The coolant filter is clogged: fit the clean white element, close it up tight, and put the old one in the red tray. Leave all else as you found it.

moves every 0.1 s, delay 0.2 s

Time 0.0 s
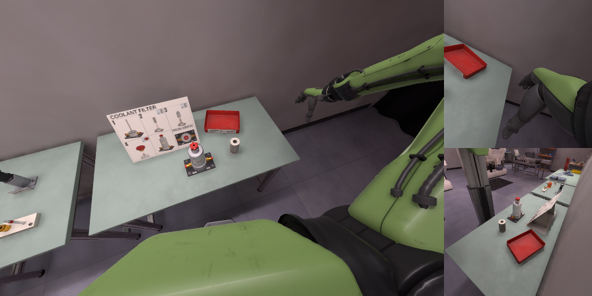C559 R592622375500600500488500599096t515488623i521606624m504606625r487607622e597522301 E493559

hold
B500500504
B500500516
B500500532
R497500502 B500500547
B500500558
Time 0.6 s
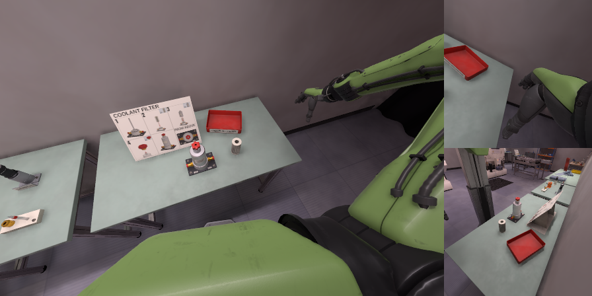C559 R592622375500600500488500599096t515488623i521606624m504606625r487607622e596522302 E493559

B500500566
B500500570
R499499499 B500500570
B500500565
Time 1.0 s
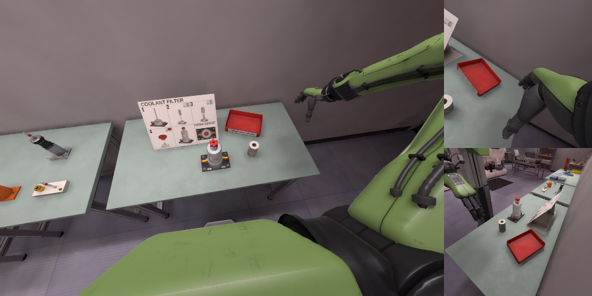C559 R591622375500600500488500599096t515488623i521606624m504606625r487607622e596521301 E493559

B500500557
B500500547
R501500499 B500500534
R502500499 B500500518
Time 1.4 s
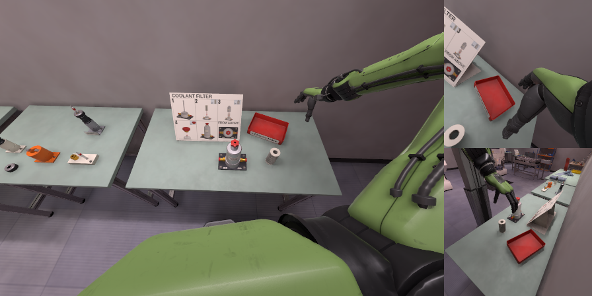C559 R591622375500600500487500599096t515488623i521606624m504606625r487607622e597521301 E493559

hold
R502499498
hold
hold
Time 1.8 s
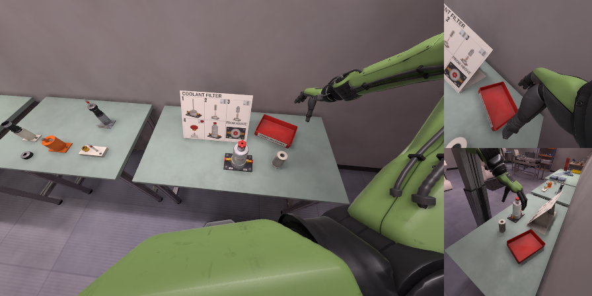C559 R592622375500600500488500599096t515488623i521606624m504606625r487607622e596521301 E493559

hold
E498499
E482496
E454489
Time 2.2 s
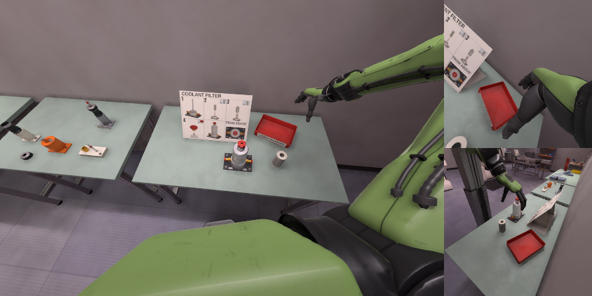C559 R592622375500600500487500599096t515488623i521606624m504606625r487607622e597521301 E493559

E429483
E419481
E434485
hold
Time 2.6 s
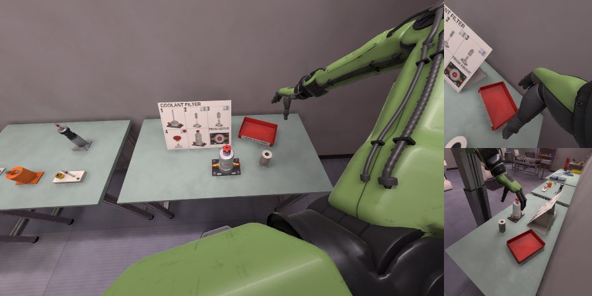C556 R561623390500600500468500595096t515488623i521606624m504606625r487607622e581522318 E481556

hold
hold
hold
hold
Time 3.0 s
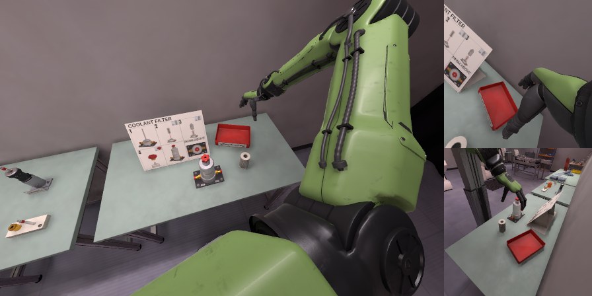C554 R532624398500600500451500587096t515488623i521606624m504606625r487607622e565523331 E471554

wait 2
Rt504502501i500502499
Rt531521502i501510496m500507499r500502499
Rt555551491i503526485m500518496r499512496
Rt553577471i505533477m500531489r497520491
Rt518586455i504527478m500536480r496531480
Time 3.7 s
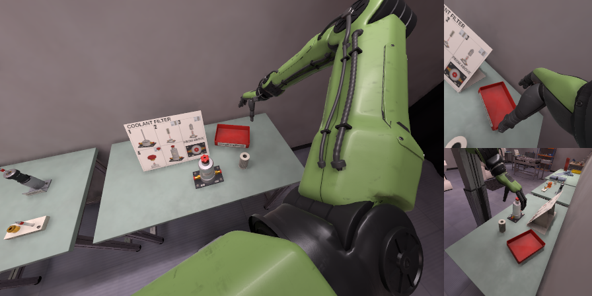C554 R532624398500600500451500587096t536500625i522611622m504611625r487608621e564523331 E471553

Rt488565462i503517483m501523485r496524483
Rt479535479i501506493m501511491
Rt488511494i500499502m500504496r499501499
Rt494497504i494479518m499485511r500493506
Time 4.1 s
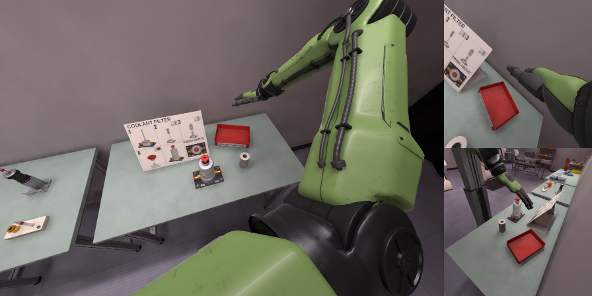C554 R532624398500600500451500587033t564598577i526643598m505649606r483643600e564523331 E471553

Rt493482511i491447528m499437520r502460519
Rt484468511i492423522m501403491r505415503
Rt473459502i497434508m503418455r507413465
Rt471462493i500463498m500461453r505448449
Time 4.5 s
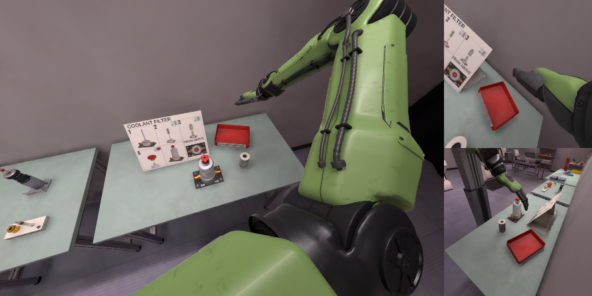C554 R532624398500600500451500587000t551583588i517590628m506583622r484593620e564523331 E471553

Rm500491480r503485463
Ri500498499m501499494
Rt496496499i500498500m501500497r500499495
R502500496500501502500t498498499i500495499
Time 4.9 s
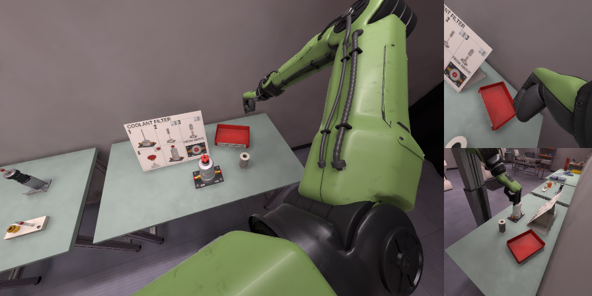C554 R532624398500600500451500587000t524547581i517553626m505544578r490540569e564523331 E471553

R506501487501502506500
R509502476502503509500
R509504466504501513500
R504505462506499514500
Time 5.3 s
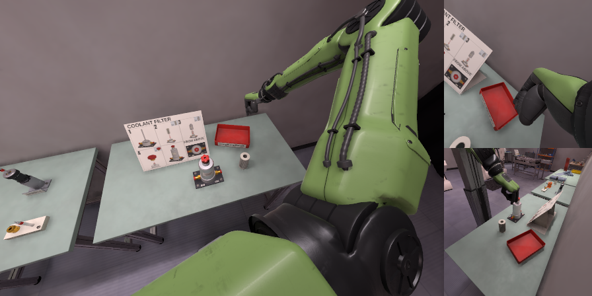C554 R533624394494600501453496588000t521544580i517547624m506544575r490540566e570524329 E471553

R497506464509497513500
R491507470510497511500
R487508475511497510500
R485508479512498509500
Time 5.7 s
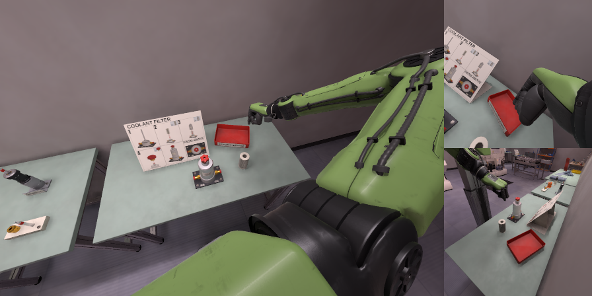C554 R532626380475596512454478586000t521544580i517547624m506544575r490540566e594537316 E471553

R484509482512501508500
R482510483511503508500
R480510486509505507500
R478511489508507506500
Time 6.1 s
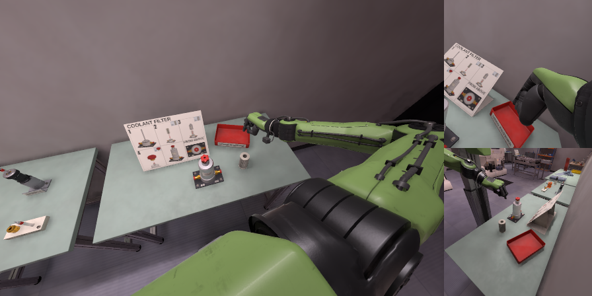C554 R526629372463589528458457580000t521544580i517547624m506544575r490540566e607565299 E471553

R477511491506509506500
R475511493503510505500e463568467
R472512494501511503500
R469513494498511501500
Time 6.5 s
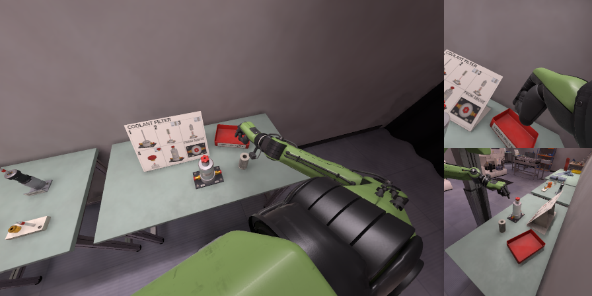C554 R516635367459581541472446579000t521544580i517547624m506544575r490540566e600600282 E471553

R465512494495509498500
R461512493493506495500
R459510490491502493500
R460509487491498491500
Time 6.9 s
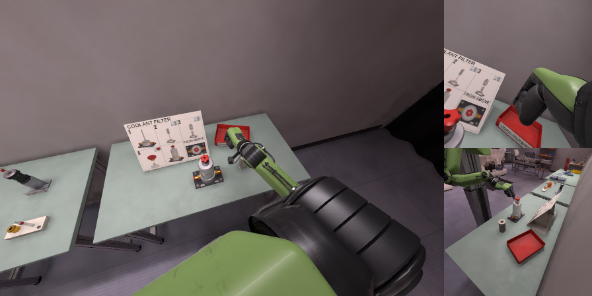C554 R502639365466584543484449585000t521544580i517547624m506544575r490540566e576624271 E471553

R463507486492494490500
R469505486494492491500
R477503489496493493500
R486502492498495496500
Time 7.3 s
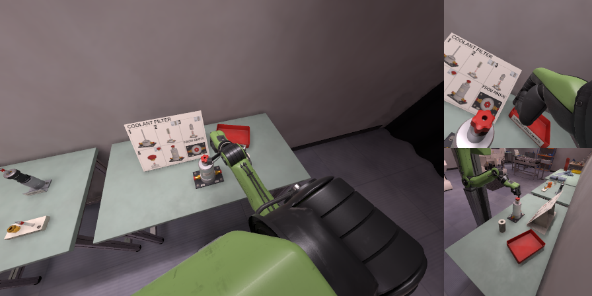C554 R486643360476592531474463589000t521544580i517547624m506544575r490540566e547635268 E471553

hold
hold
hold
R497510499
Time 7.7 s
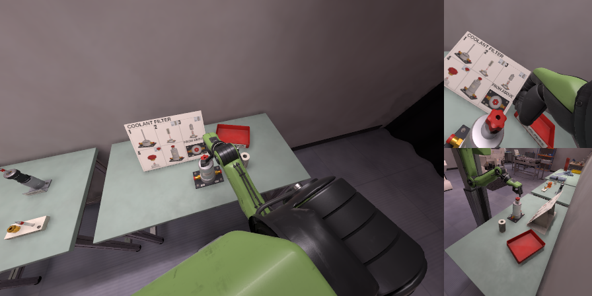C554 R481644357480594528467467588000t521544580i517547624m506544575r490540566e538636267 E471553

R494520499500499500500
R492525498500498500500
R490525496500497500500
R489517490500497500500
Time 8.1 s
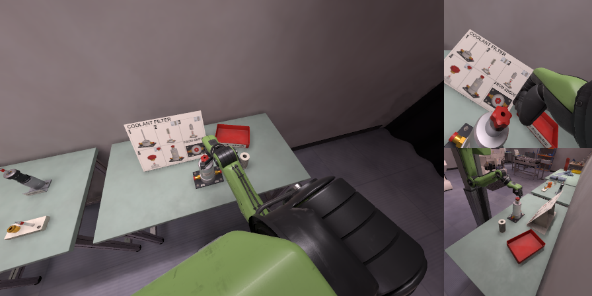C554 R480649357479594527465467588000t521544580i517547624m506544575r490540566e537636265 E471553

R490506485500497500500
R493500481500497500500
R496500478500497500500
R500500477
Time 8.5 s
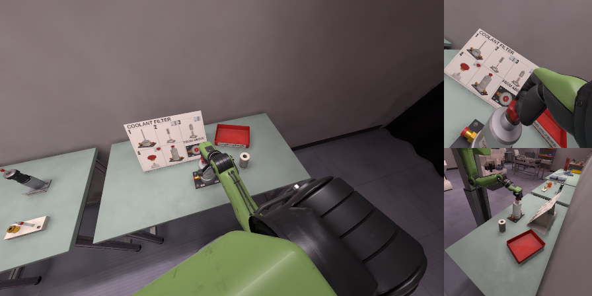C554 R475655352478594526462467586000t521544580i517551626m506544575r490540566e533637259 E471553

R505500478i501494498
R511500483i501493498
R516500489500501500500i501494498
R516500498500502500500
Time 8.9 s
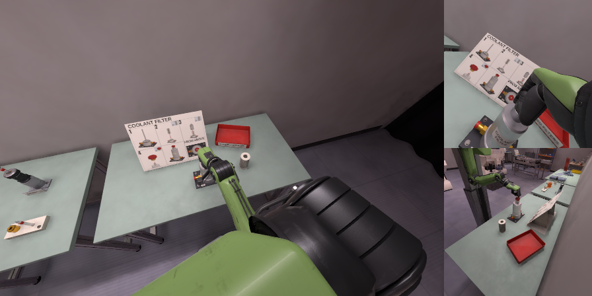C554 R476655344477594526460467585000t521544580i518547624m506544575r490540566e534636250 E471553

R515500504499503500500
R513500509500503500500
R512500513500503500500
R509499517500503500500i499502501
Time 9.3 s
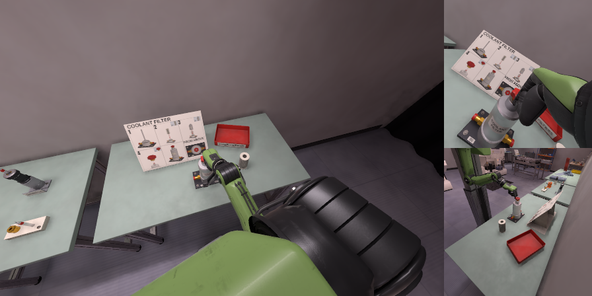C554 R482655343478594526462467587000t521544580i518544623m506544575r490540566e539636249 E471553

R504499520500502500500i499504502
R497499521i499506502
R491499518i498508503
R486499513i499507503
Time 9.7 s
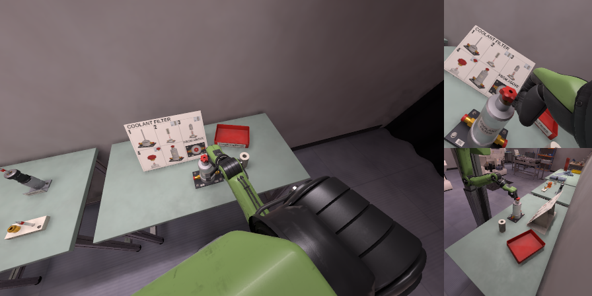C554 R484655351479594527465467588000t521543581i518542622m506544575r490540566e541636257 E471553

R481499506500499501500i499507502
R479499498500497500500i499505501
R482499491500496500500i499504501
R488499486500496500500i500501500
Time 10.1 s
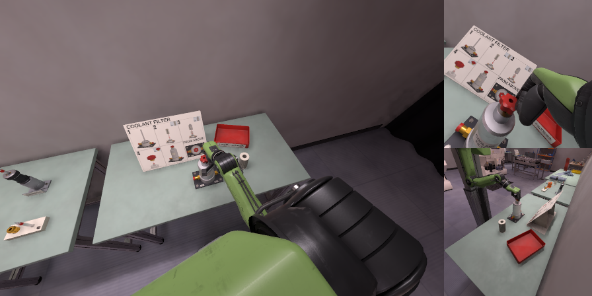C554 R479655353478594526464467588000t521544580i516553626m506544575r490540566e538637259 E471553

R494500483500497500500i500498500
R497500482500498500500i501495499
R500500481i501491498
R506500483i501488497
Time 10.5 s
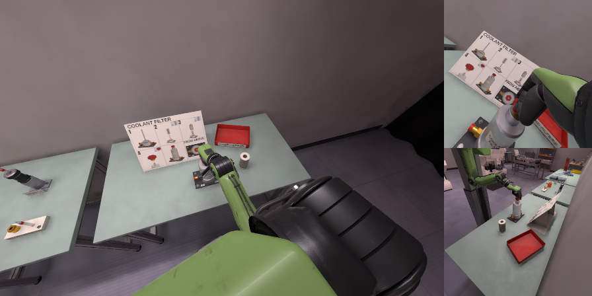C554 R475655348477594526460467586000t521544580i515562628m506544575r490540566e533637255 E471553

R513500487i501487497
R519500494500502500500i501487497
R523501502500503500500i501488497
R522502511500504500500i501493497
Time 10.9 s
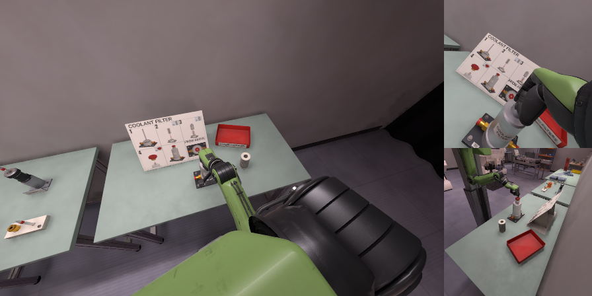C553 R479655343478594526460467586000t521544580i517550625m506544575r490540566e537636249 E471553

R515501515500504500500i500497499
R507499517500503500500
R502499517500503500500i499504502
R498499518i499505502
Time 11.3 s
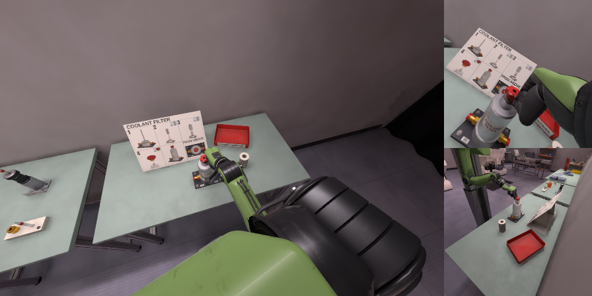C554 R484655347479594527465467588000t521544580i519539621m506544575r490540566e542636253 E471553

R493499519t500501500i499507503
R486498516500499500500i499507503
R481499508500498500500i499506502
R479499498500497500500i499506502
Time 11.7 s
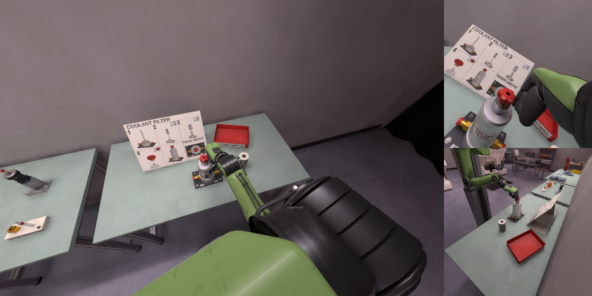C554 R482655353479594527465467588000t521543580i518546624m506544575r490540566e539637259 E471553

R482499490500497500500
R487499484500497500500i500499500
R493499482500497500500i500499500
R497500481500497500500i500496499
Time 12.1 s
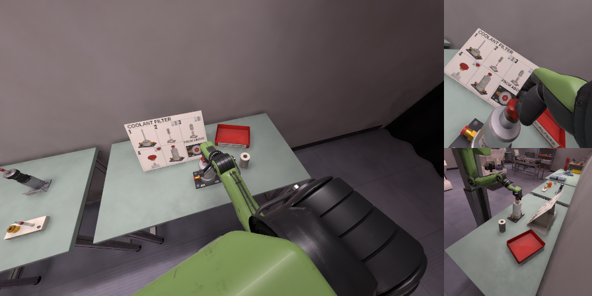C554 R477655352478594526462467587000t521544580i516555627m506544575r490540566e536637259 E471553

R501500480i501493498
R506500481i501489498
R513500485i501488497
R519500493500502500500i501490497
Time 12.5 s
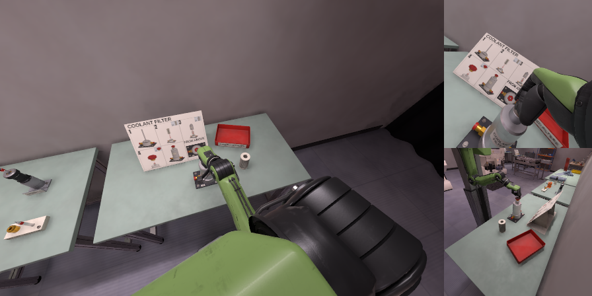C554 R476654344477594526460467585000t521544580i516556627m506544575r490540566e534636250 E471553

R521501502500503500500i501493498
R518501509500503500500i501495498
R513500513500503500500
R508500516500503500500i499500500
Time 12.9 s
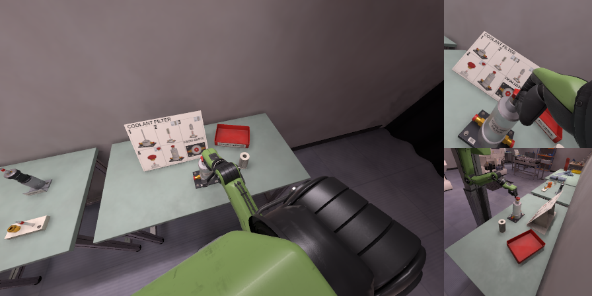C554 R481655343478594526462467586000t521544580i518544623m506544575r490540566e537636249 E471553

R504500517500503500500i499505502
R500500518i499507503
R495500519500501500500i498509504
R492499514i498509503
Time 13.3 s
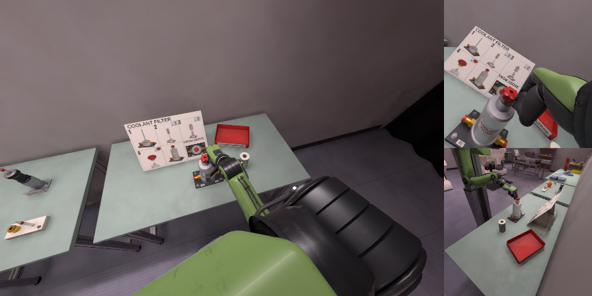C553 R485655350479594527466467588000t521543581i519539621m506544575r490540566e543636256 E471553

Ri498508503
hold
Ri499503501
R502500499
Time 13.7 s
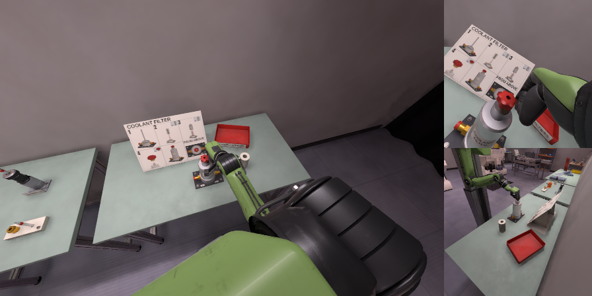C554 R484654353479594527466467588000t521544580i517551625m506544575r490540566e542636259 E471553

R500500500
R494500502500499500500i500497499
R487500503500498500500i501496499
R484499499500497500500i500497499
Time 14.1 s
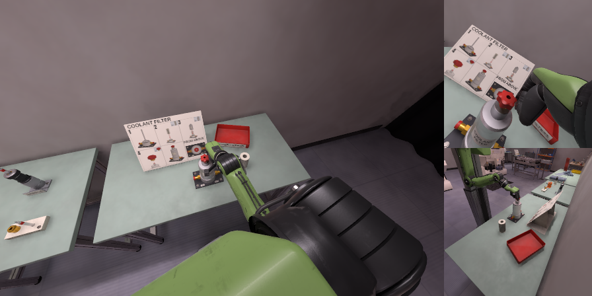C554 R483654353479594527466467588000t521544580i516552626m506544575r490540566e541636259 E471553

R484499492500497500500
R486500486500497500500i501495499
R489500481500497500500
R495500478500497499500i501493498
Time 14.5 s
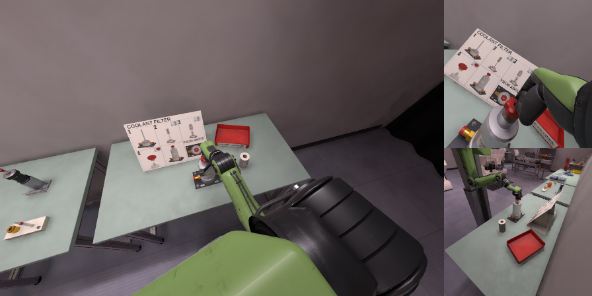C554 R477654352478594527463467587000t521544580i516554626m506544575r490540566e535637258 E471553

R501500478
R508500481i501488497
R514500486i501487496
R518500493500502500500i501489497
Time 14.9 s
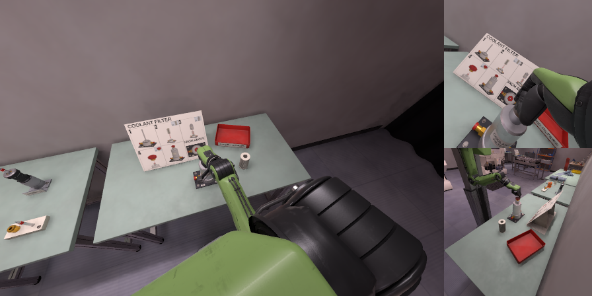C554 R476654344477594526459467585000t521544580i517555627m506544575r490540566e534637250 E471553

R520500501500503500500i501493497
R516501508499503500500i500499500
R512501512500503500500i499503501
R508500515500503500500i499503501
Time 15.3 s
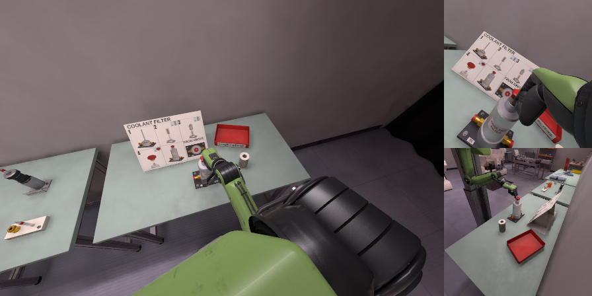C554 R482654344478594526462467587000t521544580i518542622m506544575r490540566e539636250 E471553

R505499518500503500500i499505502
R500499520i499508503
R494499519i498510504
R487500514i498511505
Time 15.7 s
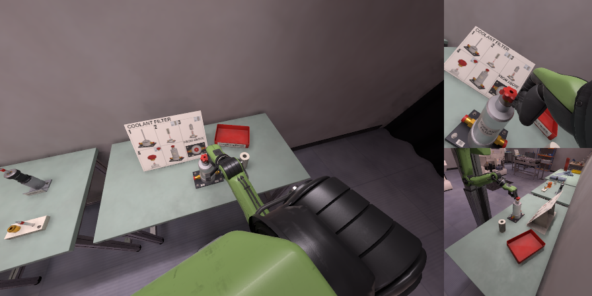C553 R485654350479594527465467588000t521544580i519538620m506544575r490540566e543636256 E471553

R482499508500499500500i498512505
R479500500500497500500i499507502
R481500492500497500500i499505501
R487500487500497500500
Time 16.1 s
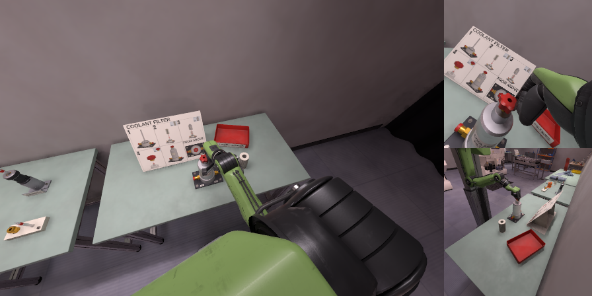C554 R479654353479594527464467587000t521544580i516554626m506544575r490540566e537637259 E471553

R492500483500497500500
R496501480500497500500i500501500
R500501479i501496499
R506501480i501493499
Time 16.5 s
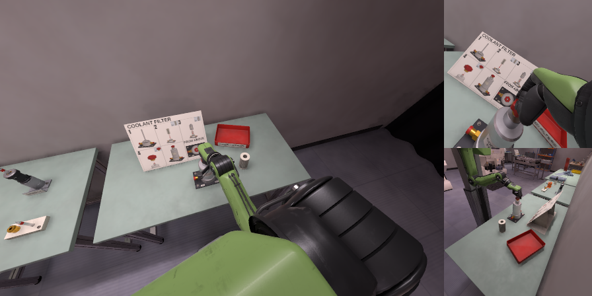C554 R475654349477594526461466586000t521544580i515559627m506544575r490540566e533637256 E471553

R513500485i500492498
R518501492499502500500i500492498
R521501501499503500500i500493498
R521502510500503500500i500497499
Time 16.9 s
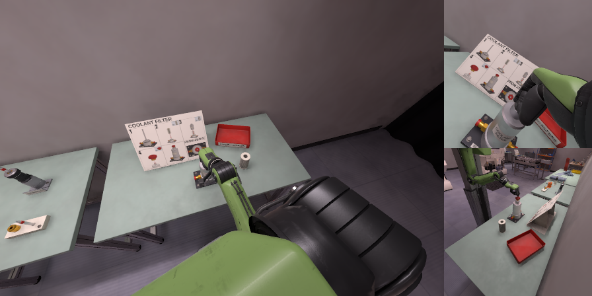C553 R478653343477594526460467585000t521544580i517553626m506544575r490540566e535636250 E471553

R515501515500503500500i500497499
R508501517500503500500i500498499
R504500518500503500500i499502501
R498500518
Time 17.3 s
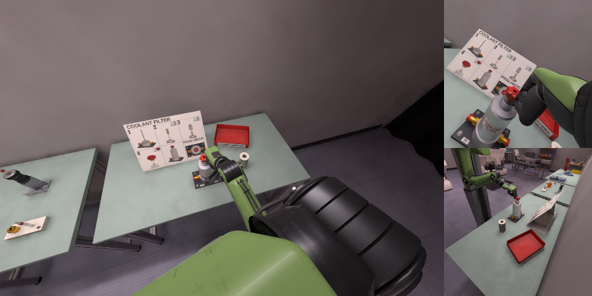C554 R484654347478594527465467587000t521544580i519540622m506544575r490540566e542636253 E471553

R495500517i498506502
R494500512500500500500i498510504
R493501506i498508503
Ri499505501
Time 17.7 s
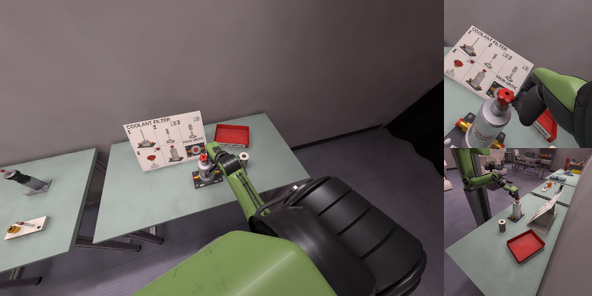C554 R483654352479594527466467588000t521544580i518543623m506544575r490540566e541636258 E471553

hold
R504499499i499500500
Ri500499500
R499500500500500500500i500496499
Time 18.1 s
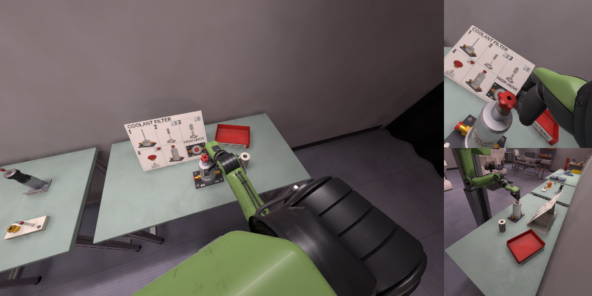C554 R483654353479594527466467588000t521544580i517552625m506544575r490540566e541636260 E471553

hold
R494500501500499500500i500498500
R489500502
R485500499500498500500
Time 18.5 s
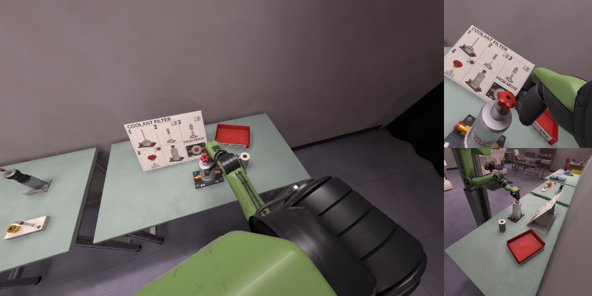C554 R483654353479594527466467588000t521544580i517551625m506544575r490540566e540636260 E471553

R484501494500497500500i501496499
R485501487500496500500i501495498
R489501482500496499500i501493498
R495501480i501494498
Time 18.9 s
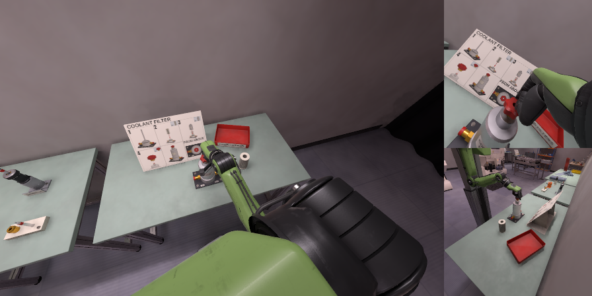C554 R477653352478594527463466587000t521544580i517553626m506544575r490540566e536637259 E471553

R500501480499498500500i501493498
R506502482i501491497
R512501486500500500500i501493498
R514501493500501500500
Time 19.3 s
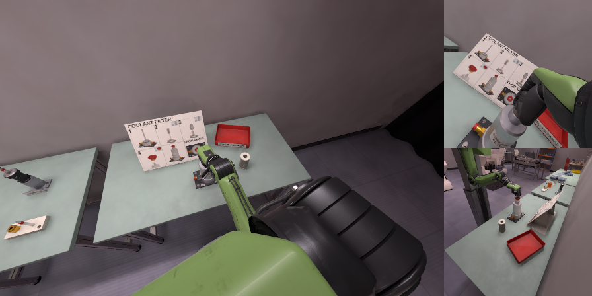C554 R476654344477594525459467585000t521544580i518546624m506544575r490540566e533637251 E471553

R514501499500502500500i500501500
R514500505500503500500i499504501
R514500509500503500500i499505502
R514499507500503500500i499505502
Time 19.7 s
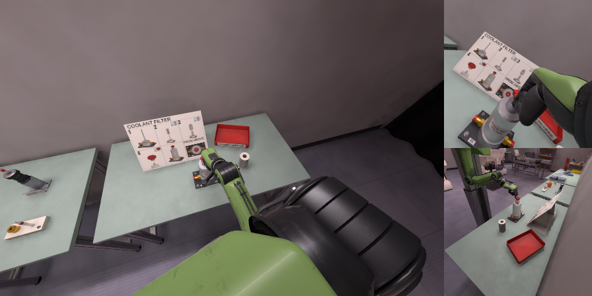C554 R481654343478594526461467586000t521544580i518544623m506544575r490540566e537636249 E471553

R514497505499503500500
R509488505498503500500i499503501
R502479507496504500500i500501500
R495481507492505501500
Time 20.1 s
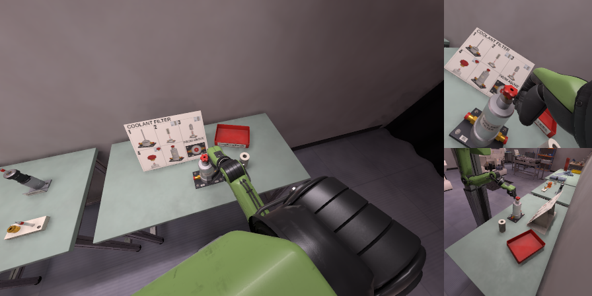C554 R486653345479594526465468588000t521544580i517548624m506544575r490540566e544636252 E471553

R491488506488507502500
R490493505486507502500
R490495505486508502500
R491496504487508503500
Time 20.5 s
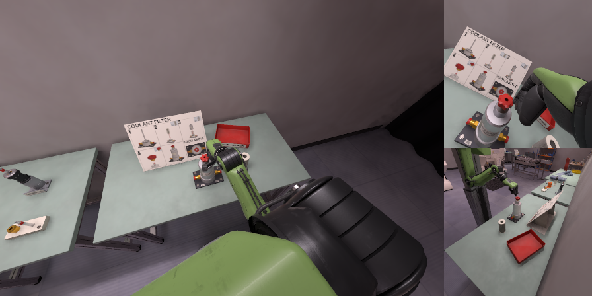C554 R484646348478597513475482595000t521544580i517548624m506544575r490540566e538636264 E471553

R492496503489507503500
R494497502492506502500
R496498501495504501500
R498499501497502501500
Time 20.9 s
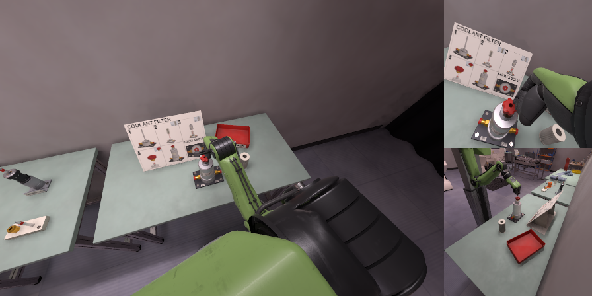C554 R480644349475597499486498599000t521544580i517548624m506544575r490540566e531635271 E471553

hold
R500500500500500500500
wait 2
Rt500500506i499507502m500500502
Rt498493527i500525505m499503519
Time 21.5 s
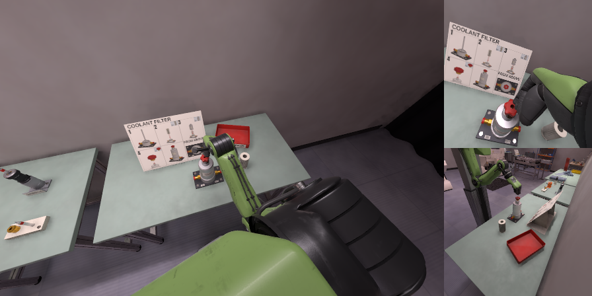C554 R480644349474597497488500599000t521544580i517548624m506544575r490540566e530635273 E471553

Rt496470542i502538504m498523542
Rt495452534i504545497m499547543
Rt496453514i506531496m501550527
Rt499473501i505519496m502538509
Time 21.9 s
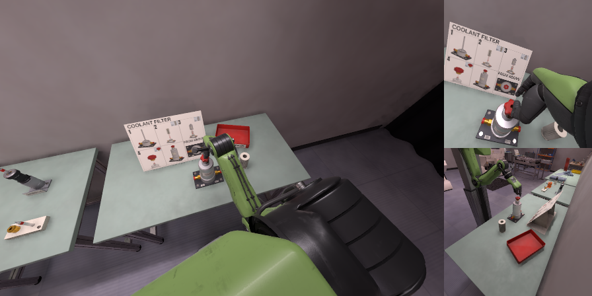C554 R480644349474597497488500599045t517517623i519587629m504566617r490540566e530635273 E471553

Rt500488498m501520501
hold
hold
hold
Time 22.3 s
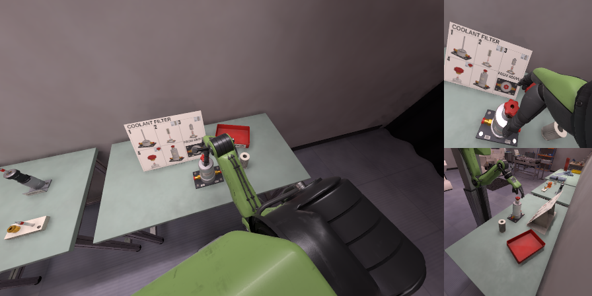C554 R480644349474597497488500599096t515489623i524605624m506605625r490540566e530635273 E471553

Rm500501500
hold
R500501500t500508501i500494501m500496500
R500509500t500516501i500485501m500488500
R499518500500499500500t500515501i500486501m500488500
R498520500t499512500i500489500m500488500
R498518500i500496500m500489500
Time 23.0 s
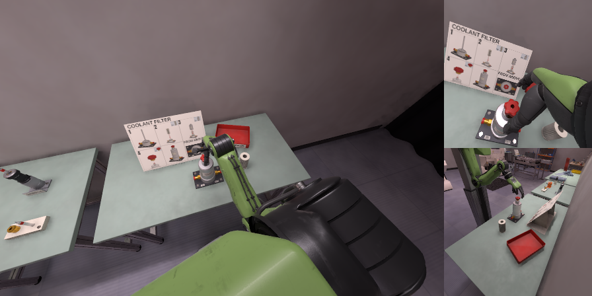C554 R480647349474597497488500599081t516500624i524594626m506598625r490540566e531636271 E471553

R499511499t500504500i500496500m500495500
Ri500497500m500495500
Rt500508500m500498500r500500499
Rt500501500r501500500
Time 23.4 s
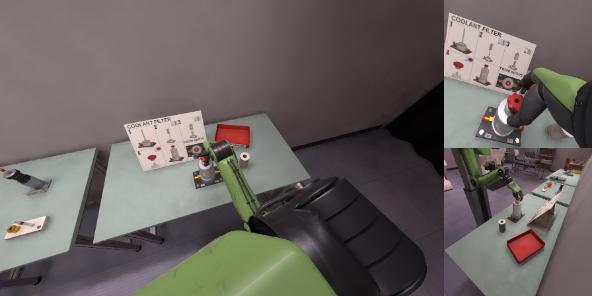C554 R479653349474597497487500599063t515509624i524587626m506587625r490540566e531636269 E471553

Rt500499500i500499500r501500500
Rr500500501
hold
hold
hold
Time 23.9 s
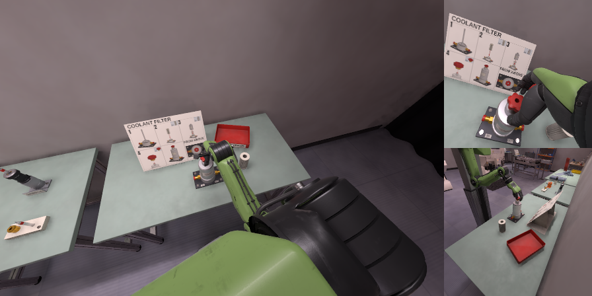C554 R479653349474597497487500599060t515510624i523584626m506585625r490540567e531636269 E471553

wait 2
Rt500505500i500496500m500495500
hold
Ri500495500m500495500
Rt500504500i500495500m500495500
Rt500504500i500495500m500495500
Rt500504500i500494500m500495500
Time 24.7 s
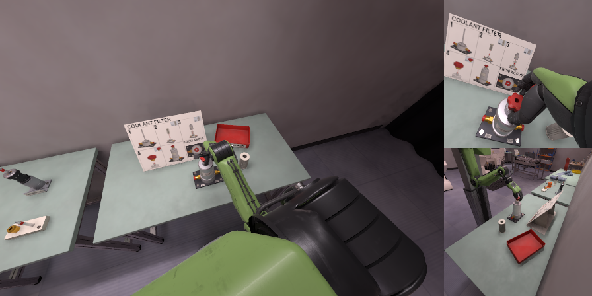C554 R479653349474597497487500599050t515514624i523579626m506579625r490540567e531636269 E471553

Rt500504500i500494500m500495500
Rt500504500i500494500m500495500
Rt500504500i500499500m500495500
Rt500504499i500496499m500498499r500500499
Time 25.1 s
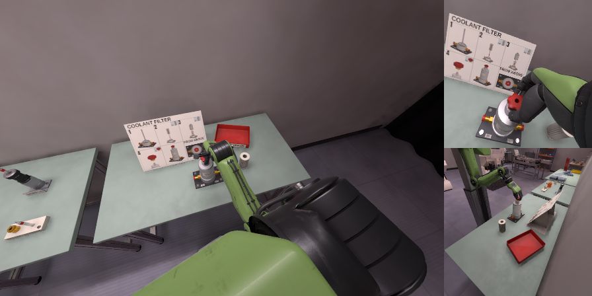C554 R479653349474597497487500599039t515519625i524573626m506573625r490540567e531636269 E471553

Rt501519496i499489498m500492497r500500497
Rt503532490i498483495m500485494
R500500500t504537486i498480494m500482493r500500497
Rt504537486i498479494m499481493r500500497
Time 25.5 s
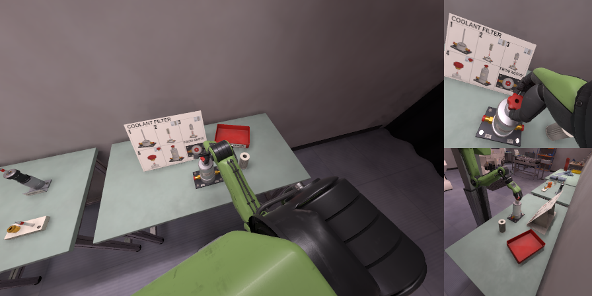C554 R479653349474597497487500599034t515522624i524571626m506571625r490540564e531636269 E471553

Rr500500497
Rr500500497
Rm500481493r500500497
hold
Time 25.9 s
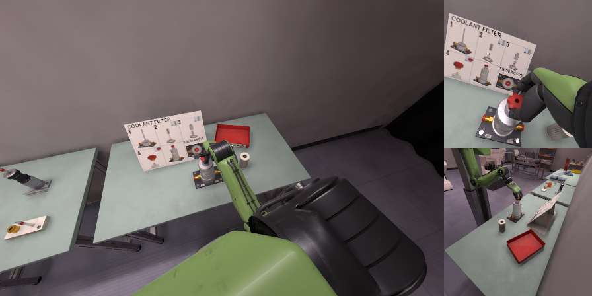C554 R479653349474597497487500599033t515523624i525570626m506571625r490540560e531636269 E471553

Rr500501498
hold
hold
Rr500501499
hold
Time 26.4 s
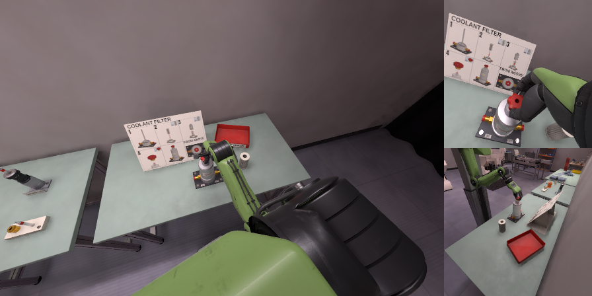C554 R479653349474597497487500599033t515522624i525570626m507571625r490542557e531636269 E471553

hold
Rr500501499
hold
R500494500
R500482500
R509478497500503500500
R528488491500508500500
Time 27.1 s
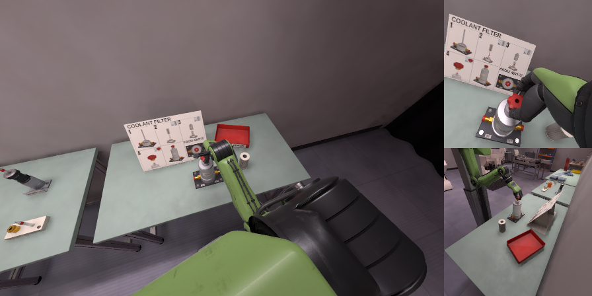C554 R479651349474597497487500599033t515522624i525570626m507571625r490543556e531636269 E471553

R543501486500513500500
R549510484500514500500t505537486
R550514484500514500500
R549516485500514500500
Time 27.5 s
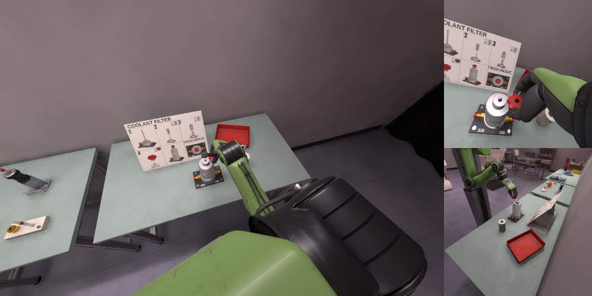C554 R495648344474597501504500600033t515522624i525570626m507571625r490543556e547635266 E471553

R548517487500513500500
R548519488500511499500
R548521492500510499500
R546525497500509500500
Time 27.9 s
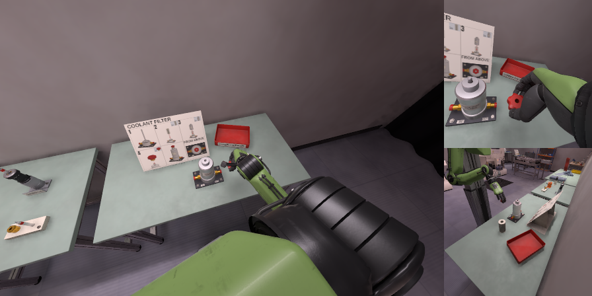C554 R517656338475597506523500597033t516522624i525570626m507571625r490543556e575626259 E471553

R543530504500507500500
R539533511500505499500
R534536517500505499500
R530537522500506500500
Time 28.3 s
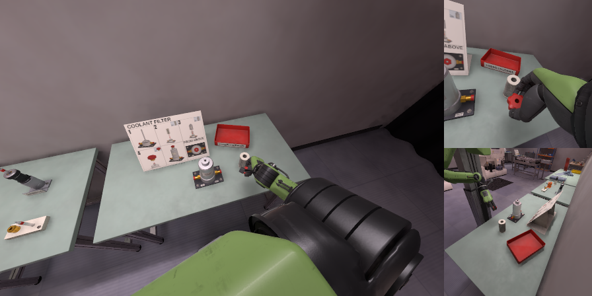C554 R533667338475597508532500595033t516522624i525570626m507571625r490543556e590616259 E471553

R527538526500506500500
R525538527500506500500
R522537524500505500500
R516536518500501499500
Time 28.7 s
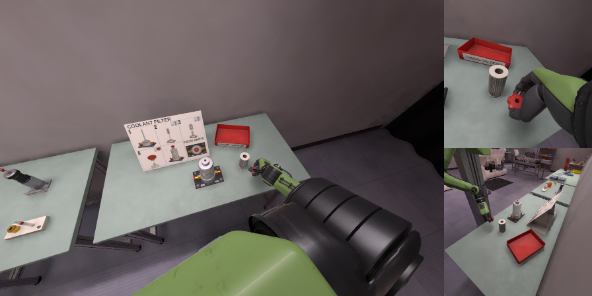C554 R548686349476597510541500591033t516522624i525570626m507571625r490543556e589616263 E471553

R509532511t506537485i496479493
R504524505500498500500
R501514502501498500500
R500505501
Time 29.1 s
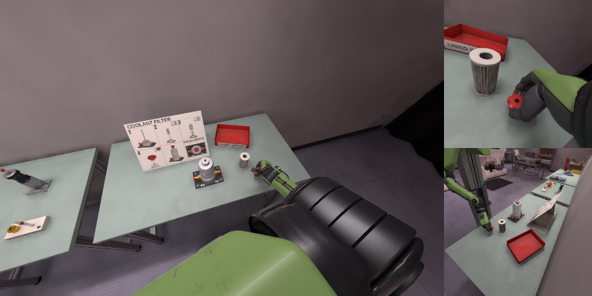C554 R552699354477597510542501591033t517522624i524570626m507571625r490543556e583621265 E471553

Rt502537486
R500500500
hold
R500500500500500500500t500522494i499488497m500490497
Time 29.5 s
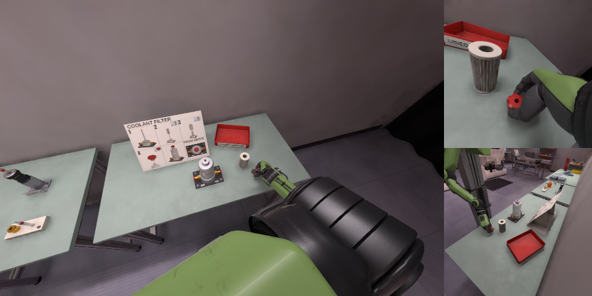C554 R552702354476597510540500592033t519522624i523571625m506570625r490543556e581622266 E471553

Rt500502500i500499500m500499500
Rt500499500i500501500m500501500
Rt501498500i500503500m500503500
Rt501498500i500504500m500504500
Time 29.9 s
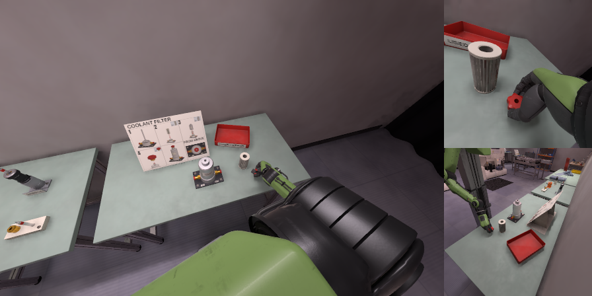C554 R552702354476597510540500592037t518520625i524572626m506571625r490543556e581622266 E471553

Rt500494500i499507500m500507500r500499502
Rt498487500i500513500m500514500r500499505
Rt497481500i500519500m500520500r500497506
Rt497479500i500521500m500522500r500498506
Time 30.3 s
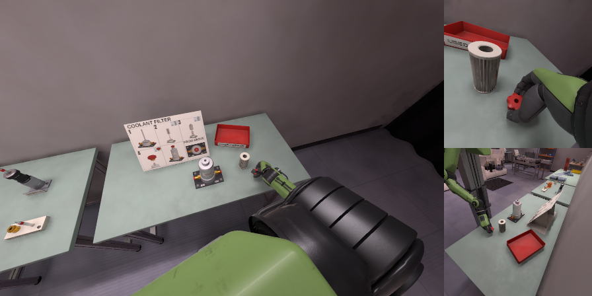C554 R552702354476597510540500592053t518513625i523580626m506580625r490542558e581622266 E471553

Rm500514499r500499505
hold
Rt500499500m500501500
R500494499r500500501
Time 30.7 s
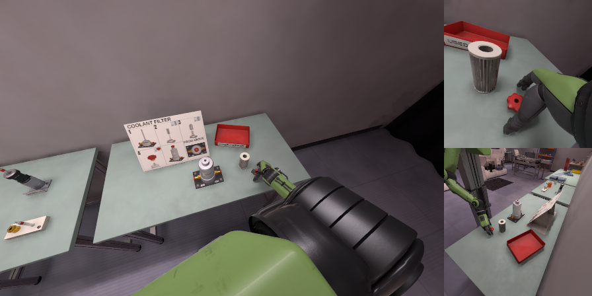C554 R552702354476597510540500592094t515493624i524601626m506601625r490540565e581622266 E471553

R501483498500502500500
R497474491501501501500
R489471479501496503500
R480472470502492504500
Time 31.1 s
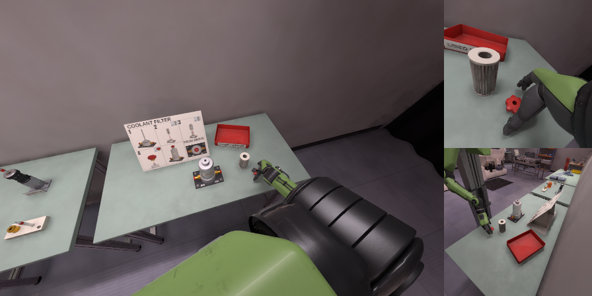C554 R552695353476596511541500591094t515492624i523601626m506601625r490540566e585619264 E471553

R472474468502489506500
R466475471502490507500
R463475477502493507500
R460474484502496507500
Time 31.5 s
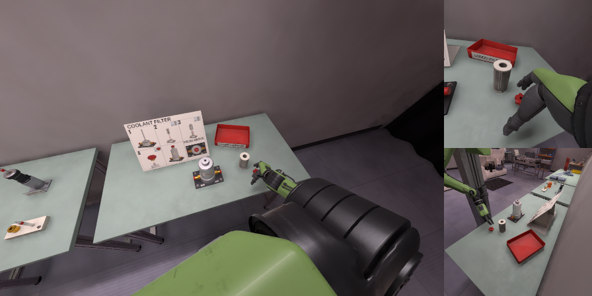C554 R543685342468594510530500595094t515493624i523601626m506601625r490540566e592614259 E471553

R459473492502499508500
R458473500502502508500
R457474506502503508500
R457474510502502507500
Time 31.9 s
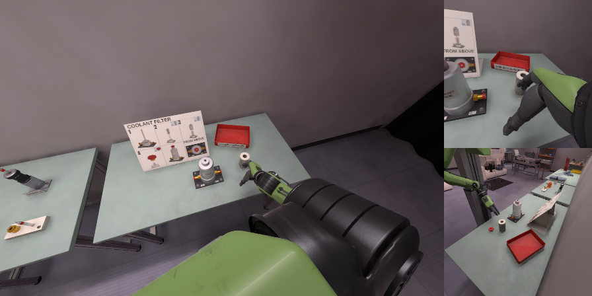C554 R522671337456589512527500596094t515493624i523601626m506601625r490540566e586619252 E471553

R458474511502502507500
R458476512502501507500
R457478512502500507500
R457488512502498506500
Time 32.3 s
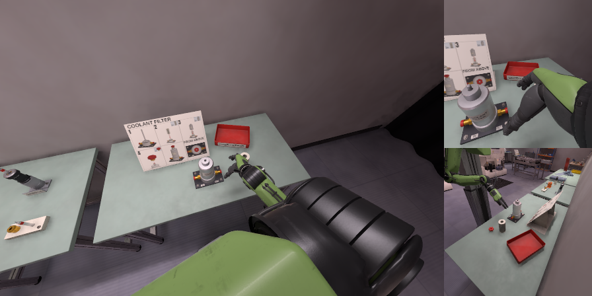C554 R506661342448584516529500596094t515493624i523601626m506601625r490540566e574627252 E471553

R460505511501496504500
R465519508501496503500
R472525506501496502500
R480524504500497500500
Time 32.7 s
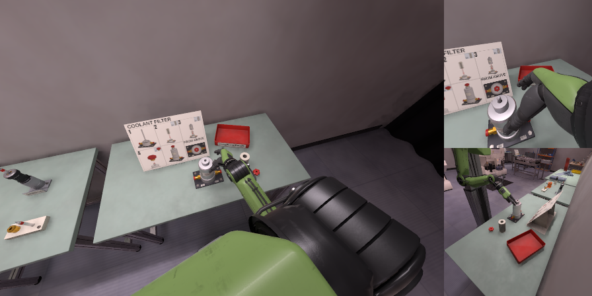C554 R488659347442580515526500597094t515493624i523601626m506601625r490540566e553635254 E471553

R487519503500498500500
R491512502500499500500
R496505500500499500500
hold
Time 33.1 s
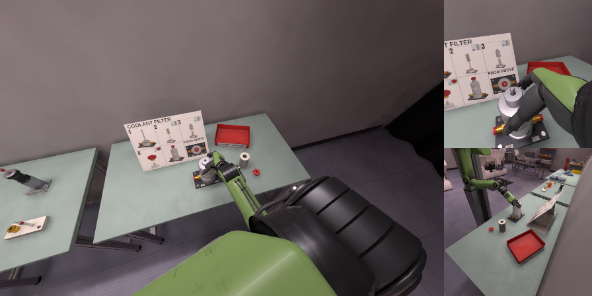C554 R480668349440579513521500598094t515493624i523601626m506601625r490540566e542636255 E471553

hold
hold
Rt500504500i500498500m500495500
hold
Rt500504500i500498500m500495500
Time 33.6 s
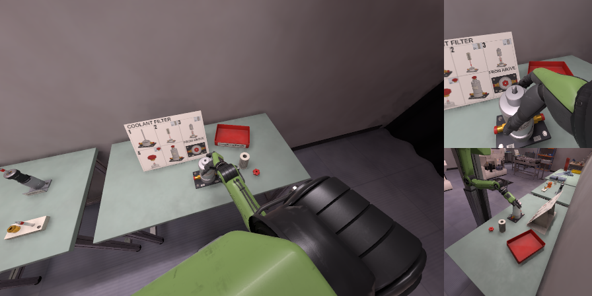C554 R479669349440579513521500598094t515493624i523601626m506601625r490540566e541636255 E471553

Rt500503499i500497499m500495500
Rt500504500m500495500
Rt500504500i500497500m500495500
Rt500505500i500495500m499500500
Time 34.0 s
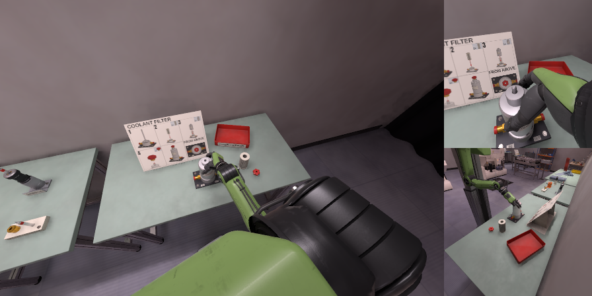C554 R479669349440579513521500598082t515499624i523597626m506594625r490540566e541636255 E471553

Rt500505500i500495500m500501500
R500500500t500499500i500496500
Rt500506501m500496500
Rt500523500i500490501m500488499r500501498
Rt502538496i499483501m500482498r500500497
Rt502542493i499481500m500481497r500500497
Ri499480499m500480497r500500497
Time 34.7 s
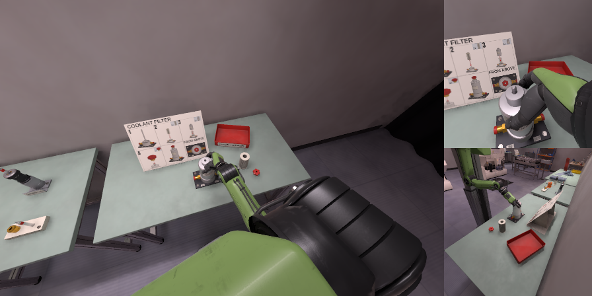C554 R479669349440579513521500598075t515502625i524592625m506592625r490540565e541636255 E471553

Rr500500497
Rr500500497
Rr500500497
hold
Rr500501497
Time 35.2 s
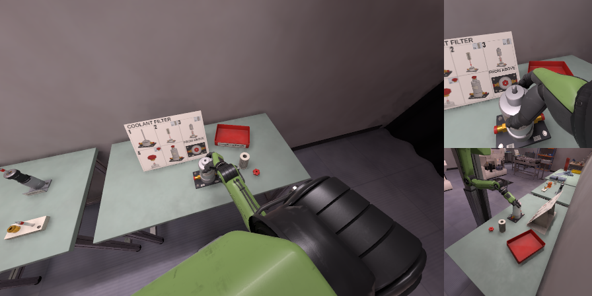C554 R479669349440579513521500598073t515504625i524591626m506592625r490540560e541636255 E471553

hold
hold
Rt503540493r500501499
hold
hold
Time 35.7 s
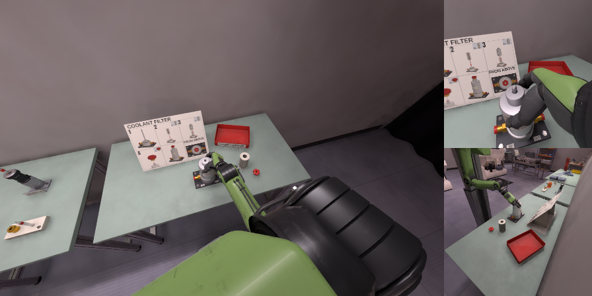C554 R479669349440579513521500598073t515504625i524591625m506592625r490542556e541636255 E471553

R500495500
R500485500
R500470501
R500455500501501500500
R500446499
R501442499t506541494i497481500r500501500
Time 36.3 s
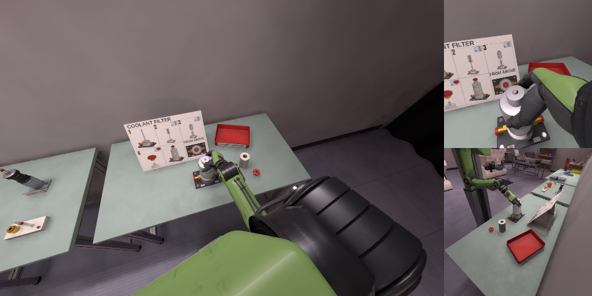C554 R479663348441579512521500598073t514504624i524591625m506592625r490542556e541636255 E471553

R501442500500501501500
R500444501500502501500
R507449505500504500500
R520460512500509500500
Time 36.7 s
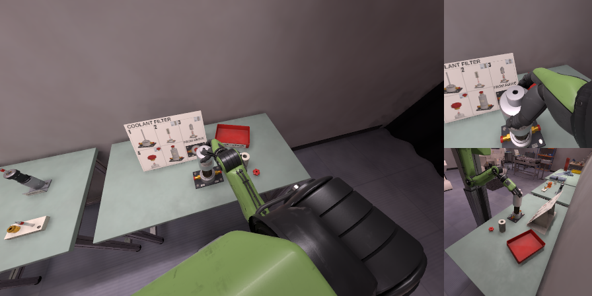C554 R480640349441579514523500597073t515504625i523591626m506592625r490543556e539637262 E471553

R532474520500513500500
R540489525500516500500
R543499527500517500500
R543506527501516500500
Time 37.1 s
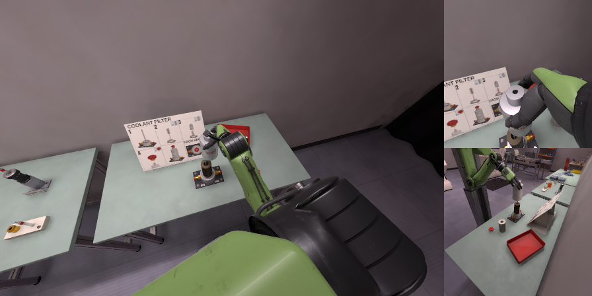C554 R488624354443579521535500594073t516504625i523592626m506592625r490543556e543634276 E471553

R542509527501516500500
R541511526500515500500
R541513526500514500500
R541516525500513500500
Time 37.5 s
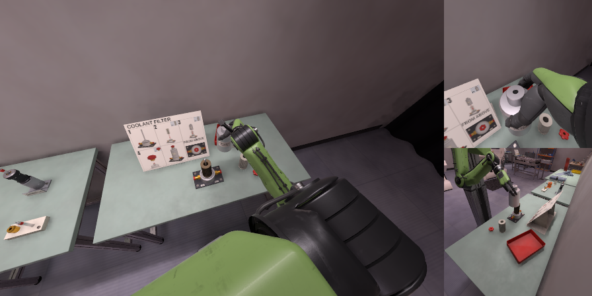C554 R506627367450579535557500582073t516504625i523592626m506592625r490543556e562627284 E471553

R540518525500512500500t503540493
R539520524500510499500
R538522524500509499500
R538523524501508500500
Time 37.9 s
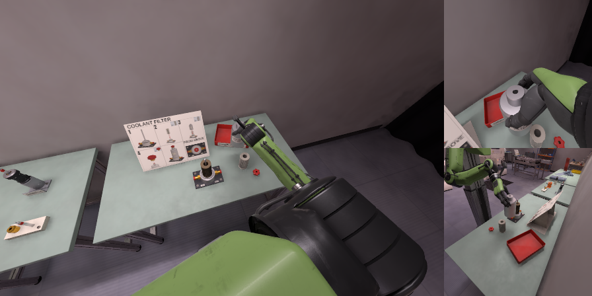C554 R524635379457579544572501569073t516504625i523592626m506592625r490543556e574620287 E471553

R538524524501508500500
R537524523500507500500
R537524523500506500500
R537524523500505500500
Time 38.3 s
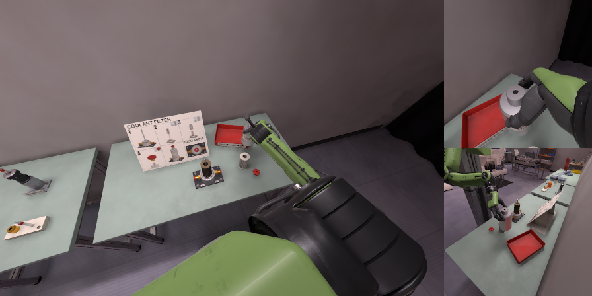C554 R541646390463579549580500559073t515504625i523592626m506592625r490543556e579616289 E471553

R537524523500505499500
R536523524500505500500
R534523522500504500500
R530522519
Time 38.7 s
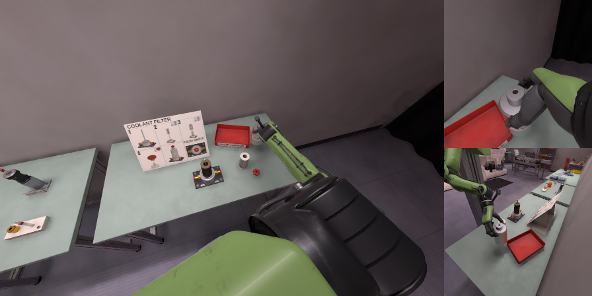C554 R557659401468579552585500552073t515504625i523592626m506592625r490543556e578615293 E471553

R523522514
R514523508500498500500
R506522503500496499500
R501519500500496499500
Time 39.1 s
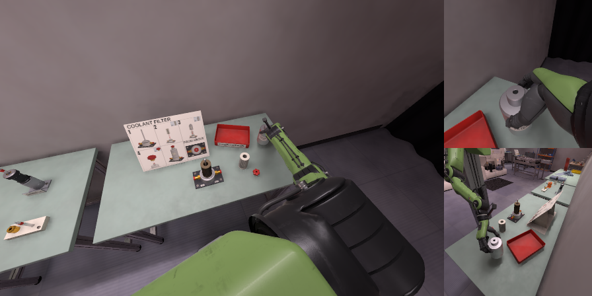C554 R571672411469579553587501550073t515504625i523592626m506592625r490543556e570614302 E471553

R500514499501497500500
R499510498501498500500
R500504499500498499500
hold
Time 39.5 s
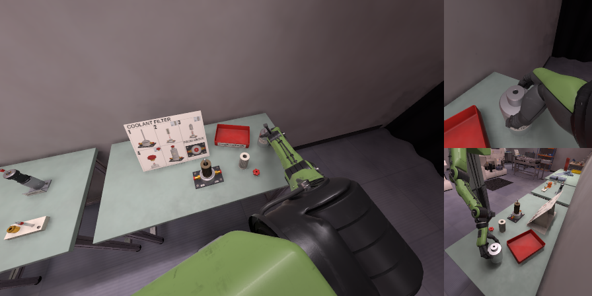C554 R572680411467579551584500554073t515504625i523592626m506592625r490543556e566615304 E471553

hold
Rt501540493
hold
R500498499500500500500
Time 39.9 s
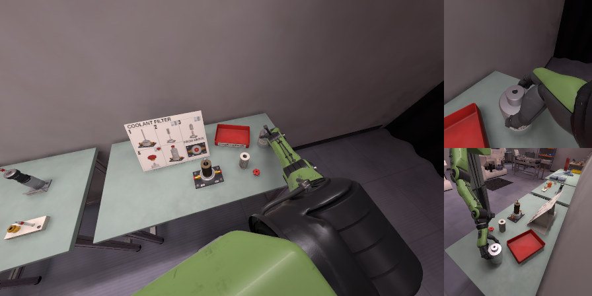C554 R572681412467579551583500555073t516504625i523591626m506592625r490543556e565614306 E471553

hold
hold
hold
R500498499
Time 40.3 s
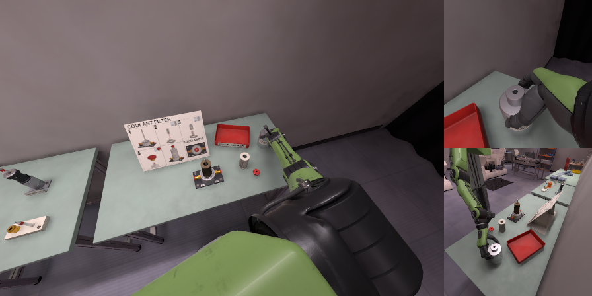C554 R572681411467579551583500555073t515504625i523591626m506592625r490543556e565614305 E471553

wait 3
R500499499t501530497i499485500m501485499
Rt500510500i500495500m500495500
Rt500499500i500501500m500501500
Rt500498500i500502500m500502500
Rt500497500i500503500m500503500
Rt500497500i500504500m500504500
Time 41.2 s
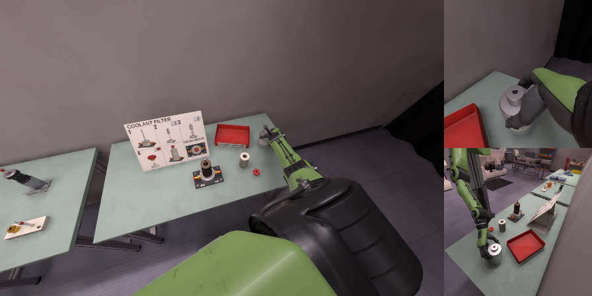C554 R572681411467579551583500555075t515503625i523593625m506593625r490543556e565614305 E471553

Rt500492500i500505501m500506500r500498504
Rt500494500i500504500m500503500r500499505
Ri500501500m501501500r500499505
Ri500500499r500499505
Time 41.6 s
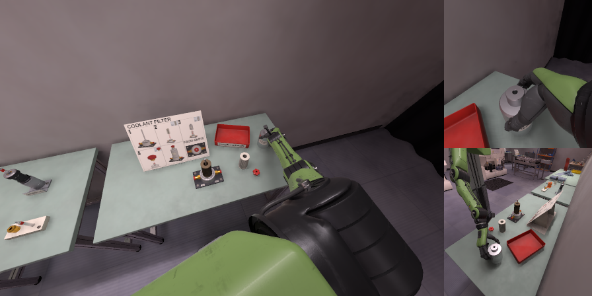C554 R572681411467579551583499555086t515497625i523598626m506598625r490542557e566615305 E471553

Ri501505498r500499505
R500495498500501500500t500501500i501506497
R501489496500503501500i501507497
R503481494500505501500i500505498
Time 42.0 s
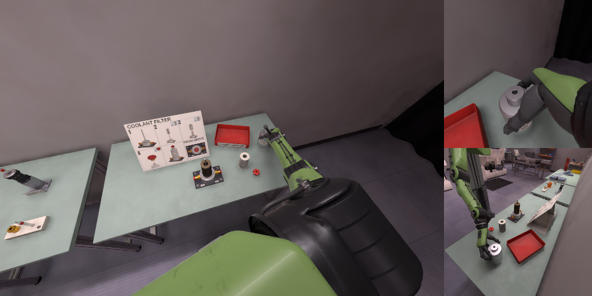C554 R572681411467579551583499555090t515494625i523597627m507599625r490541564e565615305 E471553

R503475492500506500500i500503498
R500471489500506500500
R494473485500505500500
R481480479500499500500
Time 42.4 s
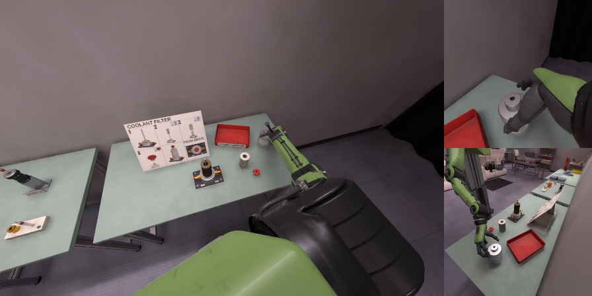C554 R573673409470579553587500550089t515495625i524599626m507599625r490541566e572614300 E471553

R467489474500493500500
R460493470500489500500
R459495470500487500500
R458497470500486500500
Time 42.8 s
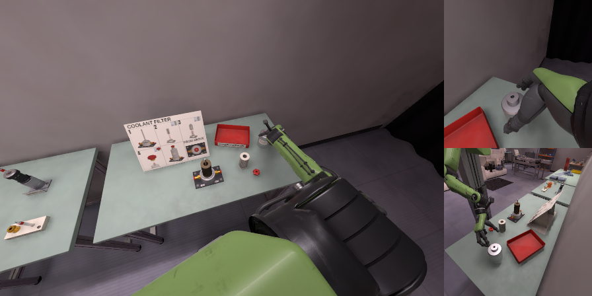C554 R564663399468579552586500552089t515495625i523598627m507599625r490541566e582614290 E471553

R457497470500486500500
R457497469500486500500
R457497469500486500500
R458497469500486501500
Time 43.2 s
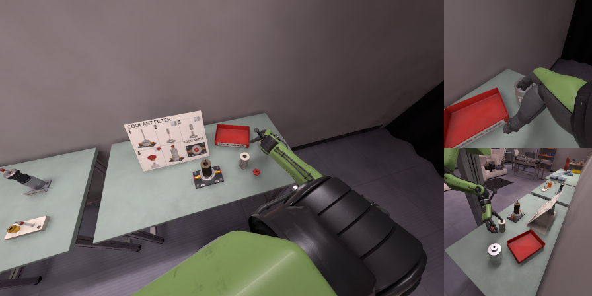C554 R548661387460579546575500566089t515495625i523598627m507599625r490541566e584615284 E471553

R458496469500487501500
R458496469500487500500
R458496469500488500500
R458496469500488500500
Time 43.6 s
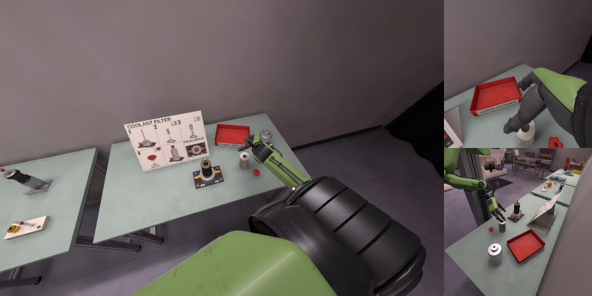C554 R530659374451579537560500580089t515495625i523598627m507599625r490541566e582619276 E471553

R458496469500488500500
R458496469500489501500
R458496469500489501500
R460497471500490500500
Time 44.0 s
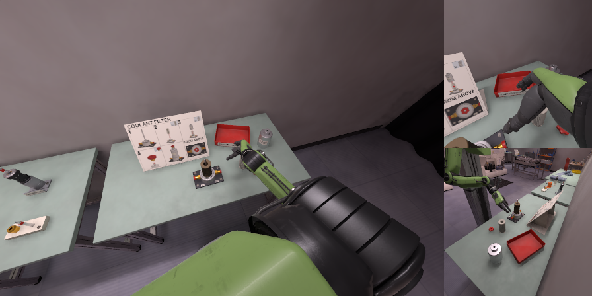C554 R509657359445579526543500590089t515495625i523598627m507599625r490541566e570629264 E471553

R463500476500491500500
R472505485500493500500
R481509493500496500500
R490507498
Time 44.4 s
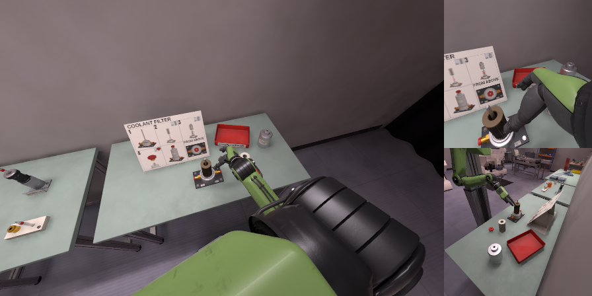C554 R493656348442579518529500596089t515495625i523598627m507599625r490541566e556634255 E471553

hold
R499500499500500500500
hold
R499502500t500504500i500502499m500496500
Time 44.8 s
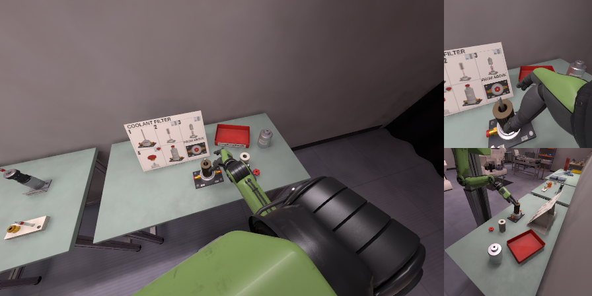C554 R490658347441579517527500596089t515495625i523598627m507599625r490541566e552635254 E471553

R493509502500499500500m500495500
R486517503500498500500t500504500m500495500
R482524504500497500500t500504500m500495500
R481526504500497500500t500504500m500495500
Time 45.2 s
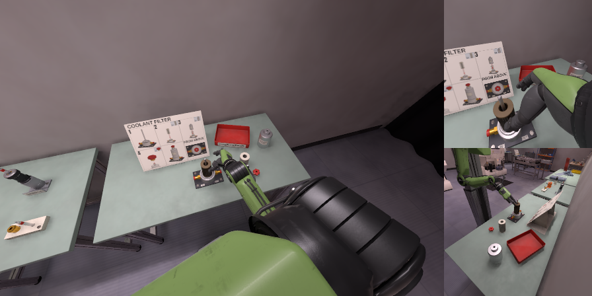C554 R488660347441579516526500597083t515498625i523596627m507596625r490541566e551635254 E471553

R483521504500497500500t500504500m500495500
R488515503t500504500i501508498m500495500
R495508501m500495500
Rt500503500m500495500
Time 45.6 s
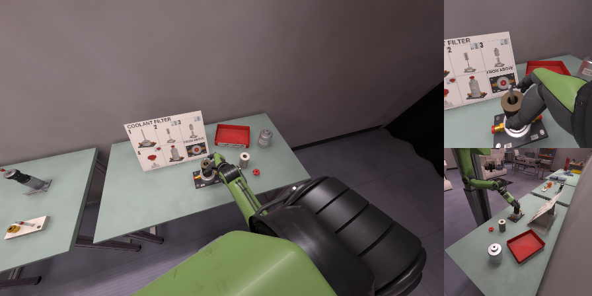C554 R481670348440579513522500598075t515503625i523595627m507590625r490541566e543636254 E471553

Rt500503500m500495500
Rt500503500m500495500
Rt500503500m500495500
Rt500503500m500495500
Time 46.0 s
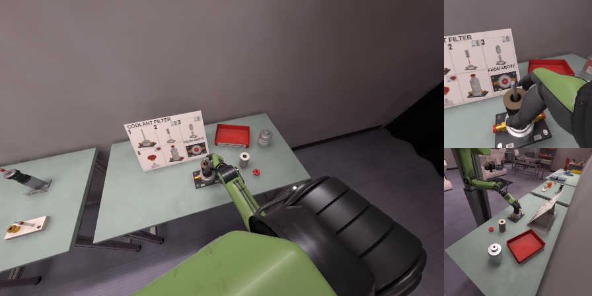C554 R479672349440579513521500598071t515507625i524603625m506583625r490541566e541636254 E471553

Rt500503500m500499500
Rt500503500m500501500
Rt500503500
Rt500503500
Rt500503500
hold
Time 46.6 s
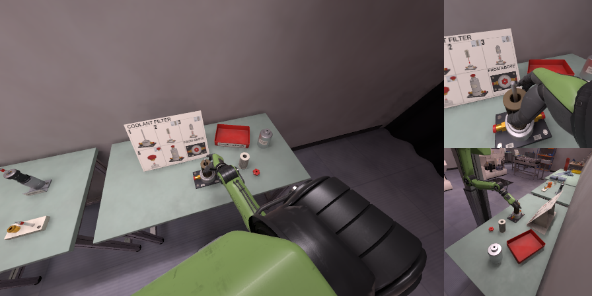C554 R479672349440579513521500598064t515513625i524603625m506580625r490541566e541636254 E471553

Rt500505499i499497501m500496499
Rt501520497i499489503m500489498r500500498
Rt502533492i499482504m499483496r500500497
Rt502534490i499483502m499480494r500500497
Rt502533490i499487501m499476493r500500497
R499499501t502533490i500492500m500473492r500500497
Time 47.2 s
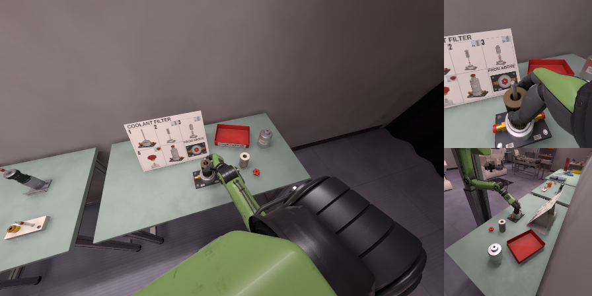C554 R479672349440579513521500598054t516518624i523592628m506581626r490541564e541636254 E471553

R500489501i500494499r500500497
R500477500t501533489r500501497
R499462500i500497500r500501497
R499451500
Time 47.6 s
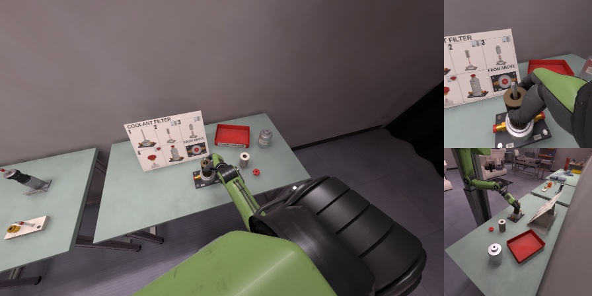C554 R479670349440579513521500598048t517519624i523584628m506581626r490541560e541636255 E471553

R500446500500501500500t500533489m499472491r500501498
R499446500
R499446500500501500500
R501448502500502500500
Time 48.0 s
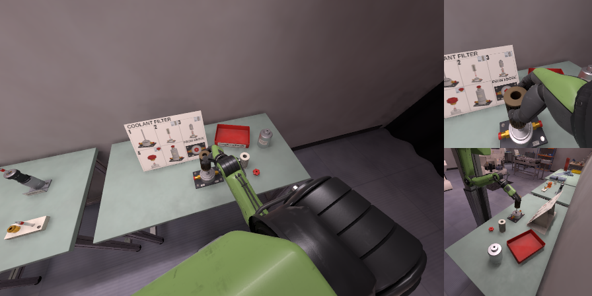C554 R479651349440579513522500598048t517520624i523585628m506582626r490542557e540637258 E471553

R507457514500505500500
R514469527500509500500t499532489m501472491
R520487537500511500500
R524503543500512500500
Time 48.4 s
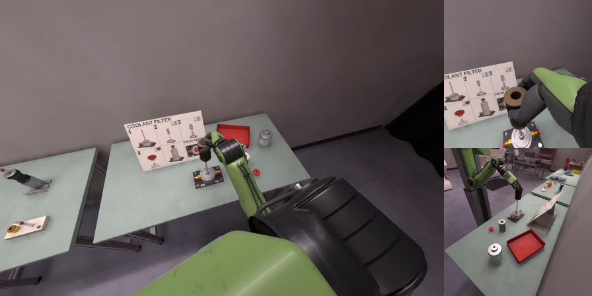C554 R481629351441579516526500596048t517520624i522585628m505581626r490543556e537636270 E471553

R525514543500512500500
R525520542501511500500
R525524541501509500500
R525524541501508500500
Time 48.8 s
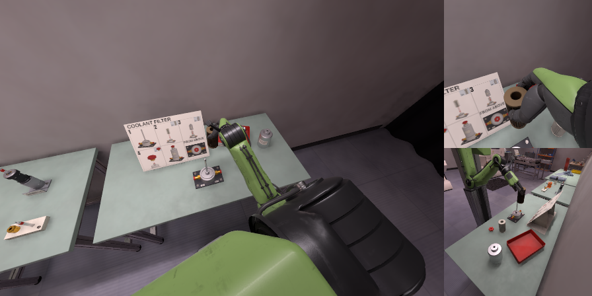C554 R490629369445579526543501590048t515520624i523584628m506582626r490543556e545632284 E471553

R524525540500508500500
R525525541500507500500
R525525541501507500500
R525525540500506500500
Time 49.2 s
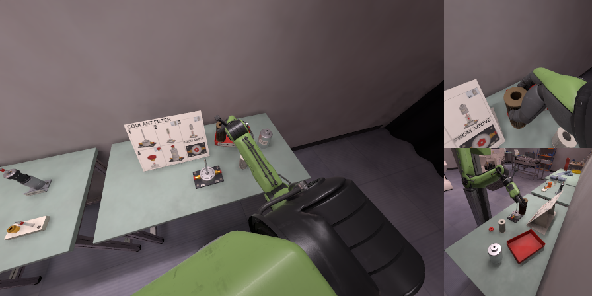C554 R502641389449579533555501583048t515520624i523584628m506582626r490543556e551627293 E471553

R524524540500506500500
R524524539501505500500
R521525533501503500500
R517525526
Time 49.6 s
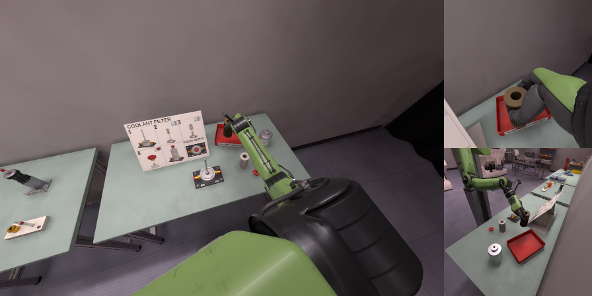C554 R512652407452579538563501578048t515520624i523584628m506582626r490543556e549622303 E471553

R511522515
R506518506
R502510501
hold
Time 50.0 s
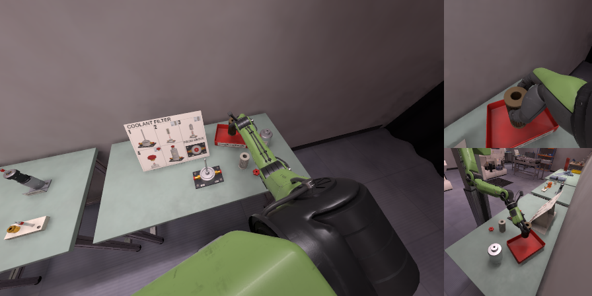C554 R517663417453579539564500577048t515520624i523584628m506582626r490543556e545619308 E471553

hold
hold
R501509500500498499500
R501519500501497498500
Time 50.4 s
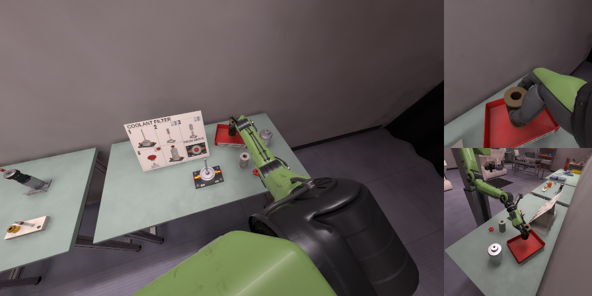C554 R518665417452579539564500577048t515520624i523584628m506582626r490543556e545619308 E471553

R501526500501496498500
R501528500501496498500
R500525500
R500520500500499500500
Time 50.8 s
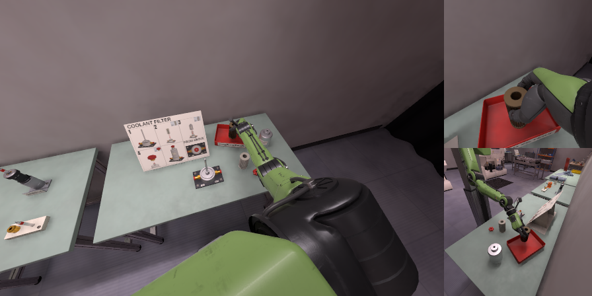C554 R518672417453580538561498580048t515520624i523584628m506582626r490543556e543618309 E471553

R501514500500499500500
R501509500
R500505500
R500504499
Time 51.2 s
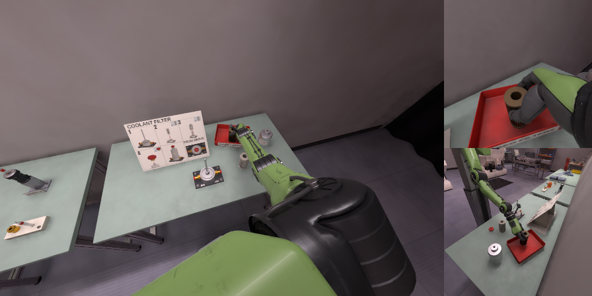C554 R518682417452580537558498581048t515520624i523584628m506582626r490543556e539616312 E471553

hold
hold
R500501500t499525494i500497500m500478494
Rt500508499i500499500m500492499
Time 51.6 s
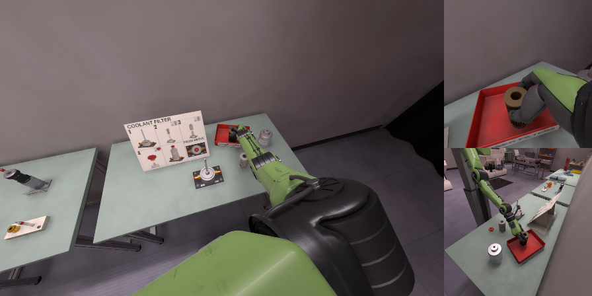C554 R518683417452580537558498581048t515520624i523584628m506582626r490543556e538615314 E471553

Rt500499500i500501500m500501500
Rt500499500i500503501m500502500
Rt500498500i500501501m500503500
Rt500497500i500504500m500504500
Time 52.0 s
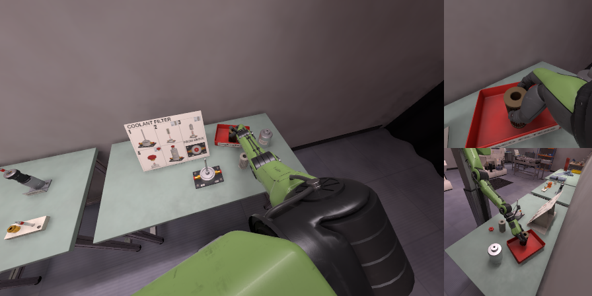C554 R518683418452580537558498581053t516517624i523586628m506583626r490543556e537615314 E471553

Rt500480500i500511498m500512500r500499504
Rt500480499i500517496m500510499r500499505
Rt500487499i501515496r500499505
Rt500497500i501508498r500499505
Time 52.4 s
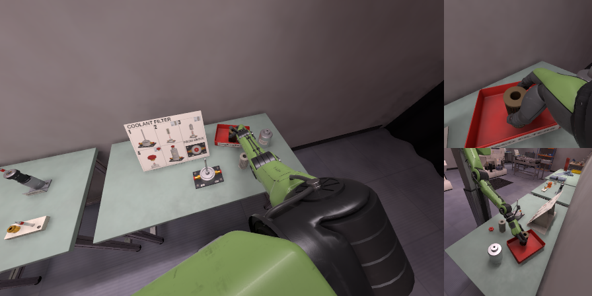C554 R518684417452580536558498581073t515505625i523595628m506592626r490542558e537615314 E471553

Rt500501500r500499505
hold
Ri500499500
Ri500497501
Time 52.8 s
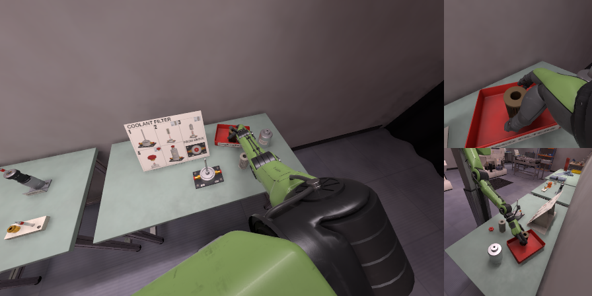C554 R518684417452580536558498581087t515498624i524605624m506595625r490540565e537615314 E471553

R500499500i500495501
R502495499i500494501
R503490498i500494500
R504484496500501500500i500495500
R506480495500502500500
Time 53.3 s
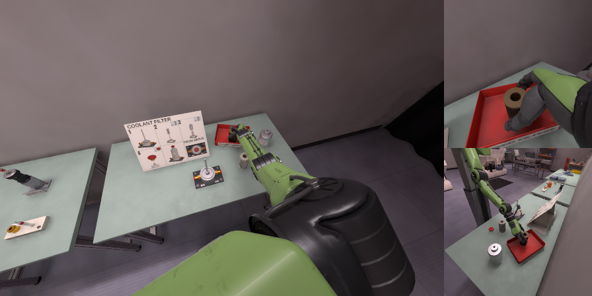C554 R519682417452580537558497581083t515499624i524599626m506595625r490540566e538615313 E471553

R508478491500503500500
R509479486500503500500
R511485475500502500500
R514492465500502501500
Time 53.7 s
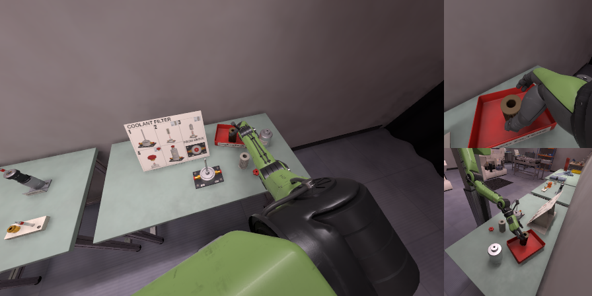C554 R522672413454580539562497579081t515499624i524595626m506595625r490540566e548621305 E471553

R517496458
R518498454
R518499452500499501500
R518500452500498501500
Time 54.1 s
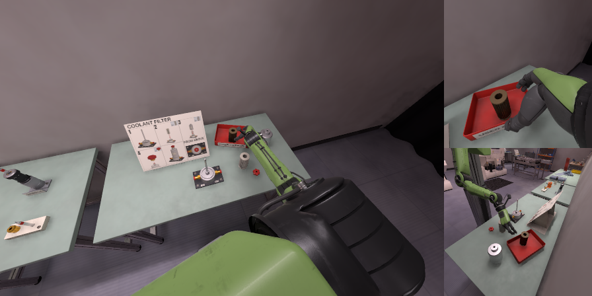C554 R529669399454580540563498578081t515499624i524595626m506595625r490540566e560624294 E471553

R518501453500496501500
R518501454500494501500
R517501456500491501500
R514503462500489501500
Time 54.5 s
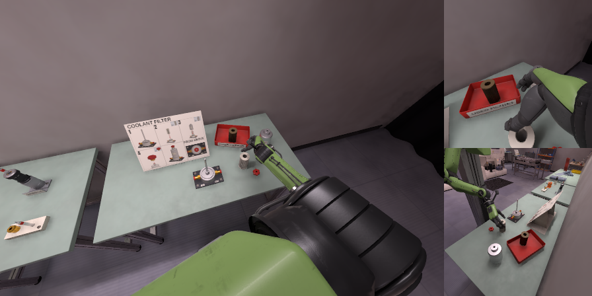C554 R538669376451579537559499581081t515499624i524595626m506595625r490540566e585618275 E471553

R506507475499492501500
R499510487499496501500
R497508495
R499503499500499500500
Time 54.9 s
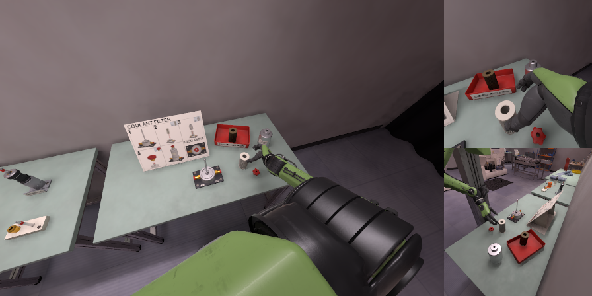C554 R541671365446579531550500587081t515499624i524595626m506595625r490540566e594610270 E471553

hold
hold
R495508502500501500500t500506500i500496500m500496500
R490517505t500507500m500495500
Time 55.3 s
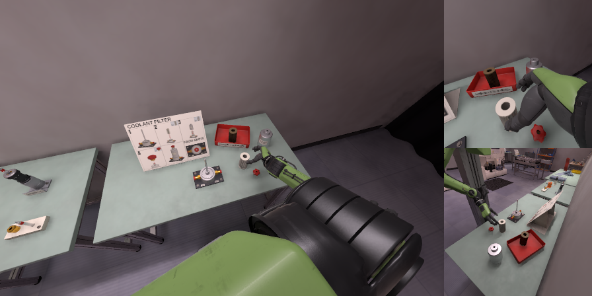C554 R541672364446578530548500587081t515499624i524595626m506595625r490540566e594611269 E471553

R486522508t500507500i500496500m500495500
R485522509t500506500i500496500m500495500
R487519508t500506500i500496500m500495500
R491513505t500505500i500496500m500495500
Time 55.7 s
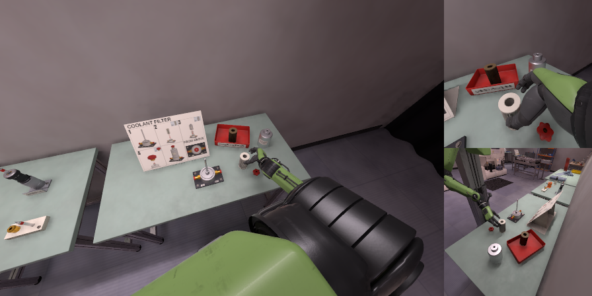C554 R537680366446578531549500587069t515506624i524590626m506590625r490540566e586618268 E471553

R496506503t499505500i500496500m500495500
R499501501t499504500i500496500m500495500
Rt500504500i500495500m500495500
Rt500504500i500495500m500495500
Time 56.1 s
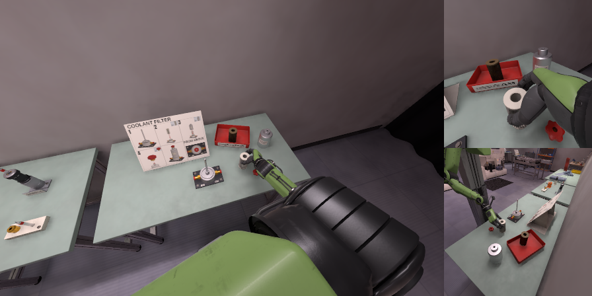C554 R533684368446578530549500587057t515512624i524585626m506584625r490540566e578624269 E471553

R500500500t500504500i500495500m500495500
Rt500499500i500495500m500501500
Rt500506500i500497500m500497500
Rt501521497i499491499m500490498r500500498
Rt503535491i498485497m499483495r500500497
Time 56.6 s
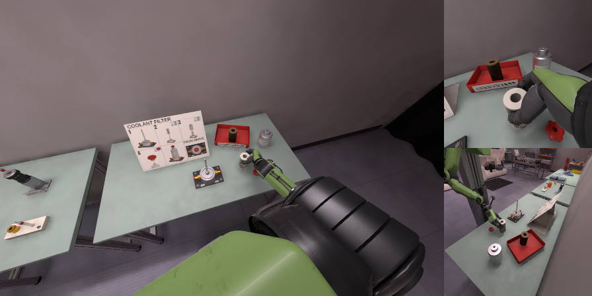C554 R533684368446578530549500587051t515514624i524579626m506580625r490540566e578624269 E471553

Rt504538488i498481496m499481494r500500497
Rt504539488i498479496m499480494r500500497
Rt503538488r500500497
Rr500500497
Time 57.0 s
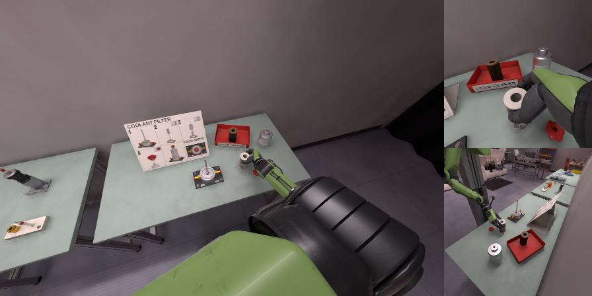C554 R533684368446579530549500587047t515517624i524578625m506579625r490541562e578624269 E471553

R500498500i498480496r500500497
R500487500500501500500
R498474499500502500500r500501498
R492463494
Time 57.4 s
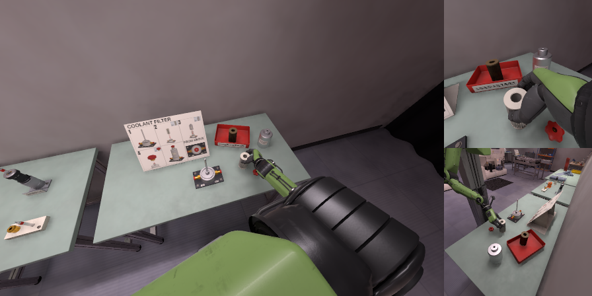C554 R534682368446579531550500587047t515517624i523578625m505579625r490541558e579623269 E471553

R485456489
R476457484500499500500r500501499
R470462480500497500500
R467464478500497500500
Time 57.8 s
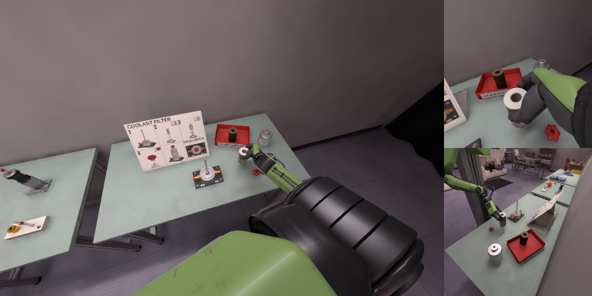C554 R527665364447579531550500586047t515517624i523578625m505579625r490542557e585619269 E471553

R467464478500497500500
R467464479500496500500
R467465479500496500500
R465466481500495501500
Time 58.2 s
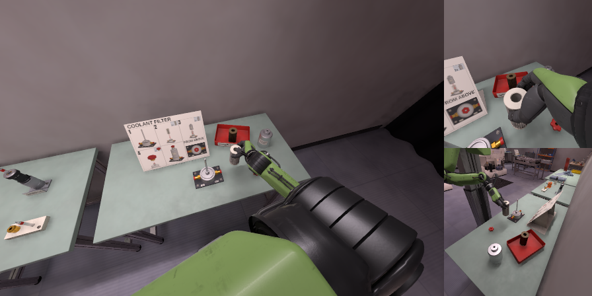C554 R515650356446579529547500588047t515517624i523578625m505579625r490542557e582621267 E471553

R462467484500494500500
R458470488500492500500
R456472493500491500500t502538488r500501499
R456477498500490500500
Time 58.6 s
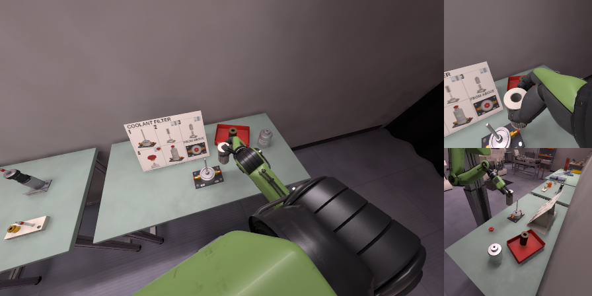C554 R500635349444579525540500592047t515517624i523578625m505579625r490542557e567630266 E471553

R459483502500490500500
R470495503500493500500
R483505502500496501500
R493505501500498501500
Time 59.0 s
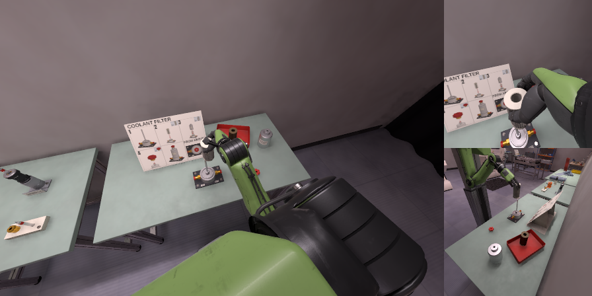C554 R482627348441579516526500596047t514517624i523578625m505579625r490543556e541636269 E471553

hold
R500500500
hold
hold
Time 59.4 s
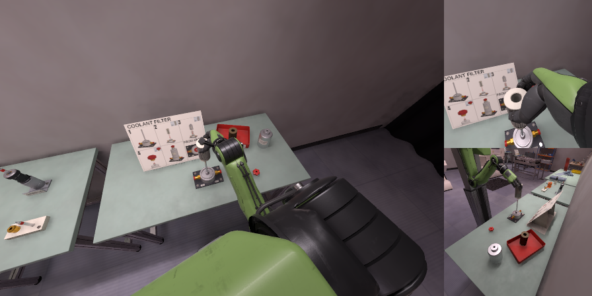C554 R479629349440579515524500597047t514517624i523578625m505579625r490543556e535636268 E471553

hold
R500509499498500499500
R500520499496500499500
R499530499497500499500
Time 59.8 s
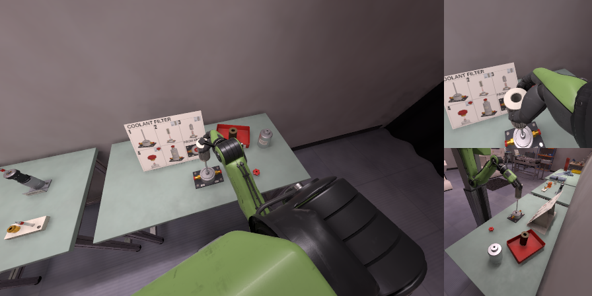C554 R479629349440579514524500597047t514517624i523578625m505579625r490543556e535636268 E471553

R500537500
R500540500500499500500
R500540499
R501540499
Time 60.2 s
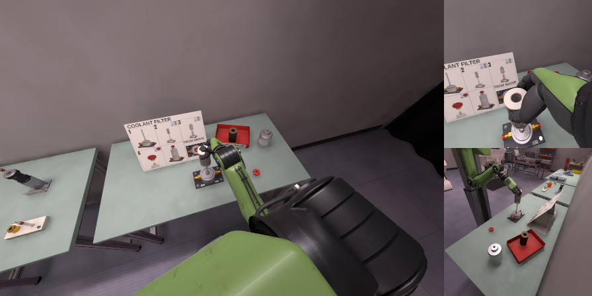C554 R479643349441580511524504597047t514517624i523578625m505579625r490543556e537637263 E471553

R501539500
R500534501500500500500
R500527500
R501521500
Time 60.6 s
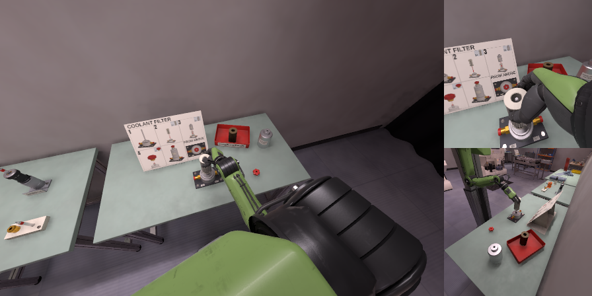C554 R479661348441580511523504597047t514517624i523578625m505579625r490543556e540637257 E471553

R501517500
R501514499
R500509499500500500500
R500505499
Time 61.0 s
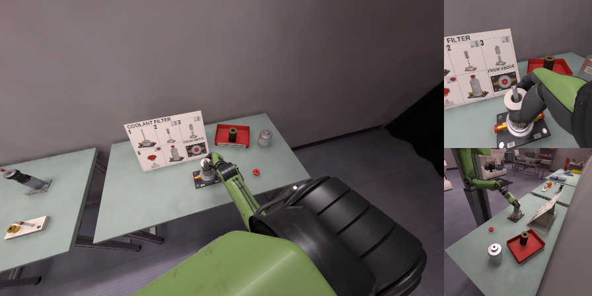C554 R479670349441580511522504597047t513517624i524578625m505579625r490543556e540637255 E471553

hold
hold
Rt501520496i499490499m501490498
Rt499500500i500499500m500499500
R499501499t500499500i500501500m500501500
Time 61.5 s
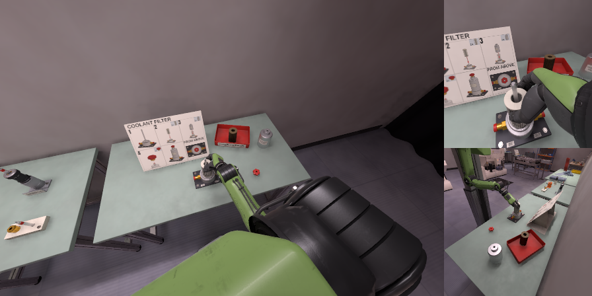C554 R479672349440580511522503597047t513517624i524578625m506579625r490543556e541637255 E471553

Rt500498500i500503500m499503500
Rt500497500i500504500m499503500
Rt500491499i499507500m500507500r500499502
Rt501485500i500515500m500515500r500499505
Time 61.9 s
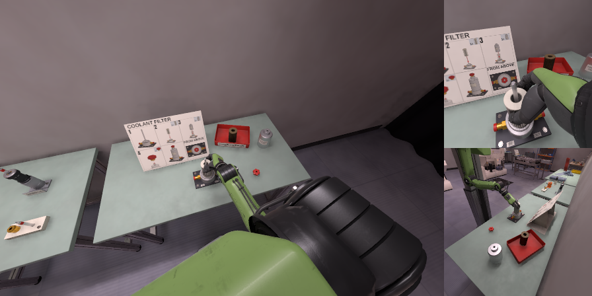C554 R479672348441580511522504597053t513514625i524581626m506582625r490543556e540637255 E471553

Rt501480499i500520499m501521500r500499505
Rt501482499i500516499m501517500r500499505
Rr500499505
Ri500503499r500499504
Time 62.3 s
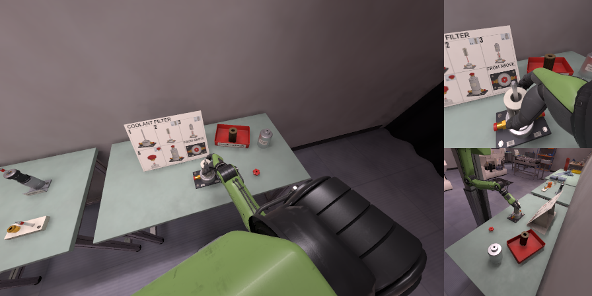C554 R479672348441580510522504597091t514495624i524600625m506601626r490542561e540637255 E471553

Rt501499500r500499503
hold
hold
hold
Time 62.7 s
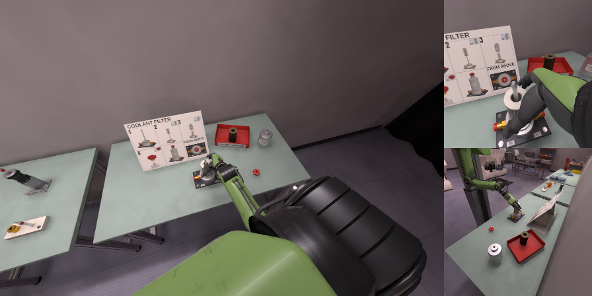C554 R479672348440580510522504597096t515488623i524606624m506606625r490540566e540637255 E471553

hold
R504494500
R512484498500502500500
R520475497500504500500
R526470497500505500500
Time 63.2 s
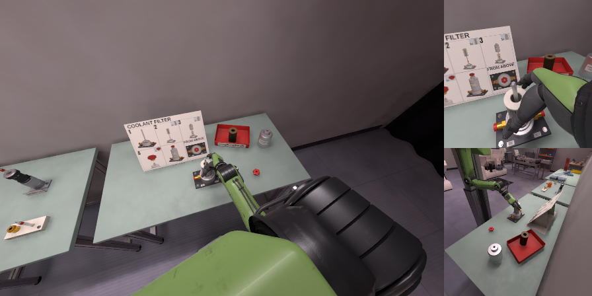C554 R480670348441580511523504597096t515488623i524606624m506606625r490540566e543636255 E471553

R533473502500507500500
R540483512500510500500
R544493520501511501500
R546499524501512501500
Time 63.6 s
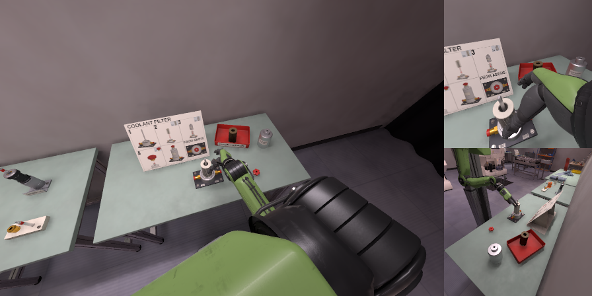C554 R491659348442580516530504595096t515488623i524606624m506606625r490540566e553635256 E471553

R547501526501512501500
R547501527502511501500
R547502526502511501500
R548501527501511501500
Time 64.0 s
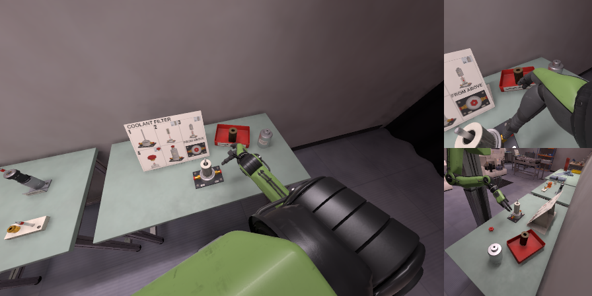C554 R511658358444579527546503589096t515488623i524606624m506606625r490540566e572627265 E471553

R548502527501511501500
R547502527501511501500
R546502527501511500500
R546503527502510500500
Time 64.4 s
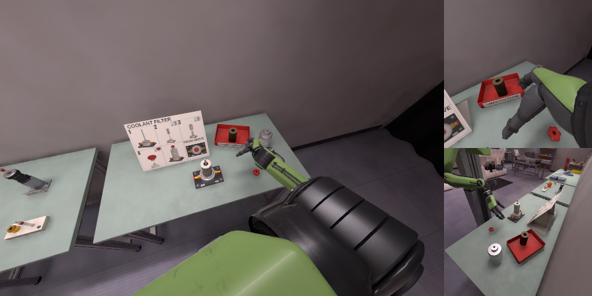C554 R531659369448577537560502580096t515488623i524606624m506606625r490540566e587616273 E471553

R546503527502511500500
R547503527502512500500
R546504527502512500500
R545504527502513500500
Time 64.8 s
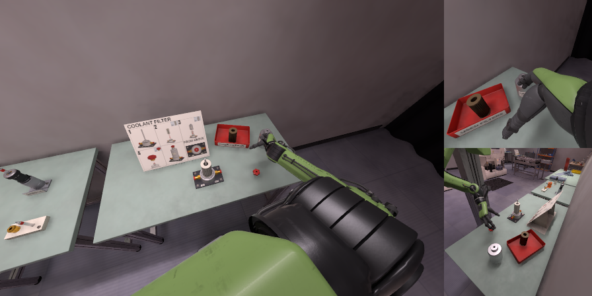C554 R555661383455575548574501568096t515488623i524606624m506606625r490540566e594607281 E471553

R543505526502512500500
R538506526502511500500
R526508522501507500500
R511509517
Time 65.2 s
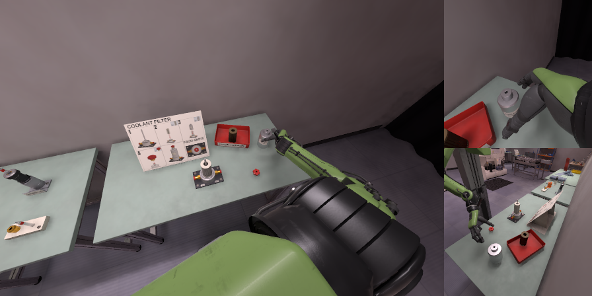C554 R572663393462574556583501555096t515488623i524606624m506606625r490540566e593606285 E471553

R502507510
R499503504
hold
R500499500
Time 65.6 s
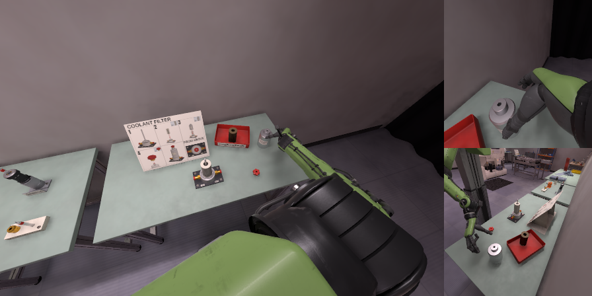C554 R579667400465573559586500550096t515488623i524606624m506606625r490540566e587610290 E471553

hold
hold
R497508507500498500500t500506502i500492502m500496500
R493516513500497500500i500490502m500495500
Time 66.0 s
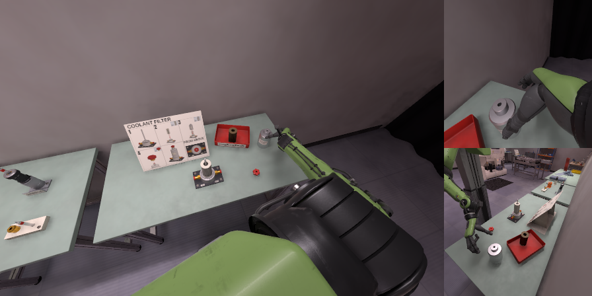C554 R579667401466573559586500550096t515488623i524606624m506606625r490540566e586610291 E471553

R490520516500497500500t500506501i500492501m500495500
R490519516500497500500t500504500i500496500m500495500
R490518515500497500500t499503500i500497500m500495500
R492516513500497500500t499504500i500496500m500495500
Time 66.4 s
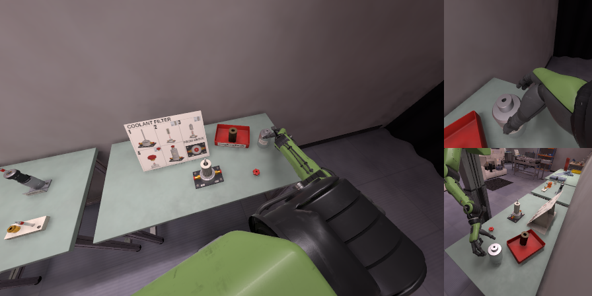C554 R575675407463573557584500554088t516495625i524595626m506600625r490540566e576614297 E471553

R494512510t500504500i500496500m500495500
R496508506i500497500m500495500
R497504503t500503500i500502500m500495500
Rt500504500m500495500
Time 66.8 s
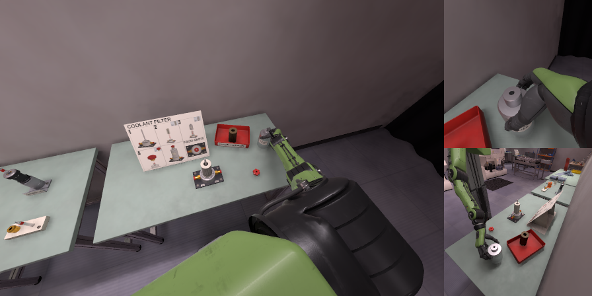C554 R572681411461573556582500557078t515500625i524592626m506594625r490540566e566615304 E471553

Rm500501500
Rt500512501i499493501m500493500r500500499
Rt501527499i499485500m500485498r500500497
Rt502539495i499479500m499478497
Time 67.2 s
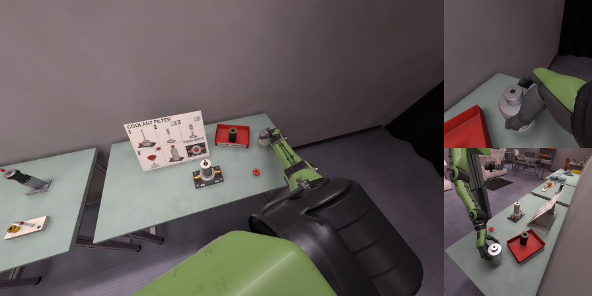C554 R572682411461573556582500557076t515502625i524593626m506593625r490540565e566615304 E471553

Rr500500497
R500498500t503540494i499481499m500479497r500500497
R500492500i499480499m500478497
R500484500500501500500t502539494r500500497
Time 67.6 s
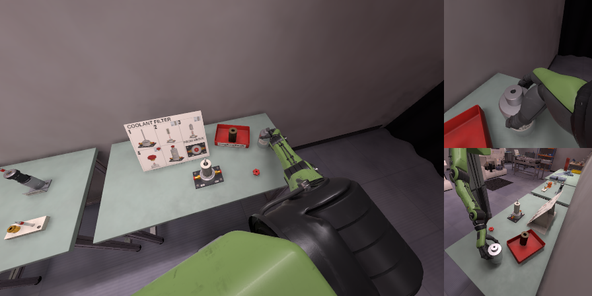C554 R572682411461573556582501557073t515504625i524591626m506592625r490540561e566615304 E471553

R498472500501503500500
R494463495501503500500t505540494r500501497
R485463488
R475469482500498500500
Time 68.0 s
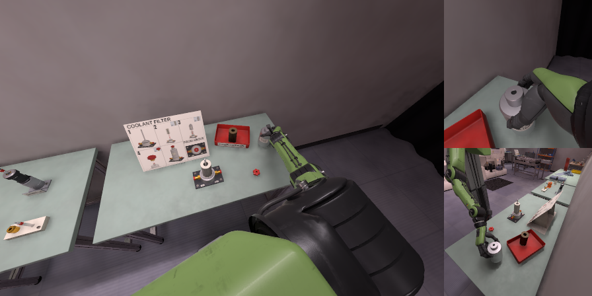C554 R571672410463573557584500554072t513504625i524590626m506591625r490541558e573614299 E471553

R467474478500495500500t506540494r500501499
R462475475500494500500
R460476474500493501500
R460476473501493501500
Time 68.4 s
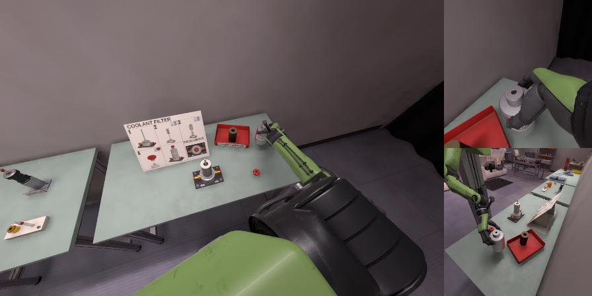C554 R559660402461574555582500557072t514503625i524590626m506591625r490542556e581614291 E471553

R460476473500493500500
R460476473500493500500
R459476473500492501500
R459477473500492501500
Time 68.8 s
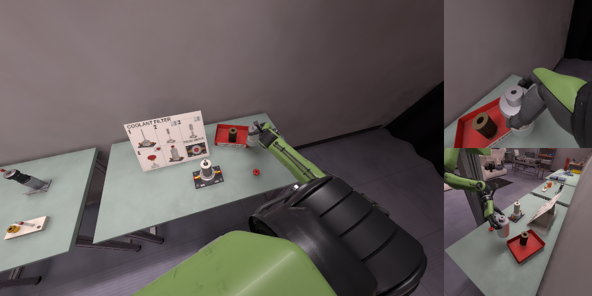C554 R542650391456574552576500565072t514503625i524590626m506591625r490542556e583614286 E471553

R460476473500492500500
R460476473500492500500
R459477473500491501500
R459478473500490501500
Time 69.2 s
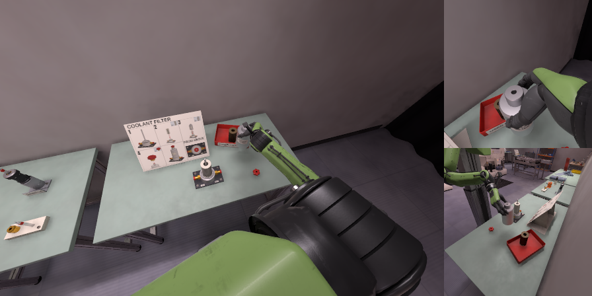C554 R526640380451574546569500573072t514504625i524590626m506591625r490542556e580618283 E471553

R459479473500490500500
R460480473500489500500
R459482472500488501500
R458483472500488501500
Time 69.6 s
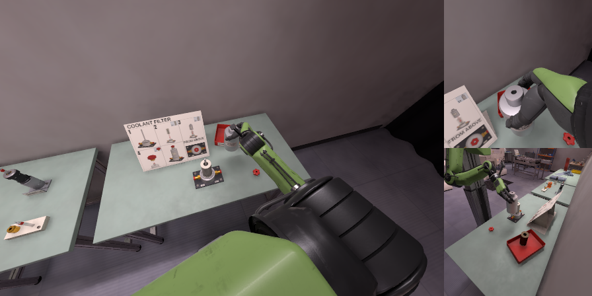C554 R511633370446574540559500581072t515504625i524590626m506591625r490542556e573624281 E471553

R458485472500487501500
R458486472500487500500
R461489473500487500500
R465491476500488501500t506540494i498481500r499501499
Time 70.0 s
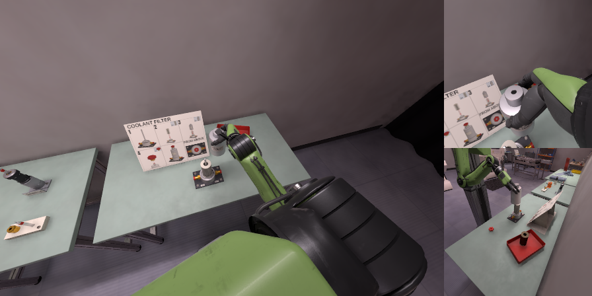C554 R491626356438574528541500591072t515504625i524590626m506591625r490542556e551633274 E471553

R475499483500491501500
R486506490500495501500
R495506495
R499501497500499500500
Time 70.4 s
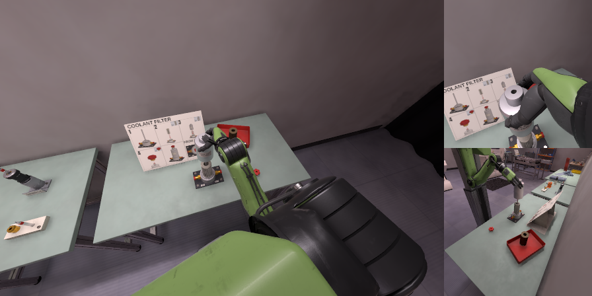C554 R480625349435573520529500596072t517503625i523591626m506591625r489543555e539636268 E471553

Rt503540494i499481499
hold
hold
hold
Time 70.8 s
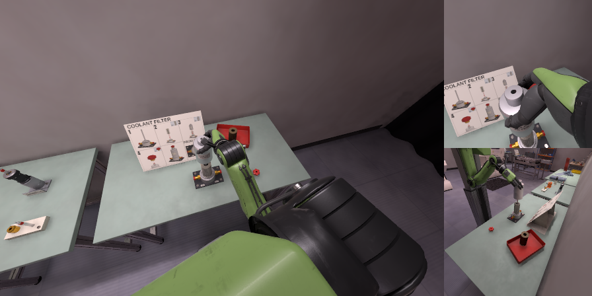C554 R479626349435573519528500596072t516503625i523591626m505591625r489543555e537636266 E471553

Rt502540494m501479497
R500497499
hold
hold
hold
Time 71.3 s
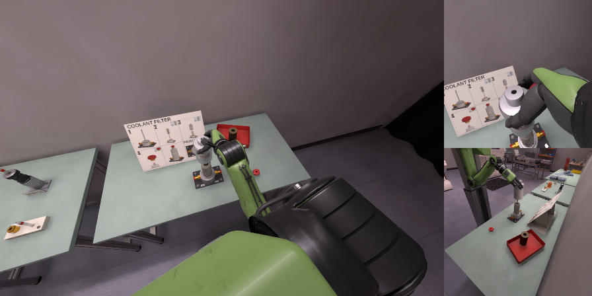C554 R479626349435573519528500596072t515504625i523591626m506591625r489543555e537636266 E471553

R500507499498499499500
R500517499497499497500
R500527499498499497500
R500534499499499499500
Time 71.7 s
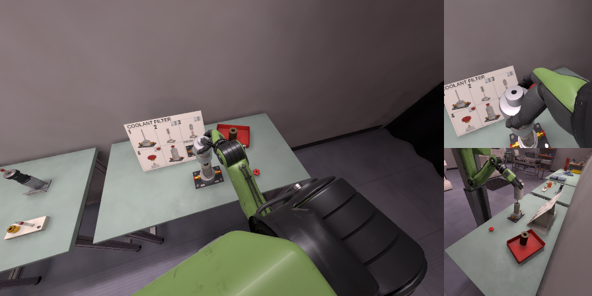C554 R479627349435574518528501596072t515504625i523591626m506591625r489543555e537636266 E471553

R501539498500499500500
R501538498
R501536499
R500532500
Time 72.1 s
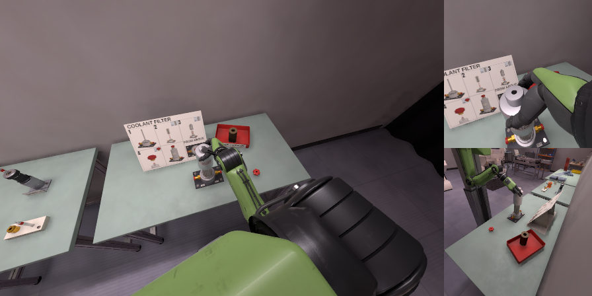C554 R479643348437576515526502597072t515504625i523591626m506591625r489543555e540637259 E471553

R501526499500499500500
R501519499
R501515499
R501514499
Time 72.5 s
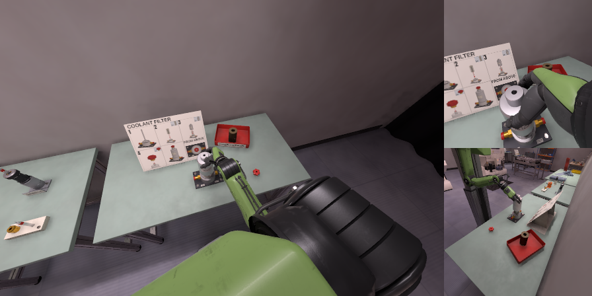C554 R479659348437576515525502597072t514504625i523591626m506591625r489543555e542636254 E471553

R501513499
R500513499
R500511500
R501507500
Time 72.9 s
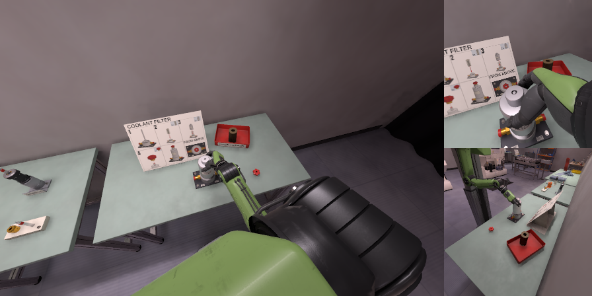C554 R479666348437576514525502597072t514504625i523591626m506591625r489543555e542636253 E471553

R501502499
hold
hold
R500498500500500500500
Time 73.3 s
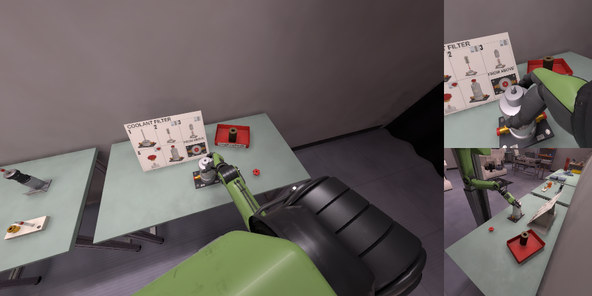C554 R479669349436576515525502597072t515504625i524591626m506591625r489543555e542636254 E471553

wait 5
R501498499
hold
hold
hold
R499500500t503534496i499484500m500482497
Rt501514500i499493500m500492499
Rt500499500i500501500m500501500
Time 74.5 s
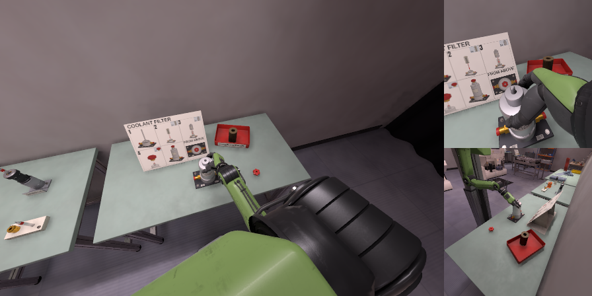C554 R479669349436576515525502597073t515503625i524590626m506591625r489543555e542636254 E471553

Rt500498500i500502500m500502500
Rt500498500i500503500m500503500
Rt500497500i500504500m500504500
Rt500495500i500505500m500505500r500498504
Ri500504500m500504500r501497506
Rt500497500r501498508
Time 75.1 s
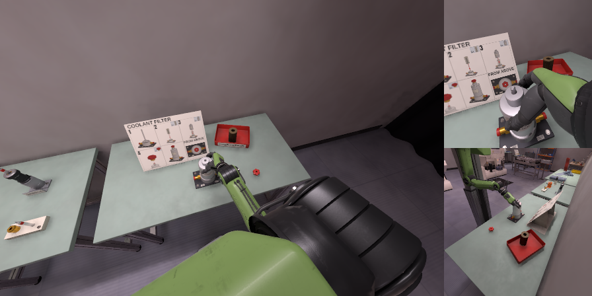C554 R479669349436576515525502597082t515498625i523595626m506596625r489543555e542636254 E471553

Ri500501500
R501499499r500500504
R507493498500501500500
R515484496500502500500
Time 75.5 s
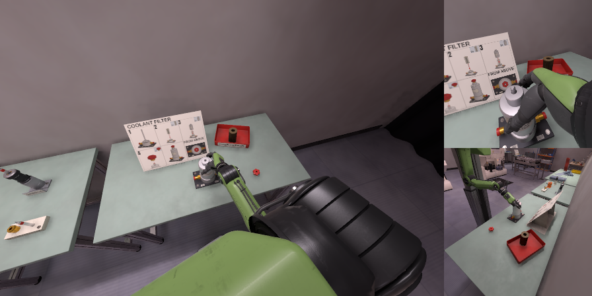C554 R479669349436576515525502597090t515494625i524599625m506599625r490540564e542636254 E471553

R523476495500503499500r500500501
R531474494499504499500
R538486497499505497500
R544503501498504494500
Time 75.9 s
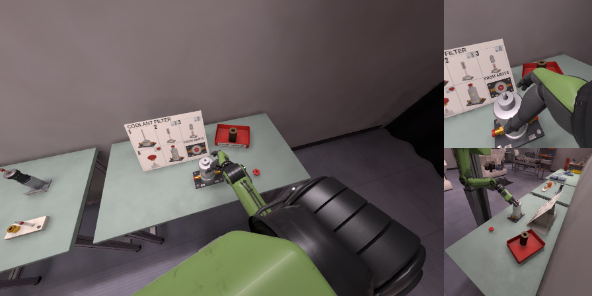C554 R489660347438576518529502596090t515494625i524599625m506599625r490540566e553635253 E471553

R546516504497504492500
R547523505497503491500
R547525506497503490500
R547524507497503490500
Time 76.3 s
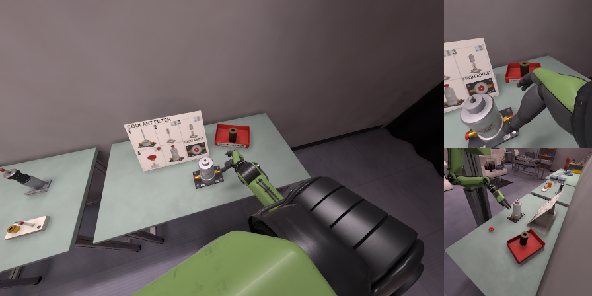C554 R506664347446582518535502594090t515494625i524599626m506599625r490540566e567630256 E471553

R547524506497504491500
R547524506497504491500
R547524507497504491500
R547524507496504491500
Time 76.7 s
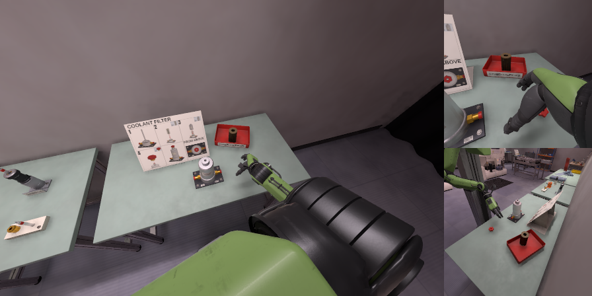C554 R530676350461591516540501592090t515494625i524599626m506599625r490540566e584620261 E471553

R544523506496505491500
R540521506497504492500
R529519505498502494500
R517516504498500496500
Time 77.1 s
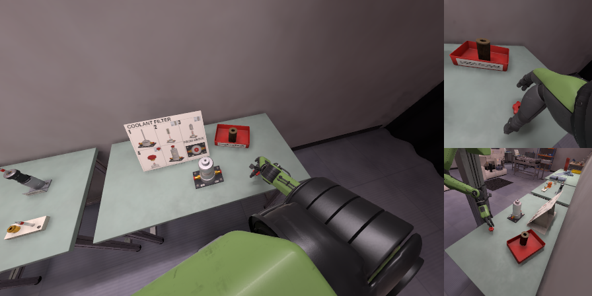C554 R548686352472595514546501589090t515494625i524599626m506599625r490540566e588617263 E471553

R507510503499500498500
hold
hold
hold
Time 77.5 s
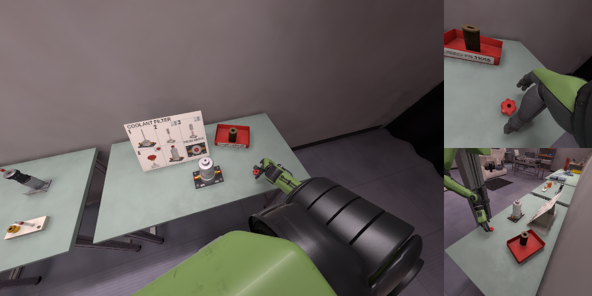C554 R555692353477597512546500589090t515494625i524599626m506599625r490540566e588617265 E471553

hold
hold
R500500501
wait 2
R497511502500498500500t500501500i500498500m500498500
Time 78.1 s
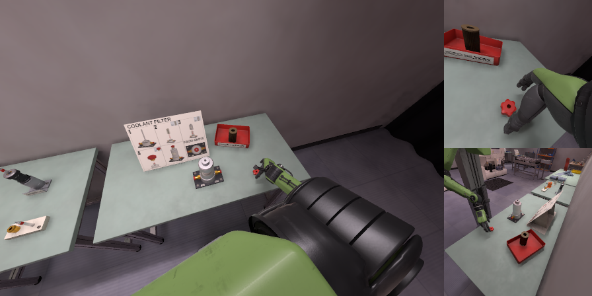C554 R555692353477597512546500589090t515494625i524599626m506599625r490540566e588617265 E471553

R493521503500495500500t500510500i500489500m500489500
R492522503500495500500t500511500i500489500m500488500
R495518503500496500500t500509500i500490500m500489500
R498510501t500503500i500496500m500495500
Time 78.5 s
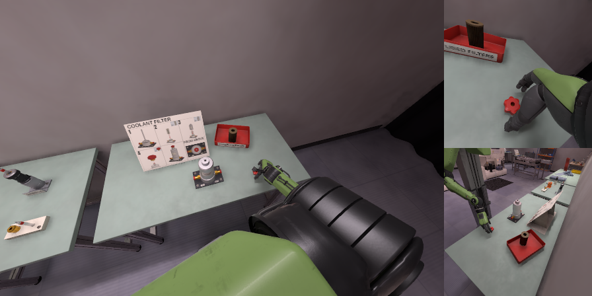C554 R553698354476597511542500591076t515501625i524592626m506592625r490540566e584620265 E471553

R499503500t500502500i500497500
hold
Rt500502500
Rt500502500
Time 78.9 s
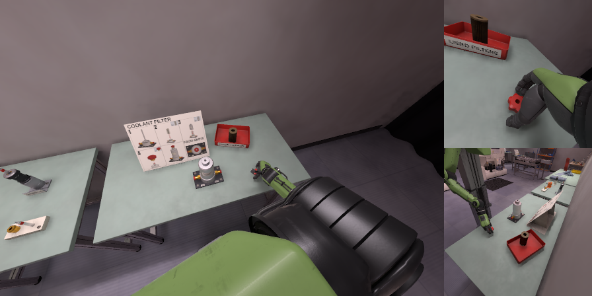C554 R552702355476597510540500592064t515506625i523585626m506585625r490540566e580623266 E471553

Ri500499500m500498500
Rt501512500i500493500m500493499r500500498
Rt500501500i500499500m500498500r500499500
Ri500502500m500502500r500500501
Rr500500501
Rt500502499i500495500m500495500
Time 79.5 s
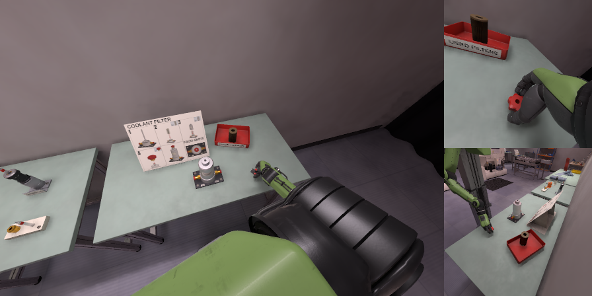C554 R552702355476597510540500592056t515511625i523582626m506582625r490540566e580623266 E471553

Ri500496500m500495500
Rt500505500i500496500m500495500
Rt500505500i500495500m500495500
Ri500495500m500495500
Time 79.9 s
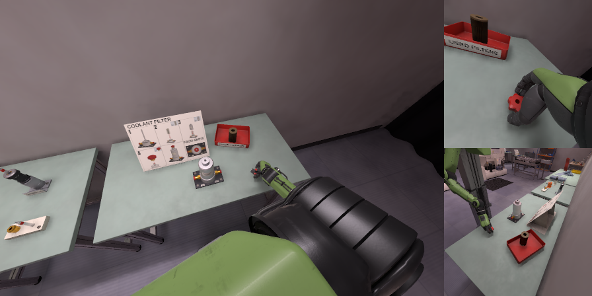C554 R552702355476597510540500592050t515514624i523579626m506578625r490540566e580623266 E471553

Rt500504500i500494500m500495500
Rt500504500i500494500m500495500
Rt500504500i500494500m500495500
Rt500499500i500494500m501500500
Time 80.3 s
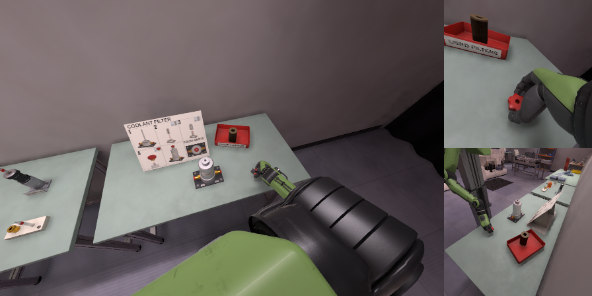C554 R552702355476597510540500592039t515518624i523572626m506572625r490540566e580623266 E471553

Rt500507499i500496499m500497499
Rt502523495i499490497m500490497r500500497
Rt503535489i498485495m499485494
Rt503527493i498488497m499488496r500500497
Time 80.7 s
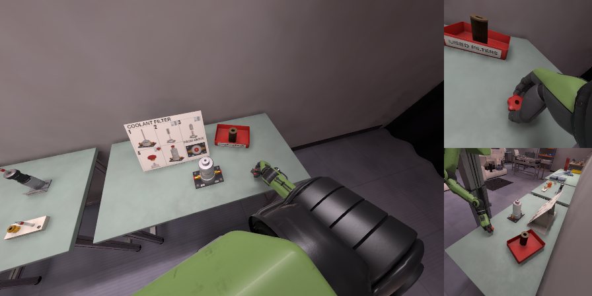C554 R552702355476597510540500592035t515520624i524569626m506570625r490540565e580623266 E471553

Rt503527492i498486496m499486495r500500497
Rr500500497
Rr500500497
hold
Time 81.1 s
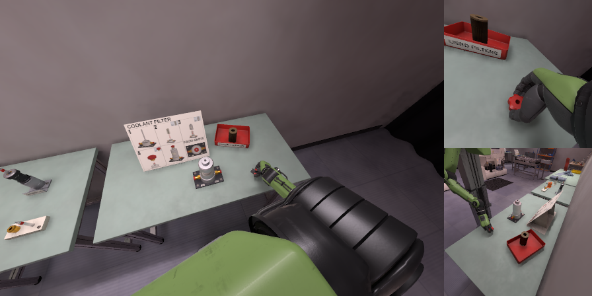C554 R552702355476597510540500592034t515521624i524569625m506570625r490540561e580623266 E471553

Rr500501497
hold
hold
Rr500501499
hold
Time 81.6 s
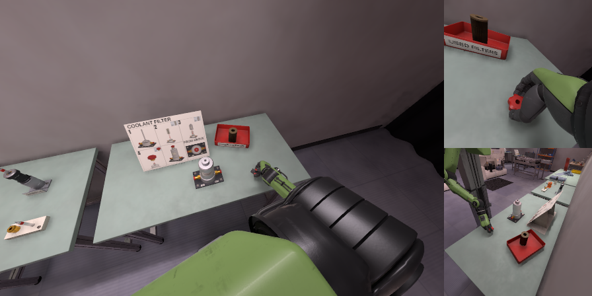C554 R552702355476597510540500592034t515521624i524569625m506570625r490542557e580623266 E471553

hold
Rt502527492r500501499
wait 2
R500498500
R500487500500502500500
R498475500500504500500
R490464499500504500500
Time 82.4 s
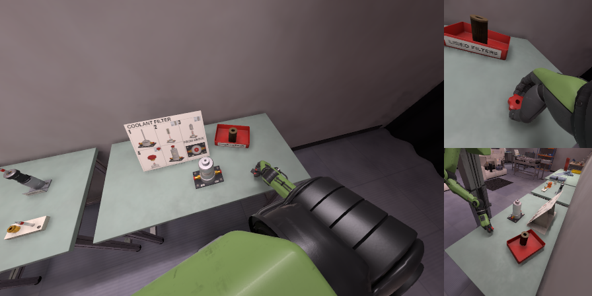C554 R552699355476597511541500591034t515521624i524569625m506570625r490543556e582622266 E471553

R480459498500503500500
R469462497500500500500t503529492i498485496
R461466496500497500500t503533490i498483495m500484494
R457468496500495500500t503531490
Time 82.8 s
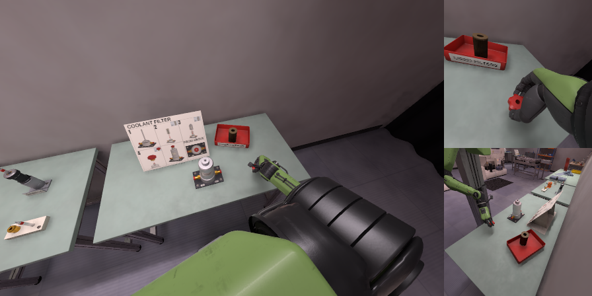C554 R544683354477597512545500590034t515521624i524569625m506570625r490543556e585619266 E471553

R457469497500493500500t502527492i498486496m500486495
R458470497500492500500
R458470496500492500500
R457470496500491500500
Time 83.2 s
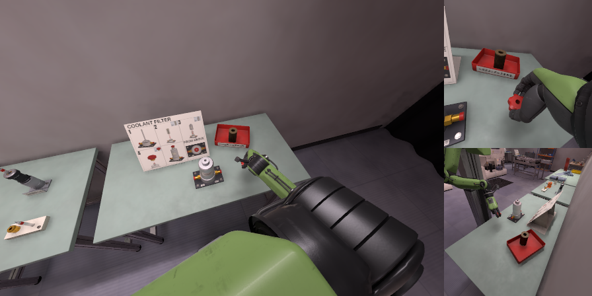C554 R526669353476597510536500593034t515521624i523569625m506570625r490543556e576625267 E471553

R456470497500489500500
R455472497500488500500
R455474496499487500500
R453476496499486500500
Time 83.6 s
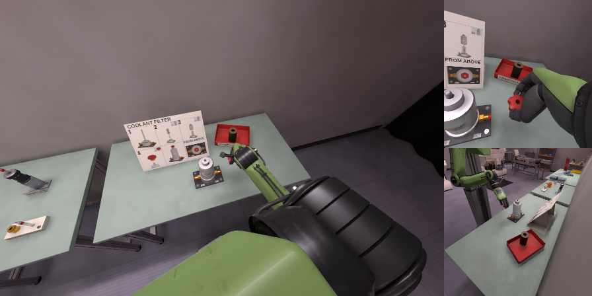C554 R507656351475597506521500598034t515521624i523569625m506570625r490543556e559632269 E471553

R453478496500484500500
R454482497500484500500
R459487497500486501500
R471497497500490501500
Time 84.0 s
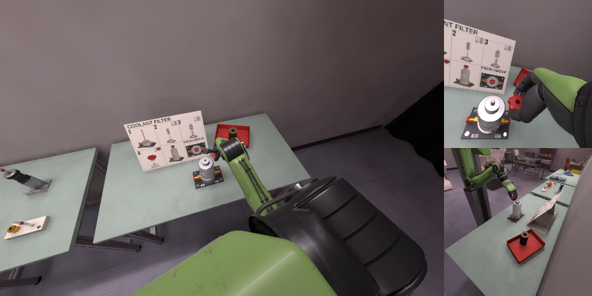C554 R488646350475597499498500600034t515521624i523569625m506570625r490543556e538635272 E471553

R483506498500494500500
R492506499500497500500
hold
hold
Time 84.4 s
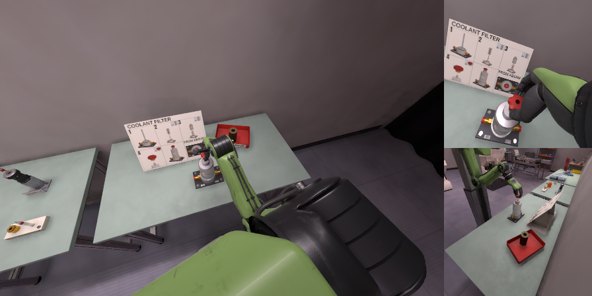C554 R479647349475597496487500599034t515521624i523569625m506570625r490543556e530635272 E471553

hold
hold
R500500499
hold
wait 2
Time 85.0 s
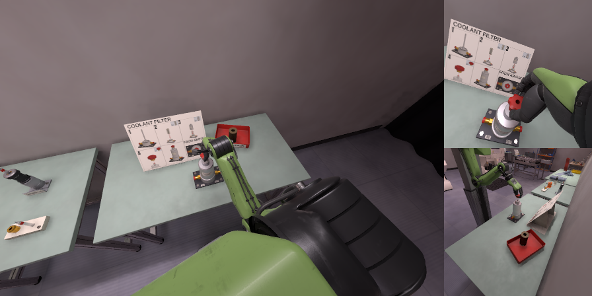C554 R479647349474597496487500599034t515521624i523569625m506570625r490543556e530635271 E471553

R499506500500500500500
R498510501
R499510500
R500508500
R500508500
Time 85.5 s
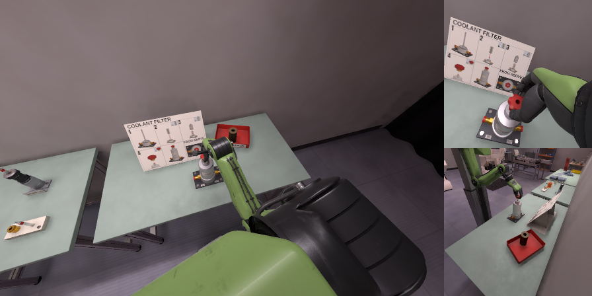C554 R478650349474597496487500599034t515521624i523569625m506570625r490543556e530636270 E471553

R500507500
R500504500
hold
R500501500t503527492
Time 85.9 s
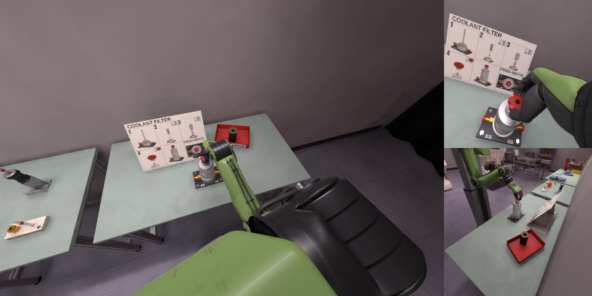C554 R478653349474597496487500599034t515521624i523569625m506570625r490543556e531636269 E471553

hold
Rt502521495i499489497m500490497
Rt500507499i500496499m500496499
Rt500499500i500501500m500501500
Rt500498500i500502500m500502500
Rt500497500i499503500m500503500
Rt500497500i499504500m500504500
Rt500490500i500512500m500511500r500498504
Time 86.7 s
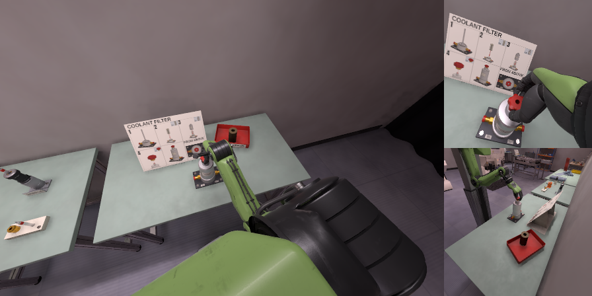C554 R478653349474597496487500599039t515518624i524571626m506572625r490543556e531636269 E471553

Rt500485500i501518500m500517500r500497506
Rt500488500r500498507
Rr500500506
hold
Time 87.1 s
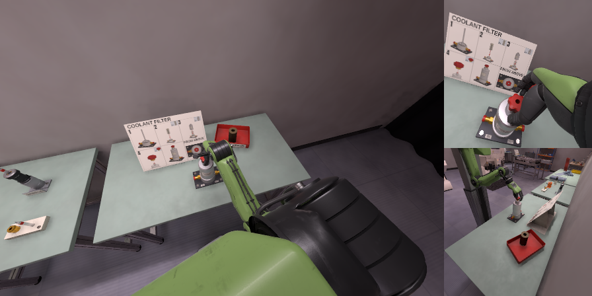C554 R478653349474597496487500599066t515506625i524587626m506587625r490540561e531636269 E471553

Rr500500502
R500498500
R500489500501499500500t500501500
R500480501502498499500
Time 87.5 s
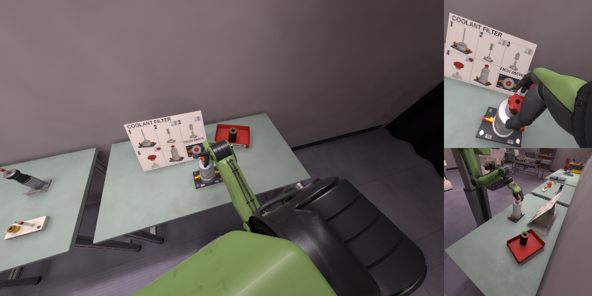C554 R478653349474597496487500599074t515502624i524591626m506591625r490540565e531636269 E471553

R501482504506496498500
R502488507511493497500
R503493508513492497500
R504496509514492497500
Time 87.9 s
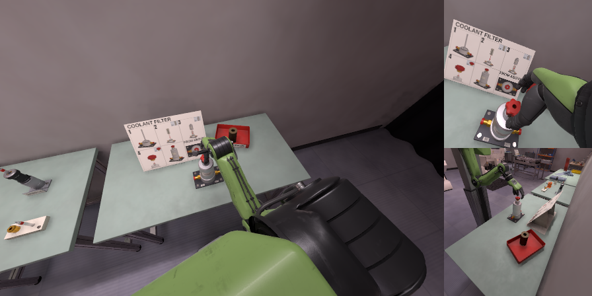C554 R479647350476597500483496599073t515503624i524591626m506591625r490540566e530636271 E471553

R504498509514493497500
R503498508514494498500
R502499506511496499500
R501499504507497499500
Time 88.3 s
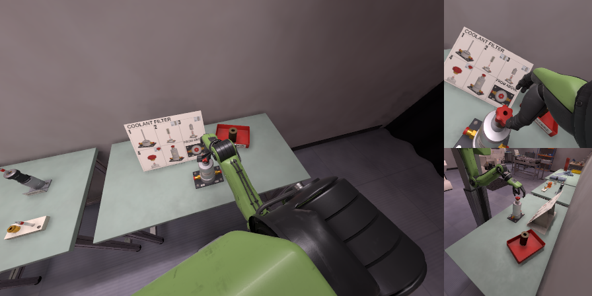C554 R481644355480596519470475592073t515503624i524591626m506591625r490540566e535636268 E471553

hold
R500500500501500500500
hold
R500500500
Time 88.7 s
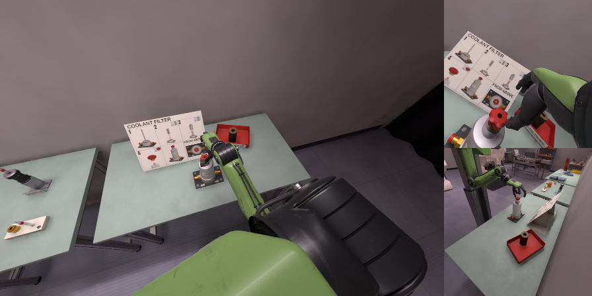C554 R481644357480594527466467588073t515503624i524591626m506591625r490540566e537636266 E471553

Rt501500500
Rt517509501i500509498m500504501r500500502
Rt543531495i501525492m500517500r500499516
Rt554557479i502534486m499539494r497525547
Rt536573461i502535481m498547485r493576546
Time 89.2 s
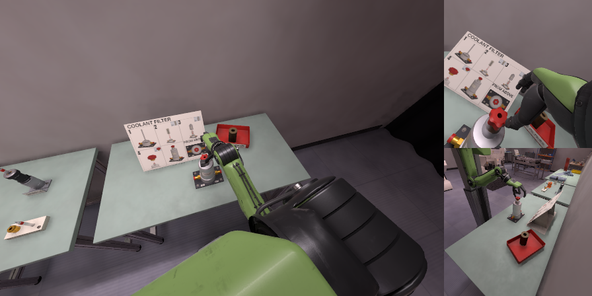C554 R481644357480594527467467588073t526508625i524597624m506594626r490540568e537636266 E471553

Rt496572454i501526481m498536482r493597515
Rt483544471m499517488r496577482
Rt486518488i500504496m500510491r500526486
Rt494502500i497493507m500498502r500504496
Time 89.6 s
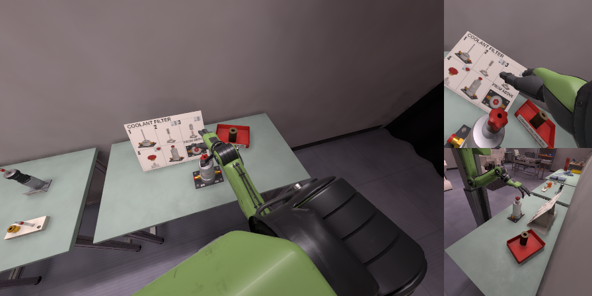C554 R481644357480594527467467588034t568593582i526638602m504645610r483625614e537636266 E471553

Rt497487508i491462525m499461518r501476514
Rt489473512i491430526m500412506r504429510
Rt479460507i495424514m502408468r506408474
Rt469459496i499450501m502443450r505434448
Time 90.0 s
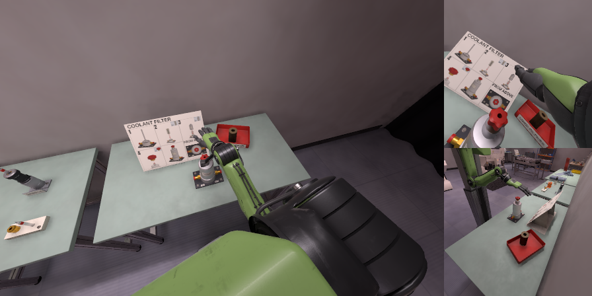C554 R481644357480594527467467588010t555594583i519617619m504622622r484623614e537636266 E471553

Rt478471493i501478497
Rt488486494i500496499r501497482
Rt495495498i501497499m500499496r501500495
R500501500t498498499i500496499
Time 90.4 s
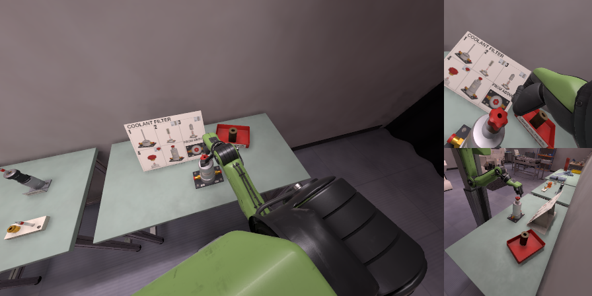C554 R481644357480594527467467588000t526549582i516554626m506544576r490540569e537636266 E471553

R502509499i500496499
R505517497t498498499
R508521495
R510522493
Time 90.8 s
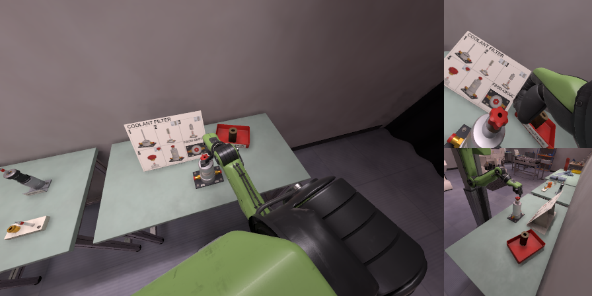C554 R481646357480594527467467588000t523546581i517549625m506544574r490541566e538636266 E471553

R509515487t499500500i500499500
R507505481
R503500480500499500500
R499500482500498500500
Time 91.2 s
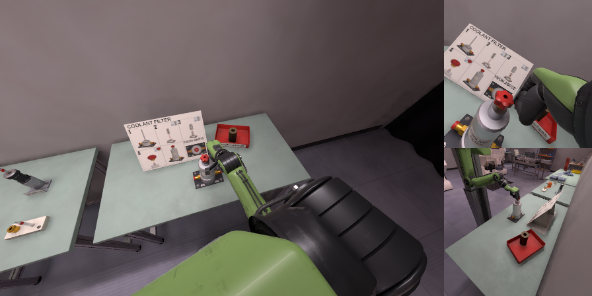C554 R485654352480594527467467588000t521544580i517548625m506544574r490541566e544636257 E471553

R494500485500498500500
R489500488500497500500
R484500493500497500500
R480500497500497500500i500501500
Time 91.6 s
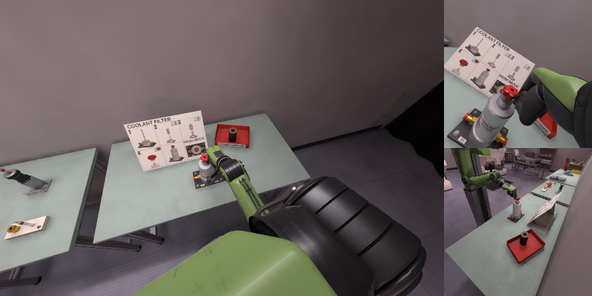C554 R485654345479594527464467587000t521544580i517547624m506544574r490541566e542636251 E471553

R479500502500497500500i499504501
R480500508500498500500i499506502
R484501513i498509504
R488501516500499500500i498511505
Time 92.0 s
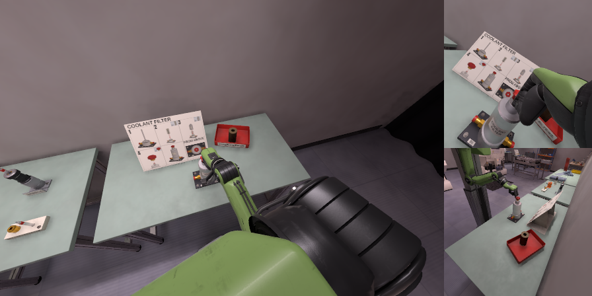C554 R479654344478594526461467586000t521544580i518541622m506544574r490541566e536636250 E471553

R495501518500500500500i498513505
R502501519500502500500i498512504
R510501516500503500500
R517500510500503500500i499506502
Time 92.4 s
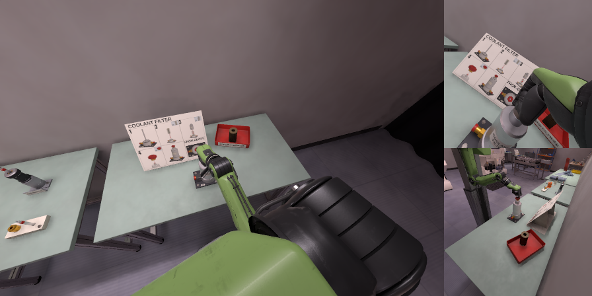C553 R474654349477594526460467585000t521544580i518545624m506544574r490541566e532637256 E471553

R520500503500503500500i499504501
R520500497500503500500
R518500493500502500500i500499500
R515500490i500496499
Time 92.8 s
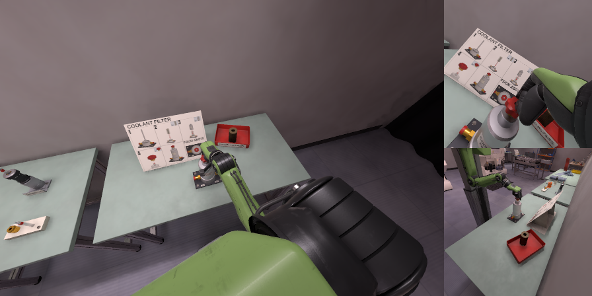C554 R480654353478594527464467587000t521544580i516557627m506544574r490541566e539637259 E471553

R511500487i501493498
R506501484i501491498
R498501484500499500500i501493498
R491500486500498500500i501493498
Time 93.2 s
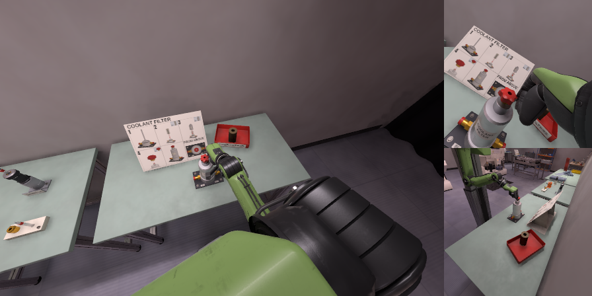C554 R485654349479594527465467588000t521544580i516558627m506544574r490541566e543636255 E471553

R484500491500497500500
R479500496500497500500i500497499
R478500502500497500500i500499500
R480500506500497500500
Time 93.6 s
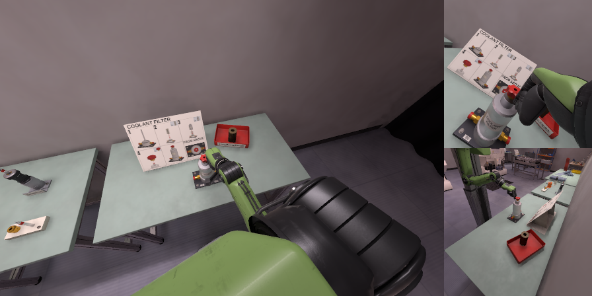C554 R483655344478594526463467587000t521544580i518545624m506544574r490541566e541636250 E471553

R483500511
R487499516500499500500
R493499518500500500500i499505502
R500499519500501500500i499506502
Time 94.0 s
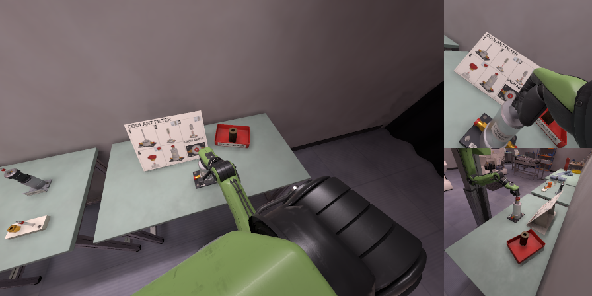C553 R475655346477594525460467586000t521543580i519540621m506544574r490541566e532637254 E471553

R509500516501502500500i499506502
R517500512501503500500i499505502
R522500505500503500500i499506501
R522500498500503500500i499502500
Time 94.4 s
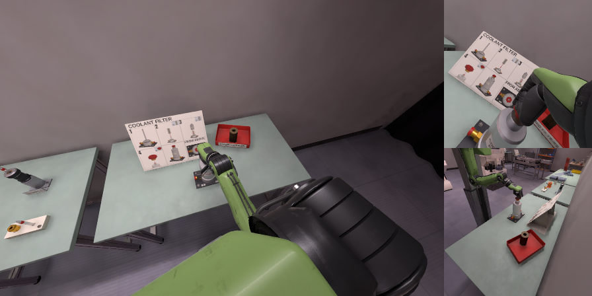C554 R476655352478594526462467586000t521544580i517549625m506544574r490541566e536637259 E471553

R519500492500503500500
R516501488i500497499
R511500485i500496499
R506500483i500495499
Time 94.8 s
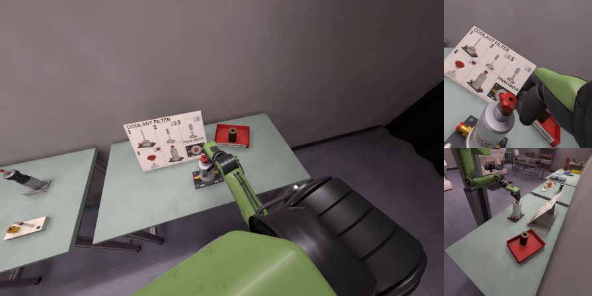C554 R482655352479594527465467588000t521544580i516556627m506544574r490541566e540637258 E471553

R498500484500498500500i500495499
R492500486i501495498
R486500490500497500500i501495498
R481500494500497500500
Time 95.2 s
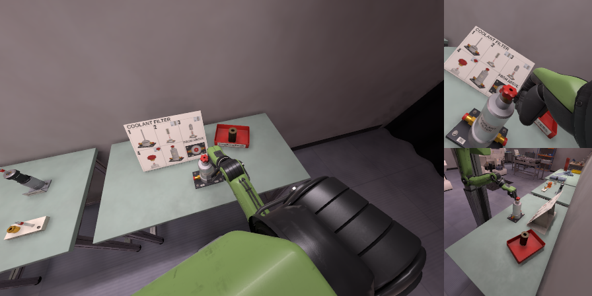C554 R485655345479594527465467587000t521544580i517549625m506544574r490541566e542636251 E471553

R480500500500497500500
R482500505500497500500i499505502
R484500510500498500500
R486500515
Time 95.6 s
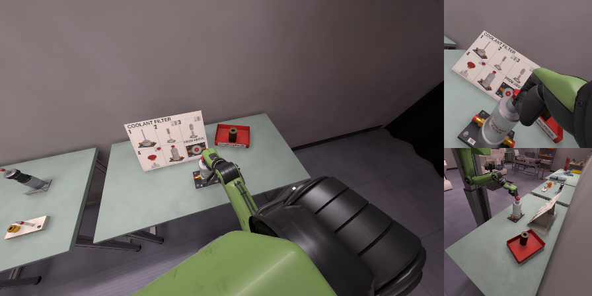C554 R479655343478594526461467586000t521543580i518542622m506544574r490541566e537636250 E471553

R491501518i498510504
R499501519500501500500i498511504
R508500516500502500500
R514500512500503500500i499506502
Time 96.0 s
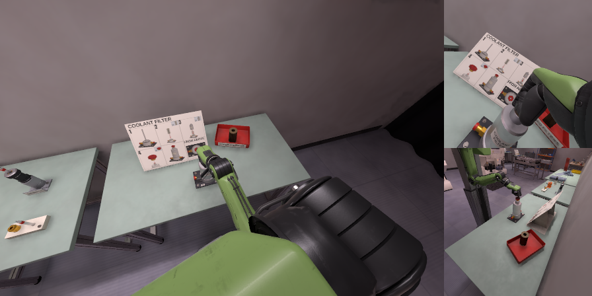C553 R474655348477594525460467585000t521544580i518543623m506544574r490541566e532637255 E471553

R518500506500503500500
R519500501500503500500i500501500
R519500495500503500500i500496499
R518501491i501493498
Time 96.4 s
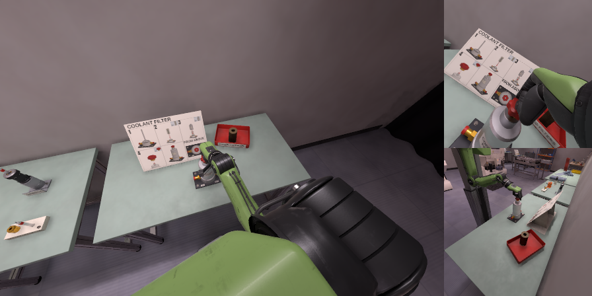C554 R478655353478594526463467587000t521544580i516555627m506544574r490541566e535637259 E471553

R513501492i501491498
Ri502489497
R501500498500500500500i502490497
Ri501490497
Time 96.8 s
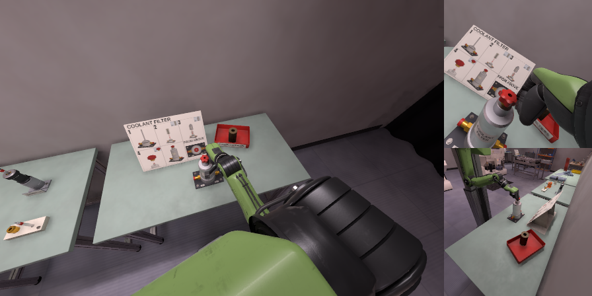C554 R484655351479594527466467588000t521544580i516555627m506544574r490541566e542636257 E471553

R499500499i501490497
R500500497
R502500492i501492497
R503500486i501492497
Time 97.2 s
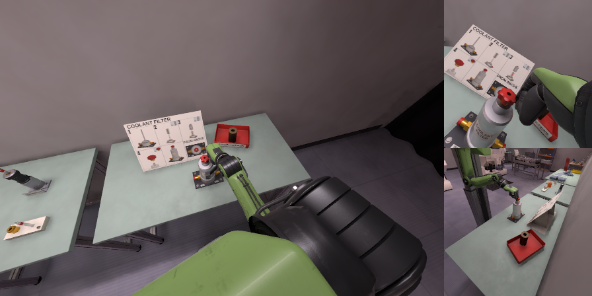C554 R484655351479594527466467588000t521544580i517551626m506544574r490541566e543636256 E471553

R500500484500499500500
R495500485500498500500i501496499
R490500489500497500500i500501501
R486501494500497500500i499504502
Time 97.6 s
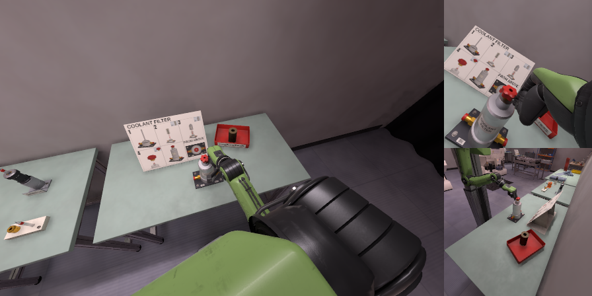C554 R485655346478594527465467588000t521544580i518543623m506544574r490541566e543636252 E471553

R483501498500497500500
R481500502500497500500
R481500507
R484500512500498500500i499506502
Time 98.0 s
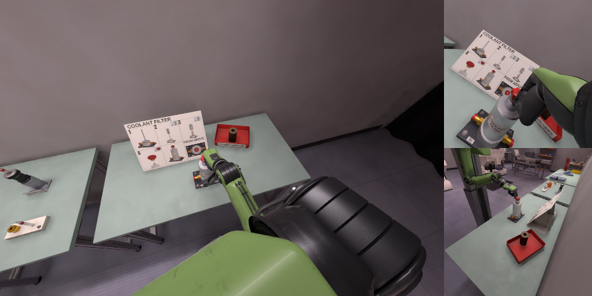C554 R479655343477594526461467586000t521544580i518542622m506544574r490541566e535636250 E471553

R489500516500499500500i499508503
R496500518500501500500i498510504
R503500517500502500500i498511504
R510501515500502500500i498510504
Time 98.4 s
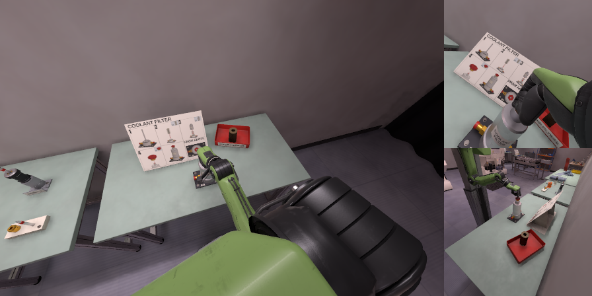C553 R474655347477594526460467585000t521544580i519540621m506544574r490541566e532637254 E471553

R516501510500503500500i499505502
R519500505500503500500i499505501
R519500499500503500500i499503500
R518501494500503500500i499501500
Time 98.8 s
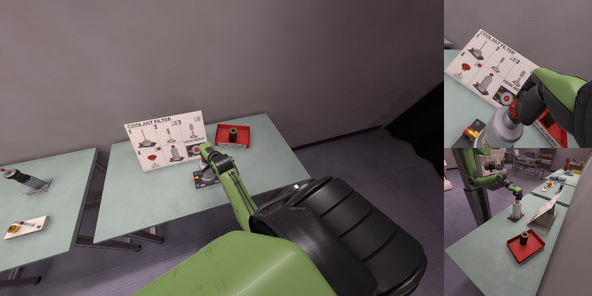C554 R477655353478594526463467587000t521544580i516556627m506544574r490541566e536637259 E471553

R517501489i500499500
R514501486i500496499
R508501484i501493498
R501500484500499499500i501491498
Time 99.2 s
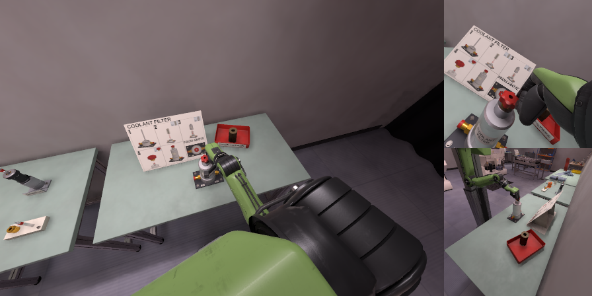C554 R484655350479594527466467588000t521544580i515560628m506544574r490541566e543636255 E471553

R494500486500498499500i502489497
R488500488500498500500i502490497
R487500492500498500500i501494498
Ri500499500
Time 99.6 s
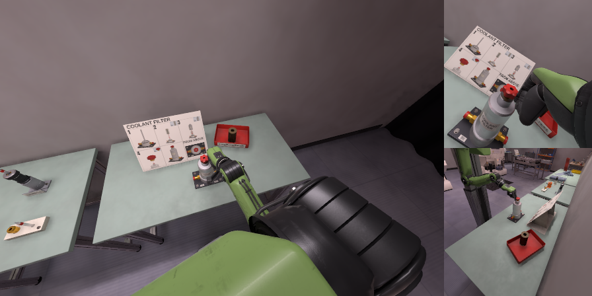C554 R484655345478594527464467587000t521544580i517550625m506544574r490541566e541636250 E471553

Ri500499500
R501501501i500499499
hold
Ri500502501
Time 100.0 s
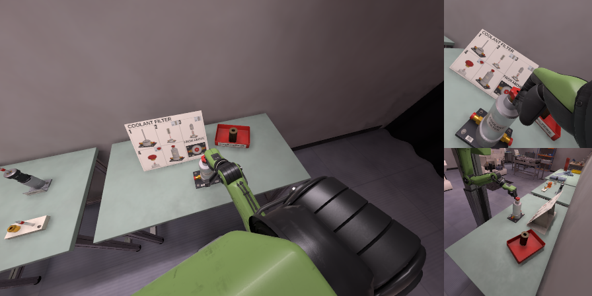C554 R483655343478594527463467587000t521544580i518544623m506544574r490541566e541636250 E471553

R498500499i500501501
R496500499
R495500499500499500500i499502501
R495500499i499503501
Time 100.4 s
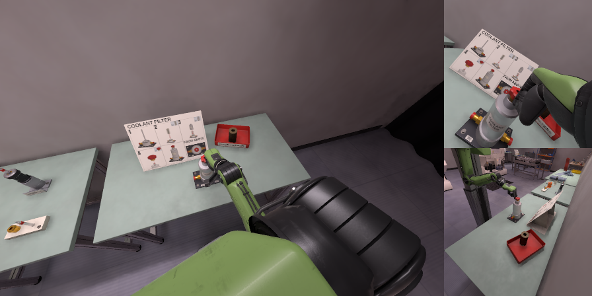C554 R483656343478594527463467587000t521544580i518545623m506544574r490541566e541636250 E471553

R494500499500499500500i499505502
R493500500i499504501
R493500501500499500500
R493500502i499506502
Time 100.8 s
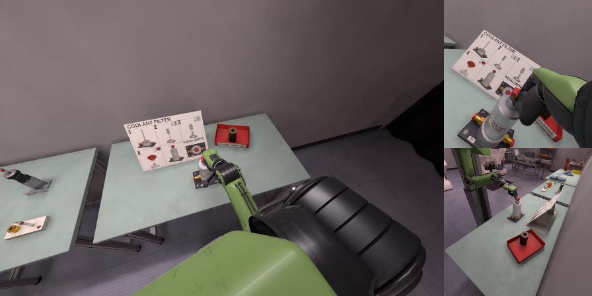C554 R480656343478594526462467586000t521544580i518545623m506544574r490541566e538636249 E471553

R494500503
R494500504500499500500i499507503
R494500504i498508503
R494500505i498509503
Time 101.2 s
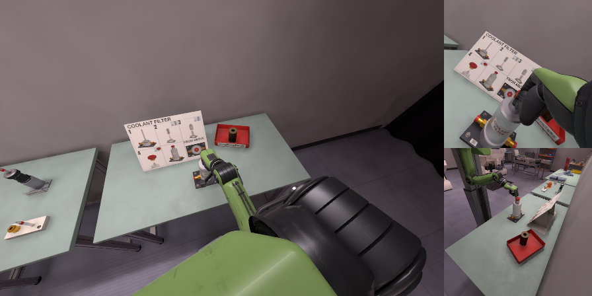C554 R478656343477594526460467586000t521544580i518543623m506544574r490541566e535636250 E471553

R494500506
R495500507i498510503
R496500507i498510503
R497499507i498510503
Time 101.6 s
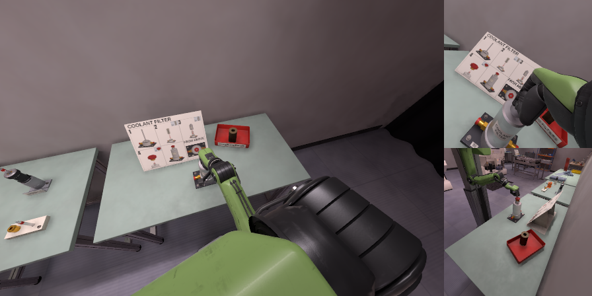C554 R476656344477594525460467585000t521544580i518544623m506544574r490541566e533637251 E471553

R498499507500500500500
R499500508i498510503
R500500508
R501499508
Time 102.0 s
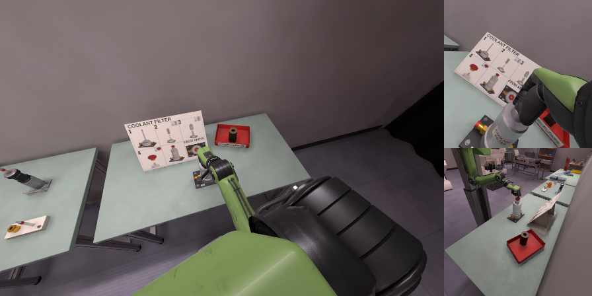C554 R474656346477594525460467585000t521544580i517548624m506544574r490541566e532637253 E471553

R502499508i499506501
R503500507i499503500
R503500506500501500500i500499500
R502500505i501494499
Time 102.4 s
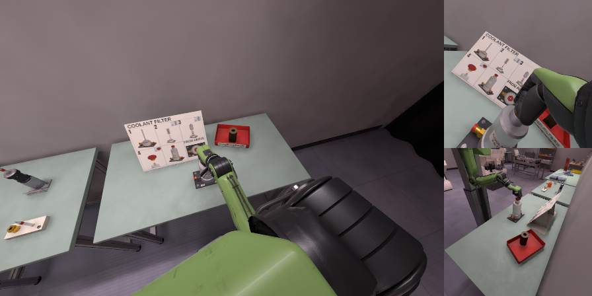C554 R474656349477594525460467585000t521544580i516555626m506544574r490541566e531637255 E471553

R502500504500501500500i501493498
R504500504i501493498
R506500504500501500500
R507500504500501500500i501495499
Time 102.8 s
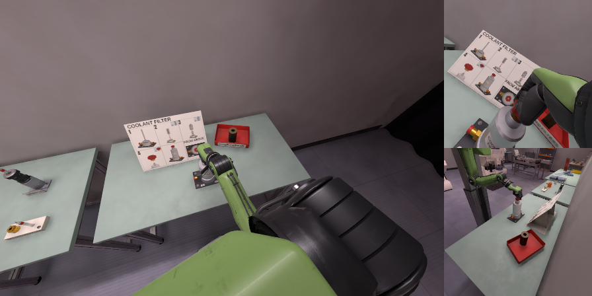C554 R474656351478594526461467586000t521544580i516553626m506544574r490541566e532637257 E471553

R508500503500501500500i500497499
R508500502500501500500i501494498
R508501501500501500500
R509501499500501500500i501494498
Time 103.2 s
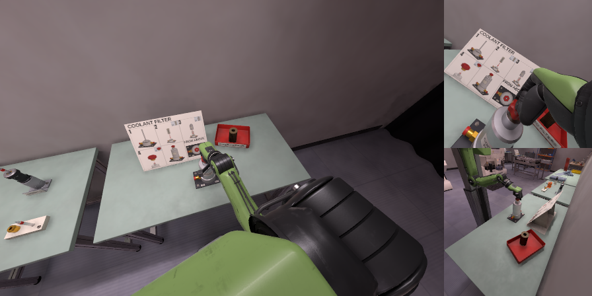C554 R477655353478594526463467587000t521544580i517551626m506544574r490541566e535637259 E471553

R510501498500501500500i500494498
R510501497
R509501497500501500500i501492497
R508500496i501491497
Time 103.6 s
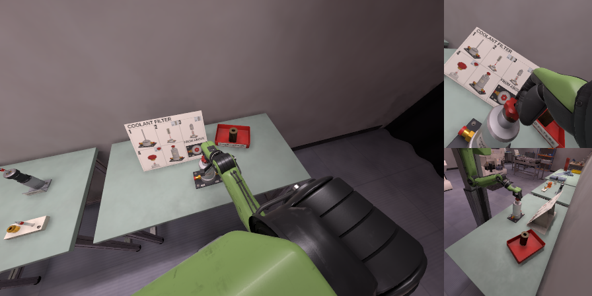C554 R479655354478594527464467587000t521544580i517551626m506544574r490541566e537637259 E471553

R507500495
R507500495499501500500
R507500495i502489496
R506500494i502488496
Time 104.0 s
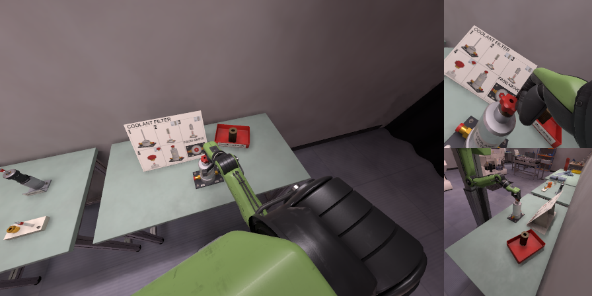C554 R481655353479594527465466587000t521544580i516552626m506544574r490541566e539637259 E471553

R506500493
R506500492500500500500
R505500492i502487495
R503500492i502488495
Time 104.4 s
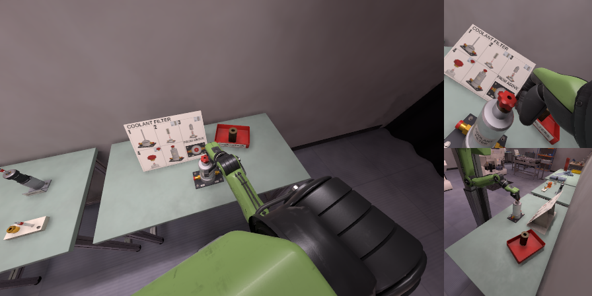C554 R484655352479594527466467588000t521544580i517551626m506544574r490541566e542636258 E471553

R502500492
R501500492i502489496
R501500492
R501500493i500498499
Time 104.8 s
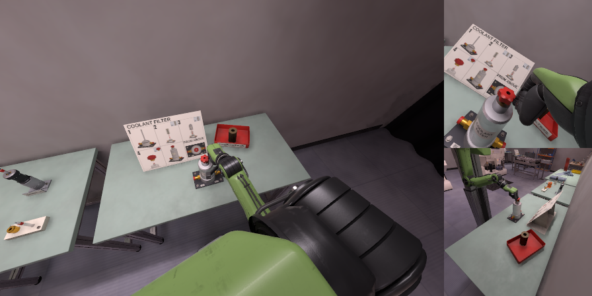C554 R485656350479594527466467588000t521544580i518541622m506544574r490541566e544636256 E471553

R500500495i499500500
R499500495500499500500i499504502
R499500494i499505502
R498500494500499500500
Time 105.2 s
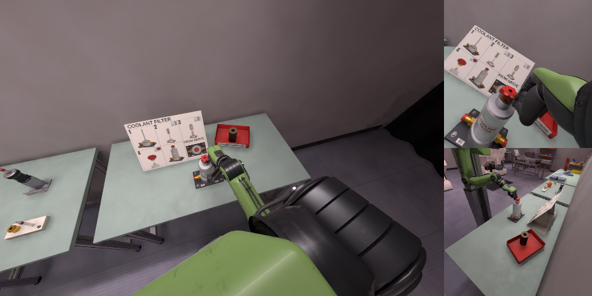C554 R486656347479594527466467588000t521544580i518542622m506544574r490541566e544636253 E471553

R498498496i500502501
R499496498
R500495500i500503501
R500494501i499503501
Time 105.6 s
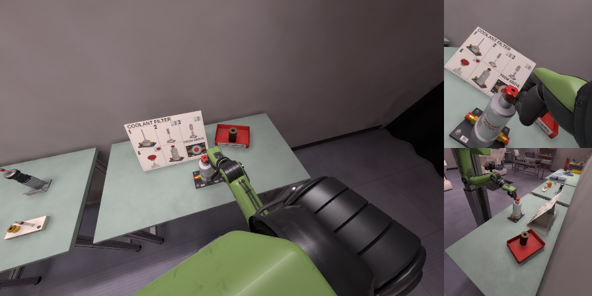C554 R485655346479594527465467588000t521544580i518545624m506544574r490541566e544636252 E471553

R499493500i499503501
R499494500
R499494500i499502501
R499494500
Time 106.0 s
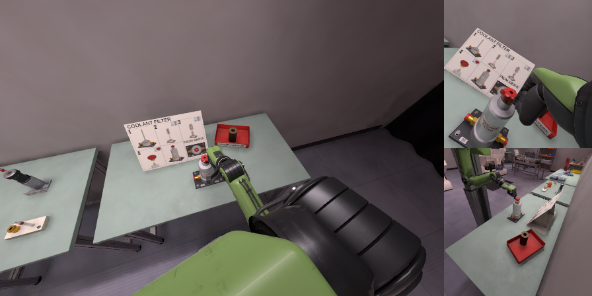C554 R485653345479594527465467588000t521544580i517547624m506544574r490541566e543636253 E471553

R500495500
R500495500i500501500
R500494500
R500494500
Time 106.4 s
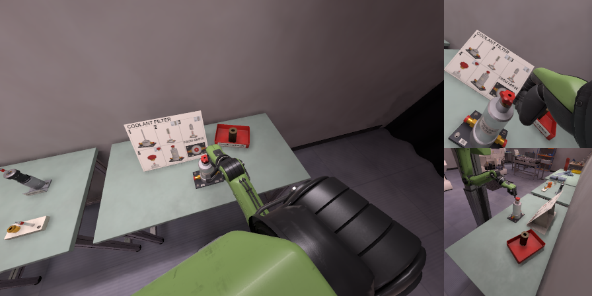C554 R485650345479594527465467588000t521544580i517548624m506544574r490541566e543636253 E471553

R500495500i500502501
R500494500500500500500i500502501
R500494500
R500494500
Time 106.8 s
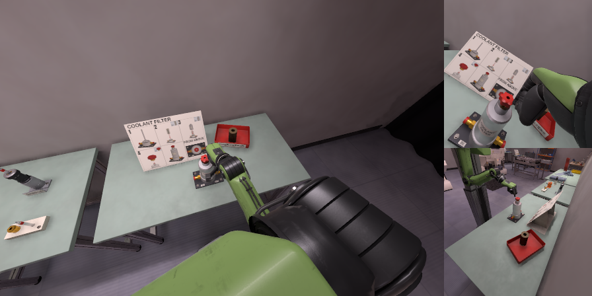C554 R485648345479594527465467588000t521544580i518547624m506544574r490541566e543636254 E471553

R500496500
hold
hold
Rt500500501i499501500
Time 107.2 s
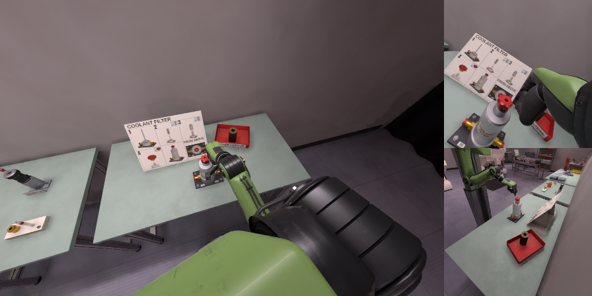C554 R485646345479594527465467588000t521544580i518548625m506544574r490541566e543636255 E471553

Rt500500511i499512503m500500507
Rt498488533i500529504m499505525
Rt495461542i504545502m499529545
Rt495450529i504538498m501552540
Rt497458509i504527495m503550523
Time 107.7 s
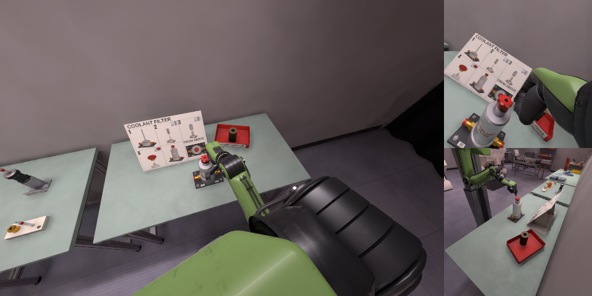C554 R485646345479594527465467588000t520543595i517561628m504543585r490541566e543636255 E471553

Rt499478499i503514496m500531506
Rt500490498i503510497m500516500
Ri502507498
hold
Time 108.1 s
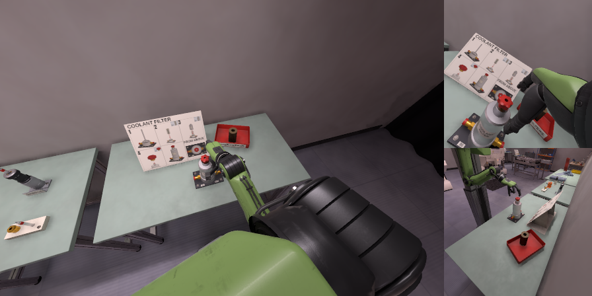C554 R485646345479594527465467588095t515490624i522600626m507600626r490541566e543636255 E471553

hold
hold
hold
R498500501500498497500t500507502i500497501m500498500
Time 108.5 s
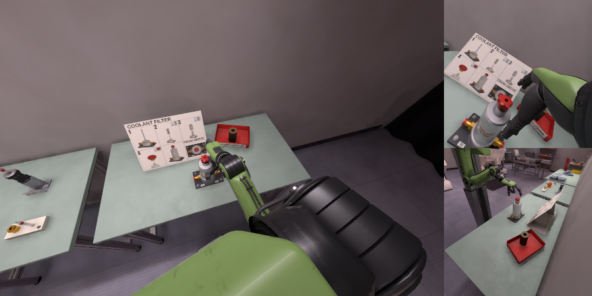C554 R485646345479594527465467588096t515487623i524605624m506606625r490541566e543636255 E471553

R496501502500495493500t500516502i500489501m500489500
R495501502500493489500t500516501i500489501m500488500
R494501502500491487500t500511500i500489500m500488500
R494501502501489487500t500498500i500498500m500499500
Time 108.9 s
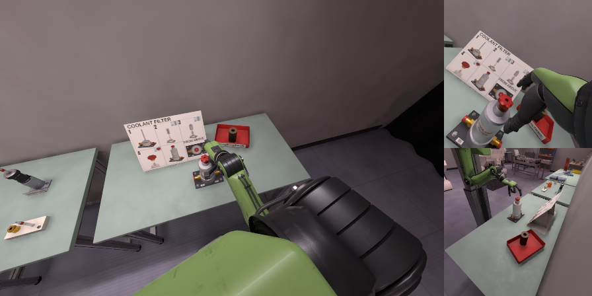C554 R484646346484595526458470586084t515499625i524597626m506599625r490541566e540637256 E471553

R494501501502489487500t500510500i500494500m500493500r500500499
R494502501502488488500t500503500i500498500m500497500r499500500
R495502501502488488500i500497500m500495500
R495501501503488488500t500504500i500498500m500496500
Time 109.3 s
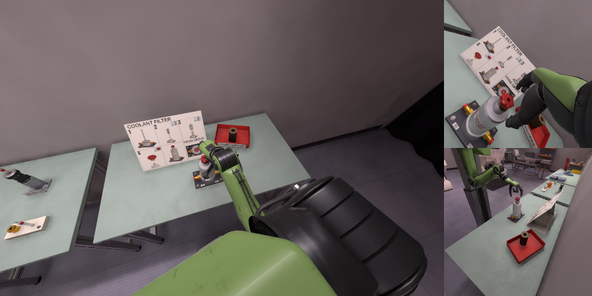C554 R483647347499596527440478577067t515508625i524589626m506590625r490541565e534637260 E471553

R495501501503488489500t501519498i499491500m500490499r500500498
R495502501504488489500t500502500i500499500m500498500r501500500
R495502500505487489500t499492500m500502500
R495502500505487490500t499488500
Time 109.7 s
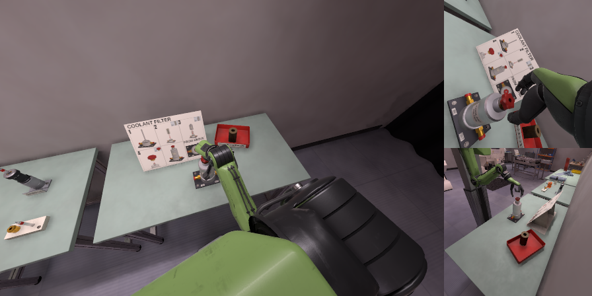C554 R481647348512594533422488561049t516519624i523583626m506582625r490541565e528636262 E471553

R495502500505488490500m500502500r500500501
R496504500505488491500
R496506500505490492500
R498510500504493495500
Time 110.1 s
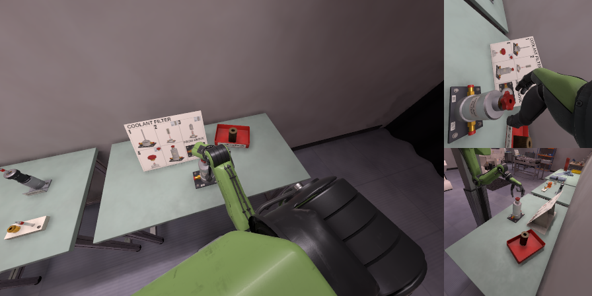C554 R479648348517589542411496546064t515507624i523587626m506586625r490540566e525636262 E471553

R499512500502497497500
R499508500501499499500
hold
R500500500500500500500
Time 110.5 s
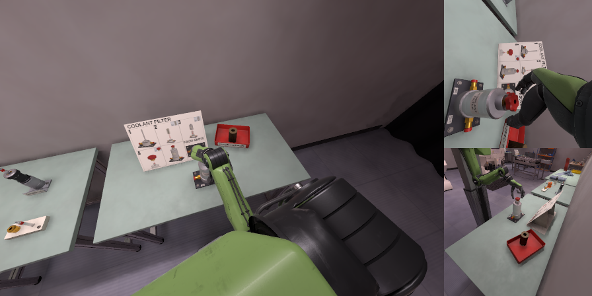C554 R479652348519586548407500538064t515507624i523587626m506586625r490540566e525636260 E471553

hold
Rt500505500i500498500m500496500
R500502500t500506500i500497500m500495500
R500505500t500506500i500497500m500495500
Rt500505500i500497500m500495500
Rt500504500i500496500m500495500
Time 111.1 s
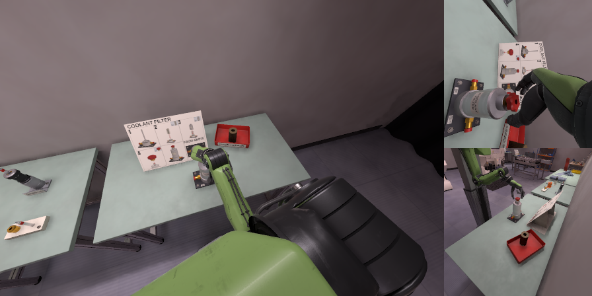C554 R479653348519586548407500538057t515512624i523585626m506582625r490540566e525636259 E471553

Rt500504500i500496500m500495500
Rt500503500i500496500m500495500
Rt500503500i500495500m500495500
Rt500503500i500495500m500495500
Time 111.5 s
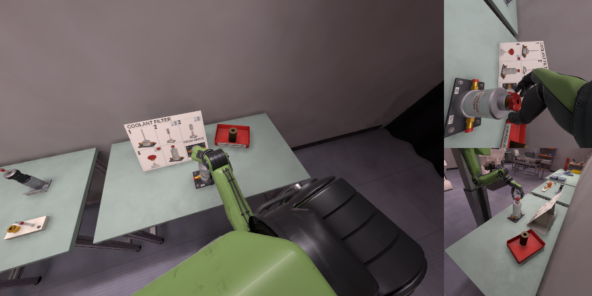C554 R479654348519586548407500538048t515516624i523581626m506577625r490540566e525636259 E471553

Rt500504500i500494500m500495500
Rt500504500i500494500m500500499
Rt500504500i500494499m500501499
Rt500506499m500495499
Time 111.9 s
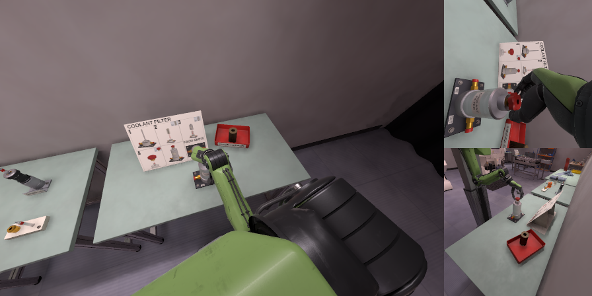C554 R479654348519586548407500538038t515520624i524574626m506572626r490540566e525636259 E471553

Rt502520495i499489497m500488497r500500497
Rt502526492i498485496m500485495
Rt503529491i498484496m499485495r500500497
R500500499t503530490i498483496m499484495r500500497
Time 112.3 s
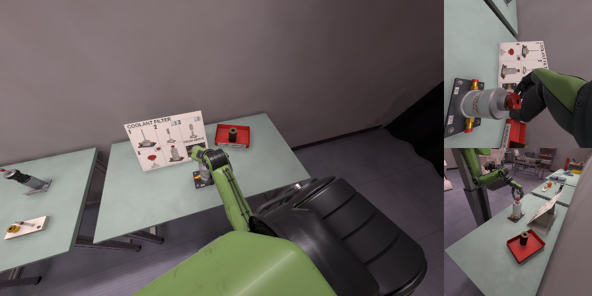C554 R479654348519586548407500538034t515523624i524572625m506571625r490541564e525636259 E471553

R500500500497503501500t503531489m499484494r500500497
R500499500494505503500i498482495r500500497
R500499501492508504500t504533488i498481495m500483494r500500497
R500499502490510505500t505535486m500482493
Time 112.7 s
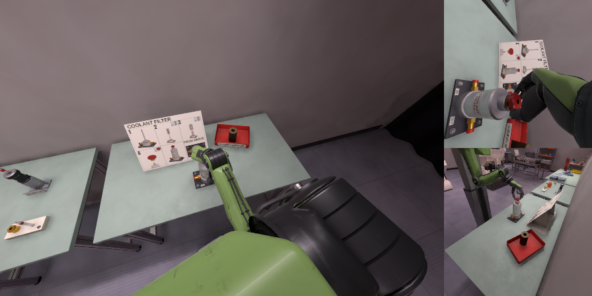C554 R478654348519588543409500541033t514523624i523572625m505571625r490541560e525636261 E471553

R501499502490512505500r500501497
R501499502491513506500t508536487
R501499502491513506500
R502499501492513506500t509537486m499483494r499501499
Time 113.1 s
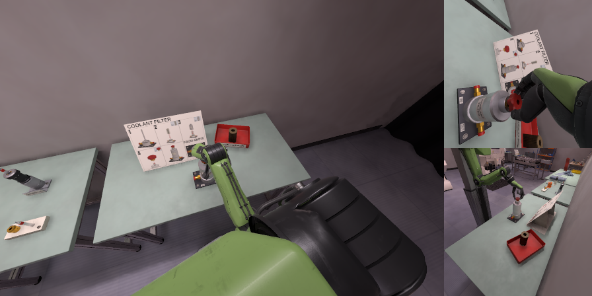C554 R478654348518594529416500554033t511523624i524571625m506570624r490541557e524636265 E471553

R502499501492514506500
R502499501492514506500
R502499501493514507500t512536486r500501500
R502499501494514507500
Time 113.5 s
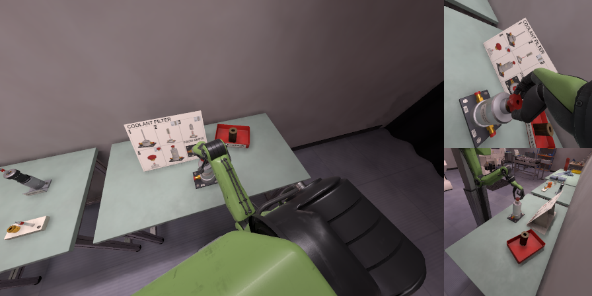C554 R478654348513598514428500569033t509523624i524570625m506570624r489542556e524635269 E471553

R503499501494514507500t515537486
R503499501494515507500
R502500501495515508500
R502500500496515508500
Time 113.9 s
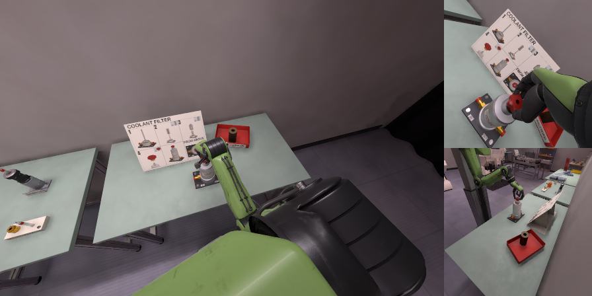C554 R478654349504600502445500584032t508523624i524570625m506571624r490543556e525635271 E471553

R503500500496514508500t518536486
R503500500496513507500
R502500500497510505500t521536486m500481494
R501500500498507504500i496482494
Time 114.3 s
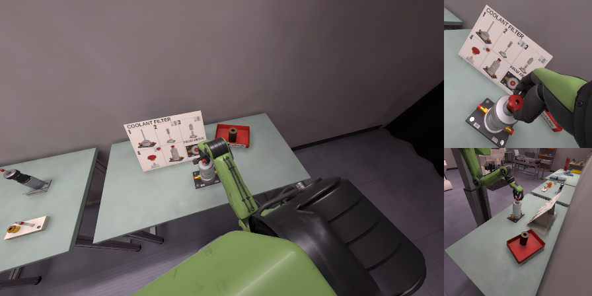C554 R478654348492600497462500593031t506524623i525570625m505571624r490543556e527635270 E471553

hold
Rt523536485m499481493
hold
hold
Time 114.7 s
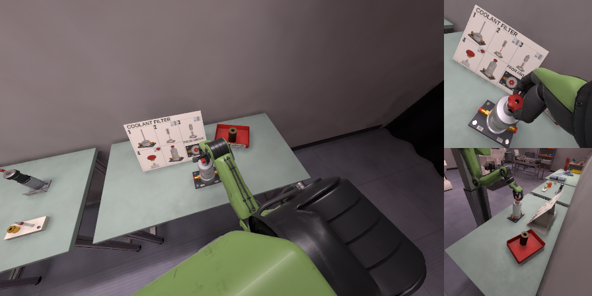C554 R478654348489599496467500594031t507524623i525570625m506571625r490543556e527635270 E471553

R501500500499504502500
R501500500499507504500i495480493
R501500500499510506500
R502500500498511507500
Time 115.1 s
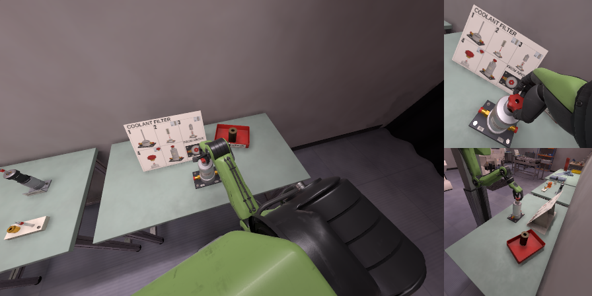C554 R478654348486599496470500595031t507525623i525570626m505571624r490543556e528636270 E471553

R502500500498511507500
R501500500498510507500
R501500500499508506500
R501500500499506504500
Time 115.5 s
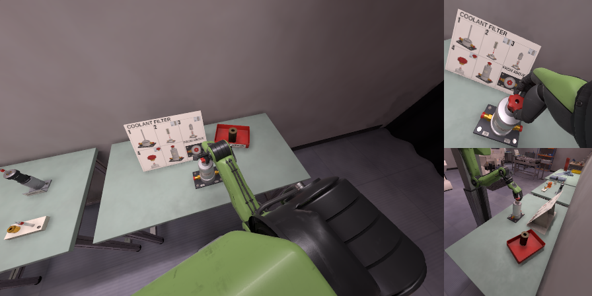C554 R478654348477597496483500599031t506525623i524571626m505571624r490543556e530636268 E471553

hold
R501500500500503502500
hold
hold
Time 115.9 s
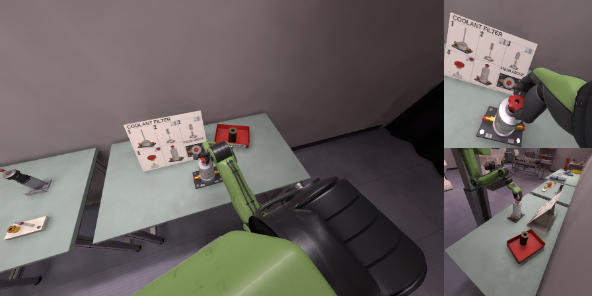C554 R478654348474596496486500599031t505525623i524571626m505571624r490543556e530636268 E471553

R499500499500500500500
hold
hold
hold
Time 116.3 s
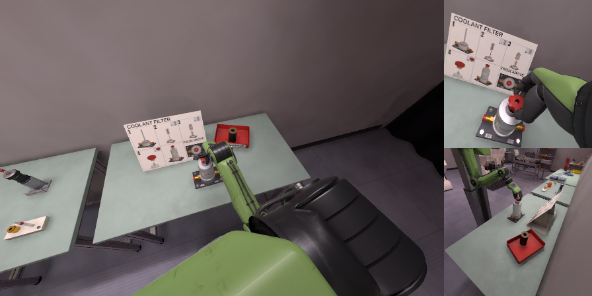C554 R478654348474597496485500599031t505525623i523571626m505572625r490543556e530636267 E471553

Rt521531489i497482494m500483494
Rt510513498i498492498m500492498
Rt500499500i500501500m500500501
Rt501498500i500502500m500501500
Rt502497500i500503500m500502500
R500500500t502496500i500504500m500503500
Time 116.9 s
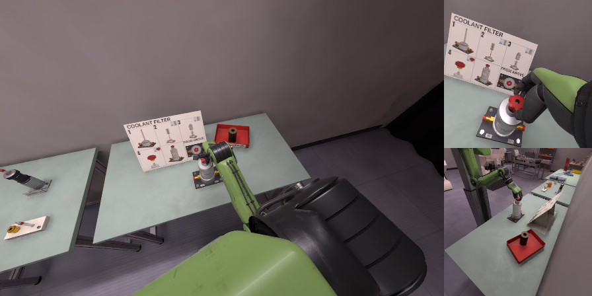C554 R478654348474596497486500599034t503524622i524573626m505574625r490543556e530636268 E471553

Rt505488501i500509500m501510500r500498504
Rt507482502i500516500m501520500r500499505
Rt507477502i500521500m501524500r500499505
Rt506479500i500522498m500521500r500499505
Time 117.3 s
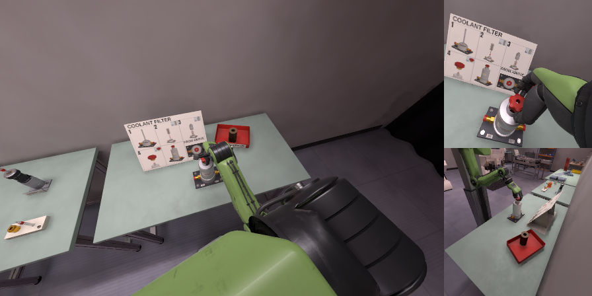C554 R478654348473596497487500599045t506518623i524578626m505579625r490543557e531636268 E471553

Rt504484498r500499505
Rm500505500
hold
hold
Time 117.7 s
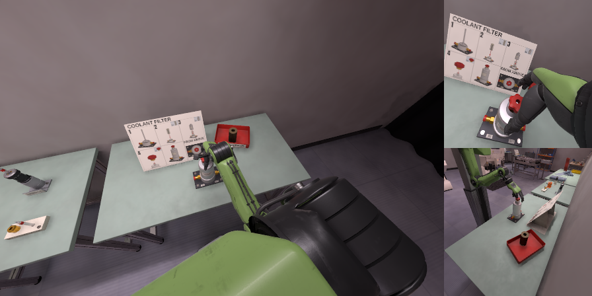C554 R478654348473596497487500599096t514490623i524605624m506606625r490541565e531636268 E471553

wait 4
R500499500
R503491500500503501500
R507480501499505502500
R513477503499509503500
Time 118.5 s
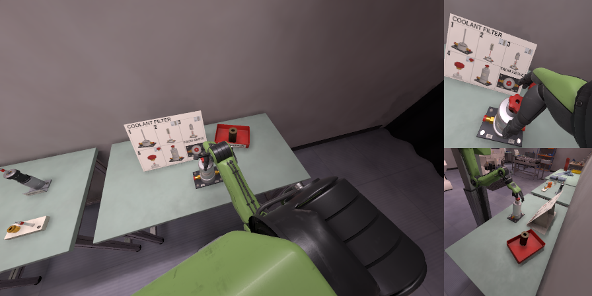C554 R479652348473596497488500599096t515487623i524606624m506607625r490541566e531636268 E471553

R518480504500513505500
R520486504500515507500
R522492504500515507500
R523494504501515507500
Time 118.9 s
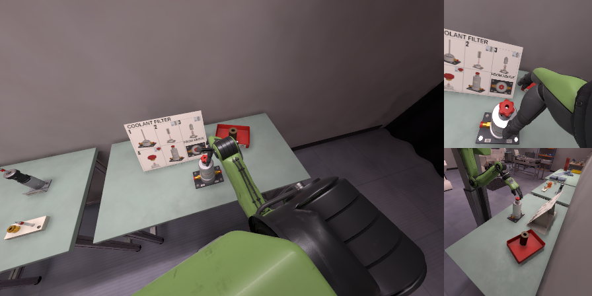C554 R485644350467594501503500600096t515487623i524606624m506607625r490541566e535636271 E471553

R523494504502515508500
R524494504502515509500
R526494505503515509500
R528493505504514509500
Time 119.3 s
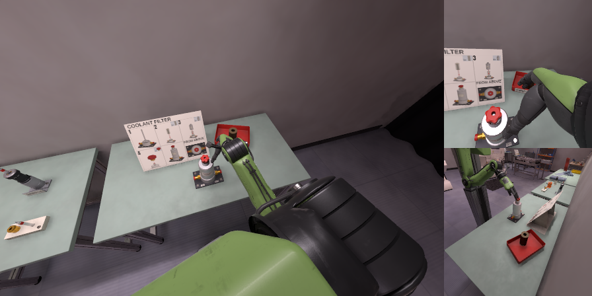C554 R494641352457590512526500597096t515487623i524606624m506607625r490541566e547635271 E471553

R528493505504513509500
R526493505504511508500
R524494505504509507500
R518495504503507506500
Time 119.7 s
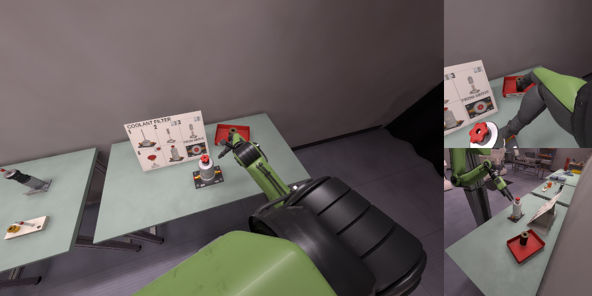C554 R507637355449581528547500588096t515487623i524606624m506607625r490541566e569628271 E471553

R512496503502504504500
R506498501501502502500
R502499500
hold
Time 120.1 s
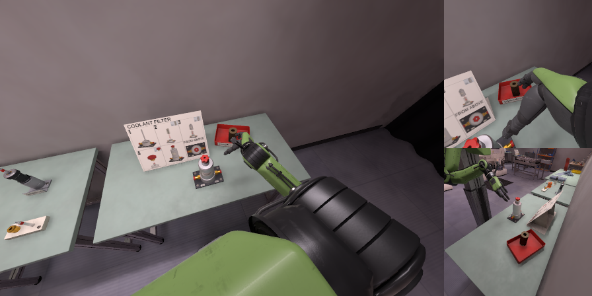C554 R512636356446577534553500585096t515487623i524606624m506607625r490541566e578623272 E471553

R500500501
hold
R500500500
hold
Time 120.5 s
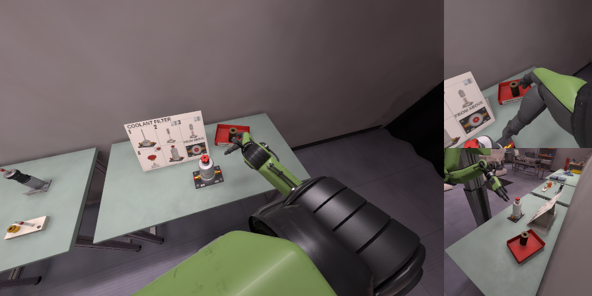C554 R513636356445577534553500585096t515487623i524606624m506607625r490541566e579622272 E471553

hold
hold
hold
hold
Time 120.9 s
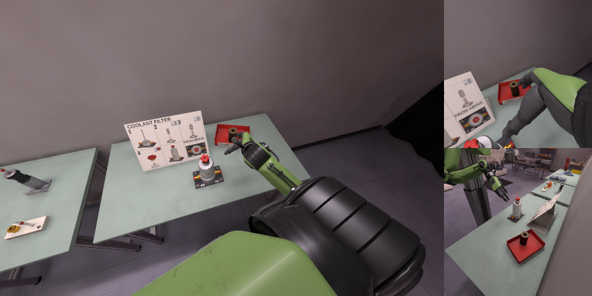C554 R513636356445577534553500585096t515487623i524606624m506607625r490541566e579622272 E471553

hold
hold
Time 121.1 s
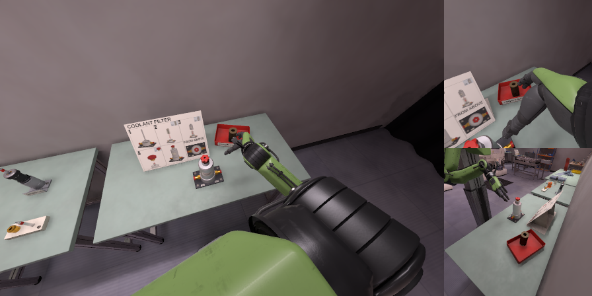C554 R513636356446577534553500585096t515487623i524606624m506607625r490541566e579622272 E471553

hold
hold
hold
hold
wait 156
done
